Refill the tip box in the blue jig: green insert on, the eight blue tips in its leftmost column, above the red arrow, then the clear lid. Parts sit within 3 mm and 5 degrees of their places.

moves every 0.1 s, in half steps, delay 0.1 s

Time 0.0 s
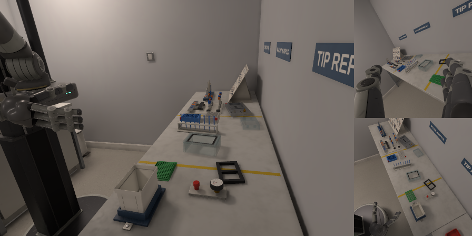C520 R408537410586507551543544421152t500408676i530590678m500590678r470590678e347441414

hold
Ri500503499r500503499
Ri500513494r500513494
Ri500520490r500520490
Ri500528483r500528483
Ri500522485r500522485
Ri500512491r500512491
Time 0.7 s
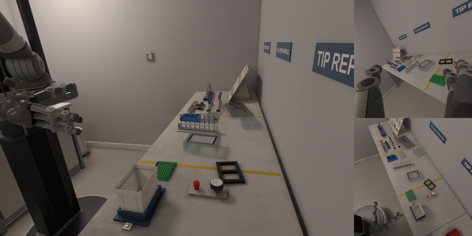C520 R408537410586507551543544421152t500407676i530615665m500590678r470615665e347441414

Ri500506495r500506495
hold
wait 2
R502500500
R504502502498500502500
R508506504
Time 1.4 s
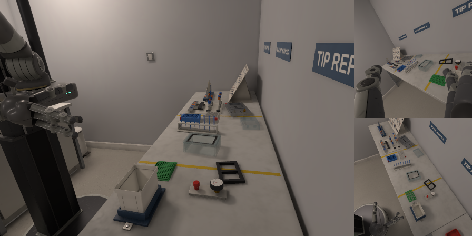C520 R408537410586507551543544421152t500407676i530623658m500590678r470623658e347441414

R512506504498500502500e498498500
R514508504496500504500e494498502
R516510504494500504500e498496504
R520512506494500506500e502496504
R524512503494500506500e504494506
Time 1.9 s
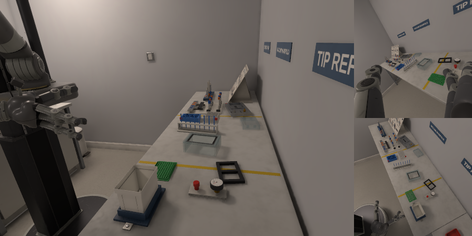C520 R412540411585512551542542420152t500407676i530623658m500590678r470623658e348441414

R526514503494500506500e504494508
R530516505494502508500e502494508
R532518505492504510500e502490510
R534518501492504512500e502490510
R538518501492504512500e502490510
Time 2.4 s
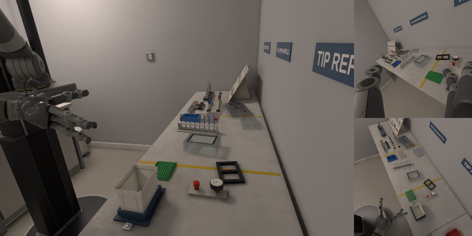C520 R420544412585520549538541417152t500407676i530623658m500590678r470623658e348440416

R538520499490506512500e504490512
R540520499490508514500e504488514
R542520499492510514500e502488514
R542520497492510516500e504488514
R540520495492512516500e504488516
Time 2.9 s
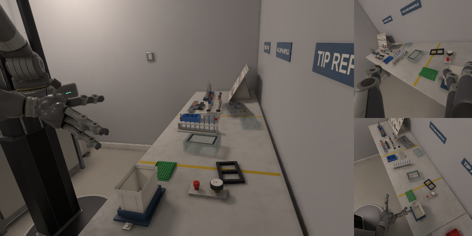C520 R431550412584534542529539412152t500407676i530623658m500590678r470623658e349438418

R540518495492514516500e502486516
R540518495492516518500e502486516
R540516495494516518500e504486516
R538516495496518518500e504488516
R534514493494520520500e502486518
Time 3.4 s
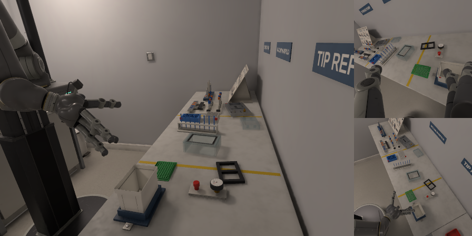C520 R442556410582549529511537408152t500407676i530623658m500590678r470623658e350435422

R530512495494520520500e502486518
R526510495496520520500e502488518
R522510498498522520500e502488518
R518508500498524520500e502486518
R512506502498524520500e502488518
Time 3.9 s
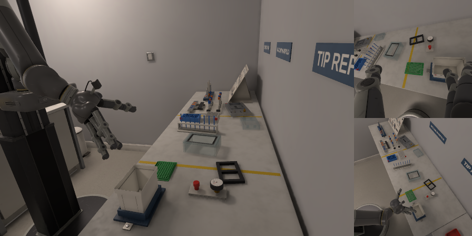C520 R450560408575565512486534407152t500407676i530623658m500590678r470623658e351432426

R508506504498522520500e502488518
R504504506498522520500e502488518
R500502504498524520500e502488516
R498498498498526520500
R498494492498528518500
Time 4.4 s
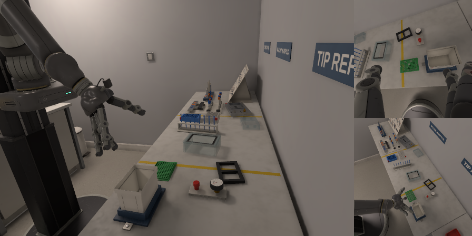C520 R452562409562578496459528413152t500407676i530623658m500590678r470623658e352429430

R498492490500528516500
R494490492500528516500
R488488494500528514500
R490486500500526514500e506492518
R488486504500524514500e502496510
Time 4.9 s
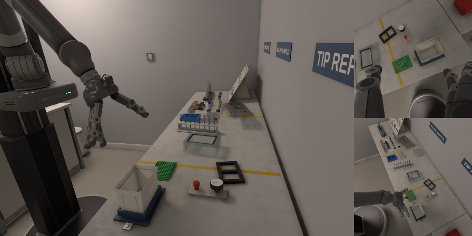C520 R450559406546587481433520428152t500407676i530623658m500590678r470623658e353426434

R484486504500522514500e502496510
R484488506500522514500e502496510
R486488510500520512500e504496510
R486486510498518510500e502496508
R484486510500516510500
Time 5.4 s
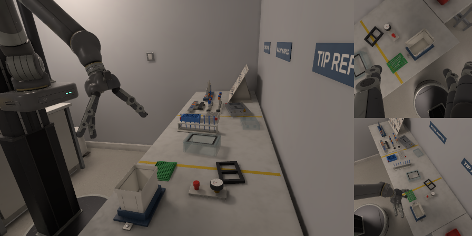C520 R445556408530592473417511445152t500407676i530623658m500590678r470623658e353425437

R484488510500514510500
R488488510500512510500e502498506
R490490510500512508500e500500502
R488492508500510506500e500498504
R490492508500508506500e502498504
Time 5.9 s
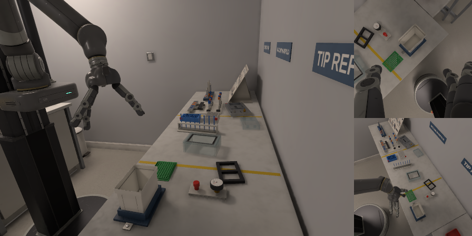C520 R441552411518594470410504457152t500407676i530623658m500590678r470623658e353424440

R492492508500506504500e502498502
R496496506500504504500e500498502
R496498502e502500500
R498498502500502500500
hold
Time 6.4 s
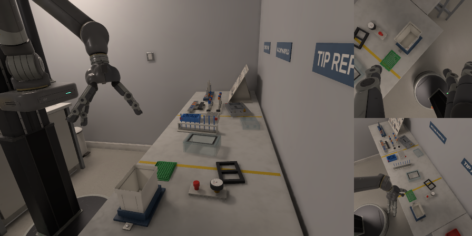C520 R439551412513594469408500462152t500407676i530623658m500590678r470623658e354423440

hold
hold
R510506502500504500500
R520514506498510500500
R536526511496518500500
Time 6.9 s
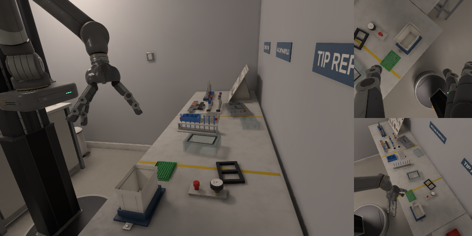C520 R440551413513594469407501463152t500407676i530623658m500590678r470623658e355424440

R552534517494524498500
R562540521492530498500
R567542523492532498500
R567544523492532498500
R566544521492534500500
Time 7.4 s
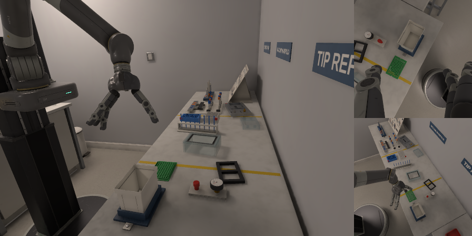C520 R454561417505592462401500487152t500407676i530623658m500590678r470623658e375433440

R567544523492534500500
R566544521492530500500
R558538517492526500500
R546530515494522500500
R530520511496516498500
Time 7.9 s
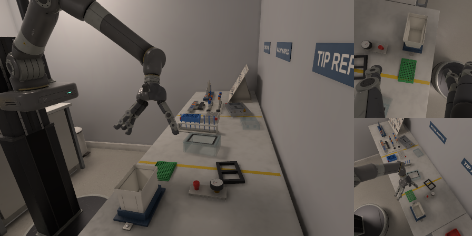C520 R472573422491589456402499518152t500407676i530623658m500590678r470623658e399452445

R518512506496508498500
hold
R502500500
R500500500500500500500
hold
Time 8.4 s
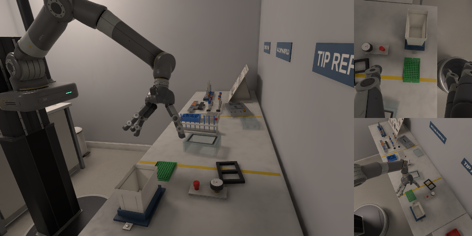C520 R476576424488588454403500526152t500407676i530623658m500590678r470623658e405458448

hold
hold
R500510498t500508500m500492500e500508492
R500526498t500512500m500488500
R500546500t500511500m500489500
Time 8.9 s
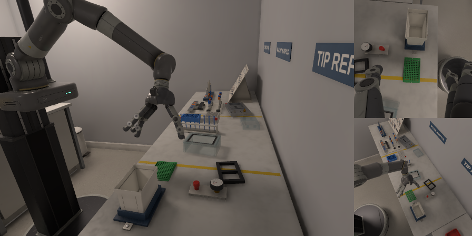C520 R476577424488588455403500526150t500412677i530623658m500585679r470623658e405459448

R500560502t500509499m500490499
R500564502t500508499m500489499
R500564500t500507500m500489500
R500562500t500507500m500488500
R500558502t500507500m500489500
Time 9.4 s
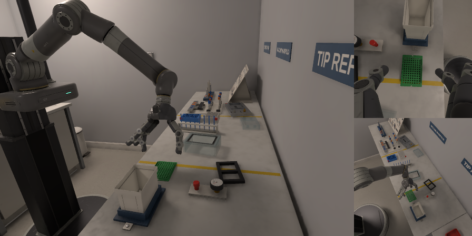C520 R476594424487588455404499526119t500426676i530623658m500567678r470623658e410468447

R500542502500500498500t500507500m500495500
R500526500t500508499m500496500
R500512500t500508499
Rt500499500m500496500
Rt500505501i500499501m500485500r500499501
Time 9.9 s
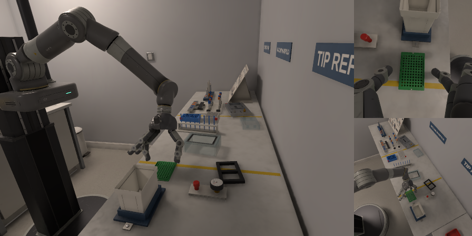C520 R477603424488588455404500526099t500436676i530623658m500558678r470623658e413475448

Rt500503500i500501499m500499500r500501499
Rt500505500m500503500
Ri500502498r500502498
Rt500502500
hold
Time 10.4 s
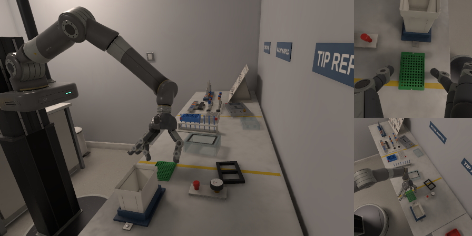C520 R477603424488588455404500526094t500439676i530623659m500557678r470623659e413475448

R500502500i500503497m500501500r500503497
R500514498
R500526498
R500538500
R500542500
R498532500
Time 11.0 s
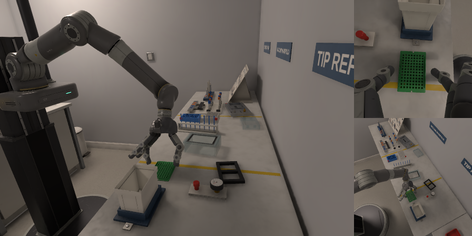C520 R477608424488588455404500527094t500440676i530622659m500557678r470622659e414479448

R500520500
hold
R500504500
hold
Rt500508500i500502498m500491500r500502498
Rt500512500m500488500
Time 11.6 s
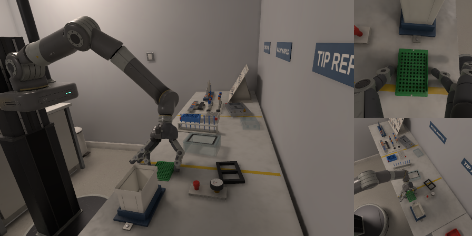C520 R477613424487588455404500526094t500440676i530622659m500558678r470622659e416482448

Rm500488500
Rt500509500i500503497m500489500r500503497
Rt500499500m500499500
Rt500504499i500502498m500491499r500502498
Rt500510499i500499501m500483498r500499501
Rt500515498i500495504m500476496r500495504
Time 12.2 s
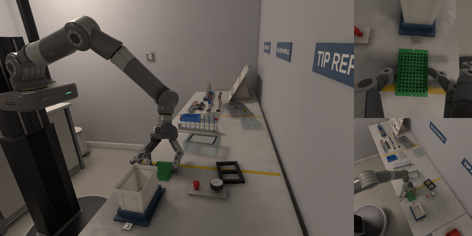C520 R477613424488588454404500526076t500448676i530620661m500548678r470620661e415482448

Ri500493506r500493506
Rt500517498i500492506m500476496r500492506
Ri500493505r500493505
hold
hold
R500488500i500501499r500497502
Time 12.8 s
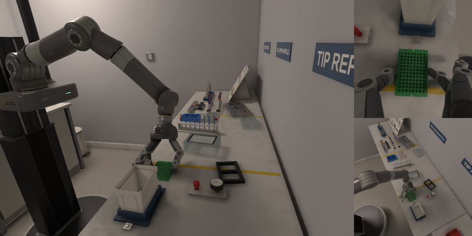C520 R476613424487588455404500526074t500449676i530607671m500546678r470611668e415482448

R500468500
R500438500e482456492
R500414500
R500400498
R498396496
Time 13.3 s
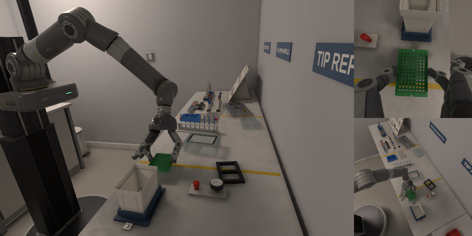C520 R477600424488588455403501526074t500449676i530603673m500546678r470606672e412473447

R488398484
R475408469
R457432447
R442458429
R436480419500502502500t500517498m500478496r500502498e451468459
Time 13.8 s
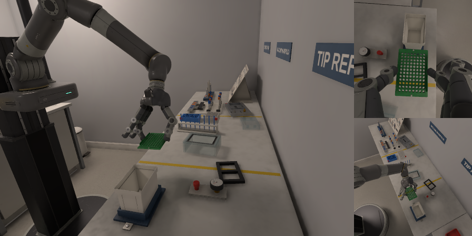C520 R471575417488588454403501526063t500453675i530603673m500539677r470605672e400455445

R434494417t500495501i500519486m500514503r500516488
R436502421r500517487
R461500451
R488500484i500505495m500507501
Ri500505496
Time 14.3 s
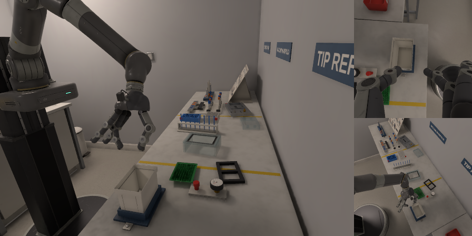C520 R455573397488588455404500527058t500458675i530620662m500539678r470616664e389448435

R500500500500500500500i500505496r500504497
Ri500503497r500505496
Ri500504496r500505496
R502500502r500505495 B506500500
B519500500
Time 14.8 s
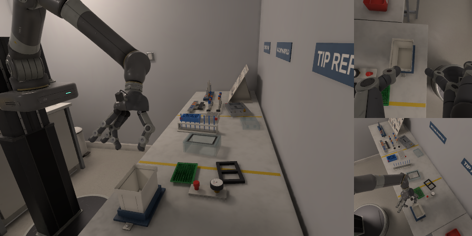C520 R455573397488588455404500527061t500456676i530622659m500541678r470621660e388448435

B535500500
Rr500505496 B545500500
B548500499
B544500499
Rr500501499 B532500500
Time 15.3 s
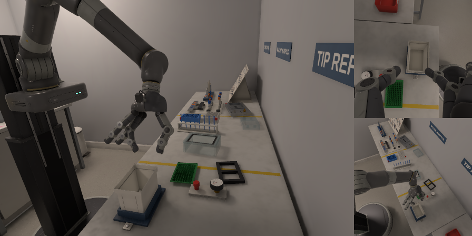C520 R473573390488588455404500527061t500456676i530625657m500541678r470624658e406448428

B516500500
hold
hold
hold
hold
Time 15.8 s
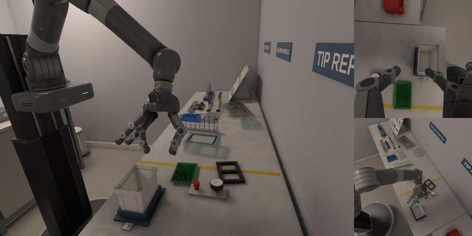C520 R480572387488588455404500527061t500456676i530625657m500541678r470625657e414448425

hold
hold
R504502508506500498500t500494500m500506500
R512504516512498498500t500486500m500515500
R523506529520498496500t500481500m500519500
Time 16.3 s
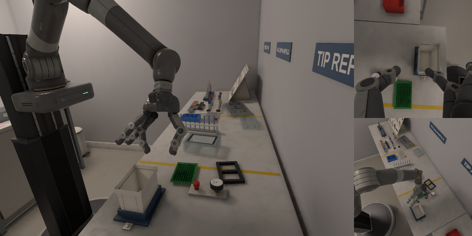C520 R481573387488589456404500527063t500455676i530625657m500542678r470625657e414448424

R531510541528498491500
R535514547534498491500m500508500
R537516549536498491500
R535518549538498489500e485538448
R533522547538498489500e478556432
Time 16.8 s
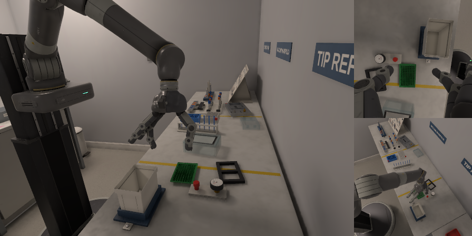C520 R490576399495598481403500525100t500437676i530625657m500561678r470625657e412452417

R529530537538498489500e476578419
R523544525538500489500e472596415
R514560512538500491500e470610421
R508572502536500491500e470614433
R502574494532500489500e467618441
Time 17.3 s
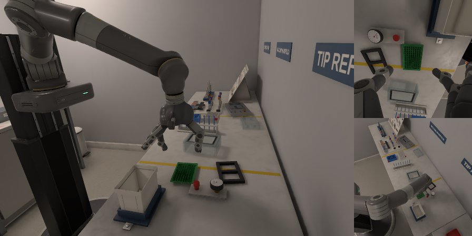C520 R497587409503599516403499524101t500437676i530625657m500561678r470625657e406475397

R498568492528500491500e463620451
R496548492520500494500e473592469
R498530494512500496500e484556484
R498514498e494524494
Re498506498
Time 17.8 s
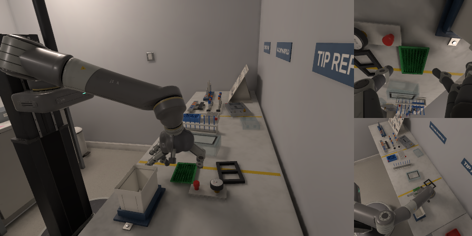C520 R497602408509592537403500523101t500437676i530625657m500561678r470625657e399501386

hold
hold
hold
hold
R500514502
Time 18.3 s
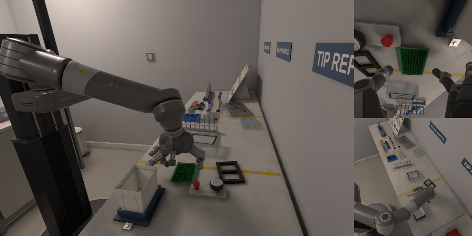C520 R497602408509592538403500523101t500437676i530625657m500561678r470625657e399502386

R500530502
R500542502
R498546502
R498536502500502500500
R500522500
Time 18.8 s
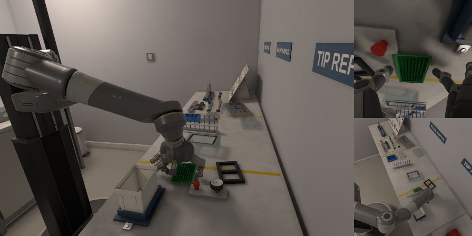C520 R497612408509592538403500524101t500437676i530625657m500561678r470625657e400507387

R500510500
Rt500506500m500496500
Rt500514500m500488500
Rm500487500
Rt500510500m500487500
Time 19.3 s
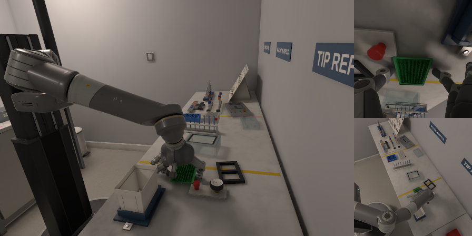C520 R497613408509592538403500524087t500445676i530625657m500555678r470625657e401508387

Rm500494500
Rt500494500m500497500
Rt500497500i500497503m500492500r500497503
Rt500501501i500493506m500488500r500493506
Rt500507500i500493506m500483499r500493506
Rt500508500i500492506r500492506
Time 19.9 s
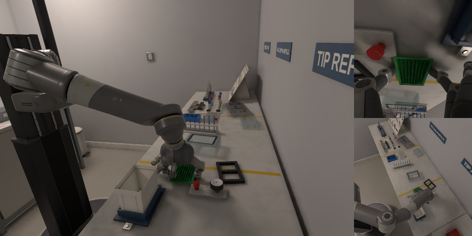C520 R497613408509592538403500524083t500444676i530621660m500551677r470621660e401508387

Ri500492506r500492506
Rt500509499i500492506r500492506
Ri500492505r500492505
R500504500t500508500i500492505m500486499r500492505
R500492500i500492505r500492505
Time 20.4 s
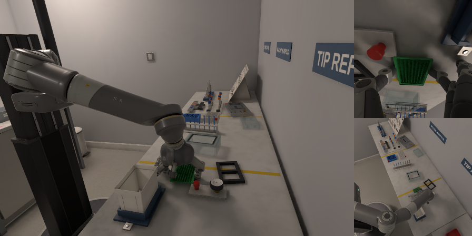C520 R497613408509592538403500524081t500445676i530608669m500550677r470607670e401508387

R500474502i500492505r500492505
R496446506490500502500i500492505
R488430512478500505500
R486430518470498507500
R484444518466498509500
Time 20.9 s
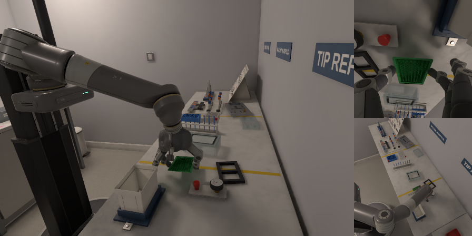C520 R495601410507596527403501524081t500444676i530599675m500549678r470600675e400496387

R486464516466496511500e529422539
R488482516466494511500e535440543
R490492516466494509500
R490496514464494507500
R488496514464494507500
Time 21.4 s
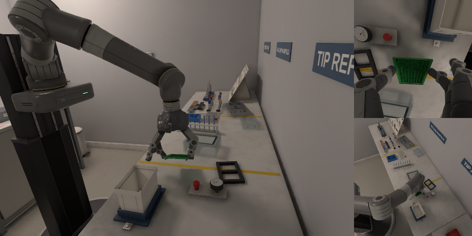C520 R491594413499600495402500520081t500444676i530598675m500549678r470600675e408475398

R488496516464494509500
R488498514464494509500
R488498514464494507500
R486498514464494505500e543488561
R486498514464494505500
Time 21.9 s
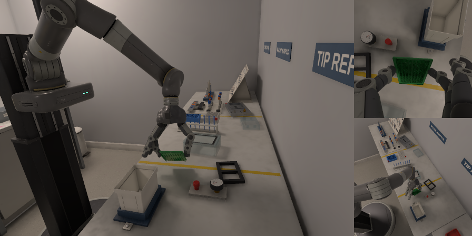C520 R488593417495591458401500514081t500444676i530598675m500549678r470600675e423465418

R488500512464496505500
R488500514464496505500
R486500514464494505500
R486500512464494505500
R486500512464494505500e542526567
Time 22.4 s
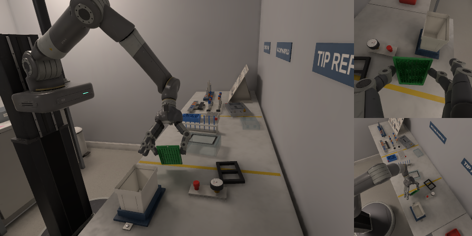C520 R484593419494574433400501509081t500444676i530598675m500549678r470600675e432465434

R486502514464494503500e540532567
R486504512464496503500
R486502512464496503500
R486502512462494503500
R486502510462494501500
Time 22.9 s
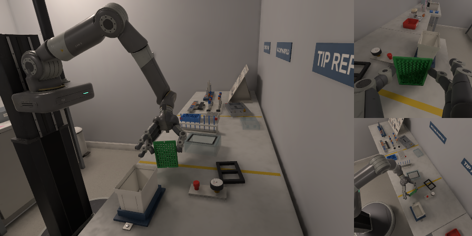C520 R481592422497547412400500503081t500444676i530598675m500549678r470600675e443473453

R486502510464494501500e526554571
R486502510464494501500e520554568
R484502508464494499500
R486502508464496499500
R488502508468496499500
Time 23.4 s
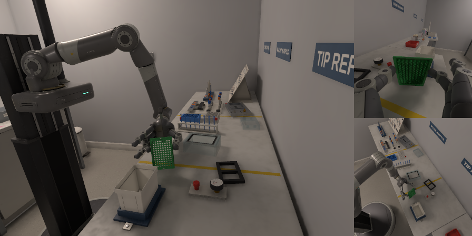C520 R477592424503514401400500497081t500444676i530598675m500549678r470600675e449487473

R490502506474496499500
R492500504482498500500
R496500502488498500500
R498502500
hold
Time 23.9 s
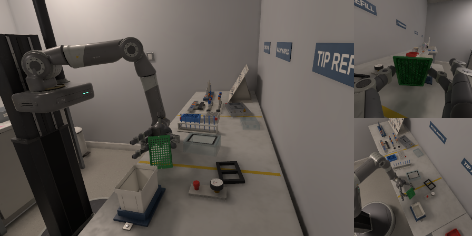C520 R475592426506495400400500494081t500444676i530598675m500549678r470600675e450499487

hold
hold
hold
R494510498504500500500t500507500i500501499m500489500e502498486
R488522496508500500500t500506500m500490500
R486528498510500502500i500500499m500491500r500500499
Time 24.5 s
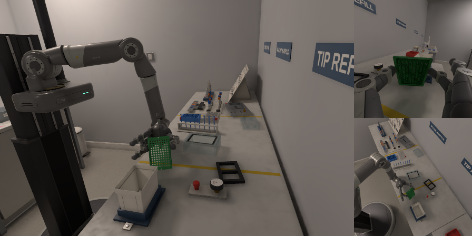C520 R474593426506497400400500494081t500444676i530598675m500549678r470600675e450500486

R486528508508500502500t500505500i500499500m500492499r500501499
R490520518r500501499
R497512522502500500500i500502499
R499510524504500500500i500503498m500493500r500501499
R499510524506500500500t500504500i500504498r500502499e500502502
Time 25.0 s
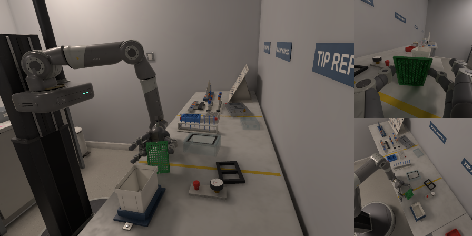C520 R472599429506502400400500494082t500444676i530599675m500549678r470600674e450502486

R499510524512500500500i500504498r500503498
R501510522518500502500
R498512518524500501500i500502499r500502499
R498512518530500501500i500502499m500493499r500502499
R498512516534502501500e499454440
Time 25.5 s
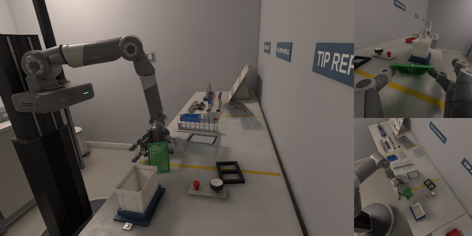C520 R472603436506518402400500494082t500444676i530603672m500550678r470603672e450497483

R498512514534502501500
R498512512536500503500
R498510510536500503500
R500508506536500501500
R500510504536500501500t500504500i500501499m500493500r500501499e480464416
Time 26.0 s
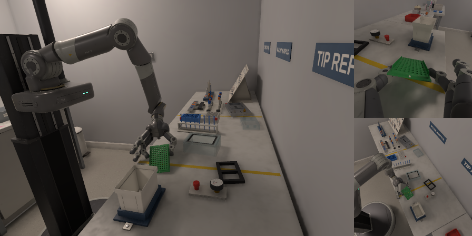C520 R471607440504549413400500495076t500446676i530604672m500545678r470604672e448484467

R500510504536500501500t500505500m500495500e476468411
R500510502536500501500t500501500i500509495m500503501r500509495
R500506500524500501500t500504500i500516489r500517488
Ri500516489r500516489
R500500502i500512490r500512490
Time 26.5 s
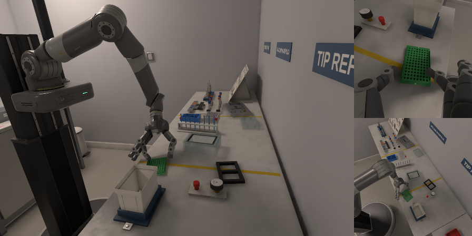C520 R471610441503571430400500495071t500450676i530616664m500545678r470616664e442476447

Rr500506495
hold
R500498498t500495500m500506500r500504496
R498490496504500500500t500488500m500512500r500504496
R496484488510502500500
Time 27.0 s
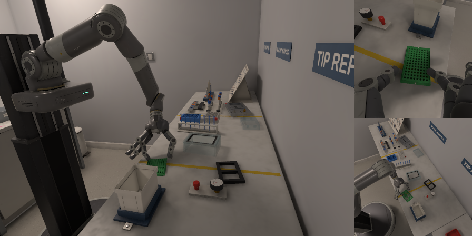C520 R471609441503571430400500495075t500450676i530625657m500548679r470622659e442476446

R491488474522506501500t500492500
R491492464530508501500
R489494464530508499500r500504496
R491494470526506499500e450484423
R494498482518504500500
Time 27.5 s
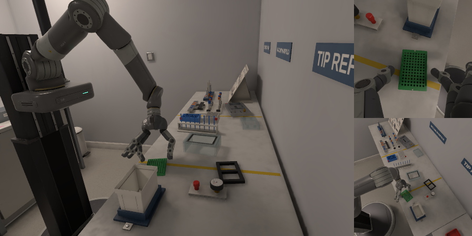C520 R469607434500585447400500501093t500441676i530625657m500557678r470622659e432468430

R498498488510502500500r500503497
hold
R500500498502500500500
Rr500503497
hold
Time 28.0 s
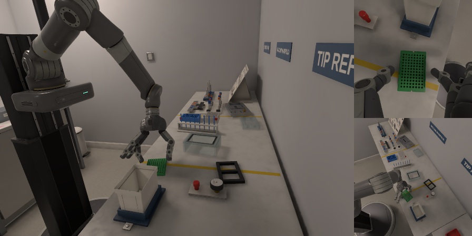C520 R468607432499588453400500502093t500440676i530625657m500557678r470621660e427467422

hold
R498508500
R498516498r500503497
R500522498
R498524498
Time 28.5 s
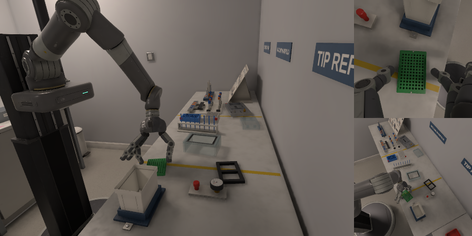C520 R468610431499588453400500502093t500440676i530625657m500557678r470620661e428469421

R498520498r500503497
R500514500
Rr500503497
Rr500506495
hold
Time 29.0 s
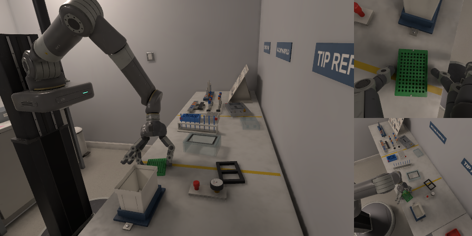C520 R468613431499588453400500502093t500440676i530625657m500557678r470618663e429472422

R500502500t500508500m500492500
Rt500512500m500488500r500503497
hold
Rt500511500m500489500
Rt500504499i500498502m500493499r500501499
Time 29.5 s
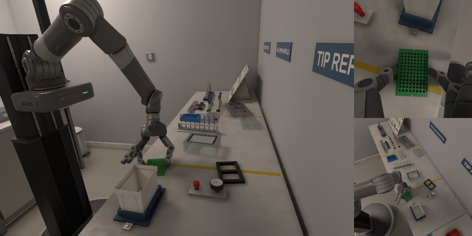C520 R468613431499588453400500502077t500449676i530625657m500550678r470622659e429472422

Rt500508499i500494506m500484498r500498501
Rt500513498i500493506m500476496r500494504
Ri500492506r500493506
Rt500516498i500492506m500475496r500495504
Ri500492506r500497502
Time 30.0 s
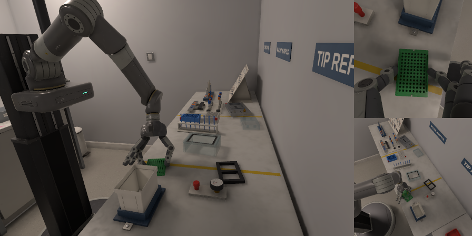C520 R468613431499588453400500502074t500450676i530616664m500547678r470612667e429472422

Rt500516498i500492505r500497502
Ri500492505r500497502
Ri500492505r500497502
R500494498i500492505
R500480498i500492504e490488496
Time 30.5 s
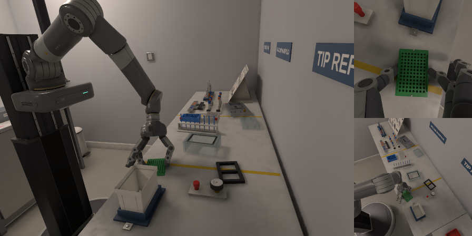C520 R468613431499588453400500502074t500450676i530605672m500547678r470608670e429472422

R498454500e480468496
R498424500e468440503
R500404500i500496501e460426507
R500396500e452422511
R496396488500504502500e444424509
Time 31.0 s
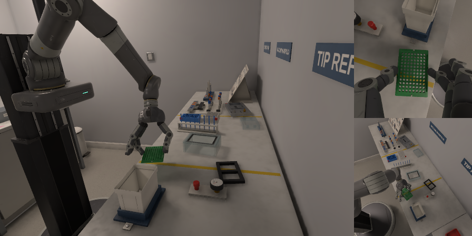C520 R468594431500588453400501502074t500450676i530596676m500547678r470607671e422459422

R487400472500506502500e436428503
R475418449500508500500e430438494
R462446425500512500500e434456484
R456472411500514500500e439474475
R454490405500514500500e447486473
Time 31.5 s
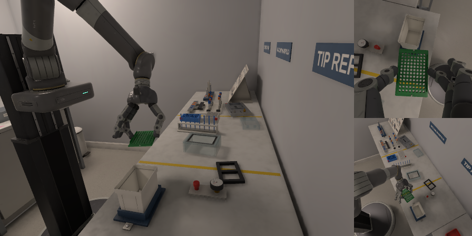C520 R461573418496589454400501509074t500450676i530594676m500547678r470607671e404441421

R452498403500516500500e453494471
R452500403498516502500e455498471
R456500411498514502500e459500475
R460500421500512500500e466498481
R471500439500510500500e474498485
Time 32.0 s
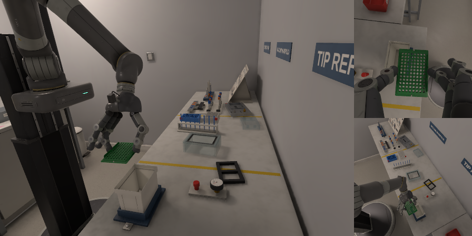C520 R449572392489589455403500523074t500450676i530594676m500547678r470607671e390439413

R481500462498506500500e484502488
R490500480498504500500e492500494
hold
hold
hold
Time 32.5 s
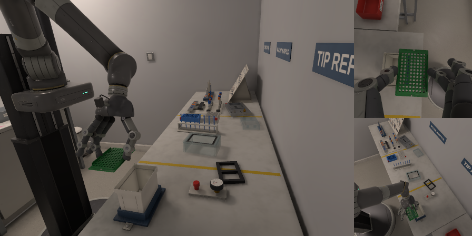C520 R445572385487588455404500528074t500450676i530594676m500547678r470607671e386439410

hold
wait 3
R512504496502500500500
R526508491
R550516485504500498500
R568524480506500498500
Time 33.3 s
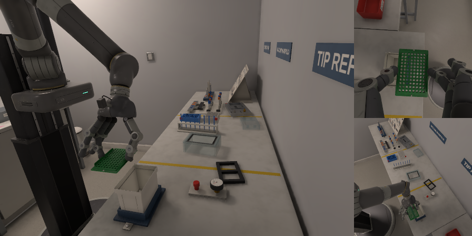C520 R447573384487589456404500528074t500450676i530594676m500547678r470607671e388441409

R562534481506500498500e531552469
R546538485504498498500
R524532491502498498500
R508524498
R502518502
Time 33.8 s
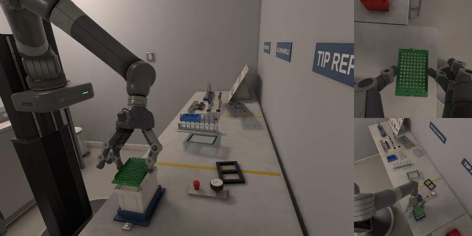C520 R461582379488591460404500527074t500450676i530594676m500547678r470607671e396453403

R500512500
R502506496
R502502494
R502500496
R502500496
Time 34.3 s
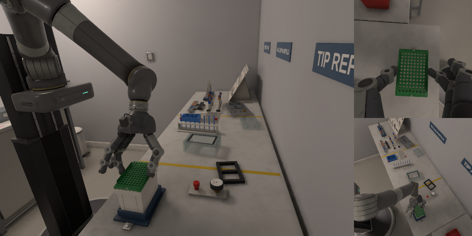C520 R462585379489591460404500527074t500450676i530594676m500547678r470607671e397455402

R502502498498500500500
R500504500494500502500
R498506504492500502500
R500504506494500502500
R500502504
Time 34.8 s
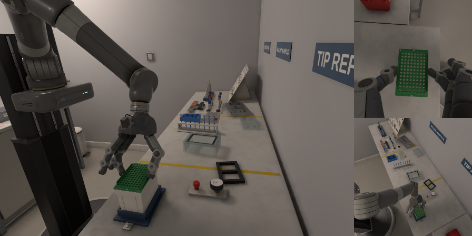C520 R462586379488589456404500527074t500450676i530594676m500547678r470607671e400455404

R498504502
hold
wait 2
Rt500508499m500488499
Rt500499500m500499500
Rt500498500m500501500
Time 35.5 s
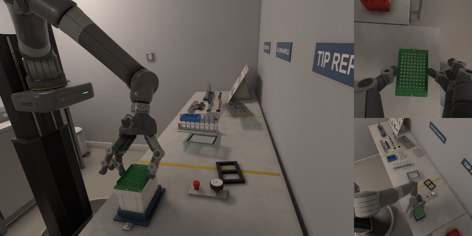C520 R462586379488589455404500527078t500448676i530594676m500549678r470607671e400456404

Rt500497500m500503500
Rt500497500m500503500
Rt500497500i500502499m500503500r500501499
Ri500504498r500502499
Rt500499500i500514493r500510493
R500496500t500496500i500522488m500505500r500511492
R500494500i500520488r500512490
R500486500i500514490r500509493
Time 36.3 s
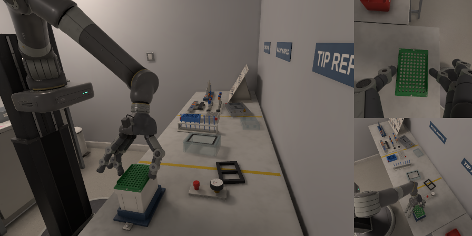C520 R462586379487589456404500527085t500445676i530608669m500553678r470615665e400455404

R500476500i500509493r500508493
R500458506498500500500t500507500i500507494m500491500e484476510
R502436518498498500500t500512500m500488500e478462521
R507438542498492500500t500512500m500488500e489458530
R516464576496486502500t500512500m500488500e513468538
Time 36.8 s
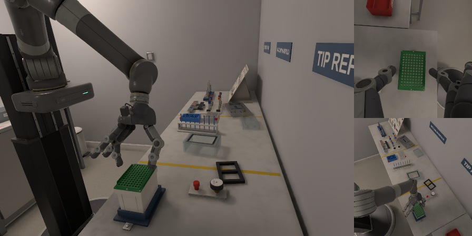C520 R462577381488588455404501526079t500447676i530624657m500549678r470624657e397449407

R520490598494482502500t500511500m500488500e531480541
R522500604492480502500t500512500m500488500e537488543
R520500604492480502500t500512500m500488500e541494543
R518500602494482502500t500512500m500488500e541496543
R518502602494480500500t500512500m500489500e541498545
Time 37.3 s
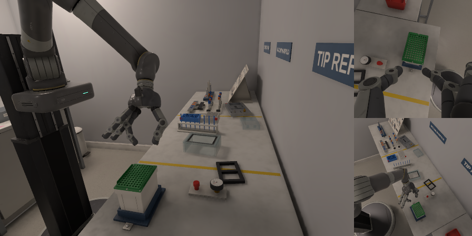C520 R467572406495585448400500510045t500463676i530625657m500532678r470624657e404444418

R520502602494480500500t500510500m500495500e541500547
R520500602494480500500t500505500m500496500e543504549
R520502602494480500500m500497499e543506551
R518502602494480500500t500505498i500496503m500490497r500497503e543508553
R518502602494482500500t500503499i500499501m500497499r500499500e541510555
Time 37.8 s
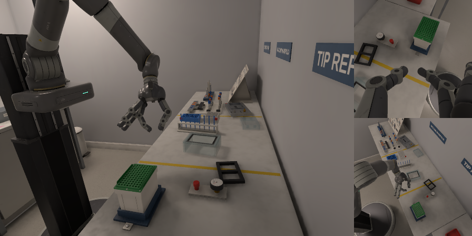C520 R473572434506582443400500490023t500475676i530625657m500521678r470624657e416444432

R518502602494482498500t500506498i500496504m500493498r500497503e541514557
R520502602494480498500t500500501i500502498m500504502r500502498e539514559
R520500602494480498500e537516561
R518500602494480498500e533518563
R518502600494480498500e532520565
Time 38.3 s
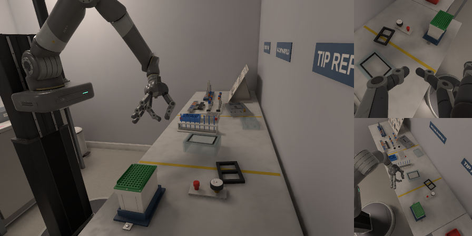C520 R479572466519577440405500470018t500478676i530624658m500519678r470622659e429448452

R520502600494480496500e530520567
R520502602494480496500e528522567
R518500602494480496500e524524565
R518500600494480496500e520524566
R518500600496480496500e516524568
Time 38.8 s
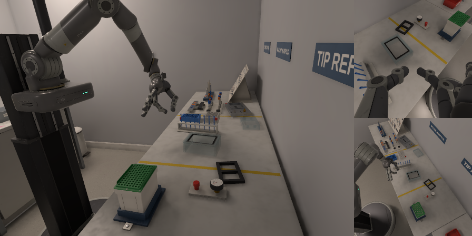C520 R484573491531573440411500454019t500477676i530625657m500520678r470623659e435454467

R518502600496480496500e514526566
R518502600494480496500e512530566
R520508598494480496500e512534566
R522516594496480494500e511540562
R522532572498482496500
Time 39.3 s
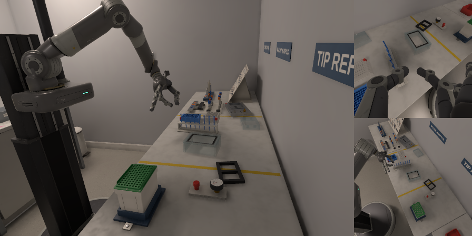C520 R490573519544569442421499439019t500477676i530625657m500520678r470623659e439462487

R521552538500488498500
R516554510500494498500
R510540496
R504520496
hold
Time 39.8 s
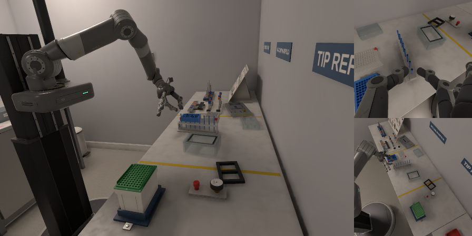C520 R495585529551567445427499432019t500477676i530625657m500520678r470623659e442474495

R500502498
hold
hold
hold
R502506496t500502499i500500501m500497499r500502498e506512494
R506514494t500505499i500496503m500493498r500499500
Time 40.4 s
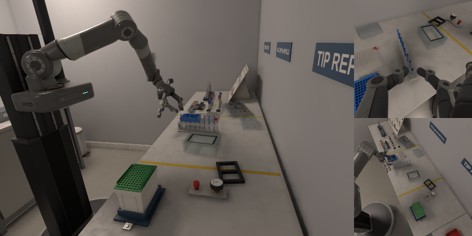C520 R495586529551567446427500432019t500477676i530625657m500520678r470623659e442474495

R510522492t500501499i500500501m500498499r500502498
R510526490t500504499i500497502m500495498r500502499
R508522492t500500501i500502498m500500501r500505495
R506514494t500503499i500498502m500496499r500502498
R502508496t500503501i500503498m500499502r500503497
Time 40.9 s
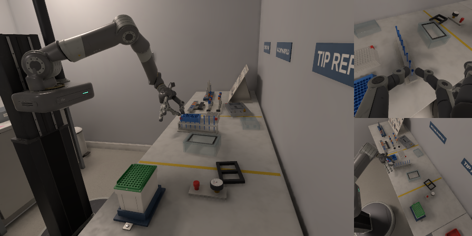C520 R497591527551567446427500432010t500481675i530622659m500515676r470622660e444479494

Ri500502499m500498501
Rt500503501m500498501
Rt500504500m500496500
Rt500505500m500495500
Rt500501499m500498499
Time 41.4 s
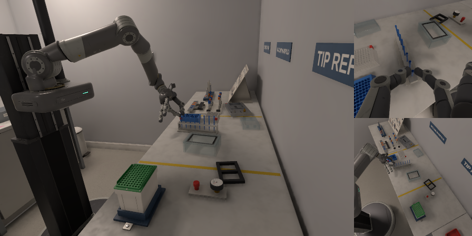C520 R498592527551567446427500432005t500484676i530625657m500512678r470625657e444479494

R500498500t500503498i500498502m500494497r500497503
R500486500t500506497i500494505m500489495r500493506
R500468500t500507497i500490508m500489495r500493506
R500438500t500507497r500492506e490460484
R500414498i500492506r500492506e484444480
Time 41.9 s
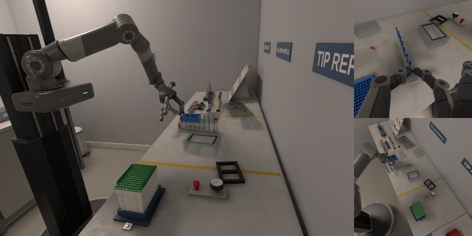C520 R498589527551567446427500431002t500485675i530619662m500511678r470619661e444476493

R498402490500502500500i500492505r500492506e475430477
R496400480500504500500i500492505r500492505e471428473
R491410458500508500500i500492505r500492505e469432463
R488426432498510500500i500492505r500492505e469436453
R486452414498514500500i500492505r500492505e473448449
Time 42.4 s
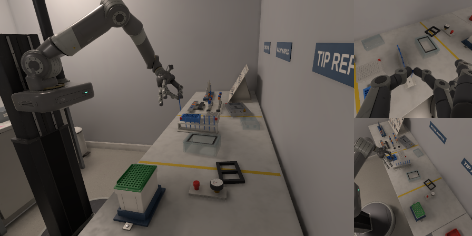C520 R497564522550567445425500433002t500486675i530607670m500511677r470607670e437458485

R484476402500516500500i500493504r500492504e477460447
R482492396498516502500e479468446
R480498396498516502500e479474450
R480500396498516500500i500498500m500489496r500497501e479476450
R482500396500516500500e479478448
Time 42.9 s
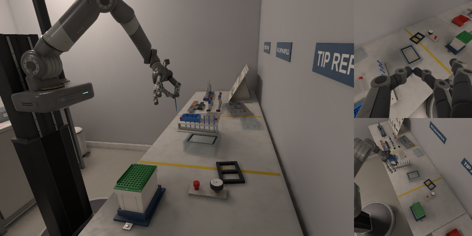C520 R492557495542567438417500444002t500486675i530598675m500511677r470597675e430447470

R482498396500518502500i500498501r500498501e479480450
R480500396498518502500e477484453
R482500396498516500500e475484453
R482500396500516500500e473484453
R482498396500516502500e473486453
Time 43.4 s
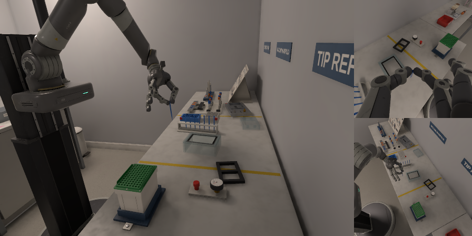C520 R486557466531567433410499457002t500486675i530596676m500511678r470595676e423441456

R482500396500516502500e473488455
R480500396500516500500e473490457
R482500396498514500500e473492457
R480500396498514502500e473496459
R482500396500516502500e473496459
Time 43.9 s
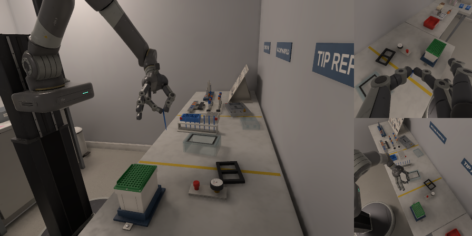C520 R480557434520567428404498472002t500486675i530596676m500511678r470595676e414438440

R482500396500516500500e473498461
R482498396500516500500e475500461
R482498396500516500500e475502461
R482502400500514500500e479504462
R482512414498512500500e487512466
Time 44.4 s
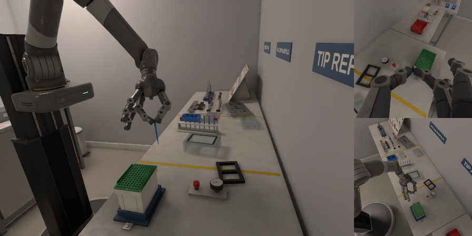C520 R475557408509567427401498486002t500486675i530596676m500511678r470595676e408437431

R486520432498508500500
R493526458500504500500
R496522480
R498512494
R500502500
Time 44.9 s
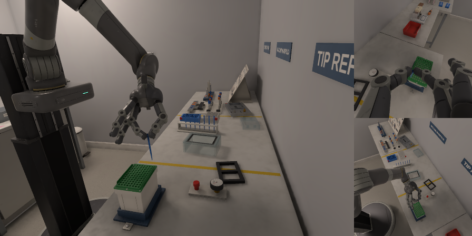C520 R472562392504567426400498493002t500486675i530596676m500511678r470595676e407441424

hold
hold
hold
R498506494
R498512490
R498514492
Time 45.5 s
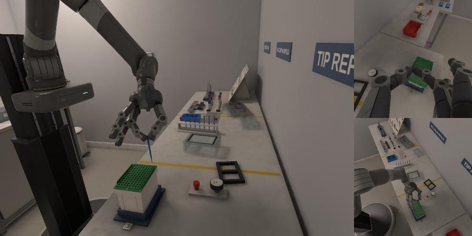C520 R472563391504567426400498493002t500486675i530596676m500511678r470595676e407442424

R500512496
R500514500
R502518502
R502532500e518524488
R502546498e524536483
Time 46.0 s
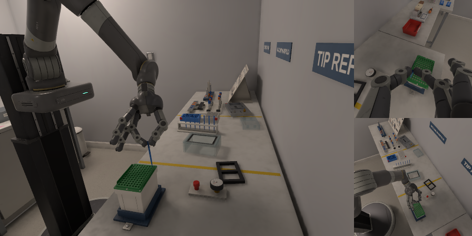C520 R472568390504567426400498493002t500486675i530596676m500511678r470595676e409444423

R502560498e530544483
R502564500e530546485
R502548500
R500530500t500505499m500491496
R498514500t500502500m500497499
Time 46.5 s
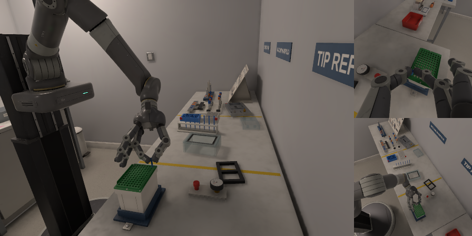C520 R472583390504567426400498493002t500485675i530595676m500511678r470595676e417456419

R500506500t500499500m500501500
Rt500498499m500502500
Rt500497500m500503500
Rt500496500m500504500
Rt500493500i500514492m500507500r500515492
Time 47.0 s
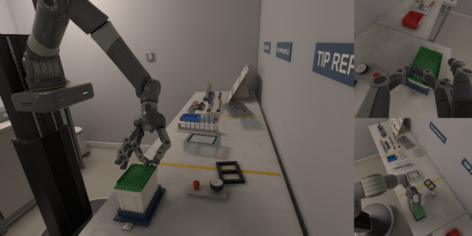C520 R472584390504567426400498493007t500483675i530595676m500514678r470595676e417457418

Rt500495500i500517490m500506500r500517491
Ri500518489r500520488
Ri500516489r500516489
R500498500i500513490r500512490
R500484500r500508494
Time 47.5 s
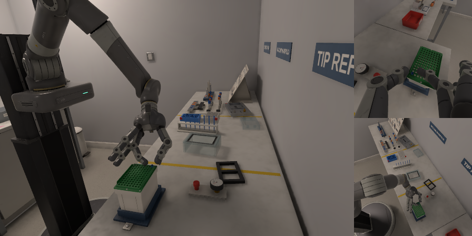C520 R472584390504567426400498493019t500478676i530619662m500520678r470619662e417457418

R500470504
R503454526500496500500i500504497r500504496
R509448552500492500500r500502498e489462526
R516466580500490500500i500503497e505476534
R518490598500488500500i500501499e523492541
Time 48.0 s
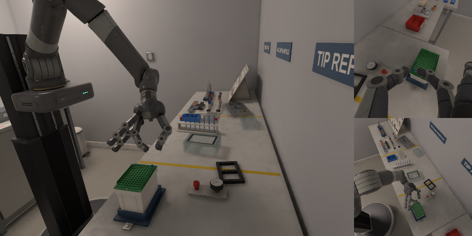C520 R474573398507567426401498488019t500478676i530624657m500520678r470624657e414449422

R520500606498486500500e531500545
R518500606500486500500e533502545
R518500604500486500500e531502547
R518500604500486500500e531506549
R518502606500484500500e531508549
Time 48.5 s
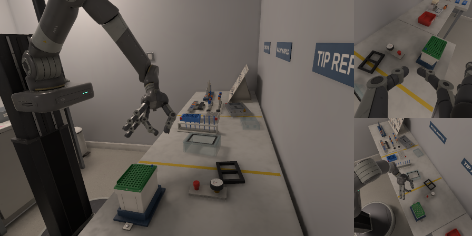C520 R480573430518567428404498474019t500478676i530625657m500520678r470624657e423449438

R518500606500486500500e529508551
R518500604500486500500e529510551
R520500604500486500500e527512551
R520500604500484498500e525512553
R520500604500484498500e523514555
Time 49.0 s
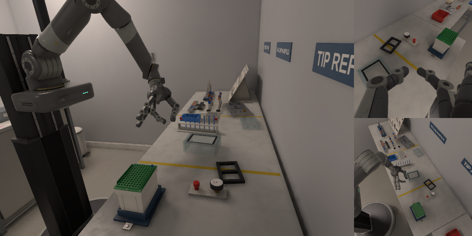C520 R485573456528566431408498462019t500478676i530625657m500520678r470624657e430451449

R518500604502486500500e521516556
R518502604502486500500e521518556
R518500604500484498500e519518556
R518500604500484498500e517520558
R518500604500484500500e515522556
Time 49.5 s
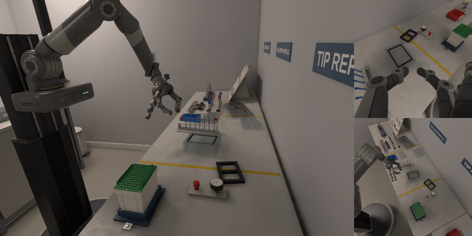C520 R490573486538566435414499449019t500478676i530625657m500520678r470624657e436456465

R520500604502484500500e513524556
R520500604502486498500e511524556
R518500604500486498500e511528558
R520508602500484500500e511534556
R522520594502484500500e511540552
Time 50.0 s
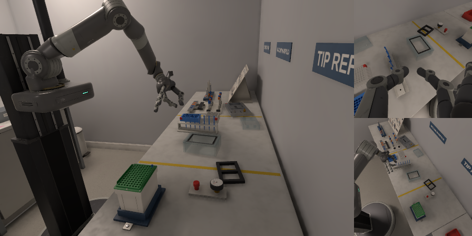C520 R496573515547566441422499437019t500478676i530625657m500520678r470624657e440463482

R521540560502488498500e515548536
R519556526e518554520
R514550504
R508532494
R504514494
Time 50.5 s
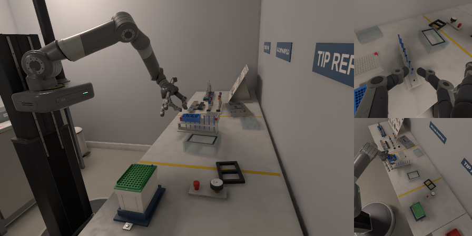C520 R501585526551566445426500432019t500477676i530625657m500520678r470624657e444476491

R500504496500498500500
R500500498
hold
hold
R502506496t500503500m500497500
R506514494t500502499i500499501m500495498r500499501
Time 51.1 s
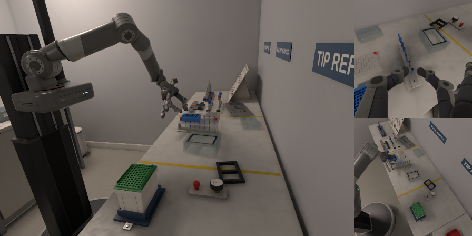C520 R501586526551566445427500432019t500477676i530625657m500520678r470624657e444477491

R508522490t500502500i500501500m500498500r500501500
R510526490t500502500i500499501m500497499r500500501
R508522492t500501501i500500499m500501501r500500499
R504514494t500502500i500499501m500497499r500499501
R502506496t500502500i500502498m500498500r500501499
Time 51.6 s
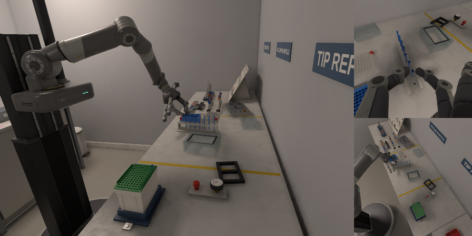C520 R504591524551566445427500432013t500480676i530623659m500516677r470623658e446481491

R500504498t500505500m500496500
Rm500497501
Rt500504500m500497500
Rt500505500m500496500
Rt500499500m500495500
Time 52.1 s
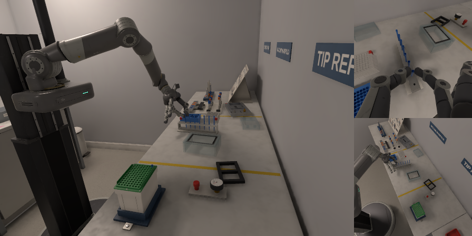C520 R504593523551566445427500432005t500484676i530622660m500513678r470621661e446481491

R500496500t500502499m500497499
R500484500t500505498i500500499m500493497r500501499
R500468500t500509497i500496504m500490495r500497503e496480488
R500442498t500508497i500493506r500494505e492464482
R498418498t500508497i500493506m500489495r500493505e484444480
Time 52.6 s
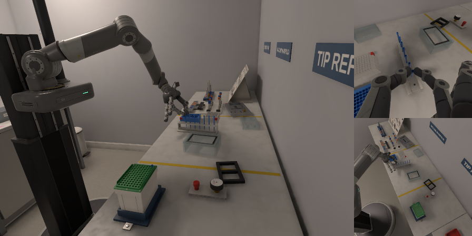C520 R504589523551566445427500432002t500485676i530619662m500511678r470619662e445479490

R498402492i500493505r500493505e477432479
R496400482500504500500i500494504r500494504e473430475
R491410460500508500500r500493504e471432465
R485426438500510502500
R480450416498514502500i500502498r500494504
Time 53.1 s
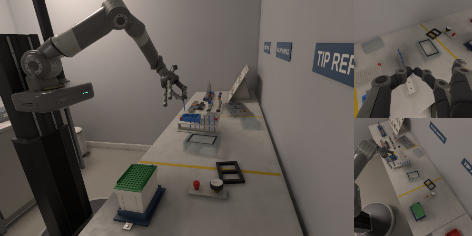C520 R502562517550566444425500434002t500486676i530605672m500511678r470607670e437457479

R476474405498516502500r500493504e475458451
R476490401498516502500e479470446
R476498399500516502500r500498501e479474448
R474500399500518502500r500498500e479476450
R474500399498518502500e479478452
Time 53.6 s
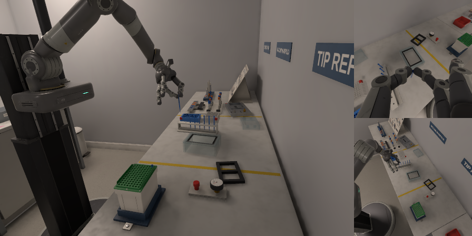C520 R496557493542567438417499444002t500486676i530602674m500511678r470600674e431449467

R476500399498516502500r500497501e477478453
R476500399498516502500r500496502e475480453
R474500399500516500500e473482453
R474500401500516500500e473484453
R476498401500516502500e473486455
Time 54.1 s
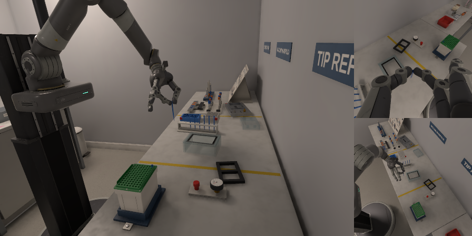C520 R489557464531567432410498457002t500486676i530602674m500511678r470595676e424443453

R476500399500516502500e471488457
R476500399498516502500e471490459
R474500399498516502500e471490459
R474500401500516502500e471492459
R476500399500516502500e469492459
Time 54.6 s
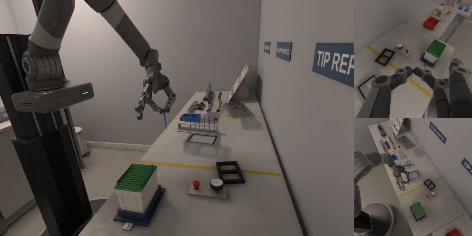C520 R480557433518567428404497473002t500486676i530602674m500511678r470595676e414439438

R476500399500516500500e469496461
R474498399500516500500e469496463
R474498401500516502500e471498463
R476502403500514502500e475504465
R478514416500512502500e485510466
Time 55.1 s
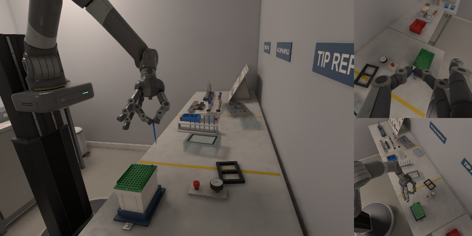C520 R474557408507568427401496486002t500486676i530602674m500511678r470595677e408438430

R482522434498508500500e495516470
R491524460498504500500
R496522482
R498512494
hold
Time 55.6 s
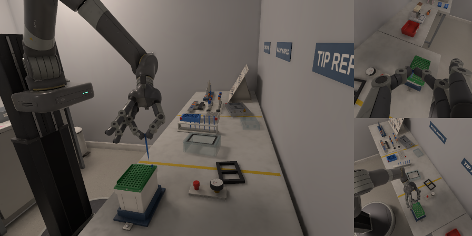C520 R470562392502567426400495493002t500486676i530602674m500511678r470595677e406442423

hold
hold
hold
R502506492
R504512486
R504514488
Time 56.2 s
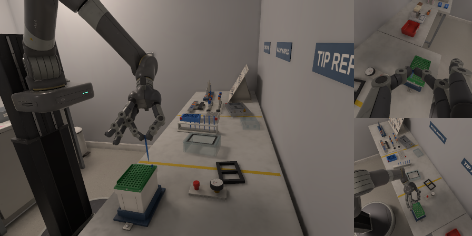C520 R470563392502567426400495493002t500486676i530602674m500511678r470595677e407443422

R502514496
R500514502
R500518502
R500532500e514524488
R500548498e520534484
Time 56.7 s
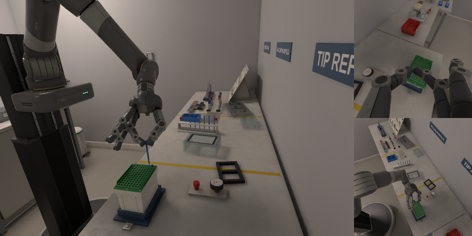C520 R470567390502567426400495493002t500486676i530602674m500511678r470595677e409445421

R500558498e526540483
R500560502e528542485
R500548502
R498530500t500506498i500505497m500492497
R498514500t500502499i500502499m500497499
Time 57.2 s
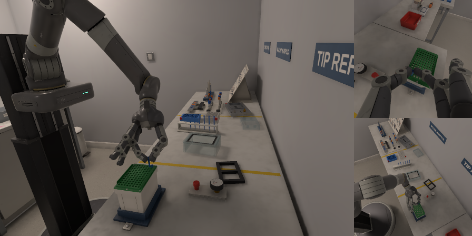C520 R470583390502567426400495493002t500486676i530602674m500511678r470595677e416457417

R500506500t500499500i500501500m500501500
Rt500497500i500499500m500502500
Rt500496500m500503499
Rt500494500m500503499
Rt500490501i500512493m500507500r500515492
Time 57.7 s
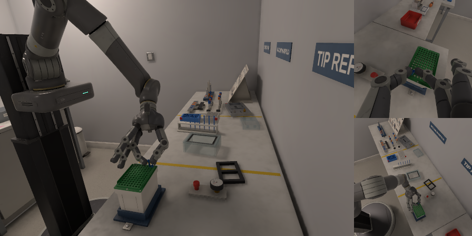C520 R471583390502567426400495493006t500485675i530601674m500514678r470595677e416457417

Rt500490501i500516489m500506500r500517491
Rt500490501i500513491r500517490
Rt500492501m500501500r500515489
Ri500512490r500513490
Rt500496501r500510492
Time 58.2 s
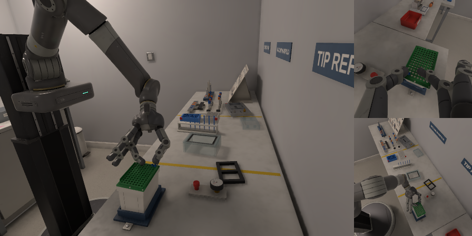C520 R470583390502567426400495493021t500476675i530614666m500521678r470614666e416457417

Rt500497501
hold
Rt500499501i500504496r500501499
Rr500501499
Rt500500501i500504496
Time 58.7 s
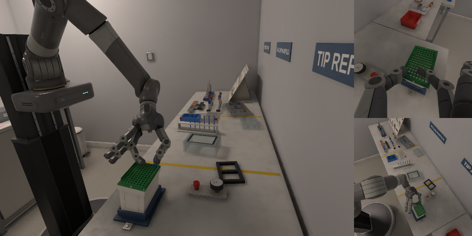C520 R470583390502567426400495493023t500474676i530622660m500520678r470624658e416457417

Rt500501501i500503497
hold
Rt500501501
hold
Ri500503497
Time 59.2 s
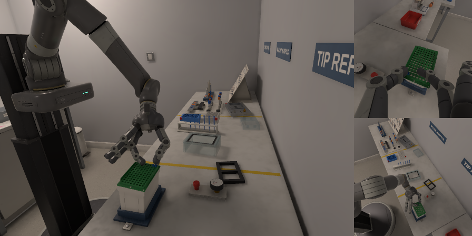C520 R471583390502567426400495493021t500476676i530621661m500520678r470624657e416457417

R498504502t500500501
hold
R496504502i500503497
R494504502
R492504500t500499500i500503497
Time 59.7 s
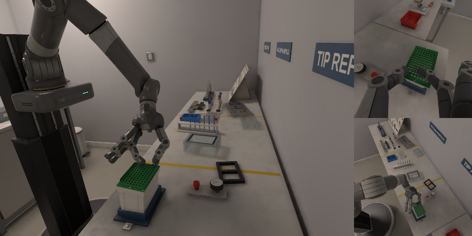C520 R470583390502567426400495493020t500477677i530619662m500520678r470624657e416457417

R492506500i500503497
R492504502i500503497
R490504502t500499500i500503497
R492502502i500504496
R492502500
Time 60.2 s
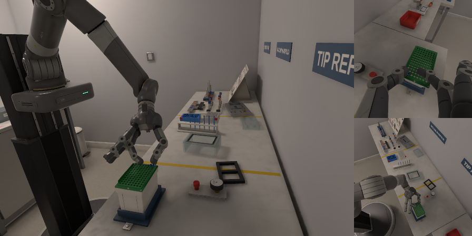C520 R469583390502567426400496493020t500477676i530616664m500520678r470624657e416456417

R494498500i500506495
R496494502
R498486500t500500499
R500480500i500505496
R500482500i500505496
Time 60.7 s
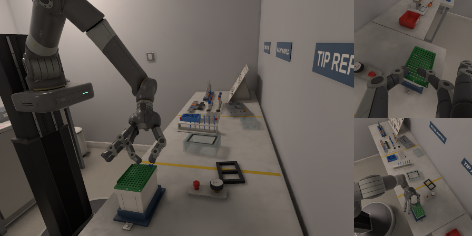C520 R467582390502567426400495493021t500477676i530618663m500520678r470624657e414454417

R500488500i500505496
Ri500504496
R500498500i500503497
Rt500501500
hold
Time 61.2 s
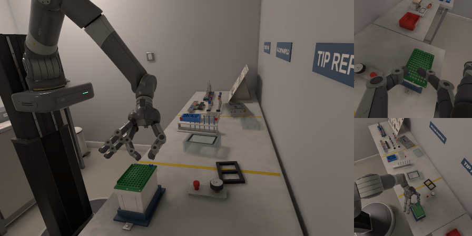C520 R467579390502567426400495493020t500477675i530623658m500520678r470624657e413452418

hold
R500486502e490494496
R502474510500498500500
R509472538500494498500
R520478570500490498500
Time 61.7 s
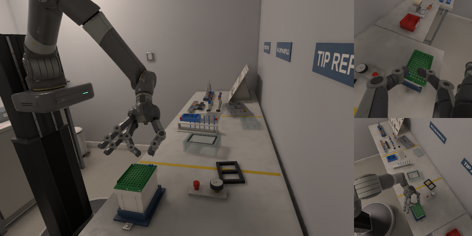C520 R468575392503567426400495492020t500478675i530624657m500520678r470624657e412451418

R526488589500488500500e525492537
R526498597500486500500e533502537
R526502599500486500500e537506541
R526500601500486500500e535506545
R526500601500486498500e533508547
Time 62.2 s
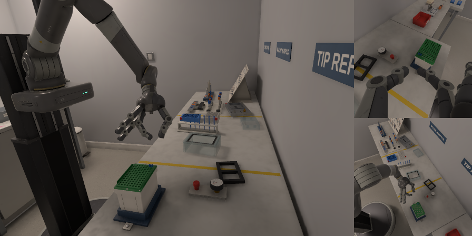C520 R475573418513567427402496479020t500478675i530625657m500520678r470624657e418448429

R526500599500486498500e533508547
R526500597500486500500e533510549
R528500599500486498500e531512549
R528500599500486498500e529514549
R526500599500484500500e529514551
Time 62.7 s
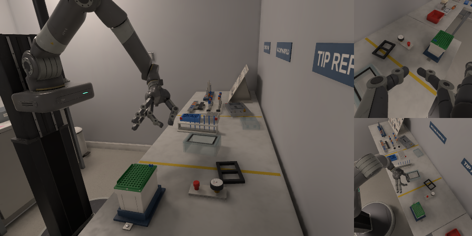C520 R483573446524567429406497466020t500478675i530625657m500520678r470624657e427451443

R526500599500484500500e527514553
R526500599500486498500e525516553
R526500599502486498500e523518551
R526500597502484498500e521520552
R526500597500484498500e521522554
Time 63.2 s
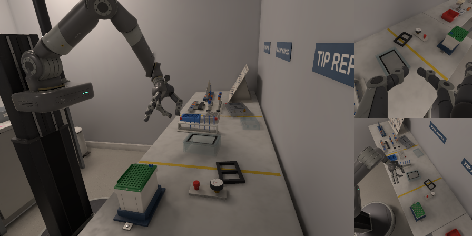C520 R491573474534567434412498453020t500478675i530625657m500520678r470624657e435455458

R528500599500486498500e519524556
R528500599502486498500e517524554
R526500599502484498500e515526552
R526500597500484498500e513526554
R526502597500484498500e511530554
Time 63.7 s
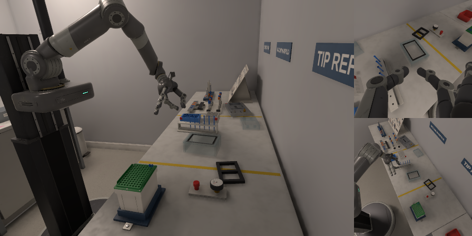C520 R498573502544566439419499441020t500478675i530625657m500520678r470624657e440462473

R528510595502484498500e511534554
R530522585502486498500e513542548
R527540553500490498500e517552534
R523556521500494500500
R514548502502496500500
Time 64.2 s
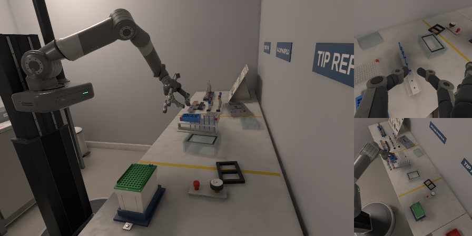C520 R506580523550566444426499433019t500478675i530625657m500520678r470624657e444474487

R506530494
R502512494
hold
hold
R498500500
hold
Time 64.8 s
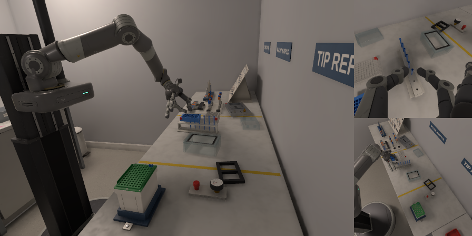C520 R508586523551566445427500432019t500478675i530625657m500520678r470624657e446479488

hold
hold
R502506496m500499500
R506514494t500503499i500497502m500494498r500497502
R508524492t500500501i500501500m500499500r500501500
R508528490t500503500i500499501m500496499r500499501
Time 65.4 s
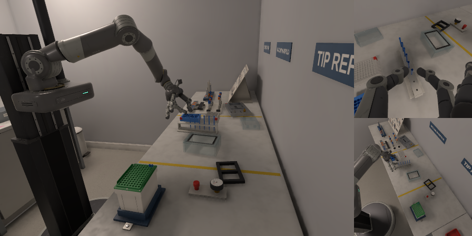C520 R508587522551566445427500432018t500478675i530624658m500519677r470624658e446480488

R508522492i500502499m500500501r500502499
R506512494i500500501m500498500r500500501e504512494
R502506496t500502500i500501499m500499501r500501499e504510494
R500504498t500504501m500497501
Ri500501499m500496501
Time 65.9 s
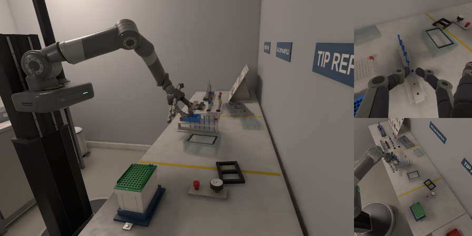C520 R510592520551566445427500432012t500481675i530623658m500516678r470623659e447484487

Rt500504500m500495500
Rt500506500m500494500
Rt500506500m500494500
R500498500t500502499i500502498m500496498r500503497
R500486500t500504497i500499500m500492495r500501499
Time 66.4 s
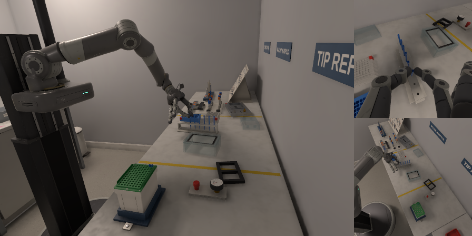C520 R510592520551566445427500432003t500485677i530623659m500512679r470621660e447484487

R500468498t500507496i500495504m500488494r500496503
R500440498i500492506r500493506
R500418498t500508497i500493505r500493506e486446484
R496404494500502500500i500496503r500495504e481438476
R494402482500504500500i500499500r500495503e475432475
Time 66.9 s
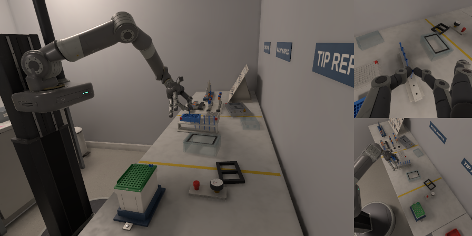C520 R510580520552566445427500431002t500486676i530610669m500511678r470614666e445475485

R489410462500506500500t500507497i500501499r500497502e471432467
R481424440498510502500i500501499m500488495r500498501e469434459
R474448419498514502500r500495503e471444455
R472472407498516500500e475456451
R470490403498516502500e477466451
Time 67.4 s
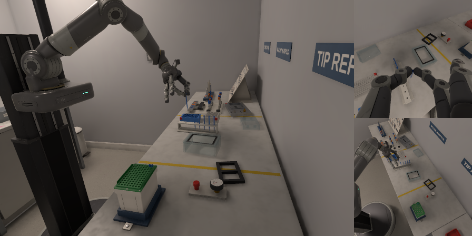C520 R505558507547566442423500437002t500486676i530603673m500511678r470607670e437457474

R468498403500516502500r500497502e477470453
R468500401500518502500e477474453
R468500401498518502500e477476453
R470500401498516502500e475478455
R470500401500516502500r500501499e473478455
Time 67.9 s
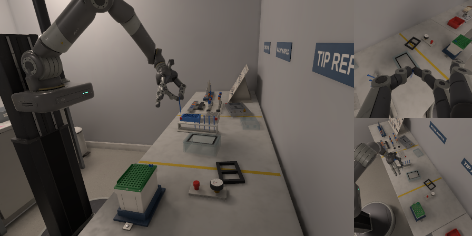C520 R496557480538566435414499449002t500486676i530603673m500511678r470603673e430448459

R468500403500516502500e471480455
R468500403500516502500e471482455
R468500403500516502500r500498501e471484457
R468500401498516502500e469486459
R468500401498516502500e469488459
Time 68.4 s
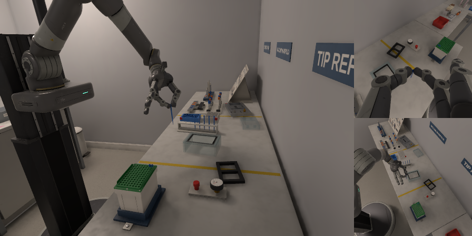C520 R486557450526567430407498464002t500486676i530603673m500511678r470602673e420442444

R468500403500516500500r500497501e469488459
R468498403500516500500e467488461
R468500401500516502500e467492461
R468500401500516502500r500496501e467494463
R470500403500516502500e469496465
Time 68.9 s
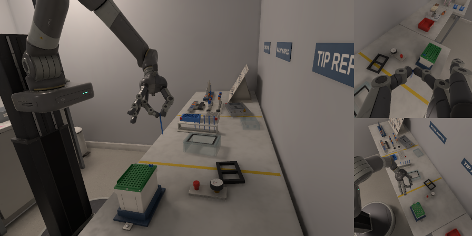C520 R478557425515567427403497477002t500486676i530603673m500511678r470599675e412439435

R470498403500516502500e469498465
R468502405500516500500e471500465
R472512417500512500500e479506466
R481522436500508500500e491514470
R487524462e502516480
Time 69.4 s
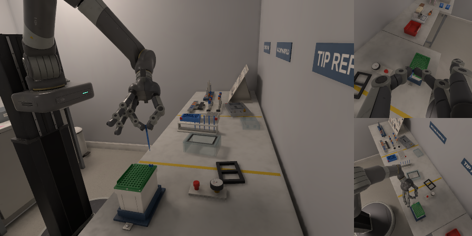C520 R469558398504568426401496491002t500486676i530603673m500511678r470595676e404439424

R494520482e506514488
R498512496
hold
R500500500
hold
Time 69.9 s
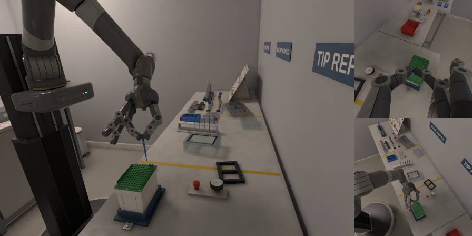C520 R468562393503567426400496492002t500486676i530603673m500511678r470595676e405442421

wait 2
R500506492
R500514484
R500514488
R500512496
R500514502
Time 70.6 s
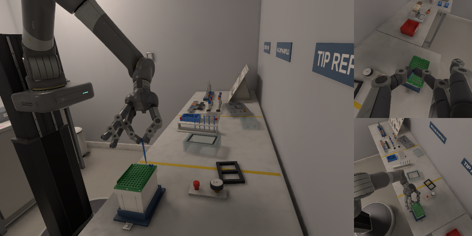C520 R468565390503567426400496492002t500486676i530603673m500511678r470595676e405443420

R500518502
R502530500
R502544500e524536485
R502556500e528544483
R500558500500500500500e528544485
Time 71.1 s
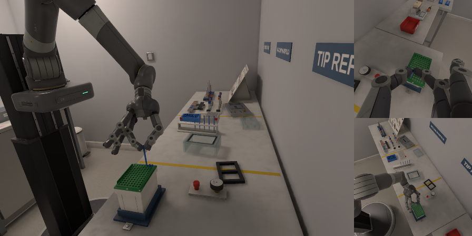C520 R468574391502567426400496493002t500486676i530603673m500511678r470595676e411451417

R500544502e522534489
R500528502t500505498i500504498m500491496
R500514500t500502499i500501499m500497499
R500506500t500499500i500499500m500501500
Rt500498500i500499501m500502500
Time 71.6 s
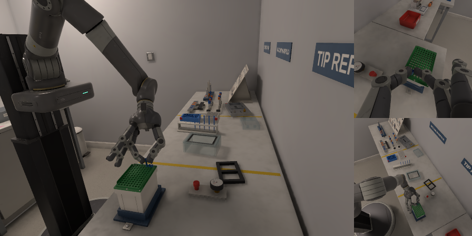C520 R468583391502567426400496493002t500486676i530605672m500511678r470595676e414456415

Rt500497500i500496502m500503500
Rt500496500m500504500
Rt500493500i500511493m500507500r500513493
Rt500495500i500516489r500520489
Ri500514490
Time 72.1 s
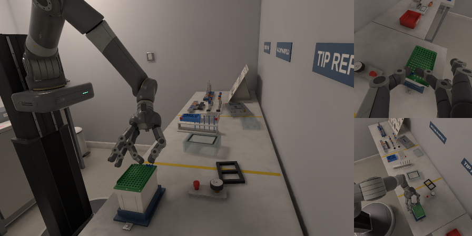C520 R468583391503567426400496493012t500481676i530603673m500517678r470597674e414456415

Ri500510492r500516489
Rt500499500i500510492r500511491
Rr500509493
Ri500505496
hold
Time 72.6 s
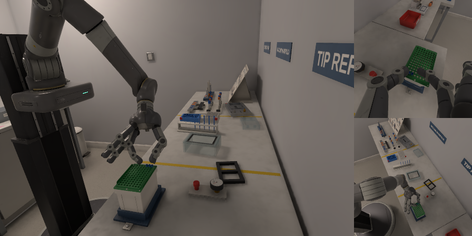C520 R468583391503567426400496493020t500478676i530623659m500520678r470624658e414456415

R500498500i500501499
R500488500
R500472504
R507458524500496500500
R515454552500492500500e495468528
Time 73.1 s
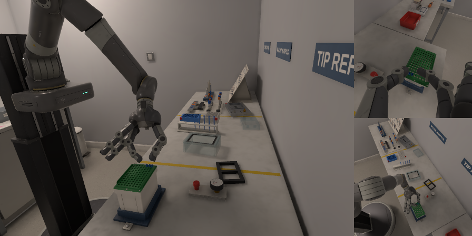C520 R468580391503567426400496492020t500477676i530624657m500520678r470624657e413454416

R524468577500490500500e511482534
R530488591498488500500e529496539
R532500599498486500500e539504543
R532502601500486500500e539506545
R530500599500486498500e537508545
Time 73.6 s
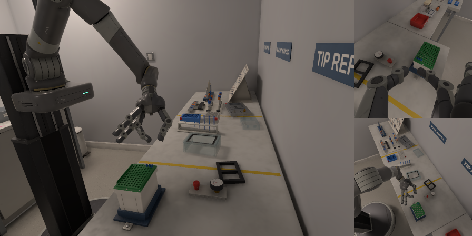C520 R475573412511567426402496482020t500477676i530624657m500520678r470624657e418450426

R532500599500484498500e535510547
R532502599500484500500e535510549
R532500599500486500500e533512549
R532500599500486498500e531514549
R530500599500486498500e531516551
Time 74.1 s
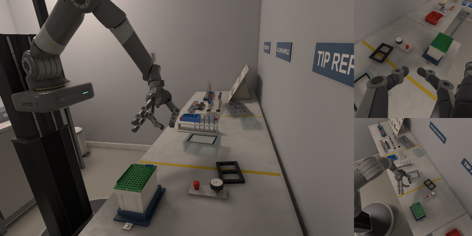C520 R485573443523566429406497467020t500477676i530624657m500520678r470624657e429454443

R532500599500484498500e529516551
R532500599500484498500e527518551
R532500597500486498500e525520551
R532500599502486500500e523520553
R530500599502484500500e521520554
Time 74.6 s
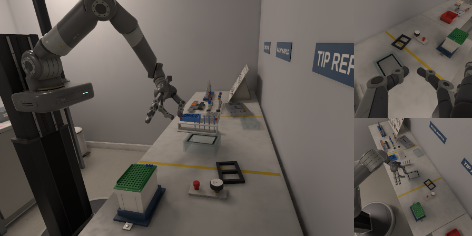C520 R493573468533566432411498455020t500477676i530624657m500520678r470624657e436458455

R530500599500484498500e519522554
R530500597500484498500e519526554
R532500597500484498500e517528552
R532500597502484498500e515528552
R532500599502484498500e513530554
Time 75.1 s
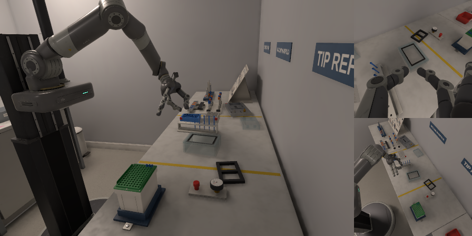C520 R502573496542566437418498443020t500477676i530624657m500520678r470624657e441465470

R534508595500484498500e513536554
R534520589500486498500e513546552
R529540559502488498500e515550536
R525556523e514550516
R516550500502496498500e512540504
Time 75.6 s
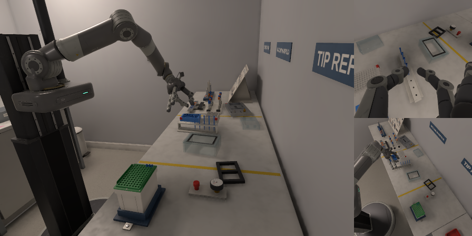C520 R512580521550566444426499433020t500477676i530624657m500520678r470624657e446479486

R508534494
R502514496
R500504496
hold
hold
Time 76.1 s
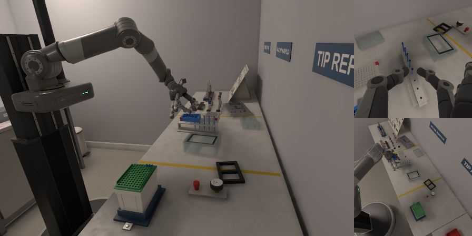C520 R514586521552565445427500432020t500477676i530624657m500520678r470624657e447482485

hold
R502506498t500503500m500497500
R506514494t500503499i500499501m500496498r500499501
R510524490t500502500i500500499m500498500r500500499
R512526486t500502499i500499501m500496499r500499500
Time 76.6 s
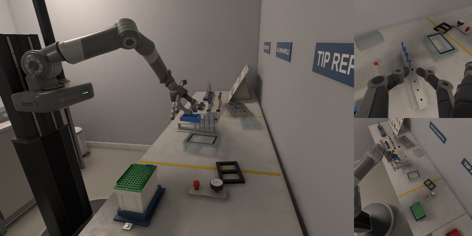C520 R515588520552566445427500432015t500479675i530624657m500518677r470624658e447483485

R508522490t500501501i500501499m500500501r500501499
R506514494t500502499i500499501m500497499r500500501
R502508498t500502501i500501500m500498501r500501499
Rt500504500m500496500
hold
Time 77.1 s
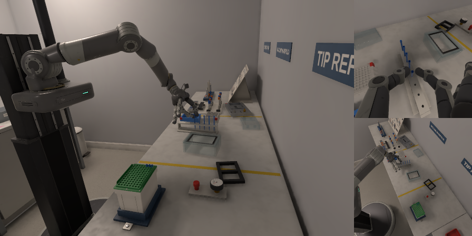C520 R517593518552566445427500432010t500481676i530625657m500515678r470623659e448487485

Rt500505500m500495500
Rt500505500m500496500
Rt500500501m500499500
R500498500t500502499i500499500m500496498r500504496
R500486500t500505497i500497503m500491495r500501499
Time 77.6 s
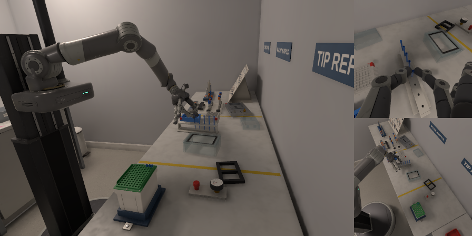C520 R517592518552566445427500432004t500485676i530624658m500513679r470619662e448487485

R500468500t500507496i500493506m500488494r500497503e498484492
R500440498i500492506m500490496r500494504e494466486
R498418496t500507497i500491507m500490496r500494504e488446484
R498402492500502500500i500493505r500493505e482434482
R494400484i500493505m500489496r500492505e477432479
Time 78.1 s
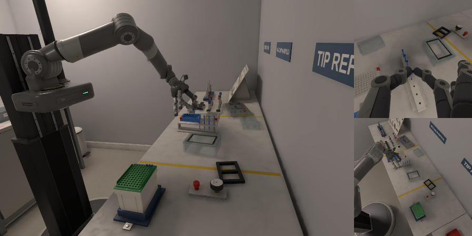C520 R517577517552566445427500432002t500486675i530613667m500511677r470612667e446479482

R485410462498506502500i500496503r500492505e473430469
R477426441498512502500i500496502e471434461
R470450423500514500500i500499500r500495503e473444455
R464474411500516500500e473452451
R462490403498518502500e475462453
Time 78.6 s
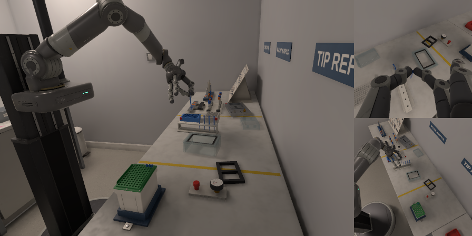C520 R511558503547566441422500438002t500486675i530603673m500511678r470603673e439460472

R462498403498516502500e477470453
R460502403498516502500e477472453
R460500403498518502500e475472455
R462500403500518502500e473474455
R462500405500516502500e471476455
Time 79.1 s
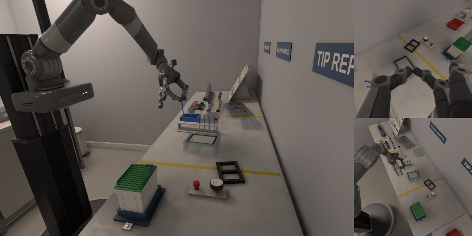C520 R499557476537566434413499450002t500486675i530602674m500511678r470601674e432451458

R462498403498516502500e469478457
R460500405498516502500e469480459
R460500405500518502500e469480457
R462500403500518502500e467482457
R462500403500516502500e467484459
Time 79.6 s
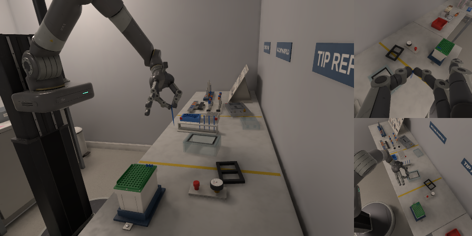C520 R488557449526566429407498464002t500486675i530602674m500511678r470601674e423444445

R462500405500516502500e465484461
R462498405500516502500e465486463
R460500405500516502500e465490463
R460500403498516502500e465492463
R462500405498516502500e465494463
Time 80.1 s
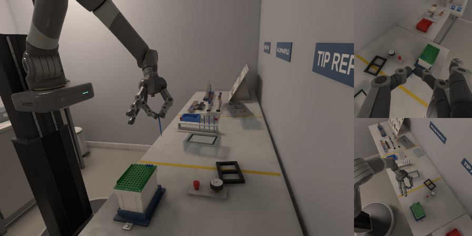C520 R477557422514566427402496479002t500486675i530602674m500511678r470601674e413440434

R462498405500516500500e463494465
R462502407500514500500e465494467
R466512421500512502500e477504469
R475522439500508502500e489512472
R485524462500504500500e500514480
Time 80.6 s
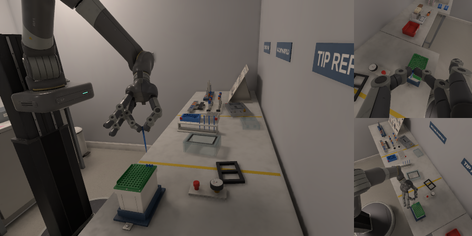C520 R467559397503567426400495492002t500486675i530602674m500511678r470601674e404439424

R494520484e504512488
R498512494e506510494
hold
hold
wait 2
R500506492
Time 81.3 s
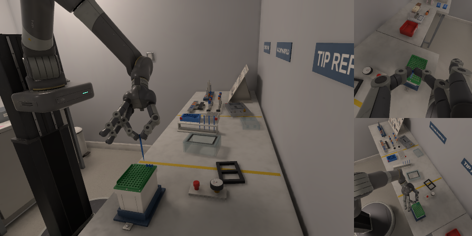C520 R465562393502567425400495493002t500486675i530602674m500511678r470601674e404442420

R500512486
R500514488
R502512496
R502514500
R500518500
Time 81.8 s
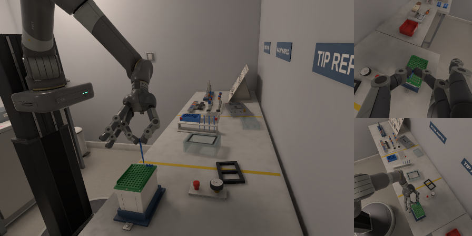C520 R466565391502567426400495493002t500486675i530602674m500511678r470601674e405444419

R500530500
R500544500e522534485
R502556500e528544481
R500558500e530546485
R500544500e522534489
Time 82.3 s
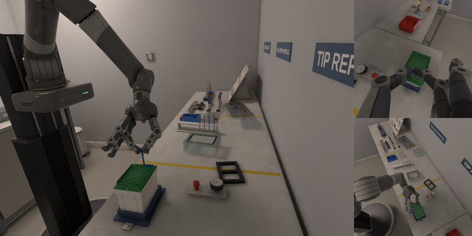C520 R466575391502567425400495493002t500486675i530602674m500511678r470601674e410451416

R500528500t500505499i500505497m500492497r500499500e514522494
R500514500500500500500t500502500i500502499m500497499e508512498
R500506500t500499500i500501500m500501500r500501500e502506500
Rt500498500i500499500m500502500r500501500e500502500
Rt500497499m500503499
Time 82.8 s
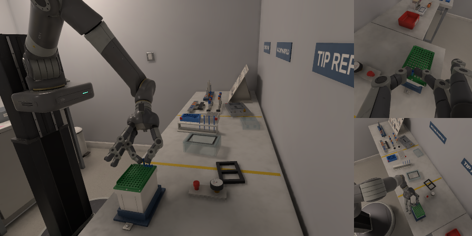C520 R466583391502566425400495493004t500485676i530603674m500512678r470600674e414457414

Rt500496500m500504500
Rt500494500i500512493m500507500r500511493
Ri500516489r500517488
Ri500513491r500517488
Rr500512491
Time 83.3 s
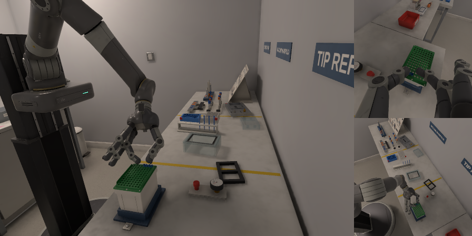C520 R466583391502566425400495493017t500479676i530612667m500519678r470613667e414457414

Ri500512490r500509493
hold
Rr500503497
hold
R500490502i500504496r500501499
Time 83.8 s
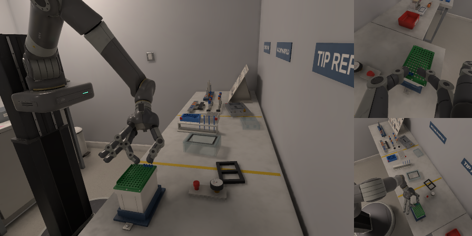C520 R466583391502566425400495493019t500478676i530622660m500520678r470623659e414457414

R500476502r500504496
R506460518500498500500
R517452544500494500500i500504496r500504496e493468524
R528464569500490500500i500503497e509478532
R534486587500486500500e529494539
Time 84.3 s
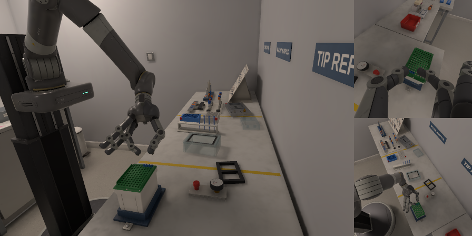C520 R468575396504567425401496490019t500478676i530622660m500520678r470622659e412451418

R540498597498486498500e541506543
R540502599498486498500e541510543
R538500597500486500500i500503497e539510545
R538500595500484500500e537510545
R538500595500484498500e537512545
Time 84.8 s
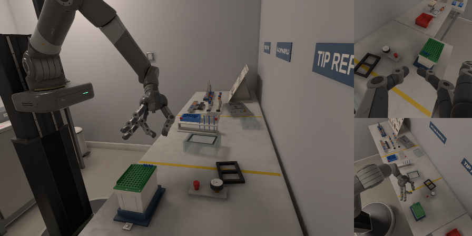C520 R478573422515566426403496477019t500478676i530620661m500520678r470622659e421452430

R538500597500486498500i500503497e535514547
R540500597500486498500e533516549
R538500595500484498500i500503497e531518549
R538500595500484500500i500503497e531518549
R538500597502484500500i500506494e529520549
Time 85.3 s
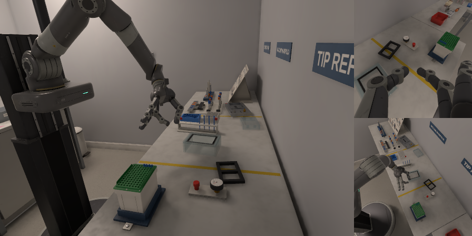C520 R489573449526565429407497463019t500478676i530618663m500520678r470622659e431456443

R538500597502486498500e527520549
R538500595500486498500e525522551
R540500595500484498500e523524551
R538500595500484498500e521526550
R538500595500484498500e519526550
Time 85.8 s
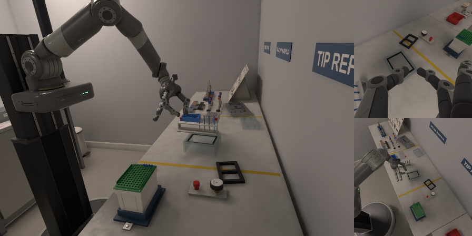C520 R501573476536565433413498451019t500478676i530619662m500520678r470622659e439462458

R538500595502484498500e519528550
R538500595502484498500e517530550
R538500595500484498500e513530552
R540508593500484498500e513536552
R542516589502484498500e515544550
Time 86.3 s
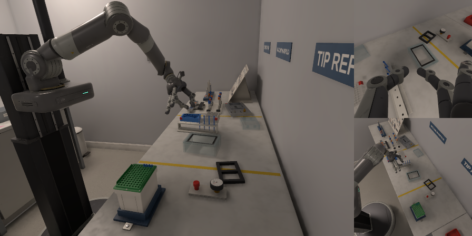C520 R512573503546565439421499439019t500478676i530619662m500520678r470622659e444471473

R535536561502488498500e515550536
R529554527502492498500e514554520
R520552504
R510536496
R502518494
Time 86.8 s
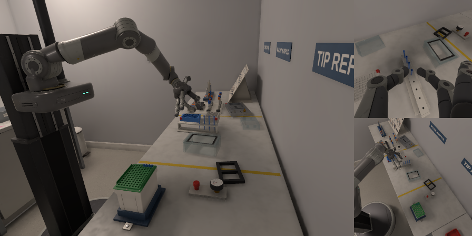C520 R521583517551565444427499432019t500478676i530619662m500520678r470622659e448484483

hold
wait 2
R500500500
hold
hold
R502508498t500501500m500499500r500503497
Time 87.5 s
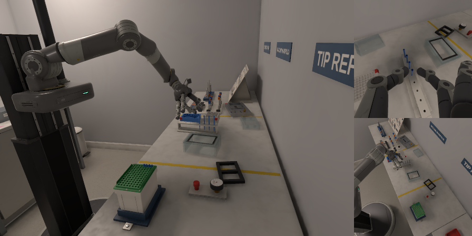C520 R521586516552565444427500432019t500478676i530619662m500520678r470622659e448485482

R504514496m500498500r500502498
R508522492t500504499i500503497m500493498r500500499
R510526490t500501500i500506495m500499500r500503497
R508522492t500504499i500505496m500496499r500503497
R504514496t500500501i500506494m500501501r500506495
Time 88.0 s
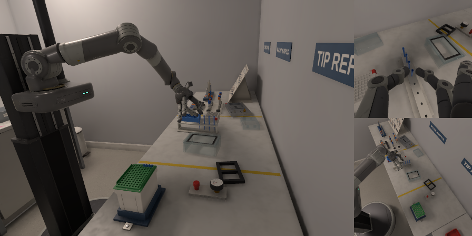C520 R523590515552565444427500432013t500480675i530618663m500516677r470619662e449488482

R502508498t500503499i500501499m500496499r500503497
Rt500503501i500502498m500498501r500505495
Rt500504500m500497501
Rm500498501
Rt500504500m500496500
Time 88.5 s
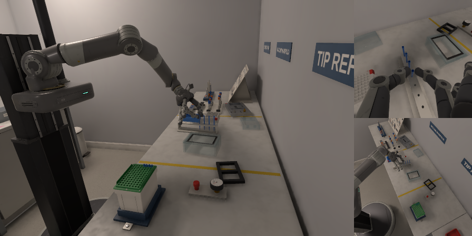C520 R523593514552565444427500432008t500483676i530624658m500514678r470620661e449490482

Rt500504500m500495500
R500498500t500500499m500499500
R500486500t500502498i500498502m500495497r500504497
R500468500t500505497i500493506m500490495r500500499e498482492
R500440498t500507498m500489495r500495504e496468484
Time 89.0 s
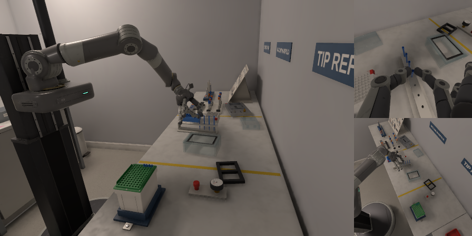C520 R523591514552565444427500432004t500485675i530624657m500512678r470620661e449489482

R498418498i500492506r500492506
R496404492t500506498i500492506r500492506
R492402484500502500500i500492506r500492506e479432478
R483410464498508500500i500492505r500492505e477434469
R473426443498512502500i500492505r500492505e475436461
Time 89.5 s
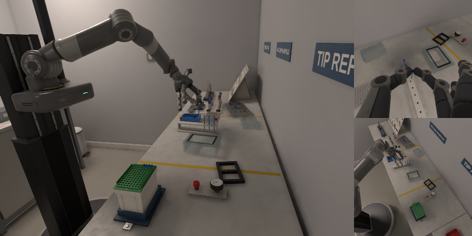C520 R523569513552565445427501432002t500485675i530612667m500511677r470612667e445474477

R464450425500514502500i500492505r500494504e473442455
R458474413500516502500i500492505r500493504e473450453
R454490407498516502500e475460453
R454498405498516502500r500498501e475466455
R454502405498518502500r500498501e475470455
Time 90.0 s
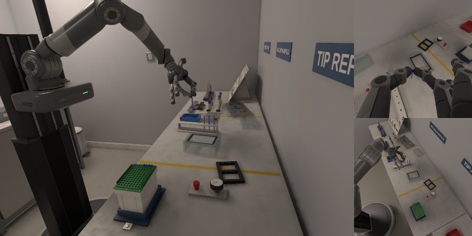C520 R511557489544565438418500442002t500486675i530600674m500511677r470600674e436456461

R454500405498518502500e475472457
R454500407500518502500e471472457
R454502407500516502500e469474457
R454500407498516502500e469476457
R454498407498518502500e469478457
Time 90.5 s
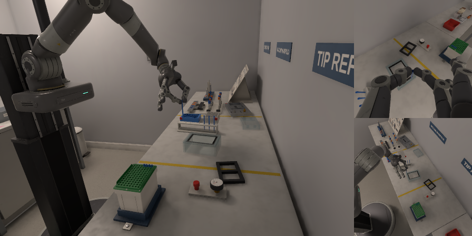C520 R499557466534565432411499454002t500486675i530600675m500511677r470599675e429450451

R456500407500518502500e467478459
R456500407500516502500e465478461
R454500407500516502500e465480461
R454500407500516502500e463482461
R454500407500516502500e463486461
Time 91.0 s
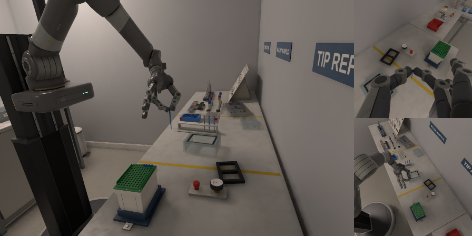C520 R486557440523566428405498468002t500486675i530599675m500511677r470599675e420444439

R454500407500516502500e461486463
R454500409500516502500e461488465
R456498407500516502500e461490467
R456498407500516502500e461490467
R456502411500516502500e465494467
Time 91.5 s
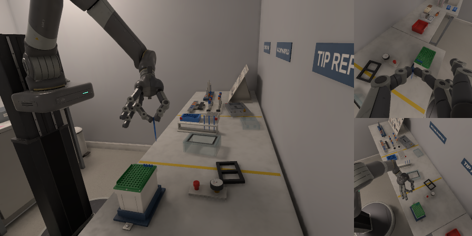C520 R473557414510566426402496483002t500486675i530599675m500511677r470599675e408440428

R462512423498512502500e475504471
R471522441498508500500e485510472
R481524464
R490520482500502500500
R496512494
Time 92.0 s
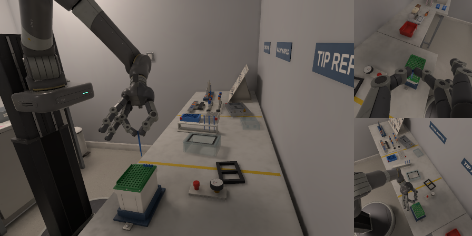C520 R463561394503566425400495493002t500486675i530599675m500511677r470599675e403441420

R500504500
hold
hold
hold
R504506490
R506512482
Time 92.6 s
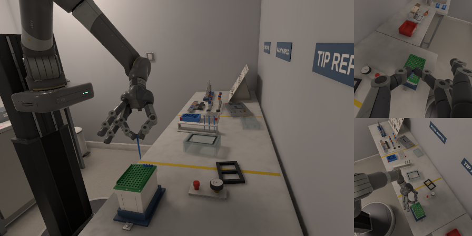C520 R463562394502566425400495493002t500486675i530599675m500511677r470599675e403442420

R504514486
R502514496
R500514502
R500518502
R498530500e514524488
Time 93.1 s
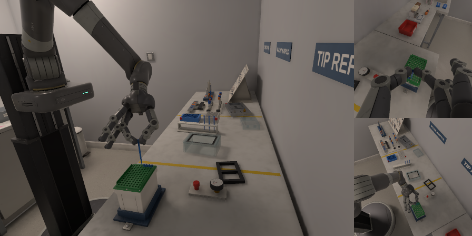C520 R464566392502566425400495493002t500486675i530599675m500511677r470599675e405445418

R498544500e520534484
R498556500e528540483
R500558502e530542487
R500544502e522534491
R498528502t500505498m500493498r500499500e512522494
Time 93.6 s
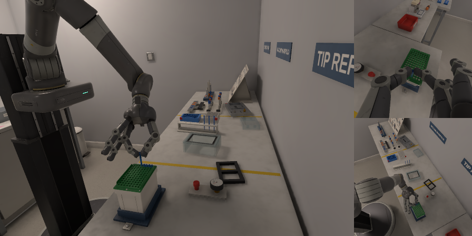C520 R464579392502566425400495493002t500486675i530599675m500511677r470599675e411454414

R498514502t500502499m500498499
R500506500t500499500m500501500r500501500
Rt500497500m500502499r500501500
Rt500496500m500503499
Rt500495500m500504500
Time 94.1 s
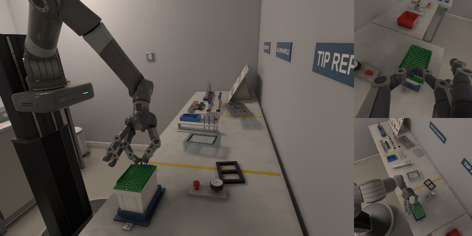C520 R464583392502566425400495493005t500484675i530599675m500513678r470600675e413457413

Rt500495500i500512492m500506500r500512492
Ri500518488m500505501r500514491
Ri500519487r500515490
Rt500498501i500514490m500502501r500515489
Ri500508493r500512491
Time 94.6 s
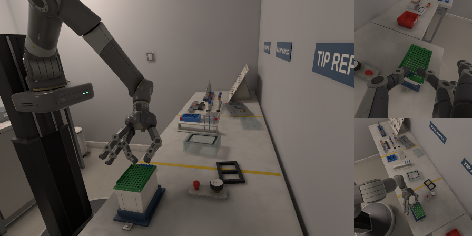C520 R464583392502566425400495493017t500479675i530615665m500519678r470612667e413457413

Rt500499500i500505496m500501500
Ri500502498r500504497
Ri500505496
R500488500
R500474500i500502498r500502498
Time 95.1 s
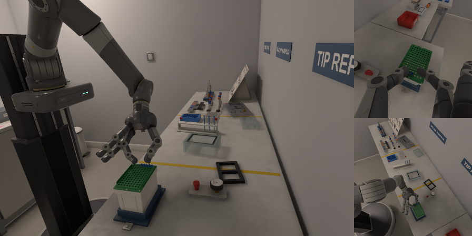C520 R464583392502566425400495493019t500477676i530624658m500520678r470623658e412456414

R508460518500498500500
R521452544500494500500e497468526
R534464569500490500500e513480532
R540486585500486500500e531498537
R544498591498486498500e541508541
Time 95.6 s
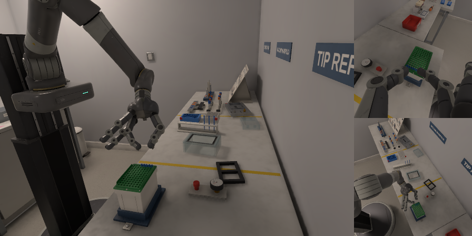C520 R468573401506566425401496488020t500477676i530624657m500520678r470623659e412450419

R546500595498486498500e543512543
R546500595500484500500e543512545
R544500593500484500500e539512545
R544502593500486498500e539516545
R544500595500486498500e537516547
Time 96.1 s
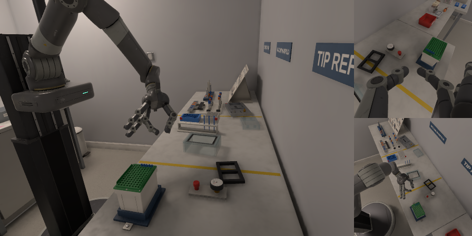C520 R481573427517565426404496474020t500477676i530624657m500520678r470623659e424453431

R546500595500484498500e535516547
R546500593500484498500e533518547
R544500593502484498500e531520547
R544500593502486500500e529522547
R544500593500486498500e527524549
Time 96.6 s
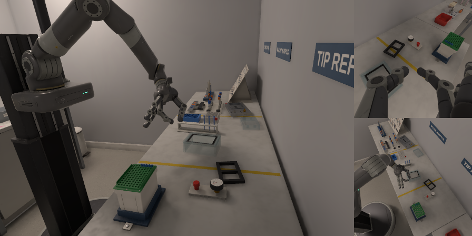C520 R494573454528565430408497460020t500477676i530624657m500520678r470623659e434458445

R544500593500484498500e527526549
R544500593500484498500e525526549
R544500593500484498500e523528549
R546500593502484498500e521530550
R546500593502484498500e519530550
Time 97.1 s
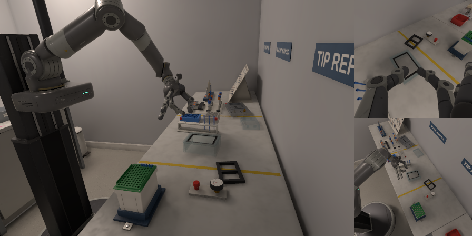C520 R506573480538565434415498448020t500477676i530624657m500520678r470623659e441466459

R544500593500484498500e517532550
R544500593500484498500e515534552
R546506591502484498500e515540550
R548516585502484498500e513544548
R541536559502488498500e513550538
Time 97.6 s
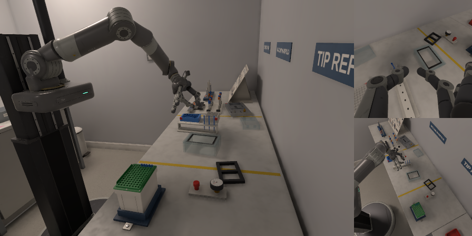C520 R519574506548565440423499437020t500477676i530624657m500520678r470623659e446476474

R531554529502492498500e512552520
R520552506500494498500
R512536494
R504518494
R500506496
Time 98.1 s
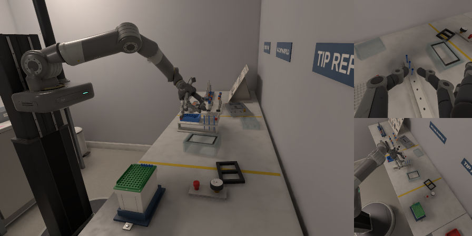C520 R527585514552564444427499432020t500477676i530624657m500520678r470623659e449488481

hold
hold
hold
R502506496m500499500r500502498
R504514494t500503499i500498502m500495498r500500499
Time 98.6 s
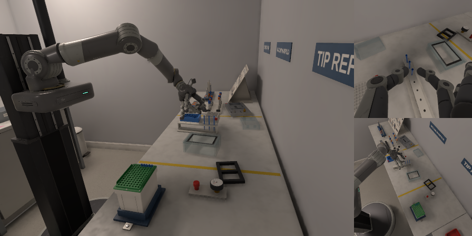C520 R527586514552564444427499431019t500477676i530624657m500520678r470623659e449489481

R508522490t500503500i500500499m500497500r500502498
R510526488t500502500i500499500m500497499r500502498
R508522490t500504499i500496503m500494498r500501499
R504516494t500500501i500501499m500499500r500504496
R502508498t500503499i500499501m500496499r500502498
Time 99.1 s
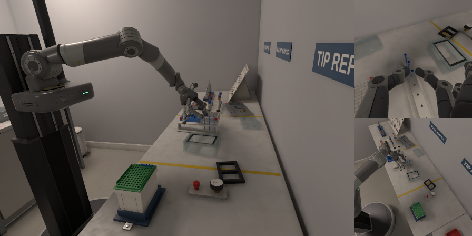C520 R529592512552564444427499432010t500481675i530622659m500514676r470620661e450492481

Rt500503501i500503498m500499502r500505495
Rt500504500
Rm500498502
Rt500504500m500496500
Rt500504501m500494500
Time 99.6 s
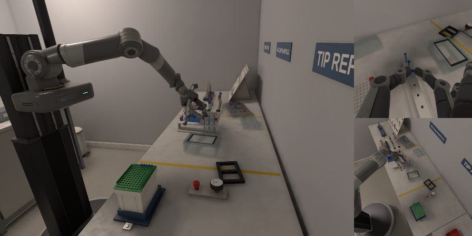C520 R530592511552564444427499431005t500484676i530625657m500512679r470619662e450493481

R500498498t500501500m500497499
R500486498t500503498i500498501m500493497r500504497
R500468498t500506497i500494505m500489495r500499500e498482488
R500440500t500507496i500493506m500488494r500495504e496468484
R498418498t500508497i500492506m500488495r500492506
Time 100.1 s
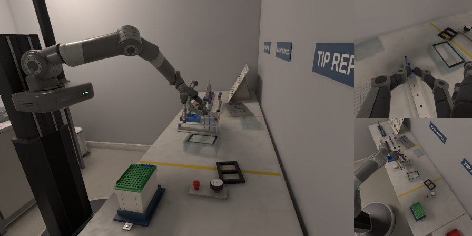C520 R530587511552564444427500431002t500485676i530621660m500511678r470619662e449491479

R496402494500502500500i500492506r500492506
R490400484500504500500i500492506r500492505e481432476
R479410464500508500500i500492505r500492505
R469428443500510500500i500492505r500492505
R458450427500512502500i500492505r500492505e473438455
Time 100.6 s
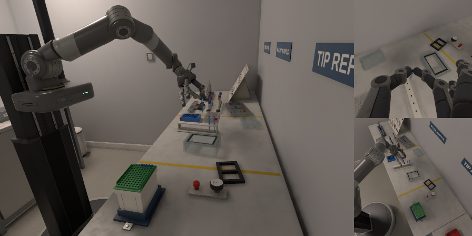C520 R526562505551564443425500434002t500485675i530609669m500510678r470607670e445473473

R450472417498516502500i500492505r500493504e475452453
R448490411498518502500i500492504e475460453
R448500409500518502500e475466455
R448502407498518502500r500498501e475468457
R448502407498518502500i500497501r500498501e473468459
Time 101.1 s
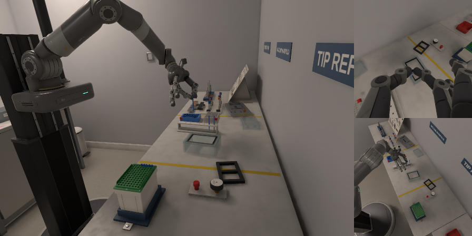C520 R512557482542565436417500445002t500485675i530598675m500510678r470599675e437459459

R448502409500516502500e471470457
R446502409500516502500e469472457
R446500409498518502500e469474459
R448500409498518504500e467476461
R448502411500516504500e465476461
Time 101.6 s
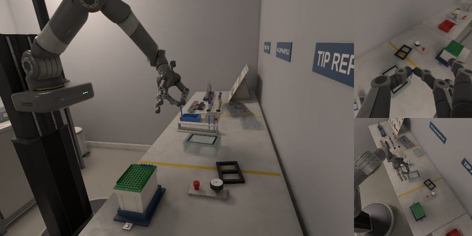C520 R496557454530565430409498460002t500485675i530595676m500510678r470598675e427449444

R448500411500516502500e463476461
R448500411500516500500e463480463
R448500411500516502500e463482463
R450500411500516502500e461482465
R448500409500516502500e461484465
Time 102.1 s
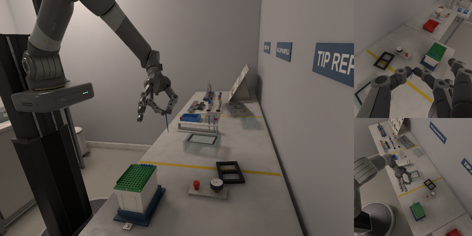C520 R482557432519565427404497472002t500485675i530595676m500510678r470598675e418444435

R448500409498516502500e459486465
R448500409498516502500e459488467
R448500411500518502500e459488469
R450500413500516502500e461490469
R456512427500512500500e471500471
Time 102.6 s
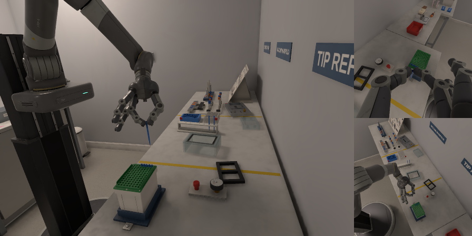C520 R468557406507565425401496487002t500485675i530595676m500510678r470598675e406440425

R465522443500508500500e483510472
R479524464
R492522484500502502500
R496512496
hold
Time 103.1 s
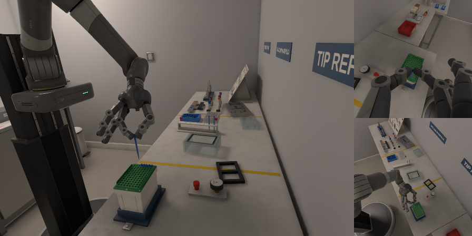C520 R461563395502566425400495493002t500485675i530595676m500510678r470598675e402442419

hold
hold
hold
R502506486
R501512476
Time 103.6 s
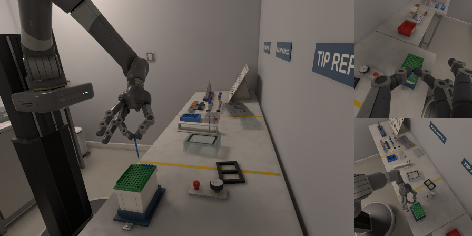C520 R461563395502565424400495493002t500485675i530595676m500510678r470598675e402442419

R500514482
R500512496
R500512502
R500518502
R500532500e516526488
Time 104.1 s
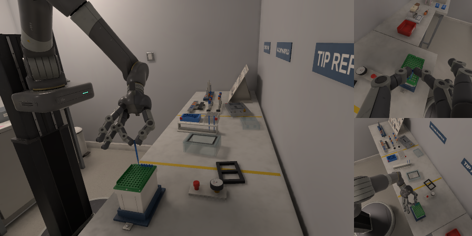C520 R461567392502565424400495493002t500485675i530595676m500510678r470598675e404445417

R500544502e524536483
R502554502e530542485
R502558504e532544487
R500546502e524536489
R498528500t500506498m500491497r500499500e514522494
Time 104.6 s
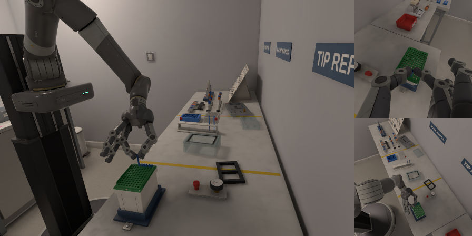C520 R461580392502565424400495493002t500485675i530595676m500510678r470598675e410454413

R498514502t500502499m500497499e506512498
R500506502t500499500m500501500r500501500
Rt500498500m500502500r500501500
Rt500496500m500503499
Rt500495500m500504499
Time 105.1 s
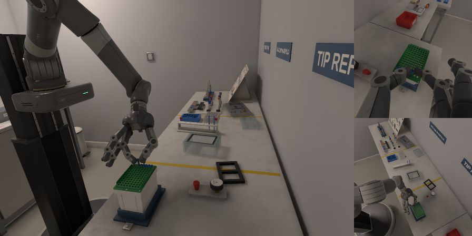C520 R461583393502565424400495493006t500484676i530595676m500513679r470598675e412457412

Rt500493500i500514493m500508500r500513492
Rt500496500i500520489r500519488
Ri500520488m500504500r500520487
Rt500499500i500515489r500514490
Ri500510492r500509493
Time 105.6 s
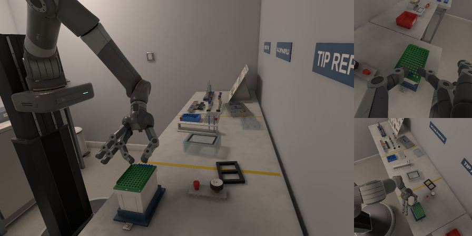C520 R461583393502565424400495493019t500478676i530615665m500520678r470617663e412457412

Ri500507494
Rr500503497
Ri500502498
hold
Ri500501499
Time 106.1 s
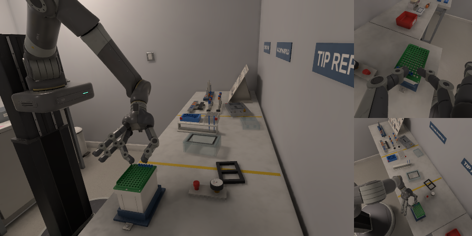C520 R461583393502565424400495493019t500477676i530624658m500520678r470624657e412457412

hold
hold
hold
R500484500
R502470504
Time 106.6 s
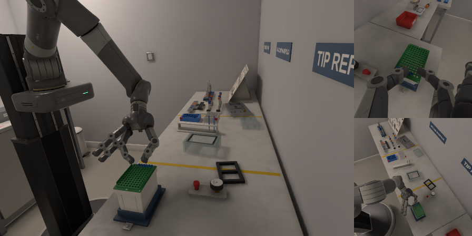C520 R461583393502565424400495493019t500477676i530624657m500520678r470624657e412457412

R515456526500496498500
R529454549500492498500e503472528
R540470571498488500500e521488532
R548492585498486500500e541506539
R554500591500486498500e545512543
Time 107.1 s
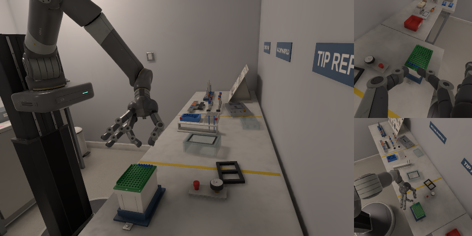C520 R468573405508565425401496485019t500477676i530624657m500520678r470624657e412451418

R554500593500486498500e545514543
R550500591500486500500e543516543
R550500591500486500500e541516545
R552500591500484498500e539518545
R552500591500484498500e537520545
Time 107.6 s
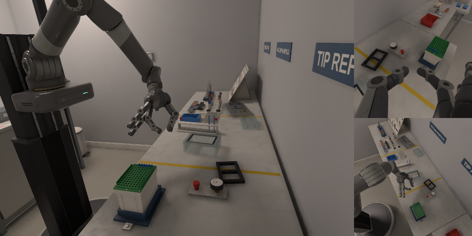C520 R483573431519565426404497472019t500477676i530624657m500520678r470624657e425455431

R550500591500484498500e535520545
R552500591500484498500e535522547
R552500591500486498500e533522547
R550500591500486498500e529522545
R550500591502484498500e527524545
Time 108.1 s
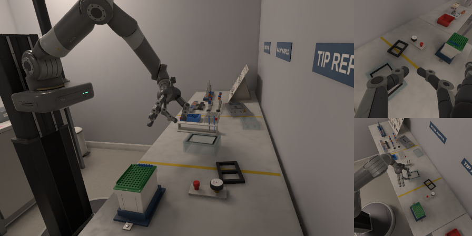C520 R498573456530564429409497459019t500477676i530624657m500520678r470624657e435461444

R552498591502484498500e525526545
R552498589500484498500e525530547
R552502589500484498500e523532547
R552500591500484498500e521530550
R550500591502484498500e519532550
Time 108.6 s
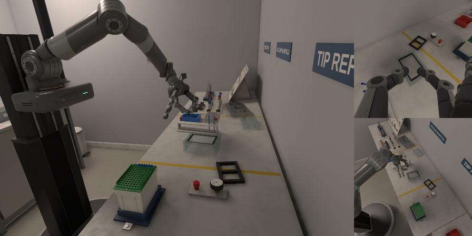C520 R513573482540564435416498446019t500477676i530624657m500520678r470624657e442469458

R550500591502484498500e517534548
R552500589500484498500e515538550
R554508585500484498500e515544550
R552522577502484498500e513548544
R543542549502488498500e513554534
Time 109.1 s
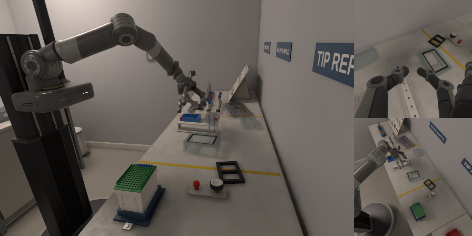C520 R527574507549564441424499435020t500477676i530624657m500520678r470624657e447480473

R530556517
R520548500502496498500
R510532494
R502514494
hold
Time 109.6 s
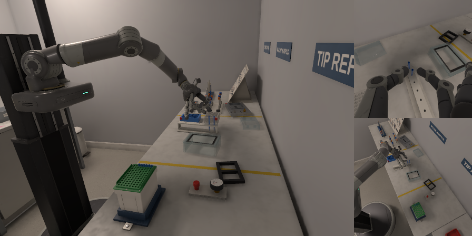C520 R534586511552564444427500432020t500477676i530624657m500520678r470624657e450492479

hold
hold
hold
R502506496t500501500m500498500
R506514494t500504499i500497503m500493498r500497503
R508524492t500501500i500501500m500498500r500501500
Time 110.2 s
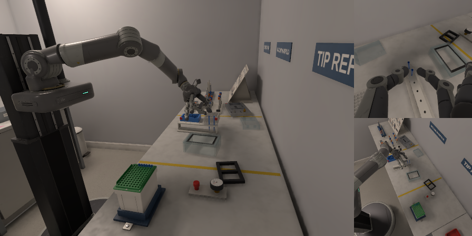C520 R534587510552564444427500432018t500478676i530624657m500519678r470624657e450492479

R510528490t500504499i500498502m500495498r500498502
R508522492t500501500i500501499m500500501r500501499
R506512496t500503499i500499501m500496499r500499501
R502506498t500503500i500502498m500498501r500502498
R498504500t500503501m500497501
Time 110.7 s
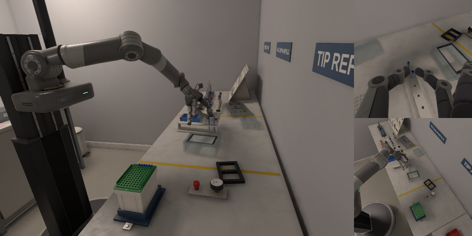C520 R536592508552564444427500432010t500481675i530622659m500514677r470623659e450496479

R498502500t500503501m500497501
Rt500503501m500496501
Rt500505500i500503497m500495500r500502498
Rt500501500m500498499
R500498500t500504498i500501499m500493496r500500499
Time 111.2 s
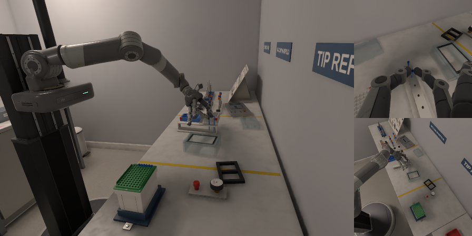C520 R536592508552564444427500432004t500485676i530621660m500511679r470622659e450496479

R500486498t500506497i500497502m500489495r500496503
R500468498t500507497i500494505m500488495r500493506e500484492
R500438500t500508497i500493505m500488495r500493505e496464486
R500414498i500495504r500495504e492446484
R496400492i500495503r500496503e490438480
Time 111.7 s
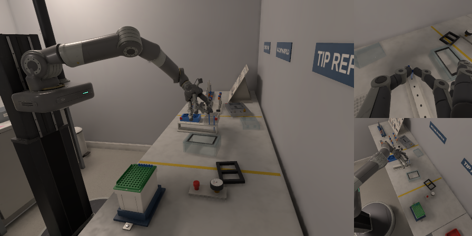C520 R536582508553564444427500432002t500485676i530613667m500510678r470612667e450492477

R490398484498504500500t500507497i500494504r500494504e483434476
R477410465500508500500r500497502
R463426445500510500500i500495503
R450452427498514502500r500499501
R444474417498516502500e475450453
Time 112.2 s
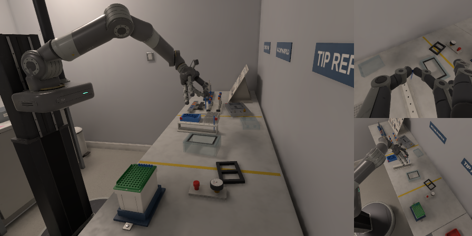C520 R530558499550564442424501435002t500485676i530605672m500510678r470608671e445472469

R442492413498518502500i500497501e477460449
R442500409500518502500i500497501r500501499e475462453
R442502409500518502500i500496502e473464455
R440502411498518502500i500495502r500501499e471466457
R440502411498518502500i500495502r500497502e469468459
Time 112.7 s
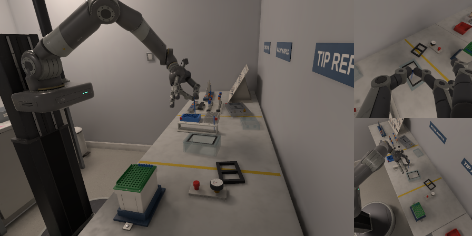C520 R513556475540564435415500447002t500485676i530600674m500510678r470607671e437460455

R440502411500518502500e467468459
R440502411500516502500i500497501r500496502e465470459
R440500411498516502500r500499500e465472459
R440500411498518502500e465474461
R442500411500518502500r500497501e463474463
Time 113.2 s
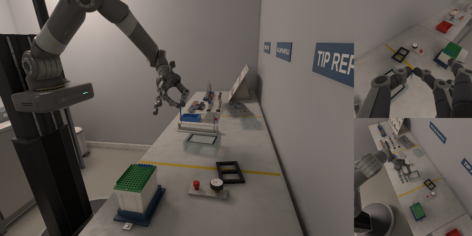C520 R496557450530564429408499461002t500485676i530594676m500510678r470603673e427451443

R442502413500516502500r500495502e461476463
R440500413500516502500e459478465
R440500413500516502500r500495502e457480465
R442500411500516502500r500495502e457482465
R442500411500518502500e457484467
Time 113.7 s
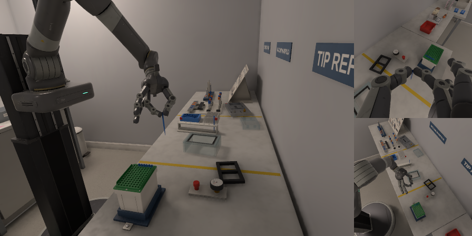C520 R478557424517564425403498476002t500485676i530594676m500510678r470596675e413443430

R442500413500518502500e457484469
R442500415500516502500e457486469
R442500415498514502500e457488471
R450512427500512502500e469498473
R461522443500510502500e481508474
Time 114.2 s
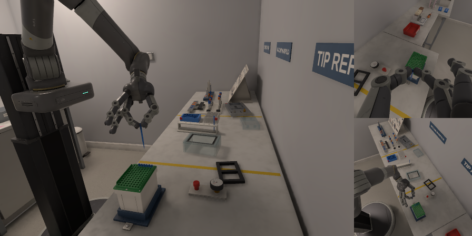C520 R463557402506564424401496489002t500485676i530594676m500510678r470594676e403439423

R477524465e496512480
R490522484e504512486
R496512496
R498504500
hold
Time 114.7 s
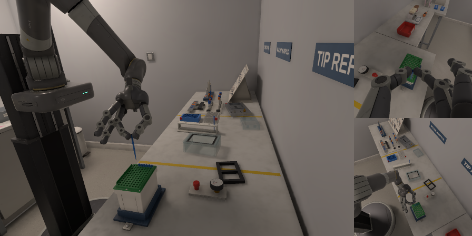C520 R459562395503564424400496493002t500485676i530594676m500510678r470594676e401442418

R500500500
hold
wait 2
R502506490
R506512480
R504514484
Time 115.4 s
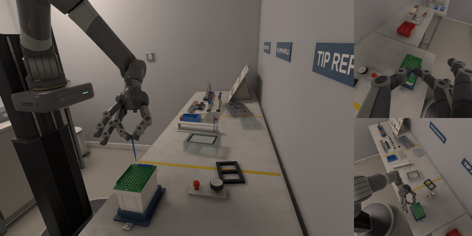C520 R459563394503564424400496493002t500485676i530594676m500510678r470594676e401442417

R502512496
R500514502
R500520502
R500532500e516526488
R500544500e522536483
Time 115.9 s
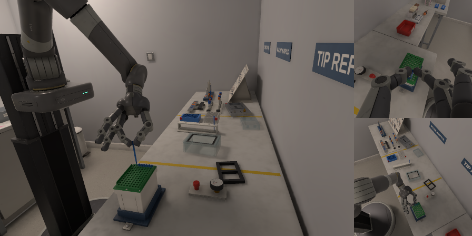C520 R459568393503564424400496493002t500485676i530594676m500510678r470594676e403446416

R500554502e528542483
R500558502e532544487
R500546502e524536491
R500528500t500505498m500491497e514522494
R498514500t500502499m500497499e506510496
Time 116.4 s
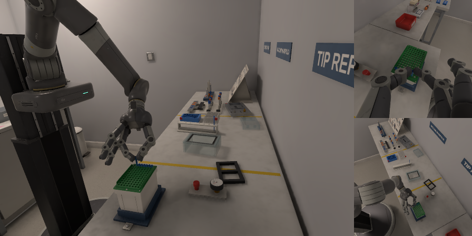C520 R459582393503564424400496493002t500485676i530594676m500510678r470594676e411456412

Rt500499500m500501500e502504498
Rt500498500m500502500
Rt500497500m500503499
R500500500t500495500m500504500
Rt500493500i500514493m500507500r500514493
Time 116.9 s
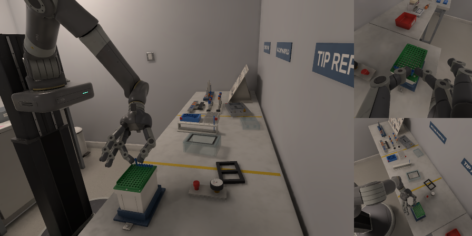C520 R459583393503564424400496493007t500483676i530594676m500514678r470594676e411458411

Rt500495500i500517491r500517491
Ri500520488r500521488
Ri500518488m500502500r500517488
Ri500513490r500512490
Ri500508493
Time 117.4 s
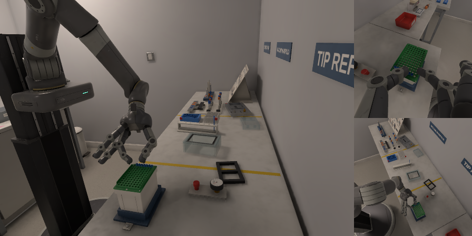C520 R459583393503564424400496493019t500477676i530619662m500520678r470619662e411458411

Rr500503497
Rr500503498
R500498500i500502499
R500484500r500505496
R502470506r500505495
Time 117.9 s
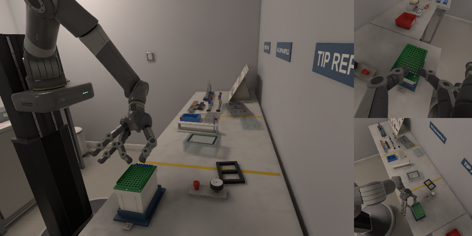C520 R459582393503564424400496493020t500477676i530625656m500520678r470620661e411458411

R515458526500496500500e492472518
R531454549500492500500r500503497e503472528
R548470571500490498500r500503497e523488537
R556490585498486498500r500503497e541506539
R558500589498484500500r500503497e549514541
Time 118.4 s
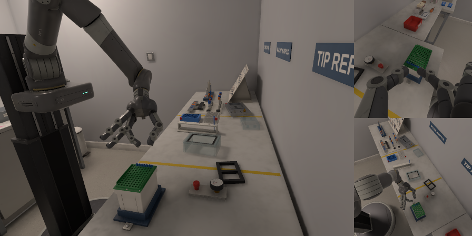C520 R467573405509564424401497486020t500477676i530625657m500520678r470620661e412451418

R558500589500486500500r500503497e547516543
R558500589500486498500r500503497e545518543
R558500589500484498500r500503497e543518543
R558500589500484498500r500507494e541520543
R558500587500486498500e539522545
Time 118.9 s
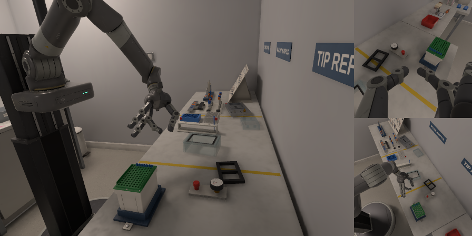C520 R484573430520564426404497472020t500477676i530625657m500520678r470617663e425456430

R558502589502486500500r500508493e537524545
R558500589500484500500r500503497e533522545
R556500589500484498500e533526545
R558498589500484498500e531526545
R558500589502484498500e529528547
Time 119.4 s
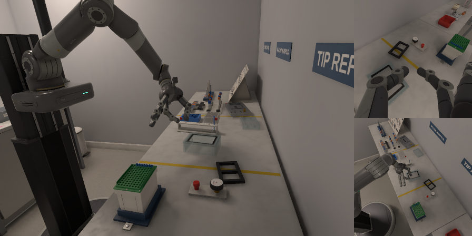C520 R500573455530564429409498459020t500477676i530625657m500520678r470625657e435463443

R558500587502484498500e527528547
R558498587500484498500e525530547
R558498589500484498500e523532547
R558500589502484498500e521534548
R558500587502484498500e519536548
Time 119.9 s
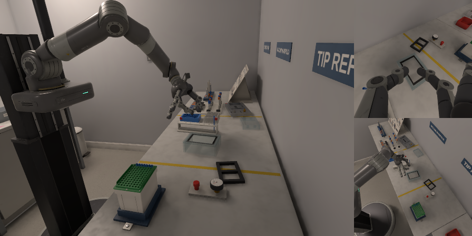C520 R517573480540564434416498446020t500477676i530625657m500520678r470625657e443472457

R558500587500484496500e519540550
R558500589500484496500e517542554
R558508585502484498500e515546554
R558520577502484498500e513552552
R549542547502488498500e511554538
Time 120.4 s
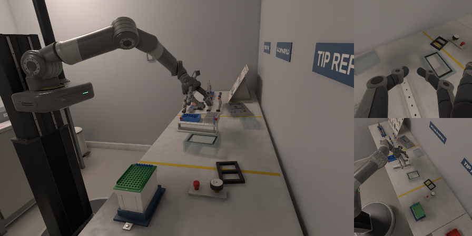C520 R533574505549563441424499435020t500477676i530625657m500520678r470625657e448484472

R534558519502492498500e508554518
R520548500
R510530494
R504514496
hold
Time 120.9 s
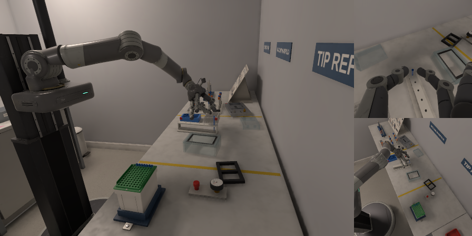C520 R541585509553563443427500432020t500477676i530625657m500520678r470625657e450496479

hold
hold
hold
R502506496t500503500m500497500
R504514494t500503499i500499501m500495498r500498501
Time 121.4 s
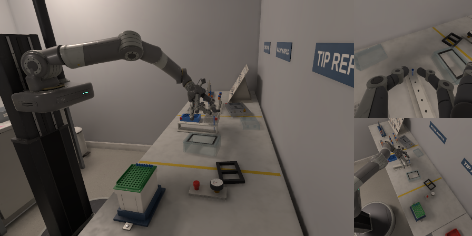C520 R541586509553563444427500432020t500477676i530625657m500520678r470625657e450496479

R508522490t500503500i500499500m500498500r500500501
R510526490m500496499r500500501
R508522490m500501501r500501499
R504514494t500502499i500502498m500497499r500499501
R500508498t500503500i500505495m500498500r500499500
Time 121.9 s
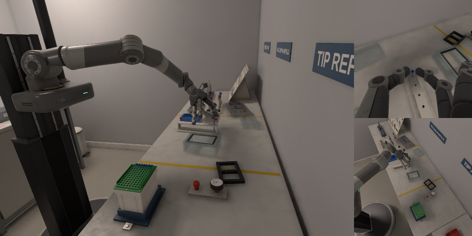C520 R543592506553563444427500432013t500480676i530619662m500516678r470623658e451500479

Rt500504500m500496500r500503497
R500500500m500497501
Rt500504501m500496501
Rt500504500m500496500
Rt500499500m500499500
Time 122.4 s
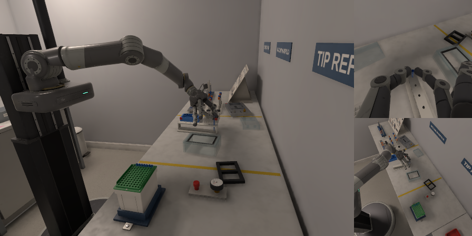C520 R543593506553563444427500432005t500485676i530619662m500513679r470621661e451501479

R500498500t500502498i500504496m500495497r500503497
R500486500t500505497i500501499m500490495r500499500
R500466500t500508497i500497503m500488495r500495504
R500436500i500494504m500490496r500494505
R498412498i500494504r500495504e496448484
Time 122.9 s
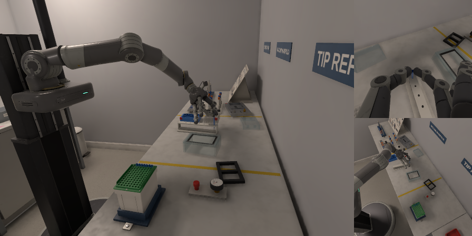C520 R543587506553563444427500432002t500485675i530616664m500511677r470614666e450498478

R494400492500502500500i500493505r500496502e491440476
R488400480500504500500i500492505r500497502e487434472
R473410463500508500500i500492505r500498501e483430464
R457428445498510502500r500494503e477428455
R444454427498514502500i500495503r500495503e477438451
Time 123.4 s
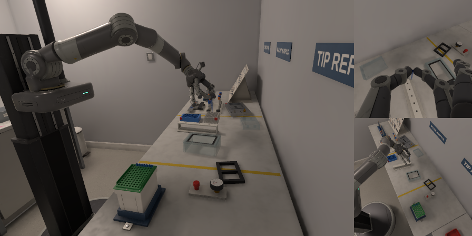C520 R538562500551563442425501434002t500486675i530605672m500511678r470609670e447480471

R438476417498516502500i500496502r500494503e475446449
R436492415500516502500r500494503e475452451
R434500414500518502500e473456455
R434502414498518502500i500497501r500495502e473462457
R434502414498518502500r500496502e471464457
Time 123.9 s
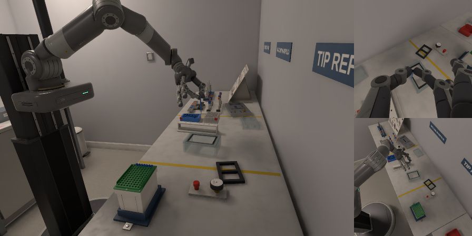C520 R521557478543563435417500445002t500486675i530600674m500511678r470599674e440464456

R434502414498518502500i500497501r500496502e469464459
R434502414500518502500i500497501e467466459
R434502414500518502500e465468459
R434502414500518504500e463470461
R434502414498518504500e463470463
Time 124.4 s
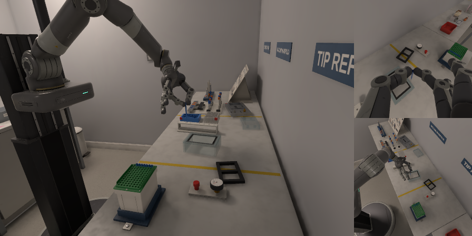C520 R502557454532563429409499458002t500486675i530595676m500511678r470595676e430454444

R434500416498516502500e461472463
R436500415500516502500e459474463
R436500415500518502500e459476465
R434502416500516502500e457478465
R434500416500516502500e455478465
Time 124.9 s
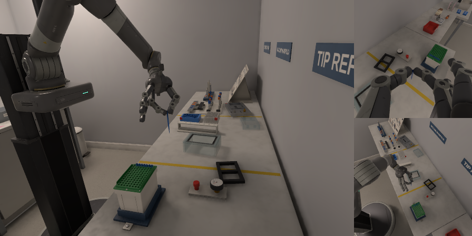C520 R484557430520564425404498472002t500486675i530595676m500511678r470595676e419447433

R434500416500516502500e455480467
R436500415500516502500e453482469
R436500415500516502500e453484471
R438502417498516502500e455486473
R444510429498514502500e467496473
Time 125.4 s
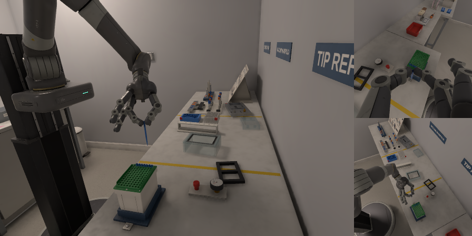C520 R465557407508564423401497487002t500486675i530595676m500511678r470595676e405441423

R457520445500510500500e479506472
R473526465
R488522482
R496512496
hold
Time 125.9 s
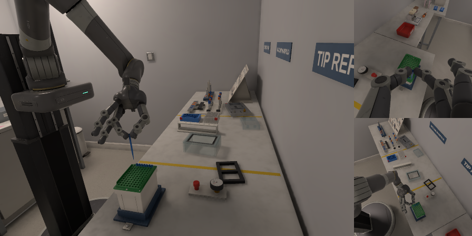C520 R457562395503564423400496493002t500486675i530595676m500511678r470595676e400442417

hold
hold
hold
R502506492
R504514486
R504514488
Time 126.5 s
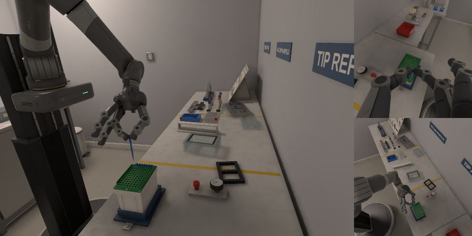C520 R457563395503564423400496493002t500486675i530595676m500511678r470595676e401443416

R502512496
R500514502
R500518502
R500530500e516526488
R500544500e524538483
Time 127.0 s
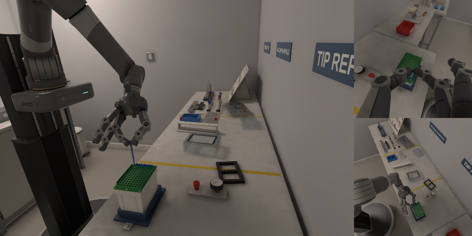C520 R457568394503564423400496493002t500486675i530595676m500511678r470595676e403446415

R500556502e530544485
R500558502e532546487
R498546500e524536489
R498528500500500500500t500505498m500493497e514524494
R500512502t500502499m500497499
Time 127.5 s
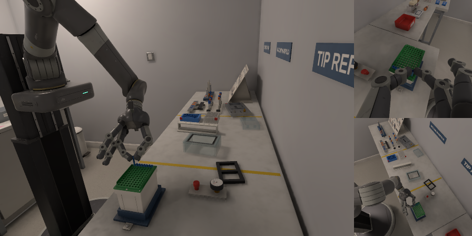C520 R457582394503563423400496493002t500486675i530595676m500511678r470595676e410457411

R500504500t500499500m500501500
Rt500498500m500502500
Rt500496500m500503500
R500500500t500495500m500504500
Rt500494500i500514493m500506500r500514492
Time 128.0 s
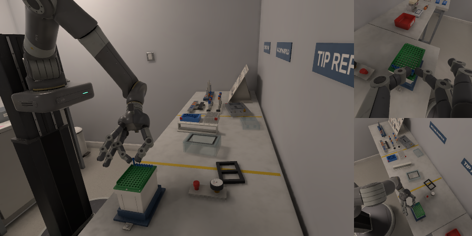C520 R457583394503564423400496493008t500483675i530595676m500514678r470595676e411458411

Ri500520489m500506500r500520488
Ri500522486m500504500r500520487
Ri500515489r500515490
Ri500511492r500510492
Ri500507495r500507494
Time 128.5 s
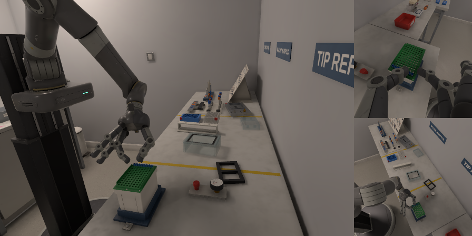C520 R457583394503564423400496493019t500478675i530619662m500520678r470619662e411458411

Rr500504496
hold
Rr500502499
Ri500501499
Ri500502498
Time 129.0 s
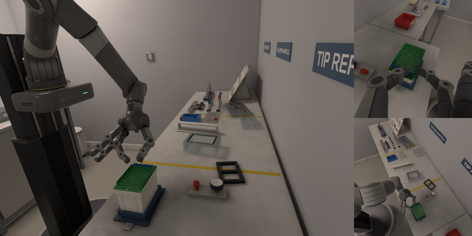C520 R457583394503564423400496493019t500478675i530623659m500520678r470625656e411458411

hold
R500498500
R500486500
R500470500t500494500i500503497m500506500
R498452502t500486500m500514500e474462511
R498442502t500478500m500521500e468456511
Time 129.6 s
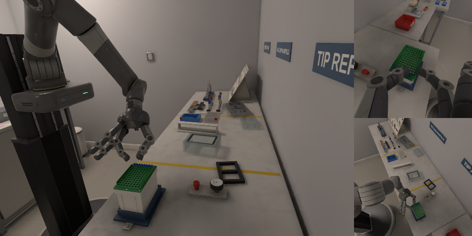C520 R457580394503563423400496493021t500477675i530623659m500521678r470625657e410455412

R500454500t500474500m500525500
R500472498t500472500m500527500
Rt500473500m500528500
R500496500t500473500m500528500
Rt500471500m500527500
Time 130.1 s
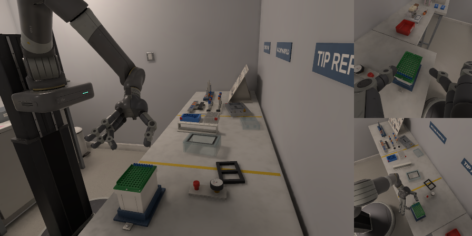C520 R457569394503564423400496493091t500443676i530622659m500557679r470625657e404448414

Rt500480500m500519499
Rt500488500
Rt500493500
Rt500495500
Rt500496499m500501500 B500500501
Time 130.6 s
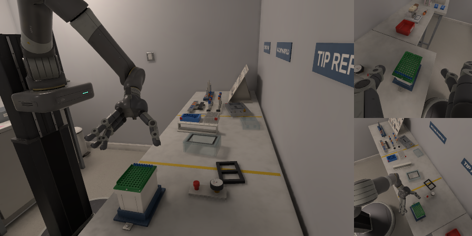C520 R457569394503564423400496493147t500414677i530622659m500585678r470625657e404447414

Rt500499499 B502500506
B504500517
B507500530
R502500504 B510500542
B513501552
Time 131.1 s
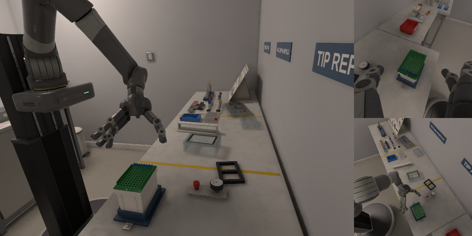C520 R462569399507564423401496488150t500413676i530622659m500586678r470625657e409447417

B515501560
R502500500 B516501566
B517501571
R500500502 B518501574
B519501575
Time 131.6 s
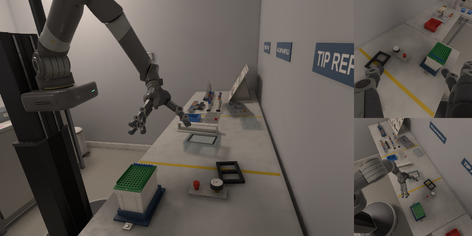C520 R486569428525564427406496465150t500412676i530622659m500586678r470625657e429448433

B518501574
B517501571
B516501565
B515501557
B512501548
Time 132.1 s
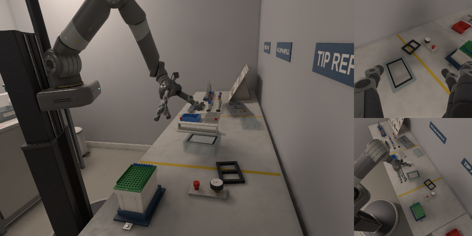C520 R503569468544564436420496441150t500412676i530622659m500586678r470625657e448448457

B509501538
R500498497 B506500527
B504500514
R501500496
hold
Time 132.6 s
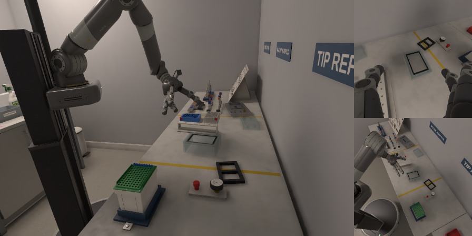C520 R508569488552563443428496431150t500412676i530622659m500586678r470625657e454448470

hold
hold
hold
hold
R512500504500498500500
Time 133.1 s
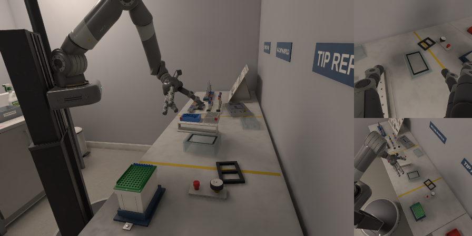C520 R508569488552564443428496431150t500412676i530622659m500586678r470625657e454447469

R530500511502494501500
R554502522503488502500e511518486
R576502530504484501500e518528481
R589504533504482501500e521534481
R594504536503480502500e519536482
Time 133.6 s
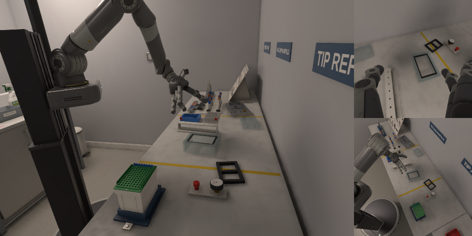C520 R519570492555565448434497425150t500412676i530622659m500586678r470625657e457451467

R595502538505480504500e519538482
R595502538506478502500e521540483
R595504538504478501500e521542486
R597504536504478501500e522546492
R597502539506478502500e521546493
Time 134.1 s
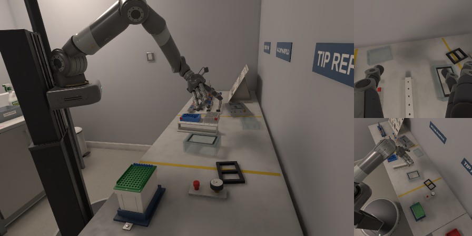C520 R546571503561568461449497414150t500412676i530622659m500586678r470625657e463462464

R597502539506478502500e521548499
R597504536504478501500e522550505
R595504538503478502500e523554510
R595504538503480502500e522558517
R595510538504480501500e521564525
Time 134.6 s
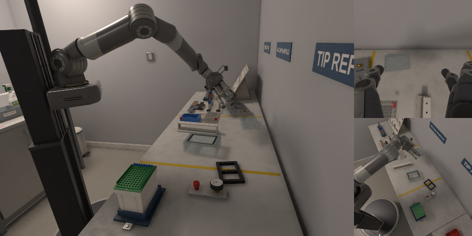C520 R572572514565572475466498406150t500412676i530622659m500586678r470625657e469477465

R589528535504480501500e522572533
R578550531503482502500e520582539
R557574522503488500500e516584538
R534590515503492500500e508578532
R515586507e504566521
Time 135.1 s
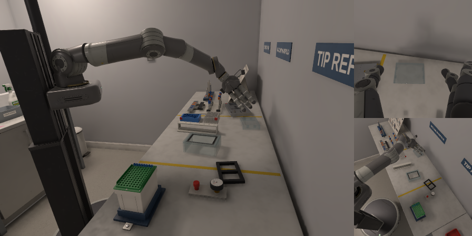C520 R595586523565575488482499402150t500412676i530622659m500586678r470625657e475502478

R503574502
R500552500
R499532502
R500514500
hold
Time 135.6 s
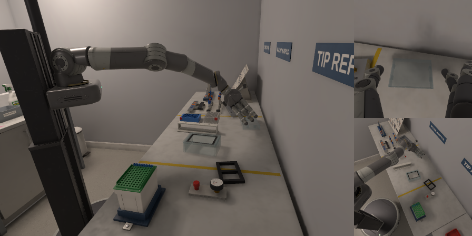C520 R597600523565575489483500401150t500412676i530622659m500586678r470625657e475510481

R500500500
hold
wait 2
R504512498
R508524499
R507538498
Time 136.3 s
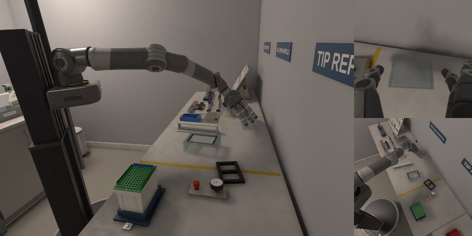C520 R597602523566575489483500401150t500412676i530622659m500586678r470625657e475512481

R503542500
R500534500
R500522500
hold
R500502500
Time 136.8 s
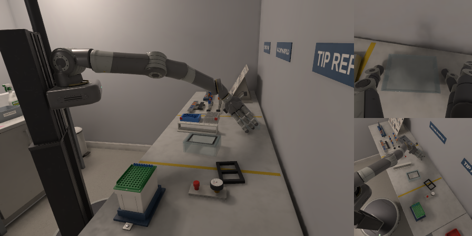C520 R598611523565575489483500401150t500412676i530622659m500586678r470625657e475519485

hold
Rt500505500i500502498m500496500
Rt500513500m500488500
Rm500488500
Rt500509500m500490500
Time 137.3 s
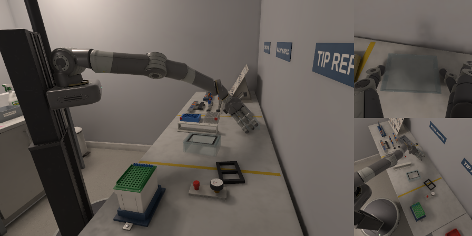C520 R598612523566575489483500401134t500420676i530622660m500577678r470625657e475519486

Rt500498501m500497501
Rt500501503i500501499m500489503r500497502
Rt500507503i500497503m500482503r500493506
Rt500511503i500493506m500482503r500493506
Rt500514502i500492506m500481501r500492506
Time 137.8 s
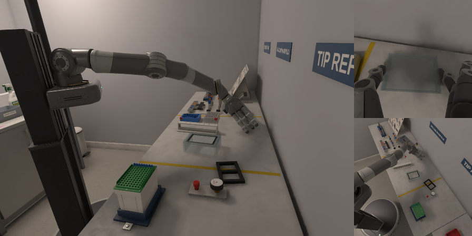C520 R598611523566575489483500401130t500420677i530619662m500573679r470620661e475519485

Rt500514502i500492506r500492506
Ri500493505r500492506
Ri500494504r500492505
Rt500512502m500480502r500492505
Ri500497502r500492505
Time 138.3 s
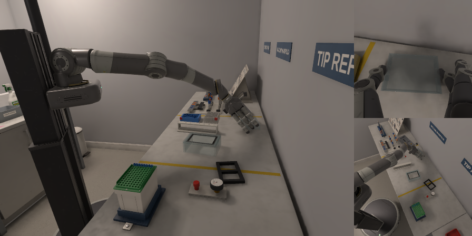C520 R598611523565575488483500401129t500422677i530608670m500574678r470612667e475519485

R500488503501500498500i500497502r500492505
R500472503
R498444499r500492504
R495422496
R486406499r500495503
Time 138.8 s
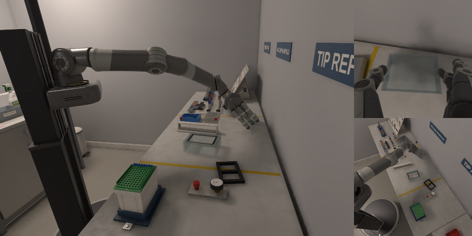C520 R598603523566574489483500401129t500422677i530605672m500574678r470601673e475514483

R474404500m500479502r500494503e500424459
R464406500e492424453
R459412500r500498501
R460422502m500480502r500499500
R465436503
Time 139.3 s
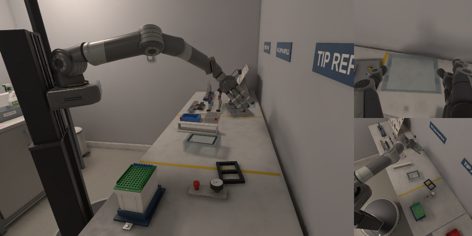C520 R589578523566574489483500401129t500421676i530605672m500573678r470596676e474492471

R476458501
R487476500
R494490501
hold
hold
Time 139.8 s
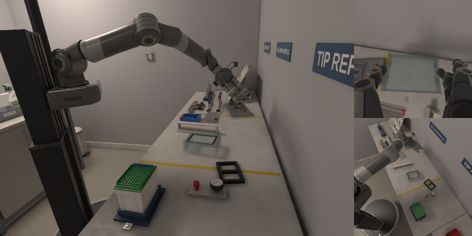C520 R584569523566574489483500401129t500421676i530605672m500574678r470595676e471482468

hold
B498500497
B491500487
B482500472
R498496493 B474501458
B466502446
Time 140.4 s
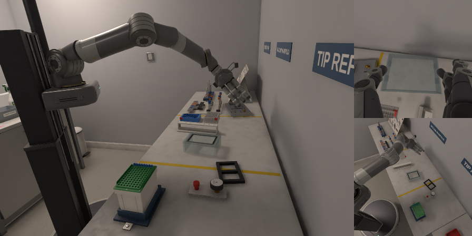C520 R581570510565574485478500403129t500421676i530605672m500574678r470595676e467483463

R501498496500500500500 B460502437
B456503433
R497498501 B454503429
R499500497 B454503429
B456503432
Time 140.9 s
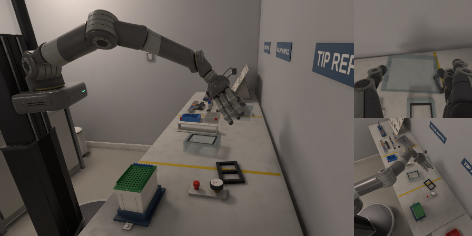C520 R559569449559574469454500411129t500421676i530605672m500574678r470595676e439482434

B459503437
B465502447
B472502458
R503500505 B480501470
R503500505 B489501484
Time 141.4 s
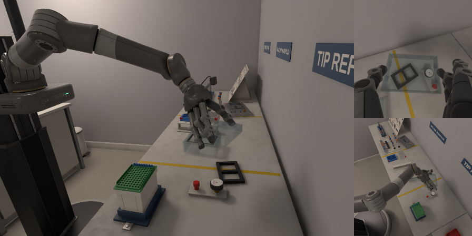C520 R530569404551574457436500423129t500421676i530605672m500574678r470595676e406482413

R503500508
R503502504
hold
hold
hold
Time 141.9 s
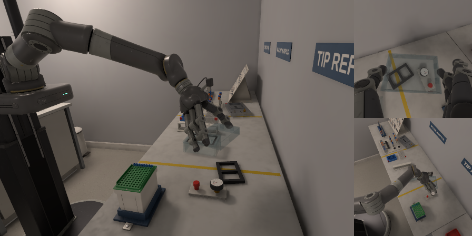C520 R528569402551574456435500424129t500421676i530605672m500574678r470595676e402482412

hold
R488500496500498500500 B500500500
R471500490500494500500
R446498479500490500500
R425500472500486500500
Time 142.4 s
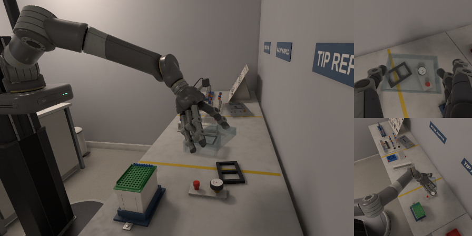C520 R523569400552574458437500422129t500421676i530605672m500574678r470595676e400480410

R411498468502484500500e417464440
R406498467502484500500e409468441
R404500465500482500500e408468449
R404500465500482502500e403472455
R404500465502482502500e400474460
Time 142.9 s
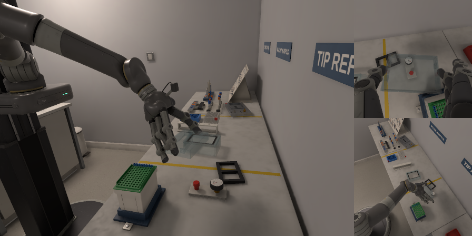C520 R496569390558574467451499413129t500421676i530605672m500574678r470595676e372469393

R406500465502482500500e400476466
R406498465502482500500e399478472
R406502467502482500500e402480481
R408508465500484500500e409484488
R413518468500484500500e417494489
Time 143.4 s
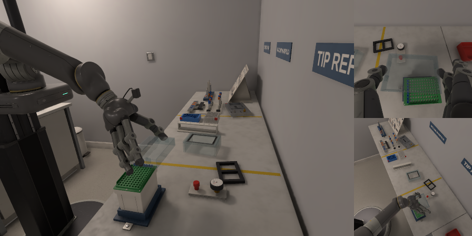C520 R472569382563574477466500406129t500421676i530605672m500574678r470595676e349464386

R436536477502488502500e438522482
R463550487502494502500e467542477
R487546494500498500500e488538482
R498528498e499524490
R500512500e501514494
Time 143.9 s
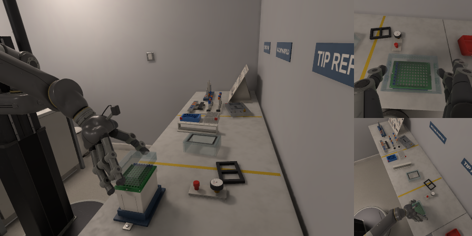C520 R460579378564575482473500404129t500421676i530605672m500574678r470595676e335470382

Re500504498
hold
hold
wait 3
R500506500504500499500
R500512498506498499500
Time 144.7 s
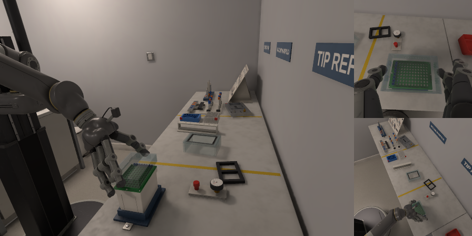C520 R460580378564575482473500404129t500421676i530605672m500574678r470595676e335472381

R501514496506498499500
R500512498506500499500
R500512500
R500512500
R500508502
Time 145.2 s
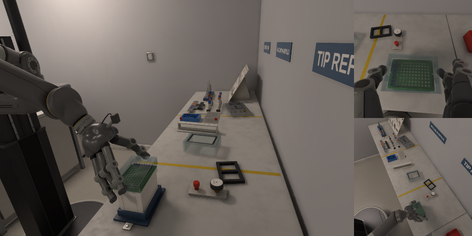C520 R460584377565575486473505404129t500421676i530605672m500574678r470595676e335474380

R501504504
R501504504496500499500
R501506504494500501500
R500506502494500501500
R500508502494500501500
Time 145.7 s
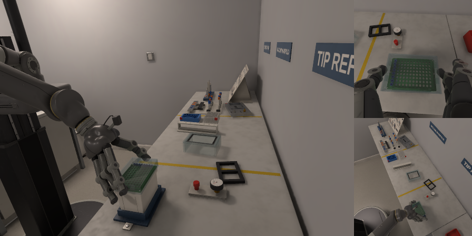C520 R460586378565575484473502404129t500421676i530605672m500574678r470595676e335477379

R500508500
R500506500
hold
hold
R500502500
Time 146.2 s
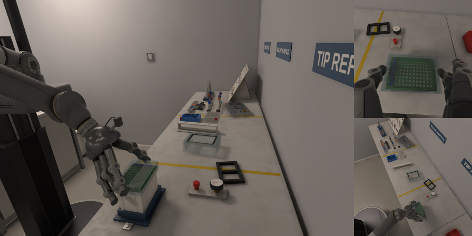C520 R460587378564574482473500404129t500421676i530605672m500574678r470595676e336479378

hold
hold
hold
hold
hold
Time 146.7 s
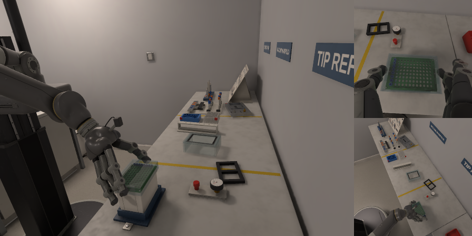C520 R460587378564574482473500404129t500421676i530605672m500574678r470595676e336480378

hold
hold
hold
hold
hold
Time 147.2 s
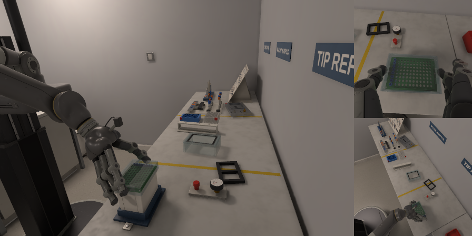C520 R460587378564574482473500404129t500421676i530605672m500574678r470595676e336480378

hold
hold
hold
hold
hold
hold
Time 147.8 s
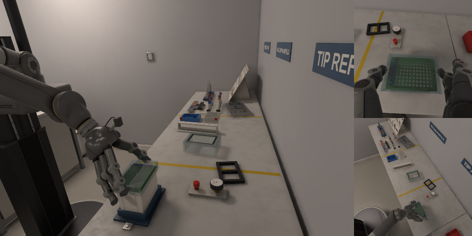C520 R460587378564574482473500404129t500421676i530605672m500574678r470595676e336480378

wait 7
Rt500511502m500479502
hold
hold
hold
hold
Rt500510502m500481502
Rt500504501m500492502
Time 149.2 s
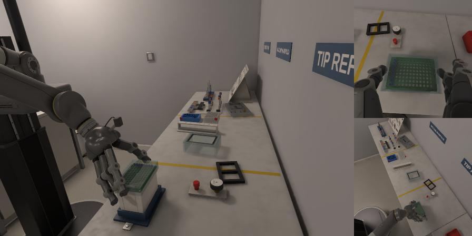C520 R460587378564574482473500404129t500421676i530605672m500573678r470595676e336480378

Rt500499500m500501500
Rt500498500m500502500
Rt500497500m500503500
Rt500497500
Rm500502500
Ri500510493m500504500r500514492
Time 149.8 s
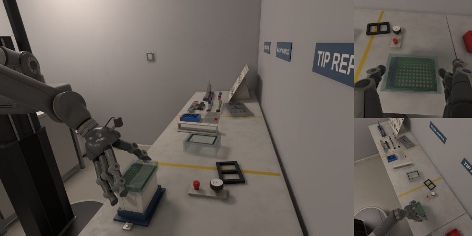C520 R460588378564574482473500404136t500417676i530605672m500577678r470595676e336480378

Ri500515489m500505500r500517491
R500496500t500496500i500514489m500507500r500517490
R500492500i500510492r500514490
R500484500i500507494r500513490e497486504
R500474500i500505496e499476508
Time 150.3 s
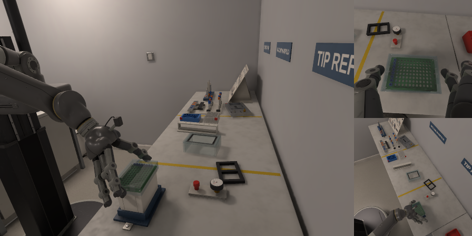C520 R460587378564574482473500404149t500413676i530619661m500585678r470614665e336479378

R498454502e498452518
R494430503r500503498e492426529
R483414506498500498500e473420533
R468412510499500494500r500501499
R460422511499498492500
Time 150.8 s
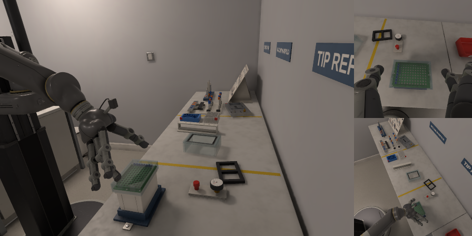C520 R458571379565574481473500404150t500412676i530625657m500586678r470625657e332464384

R462436509499498494500
R473456508499500496500r500504497
R483474506499500496500
R492488503r500503497
hold
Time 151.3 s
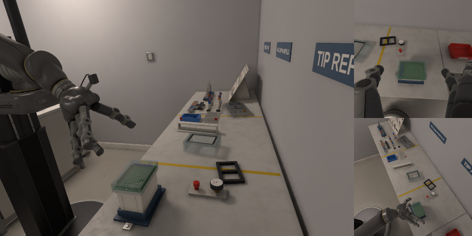C520 R450556381569570481473500404150t500412676i530625657m500586678r470624658e320453391

R500500500
R500500500
hold
hold
hold
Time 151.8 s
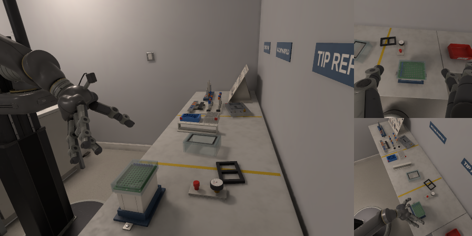C520 R449555381569570481473500404150t500412676i530624657m500586678r470625657e319452392

hold
hold
hold
hold
hold
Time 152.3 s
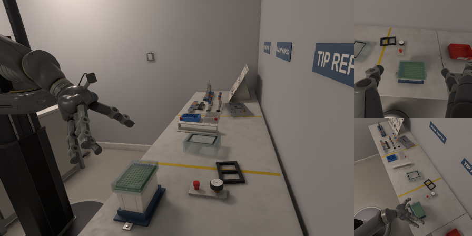C520 R449555381569570481473500404150t500412676i530624657m500586678r470625657e319452391

done
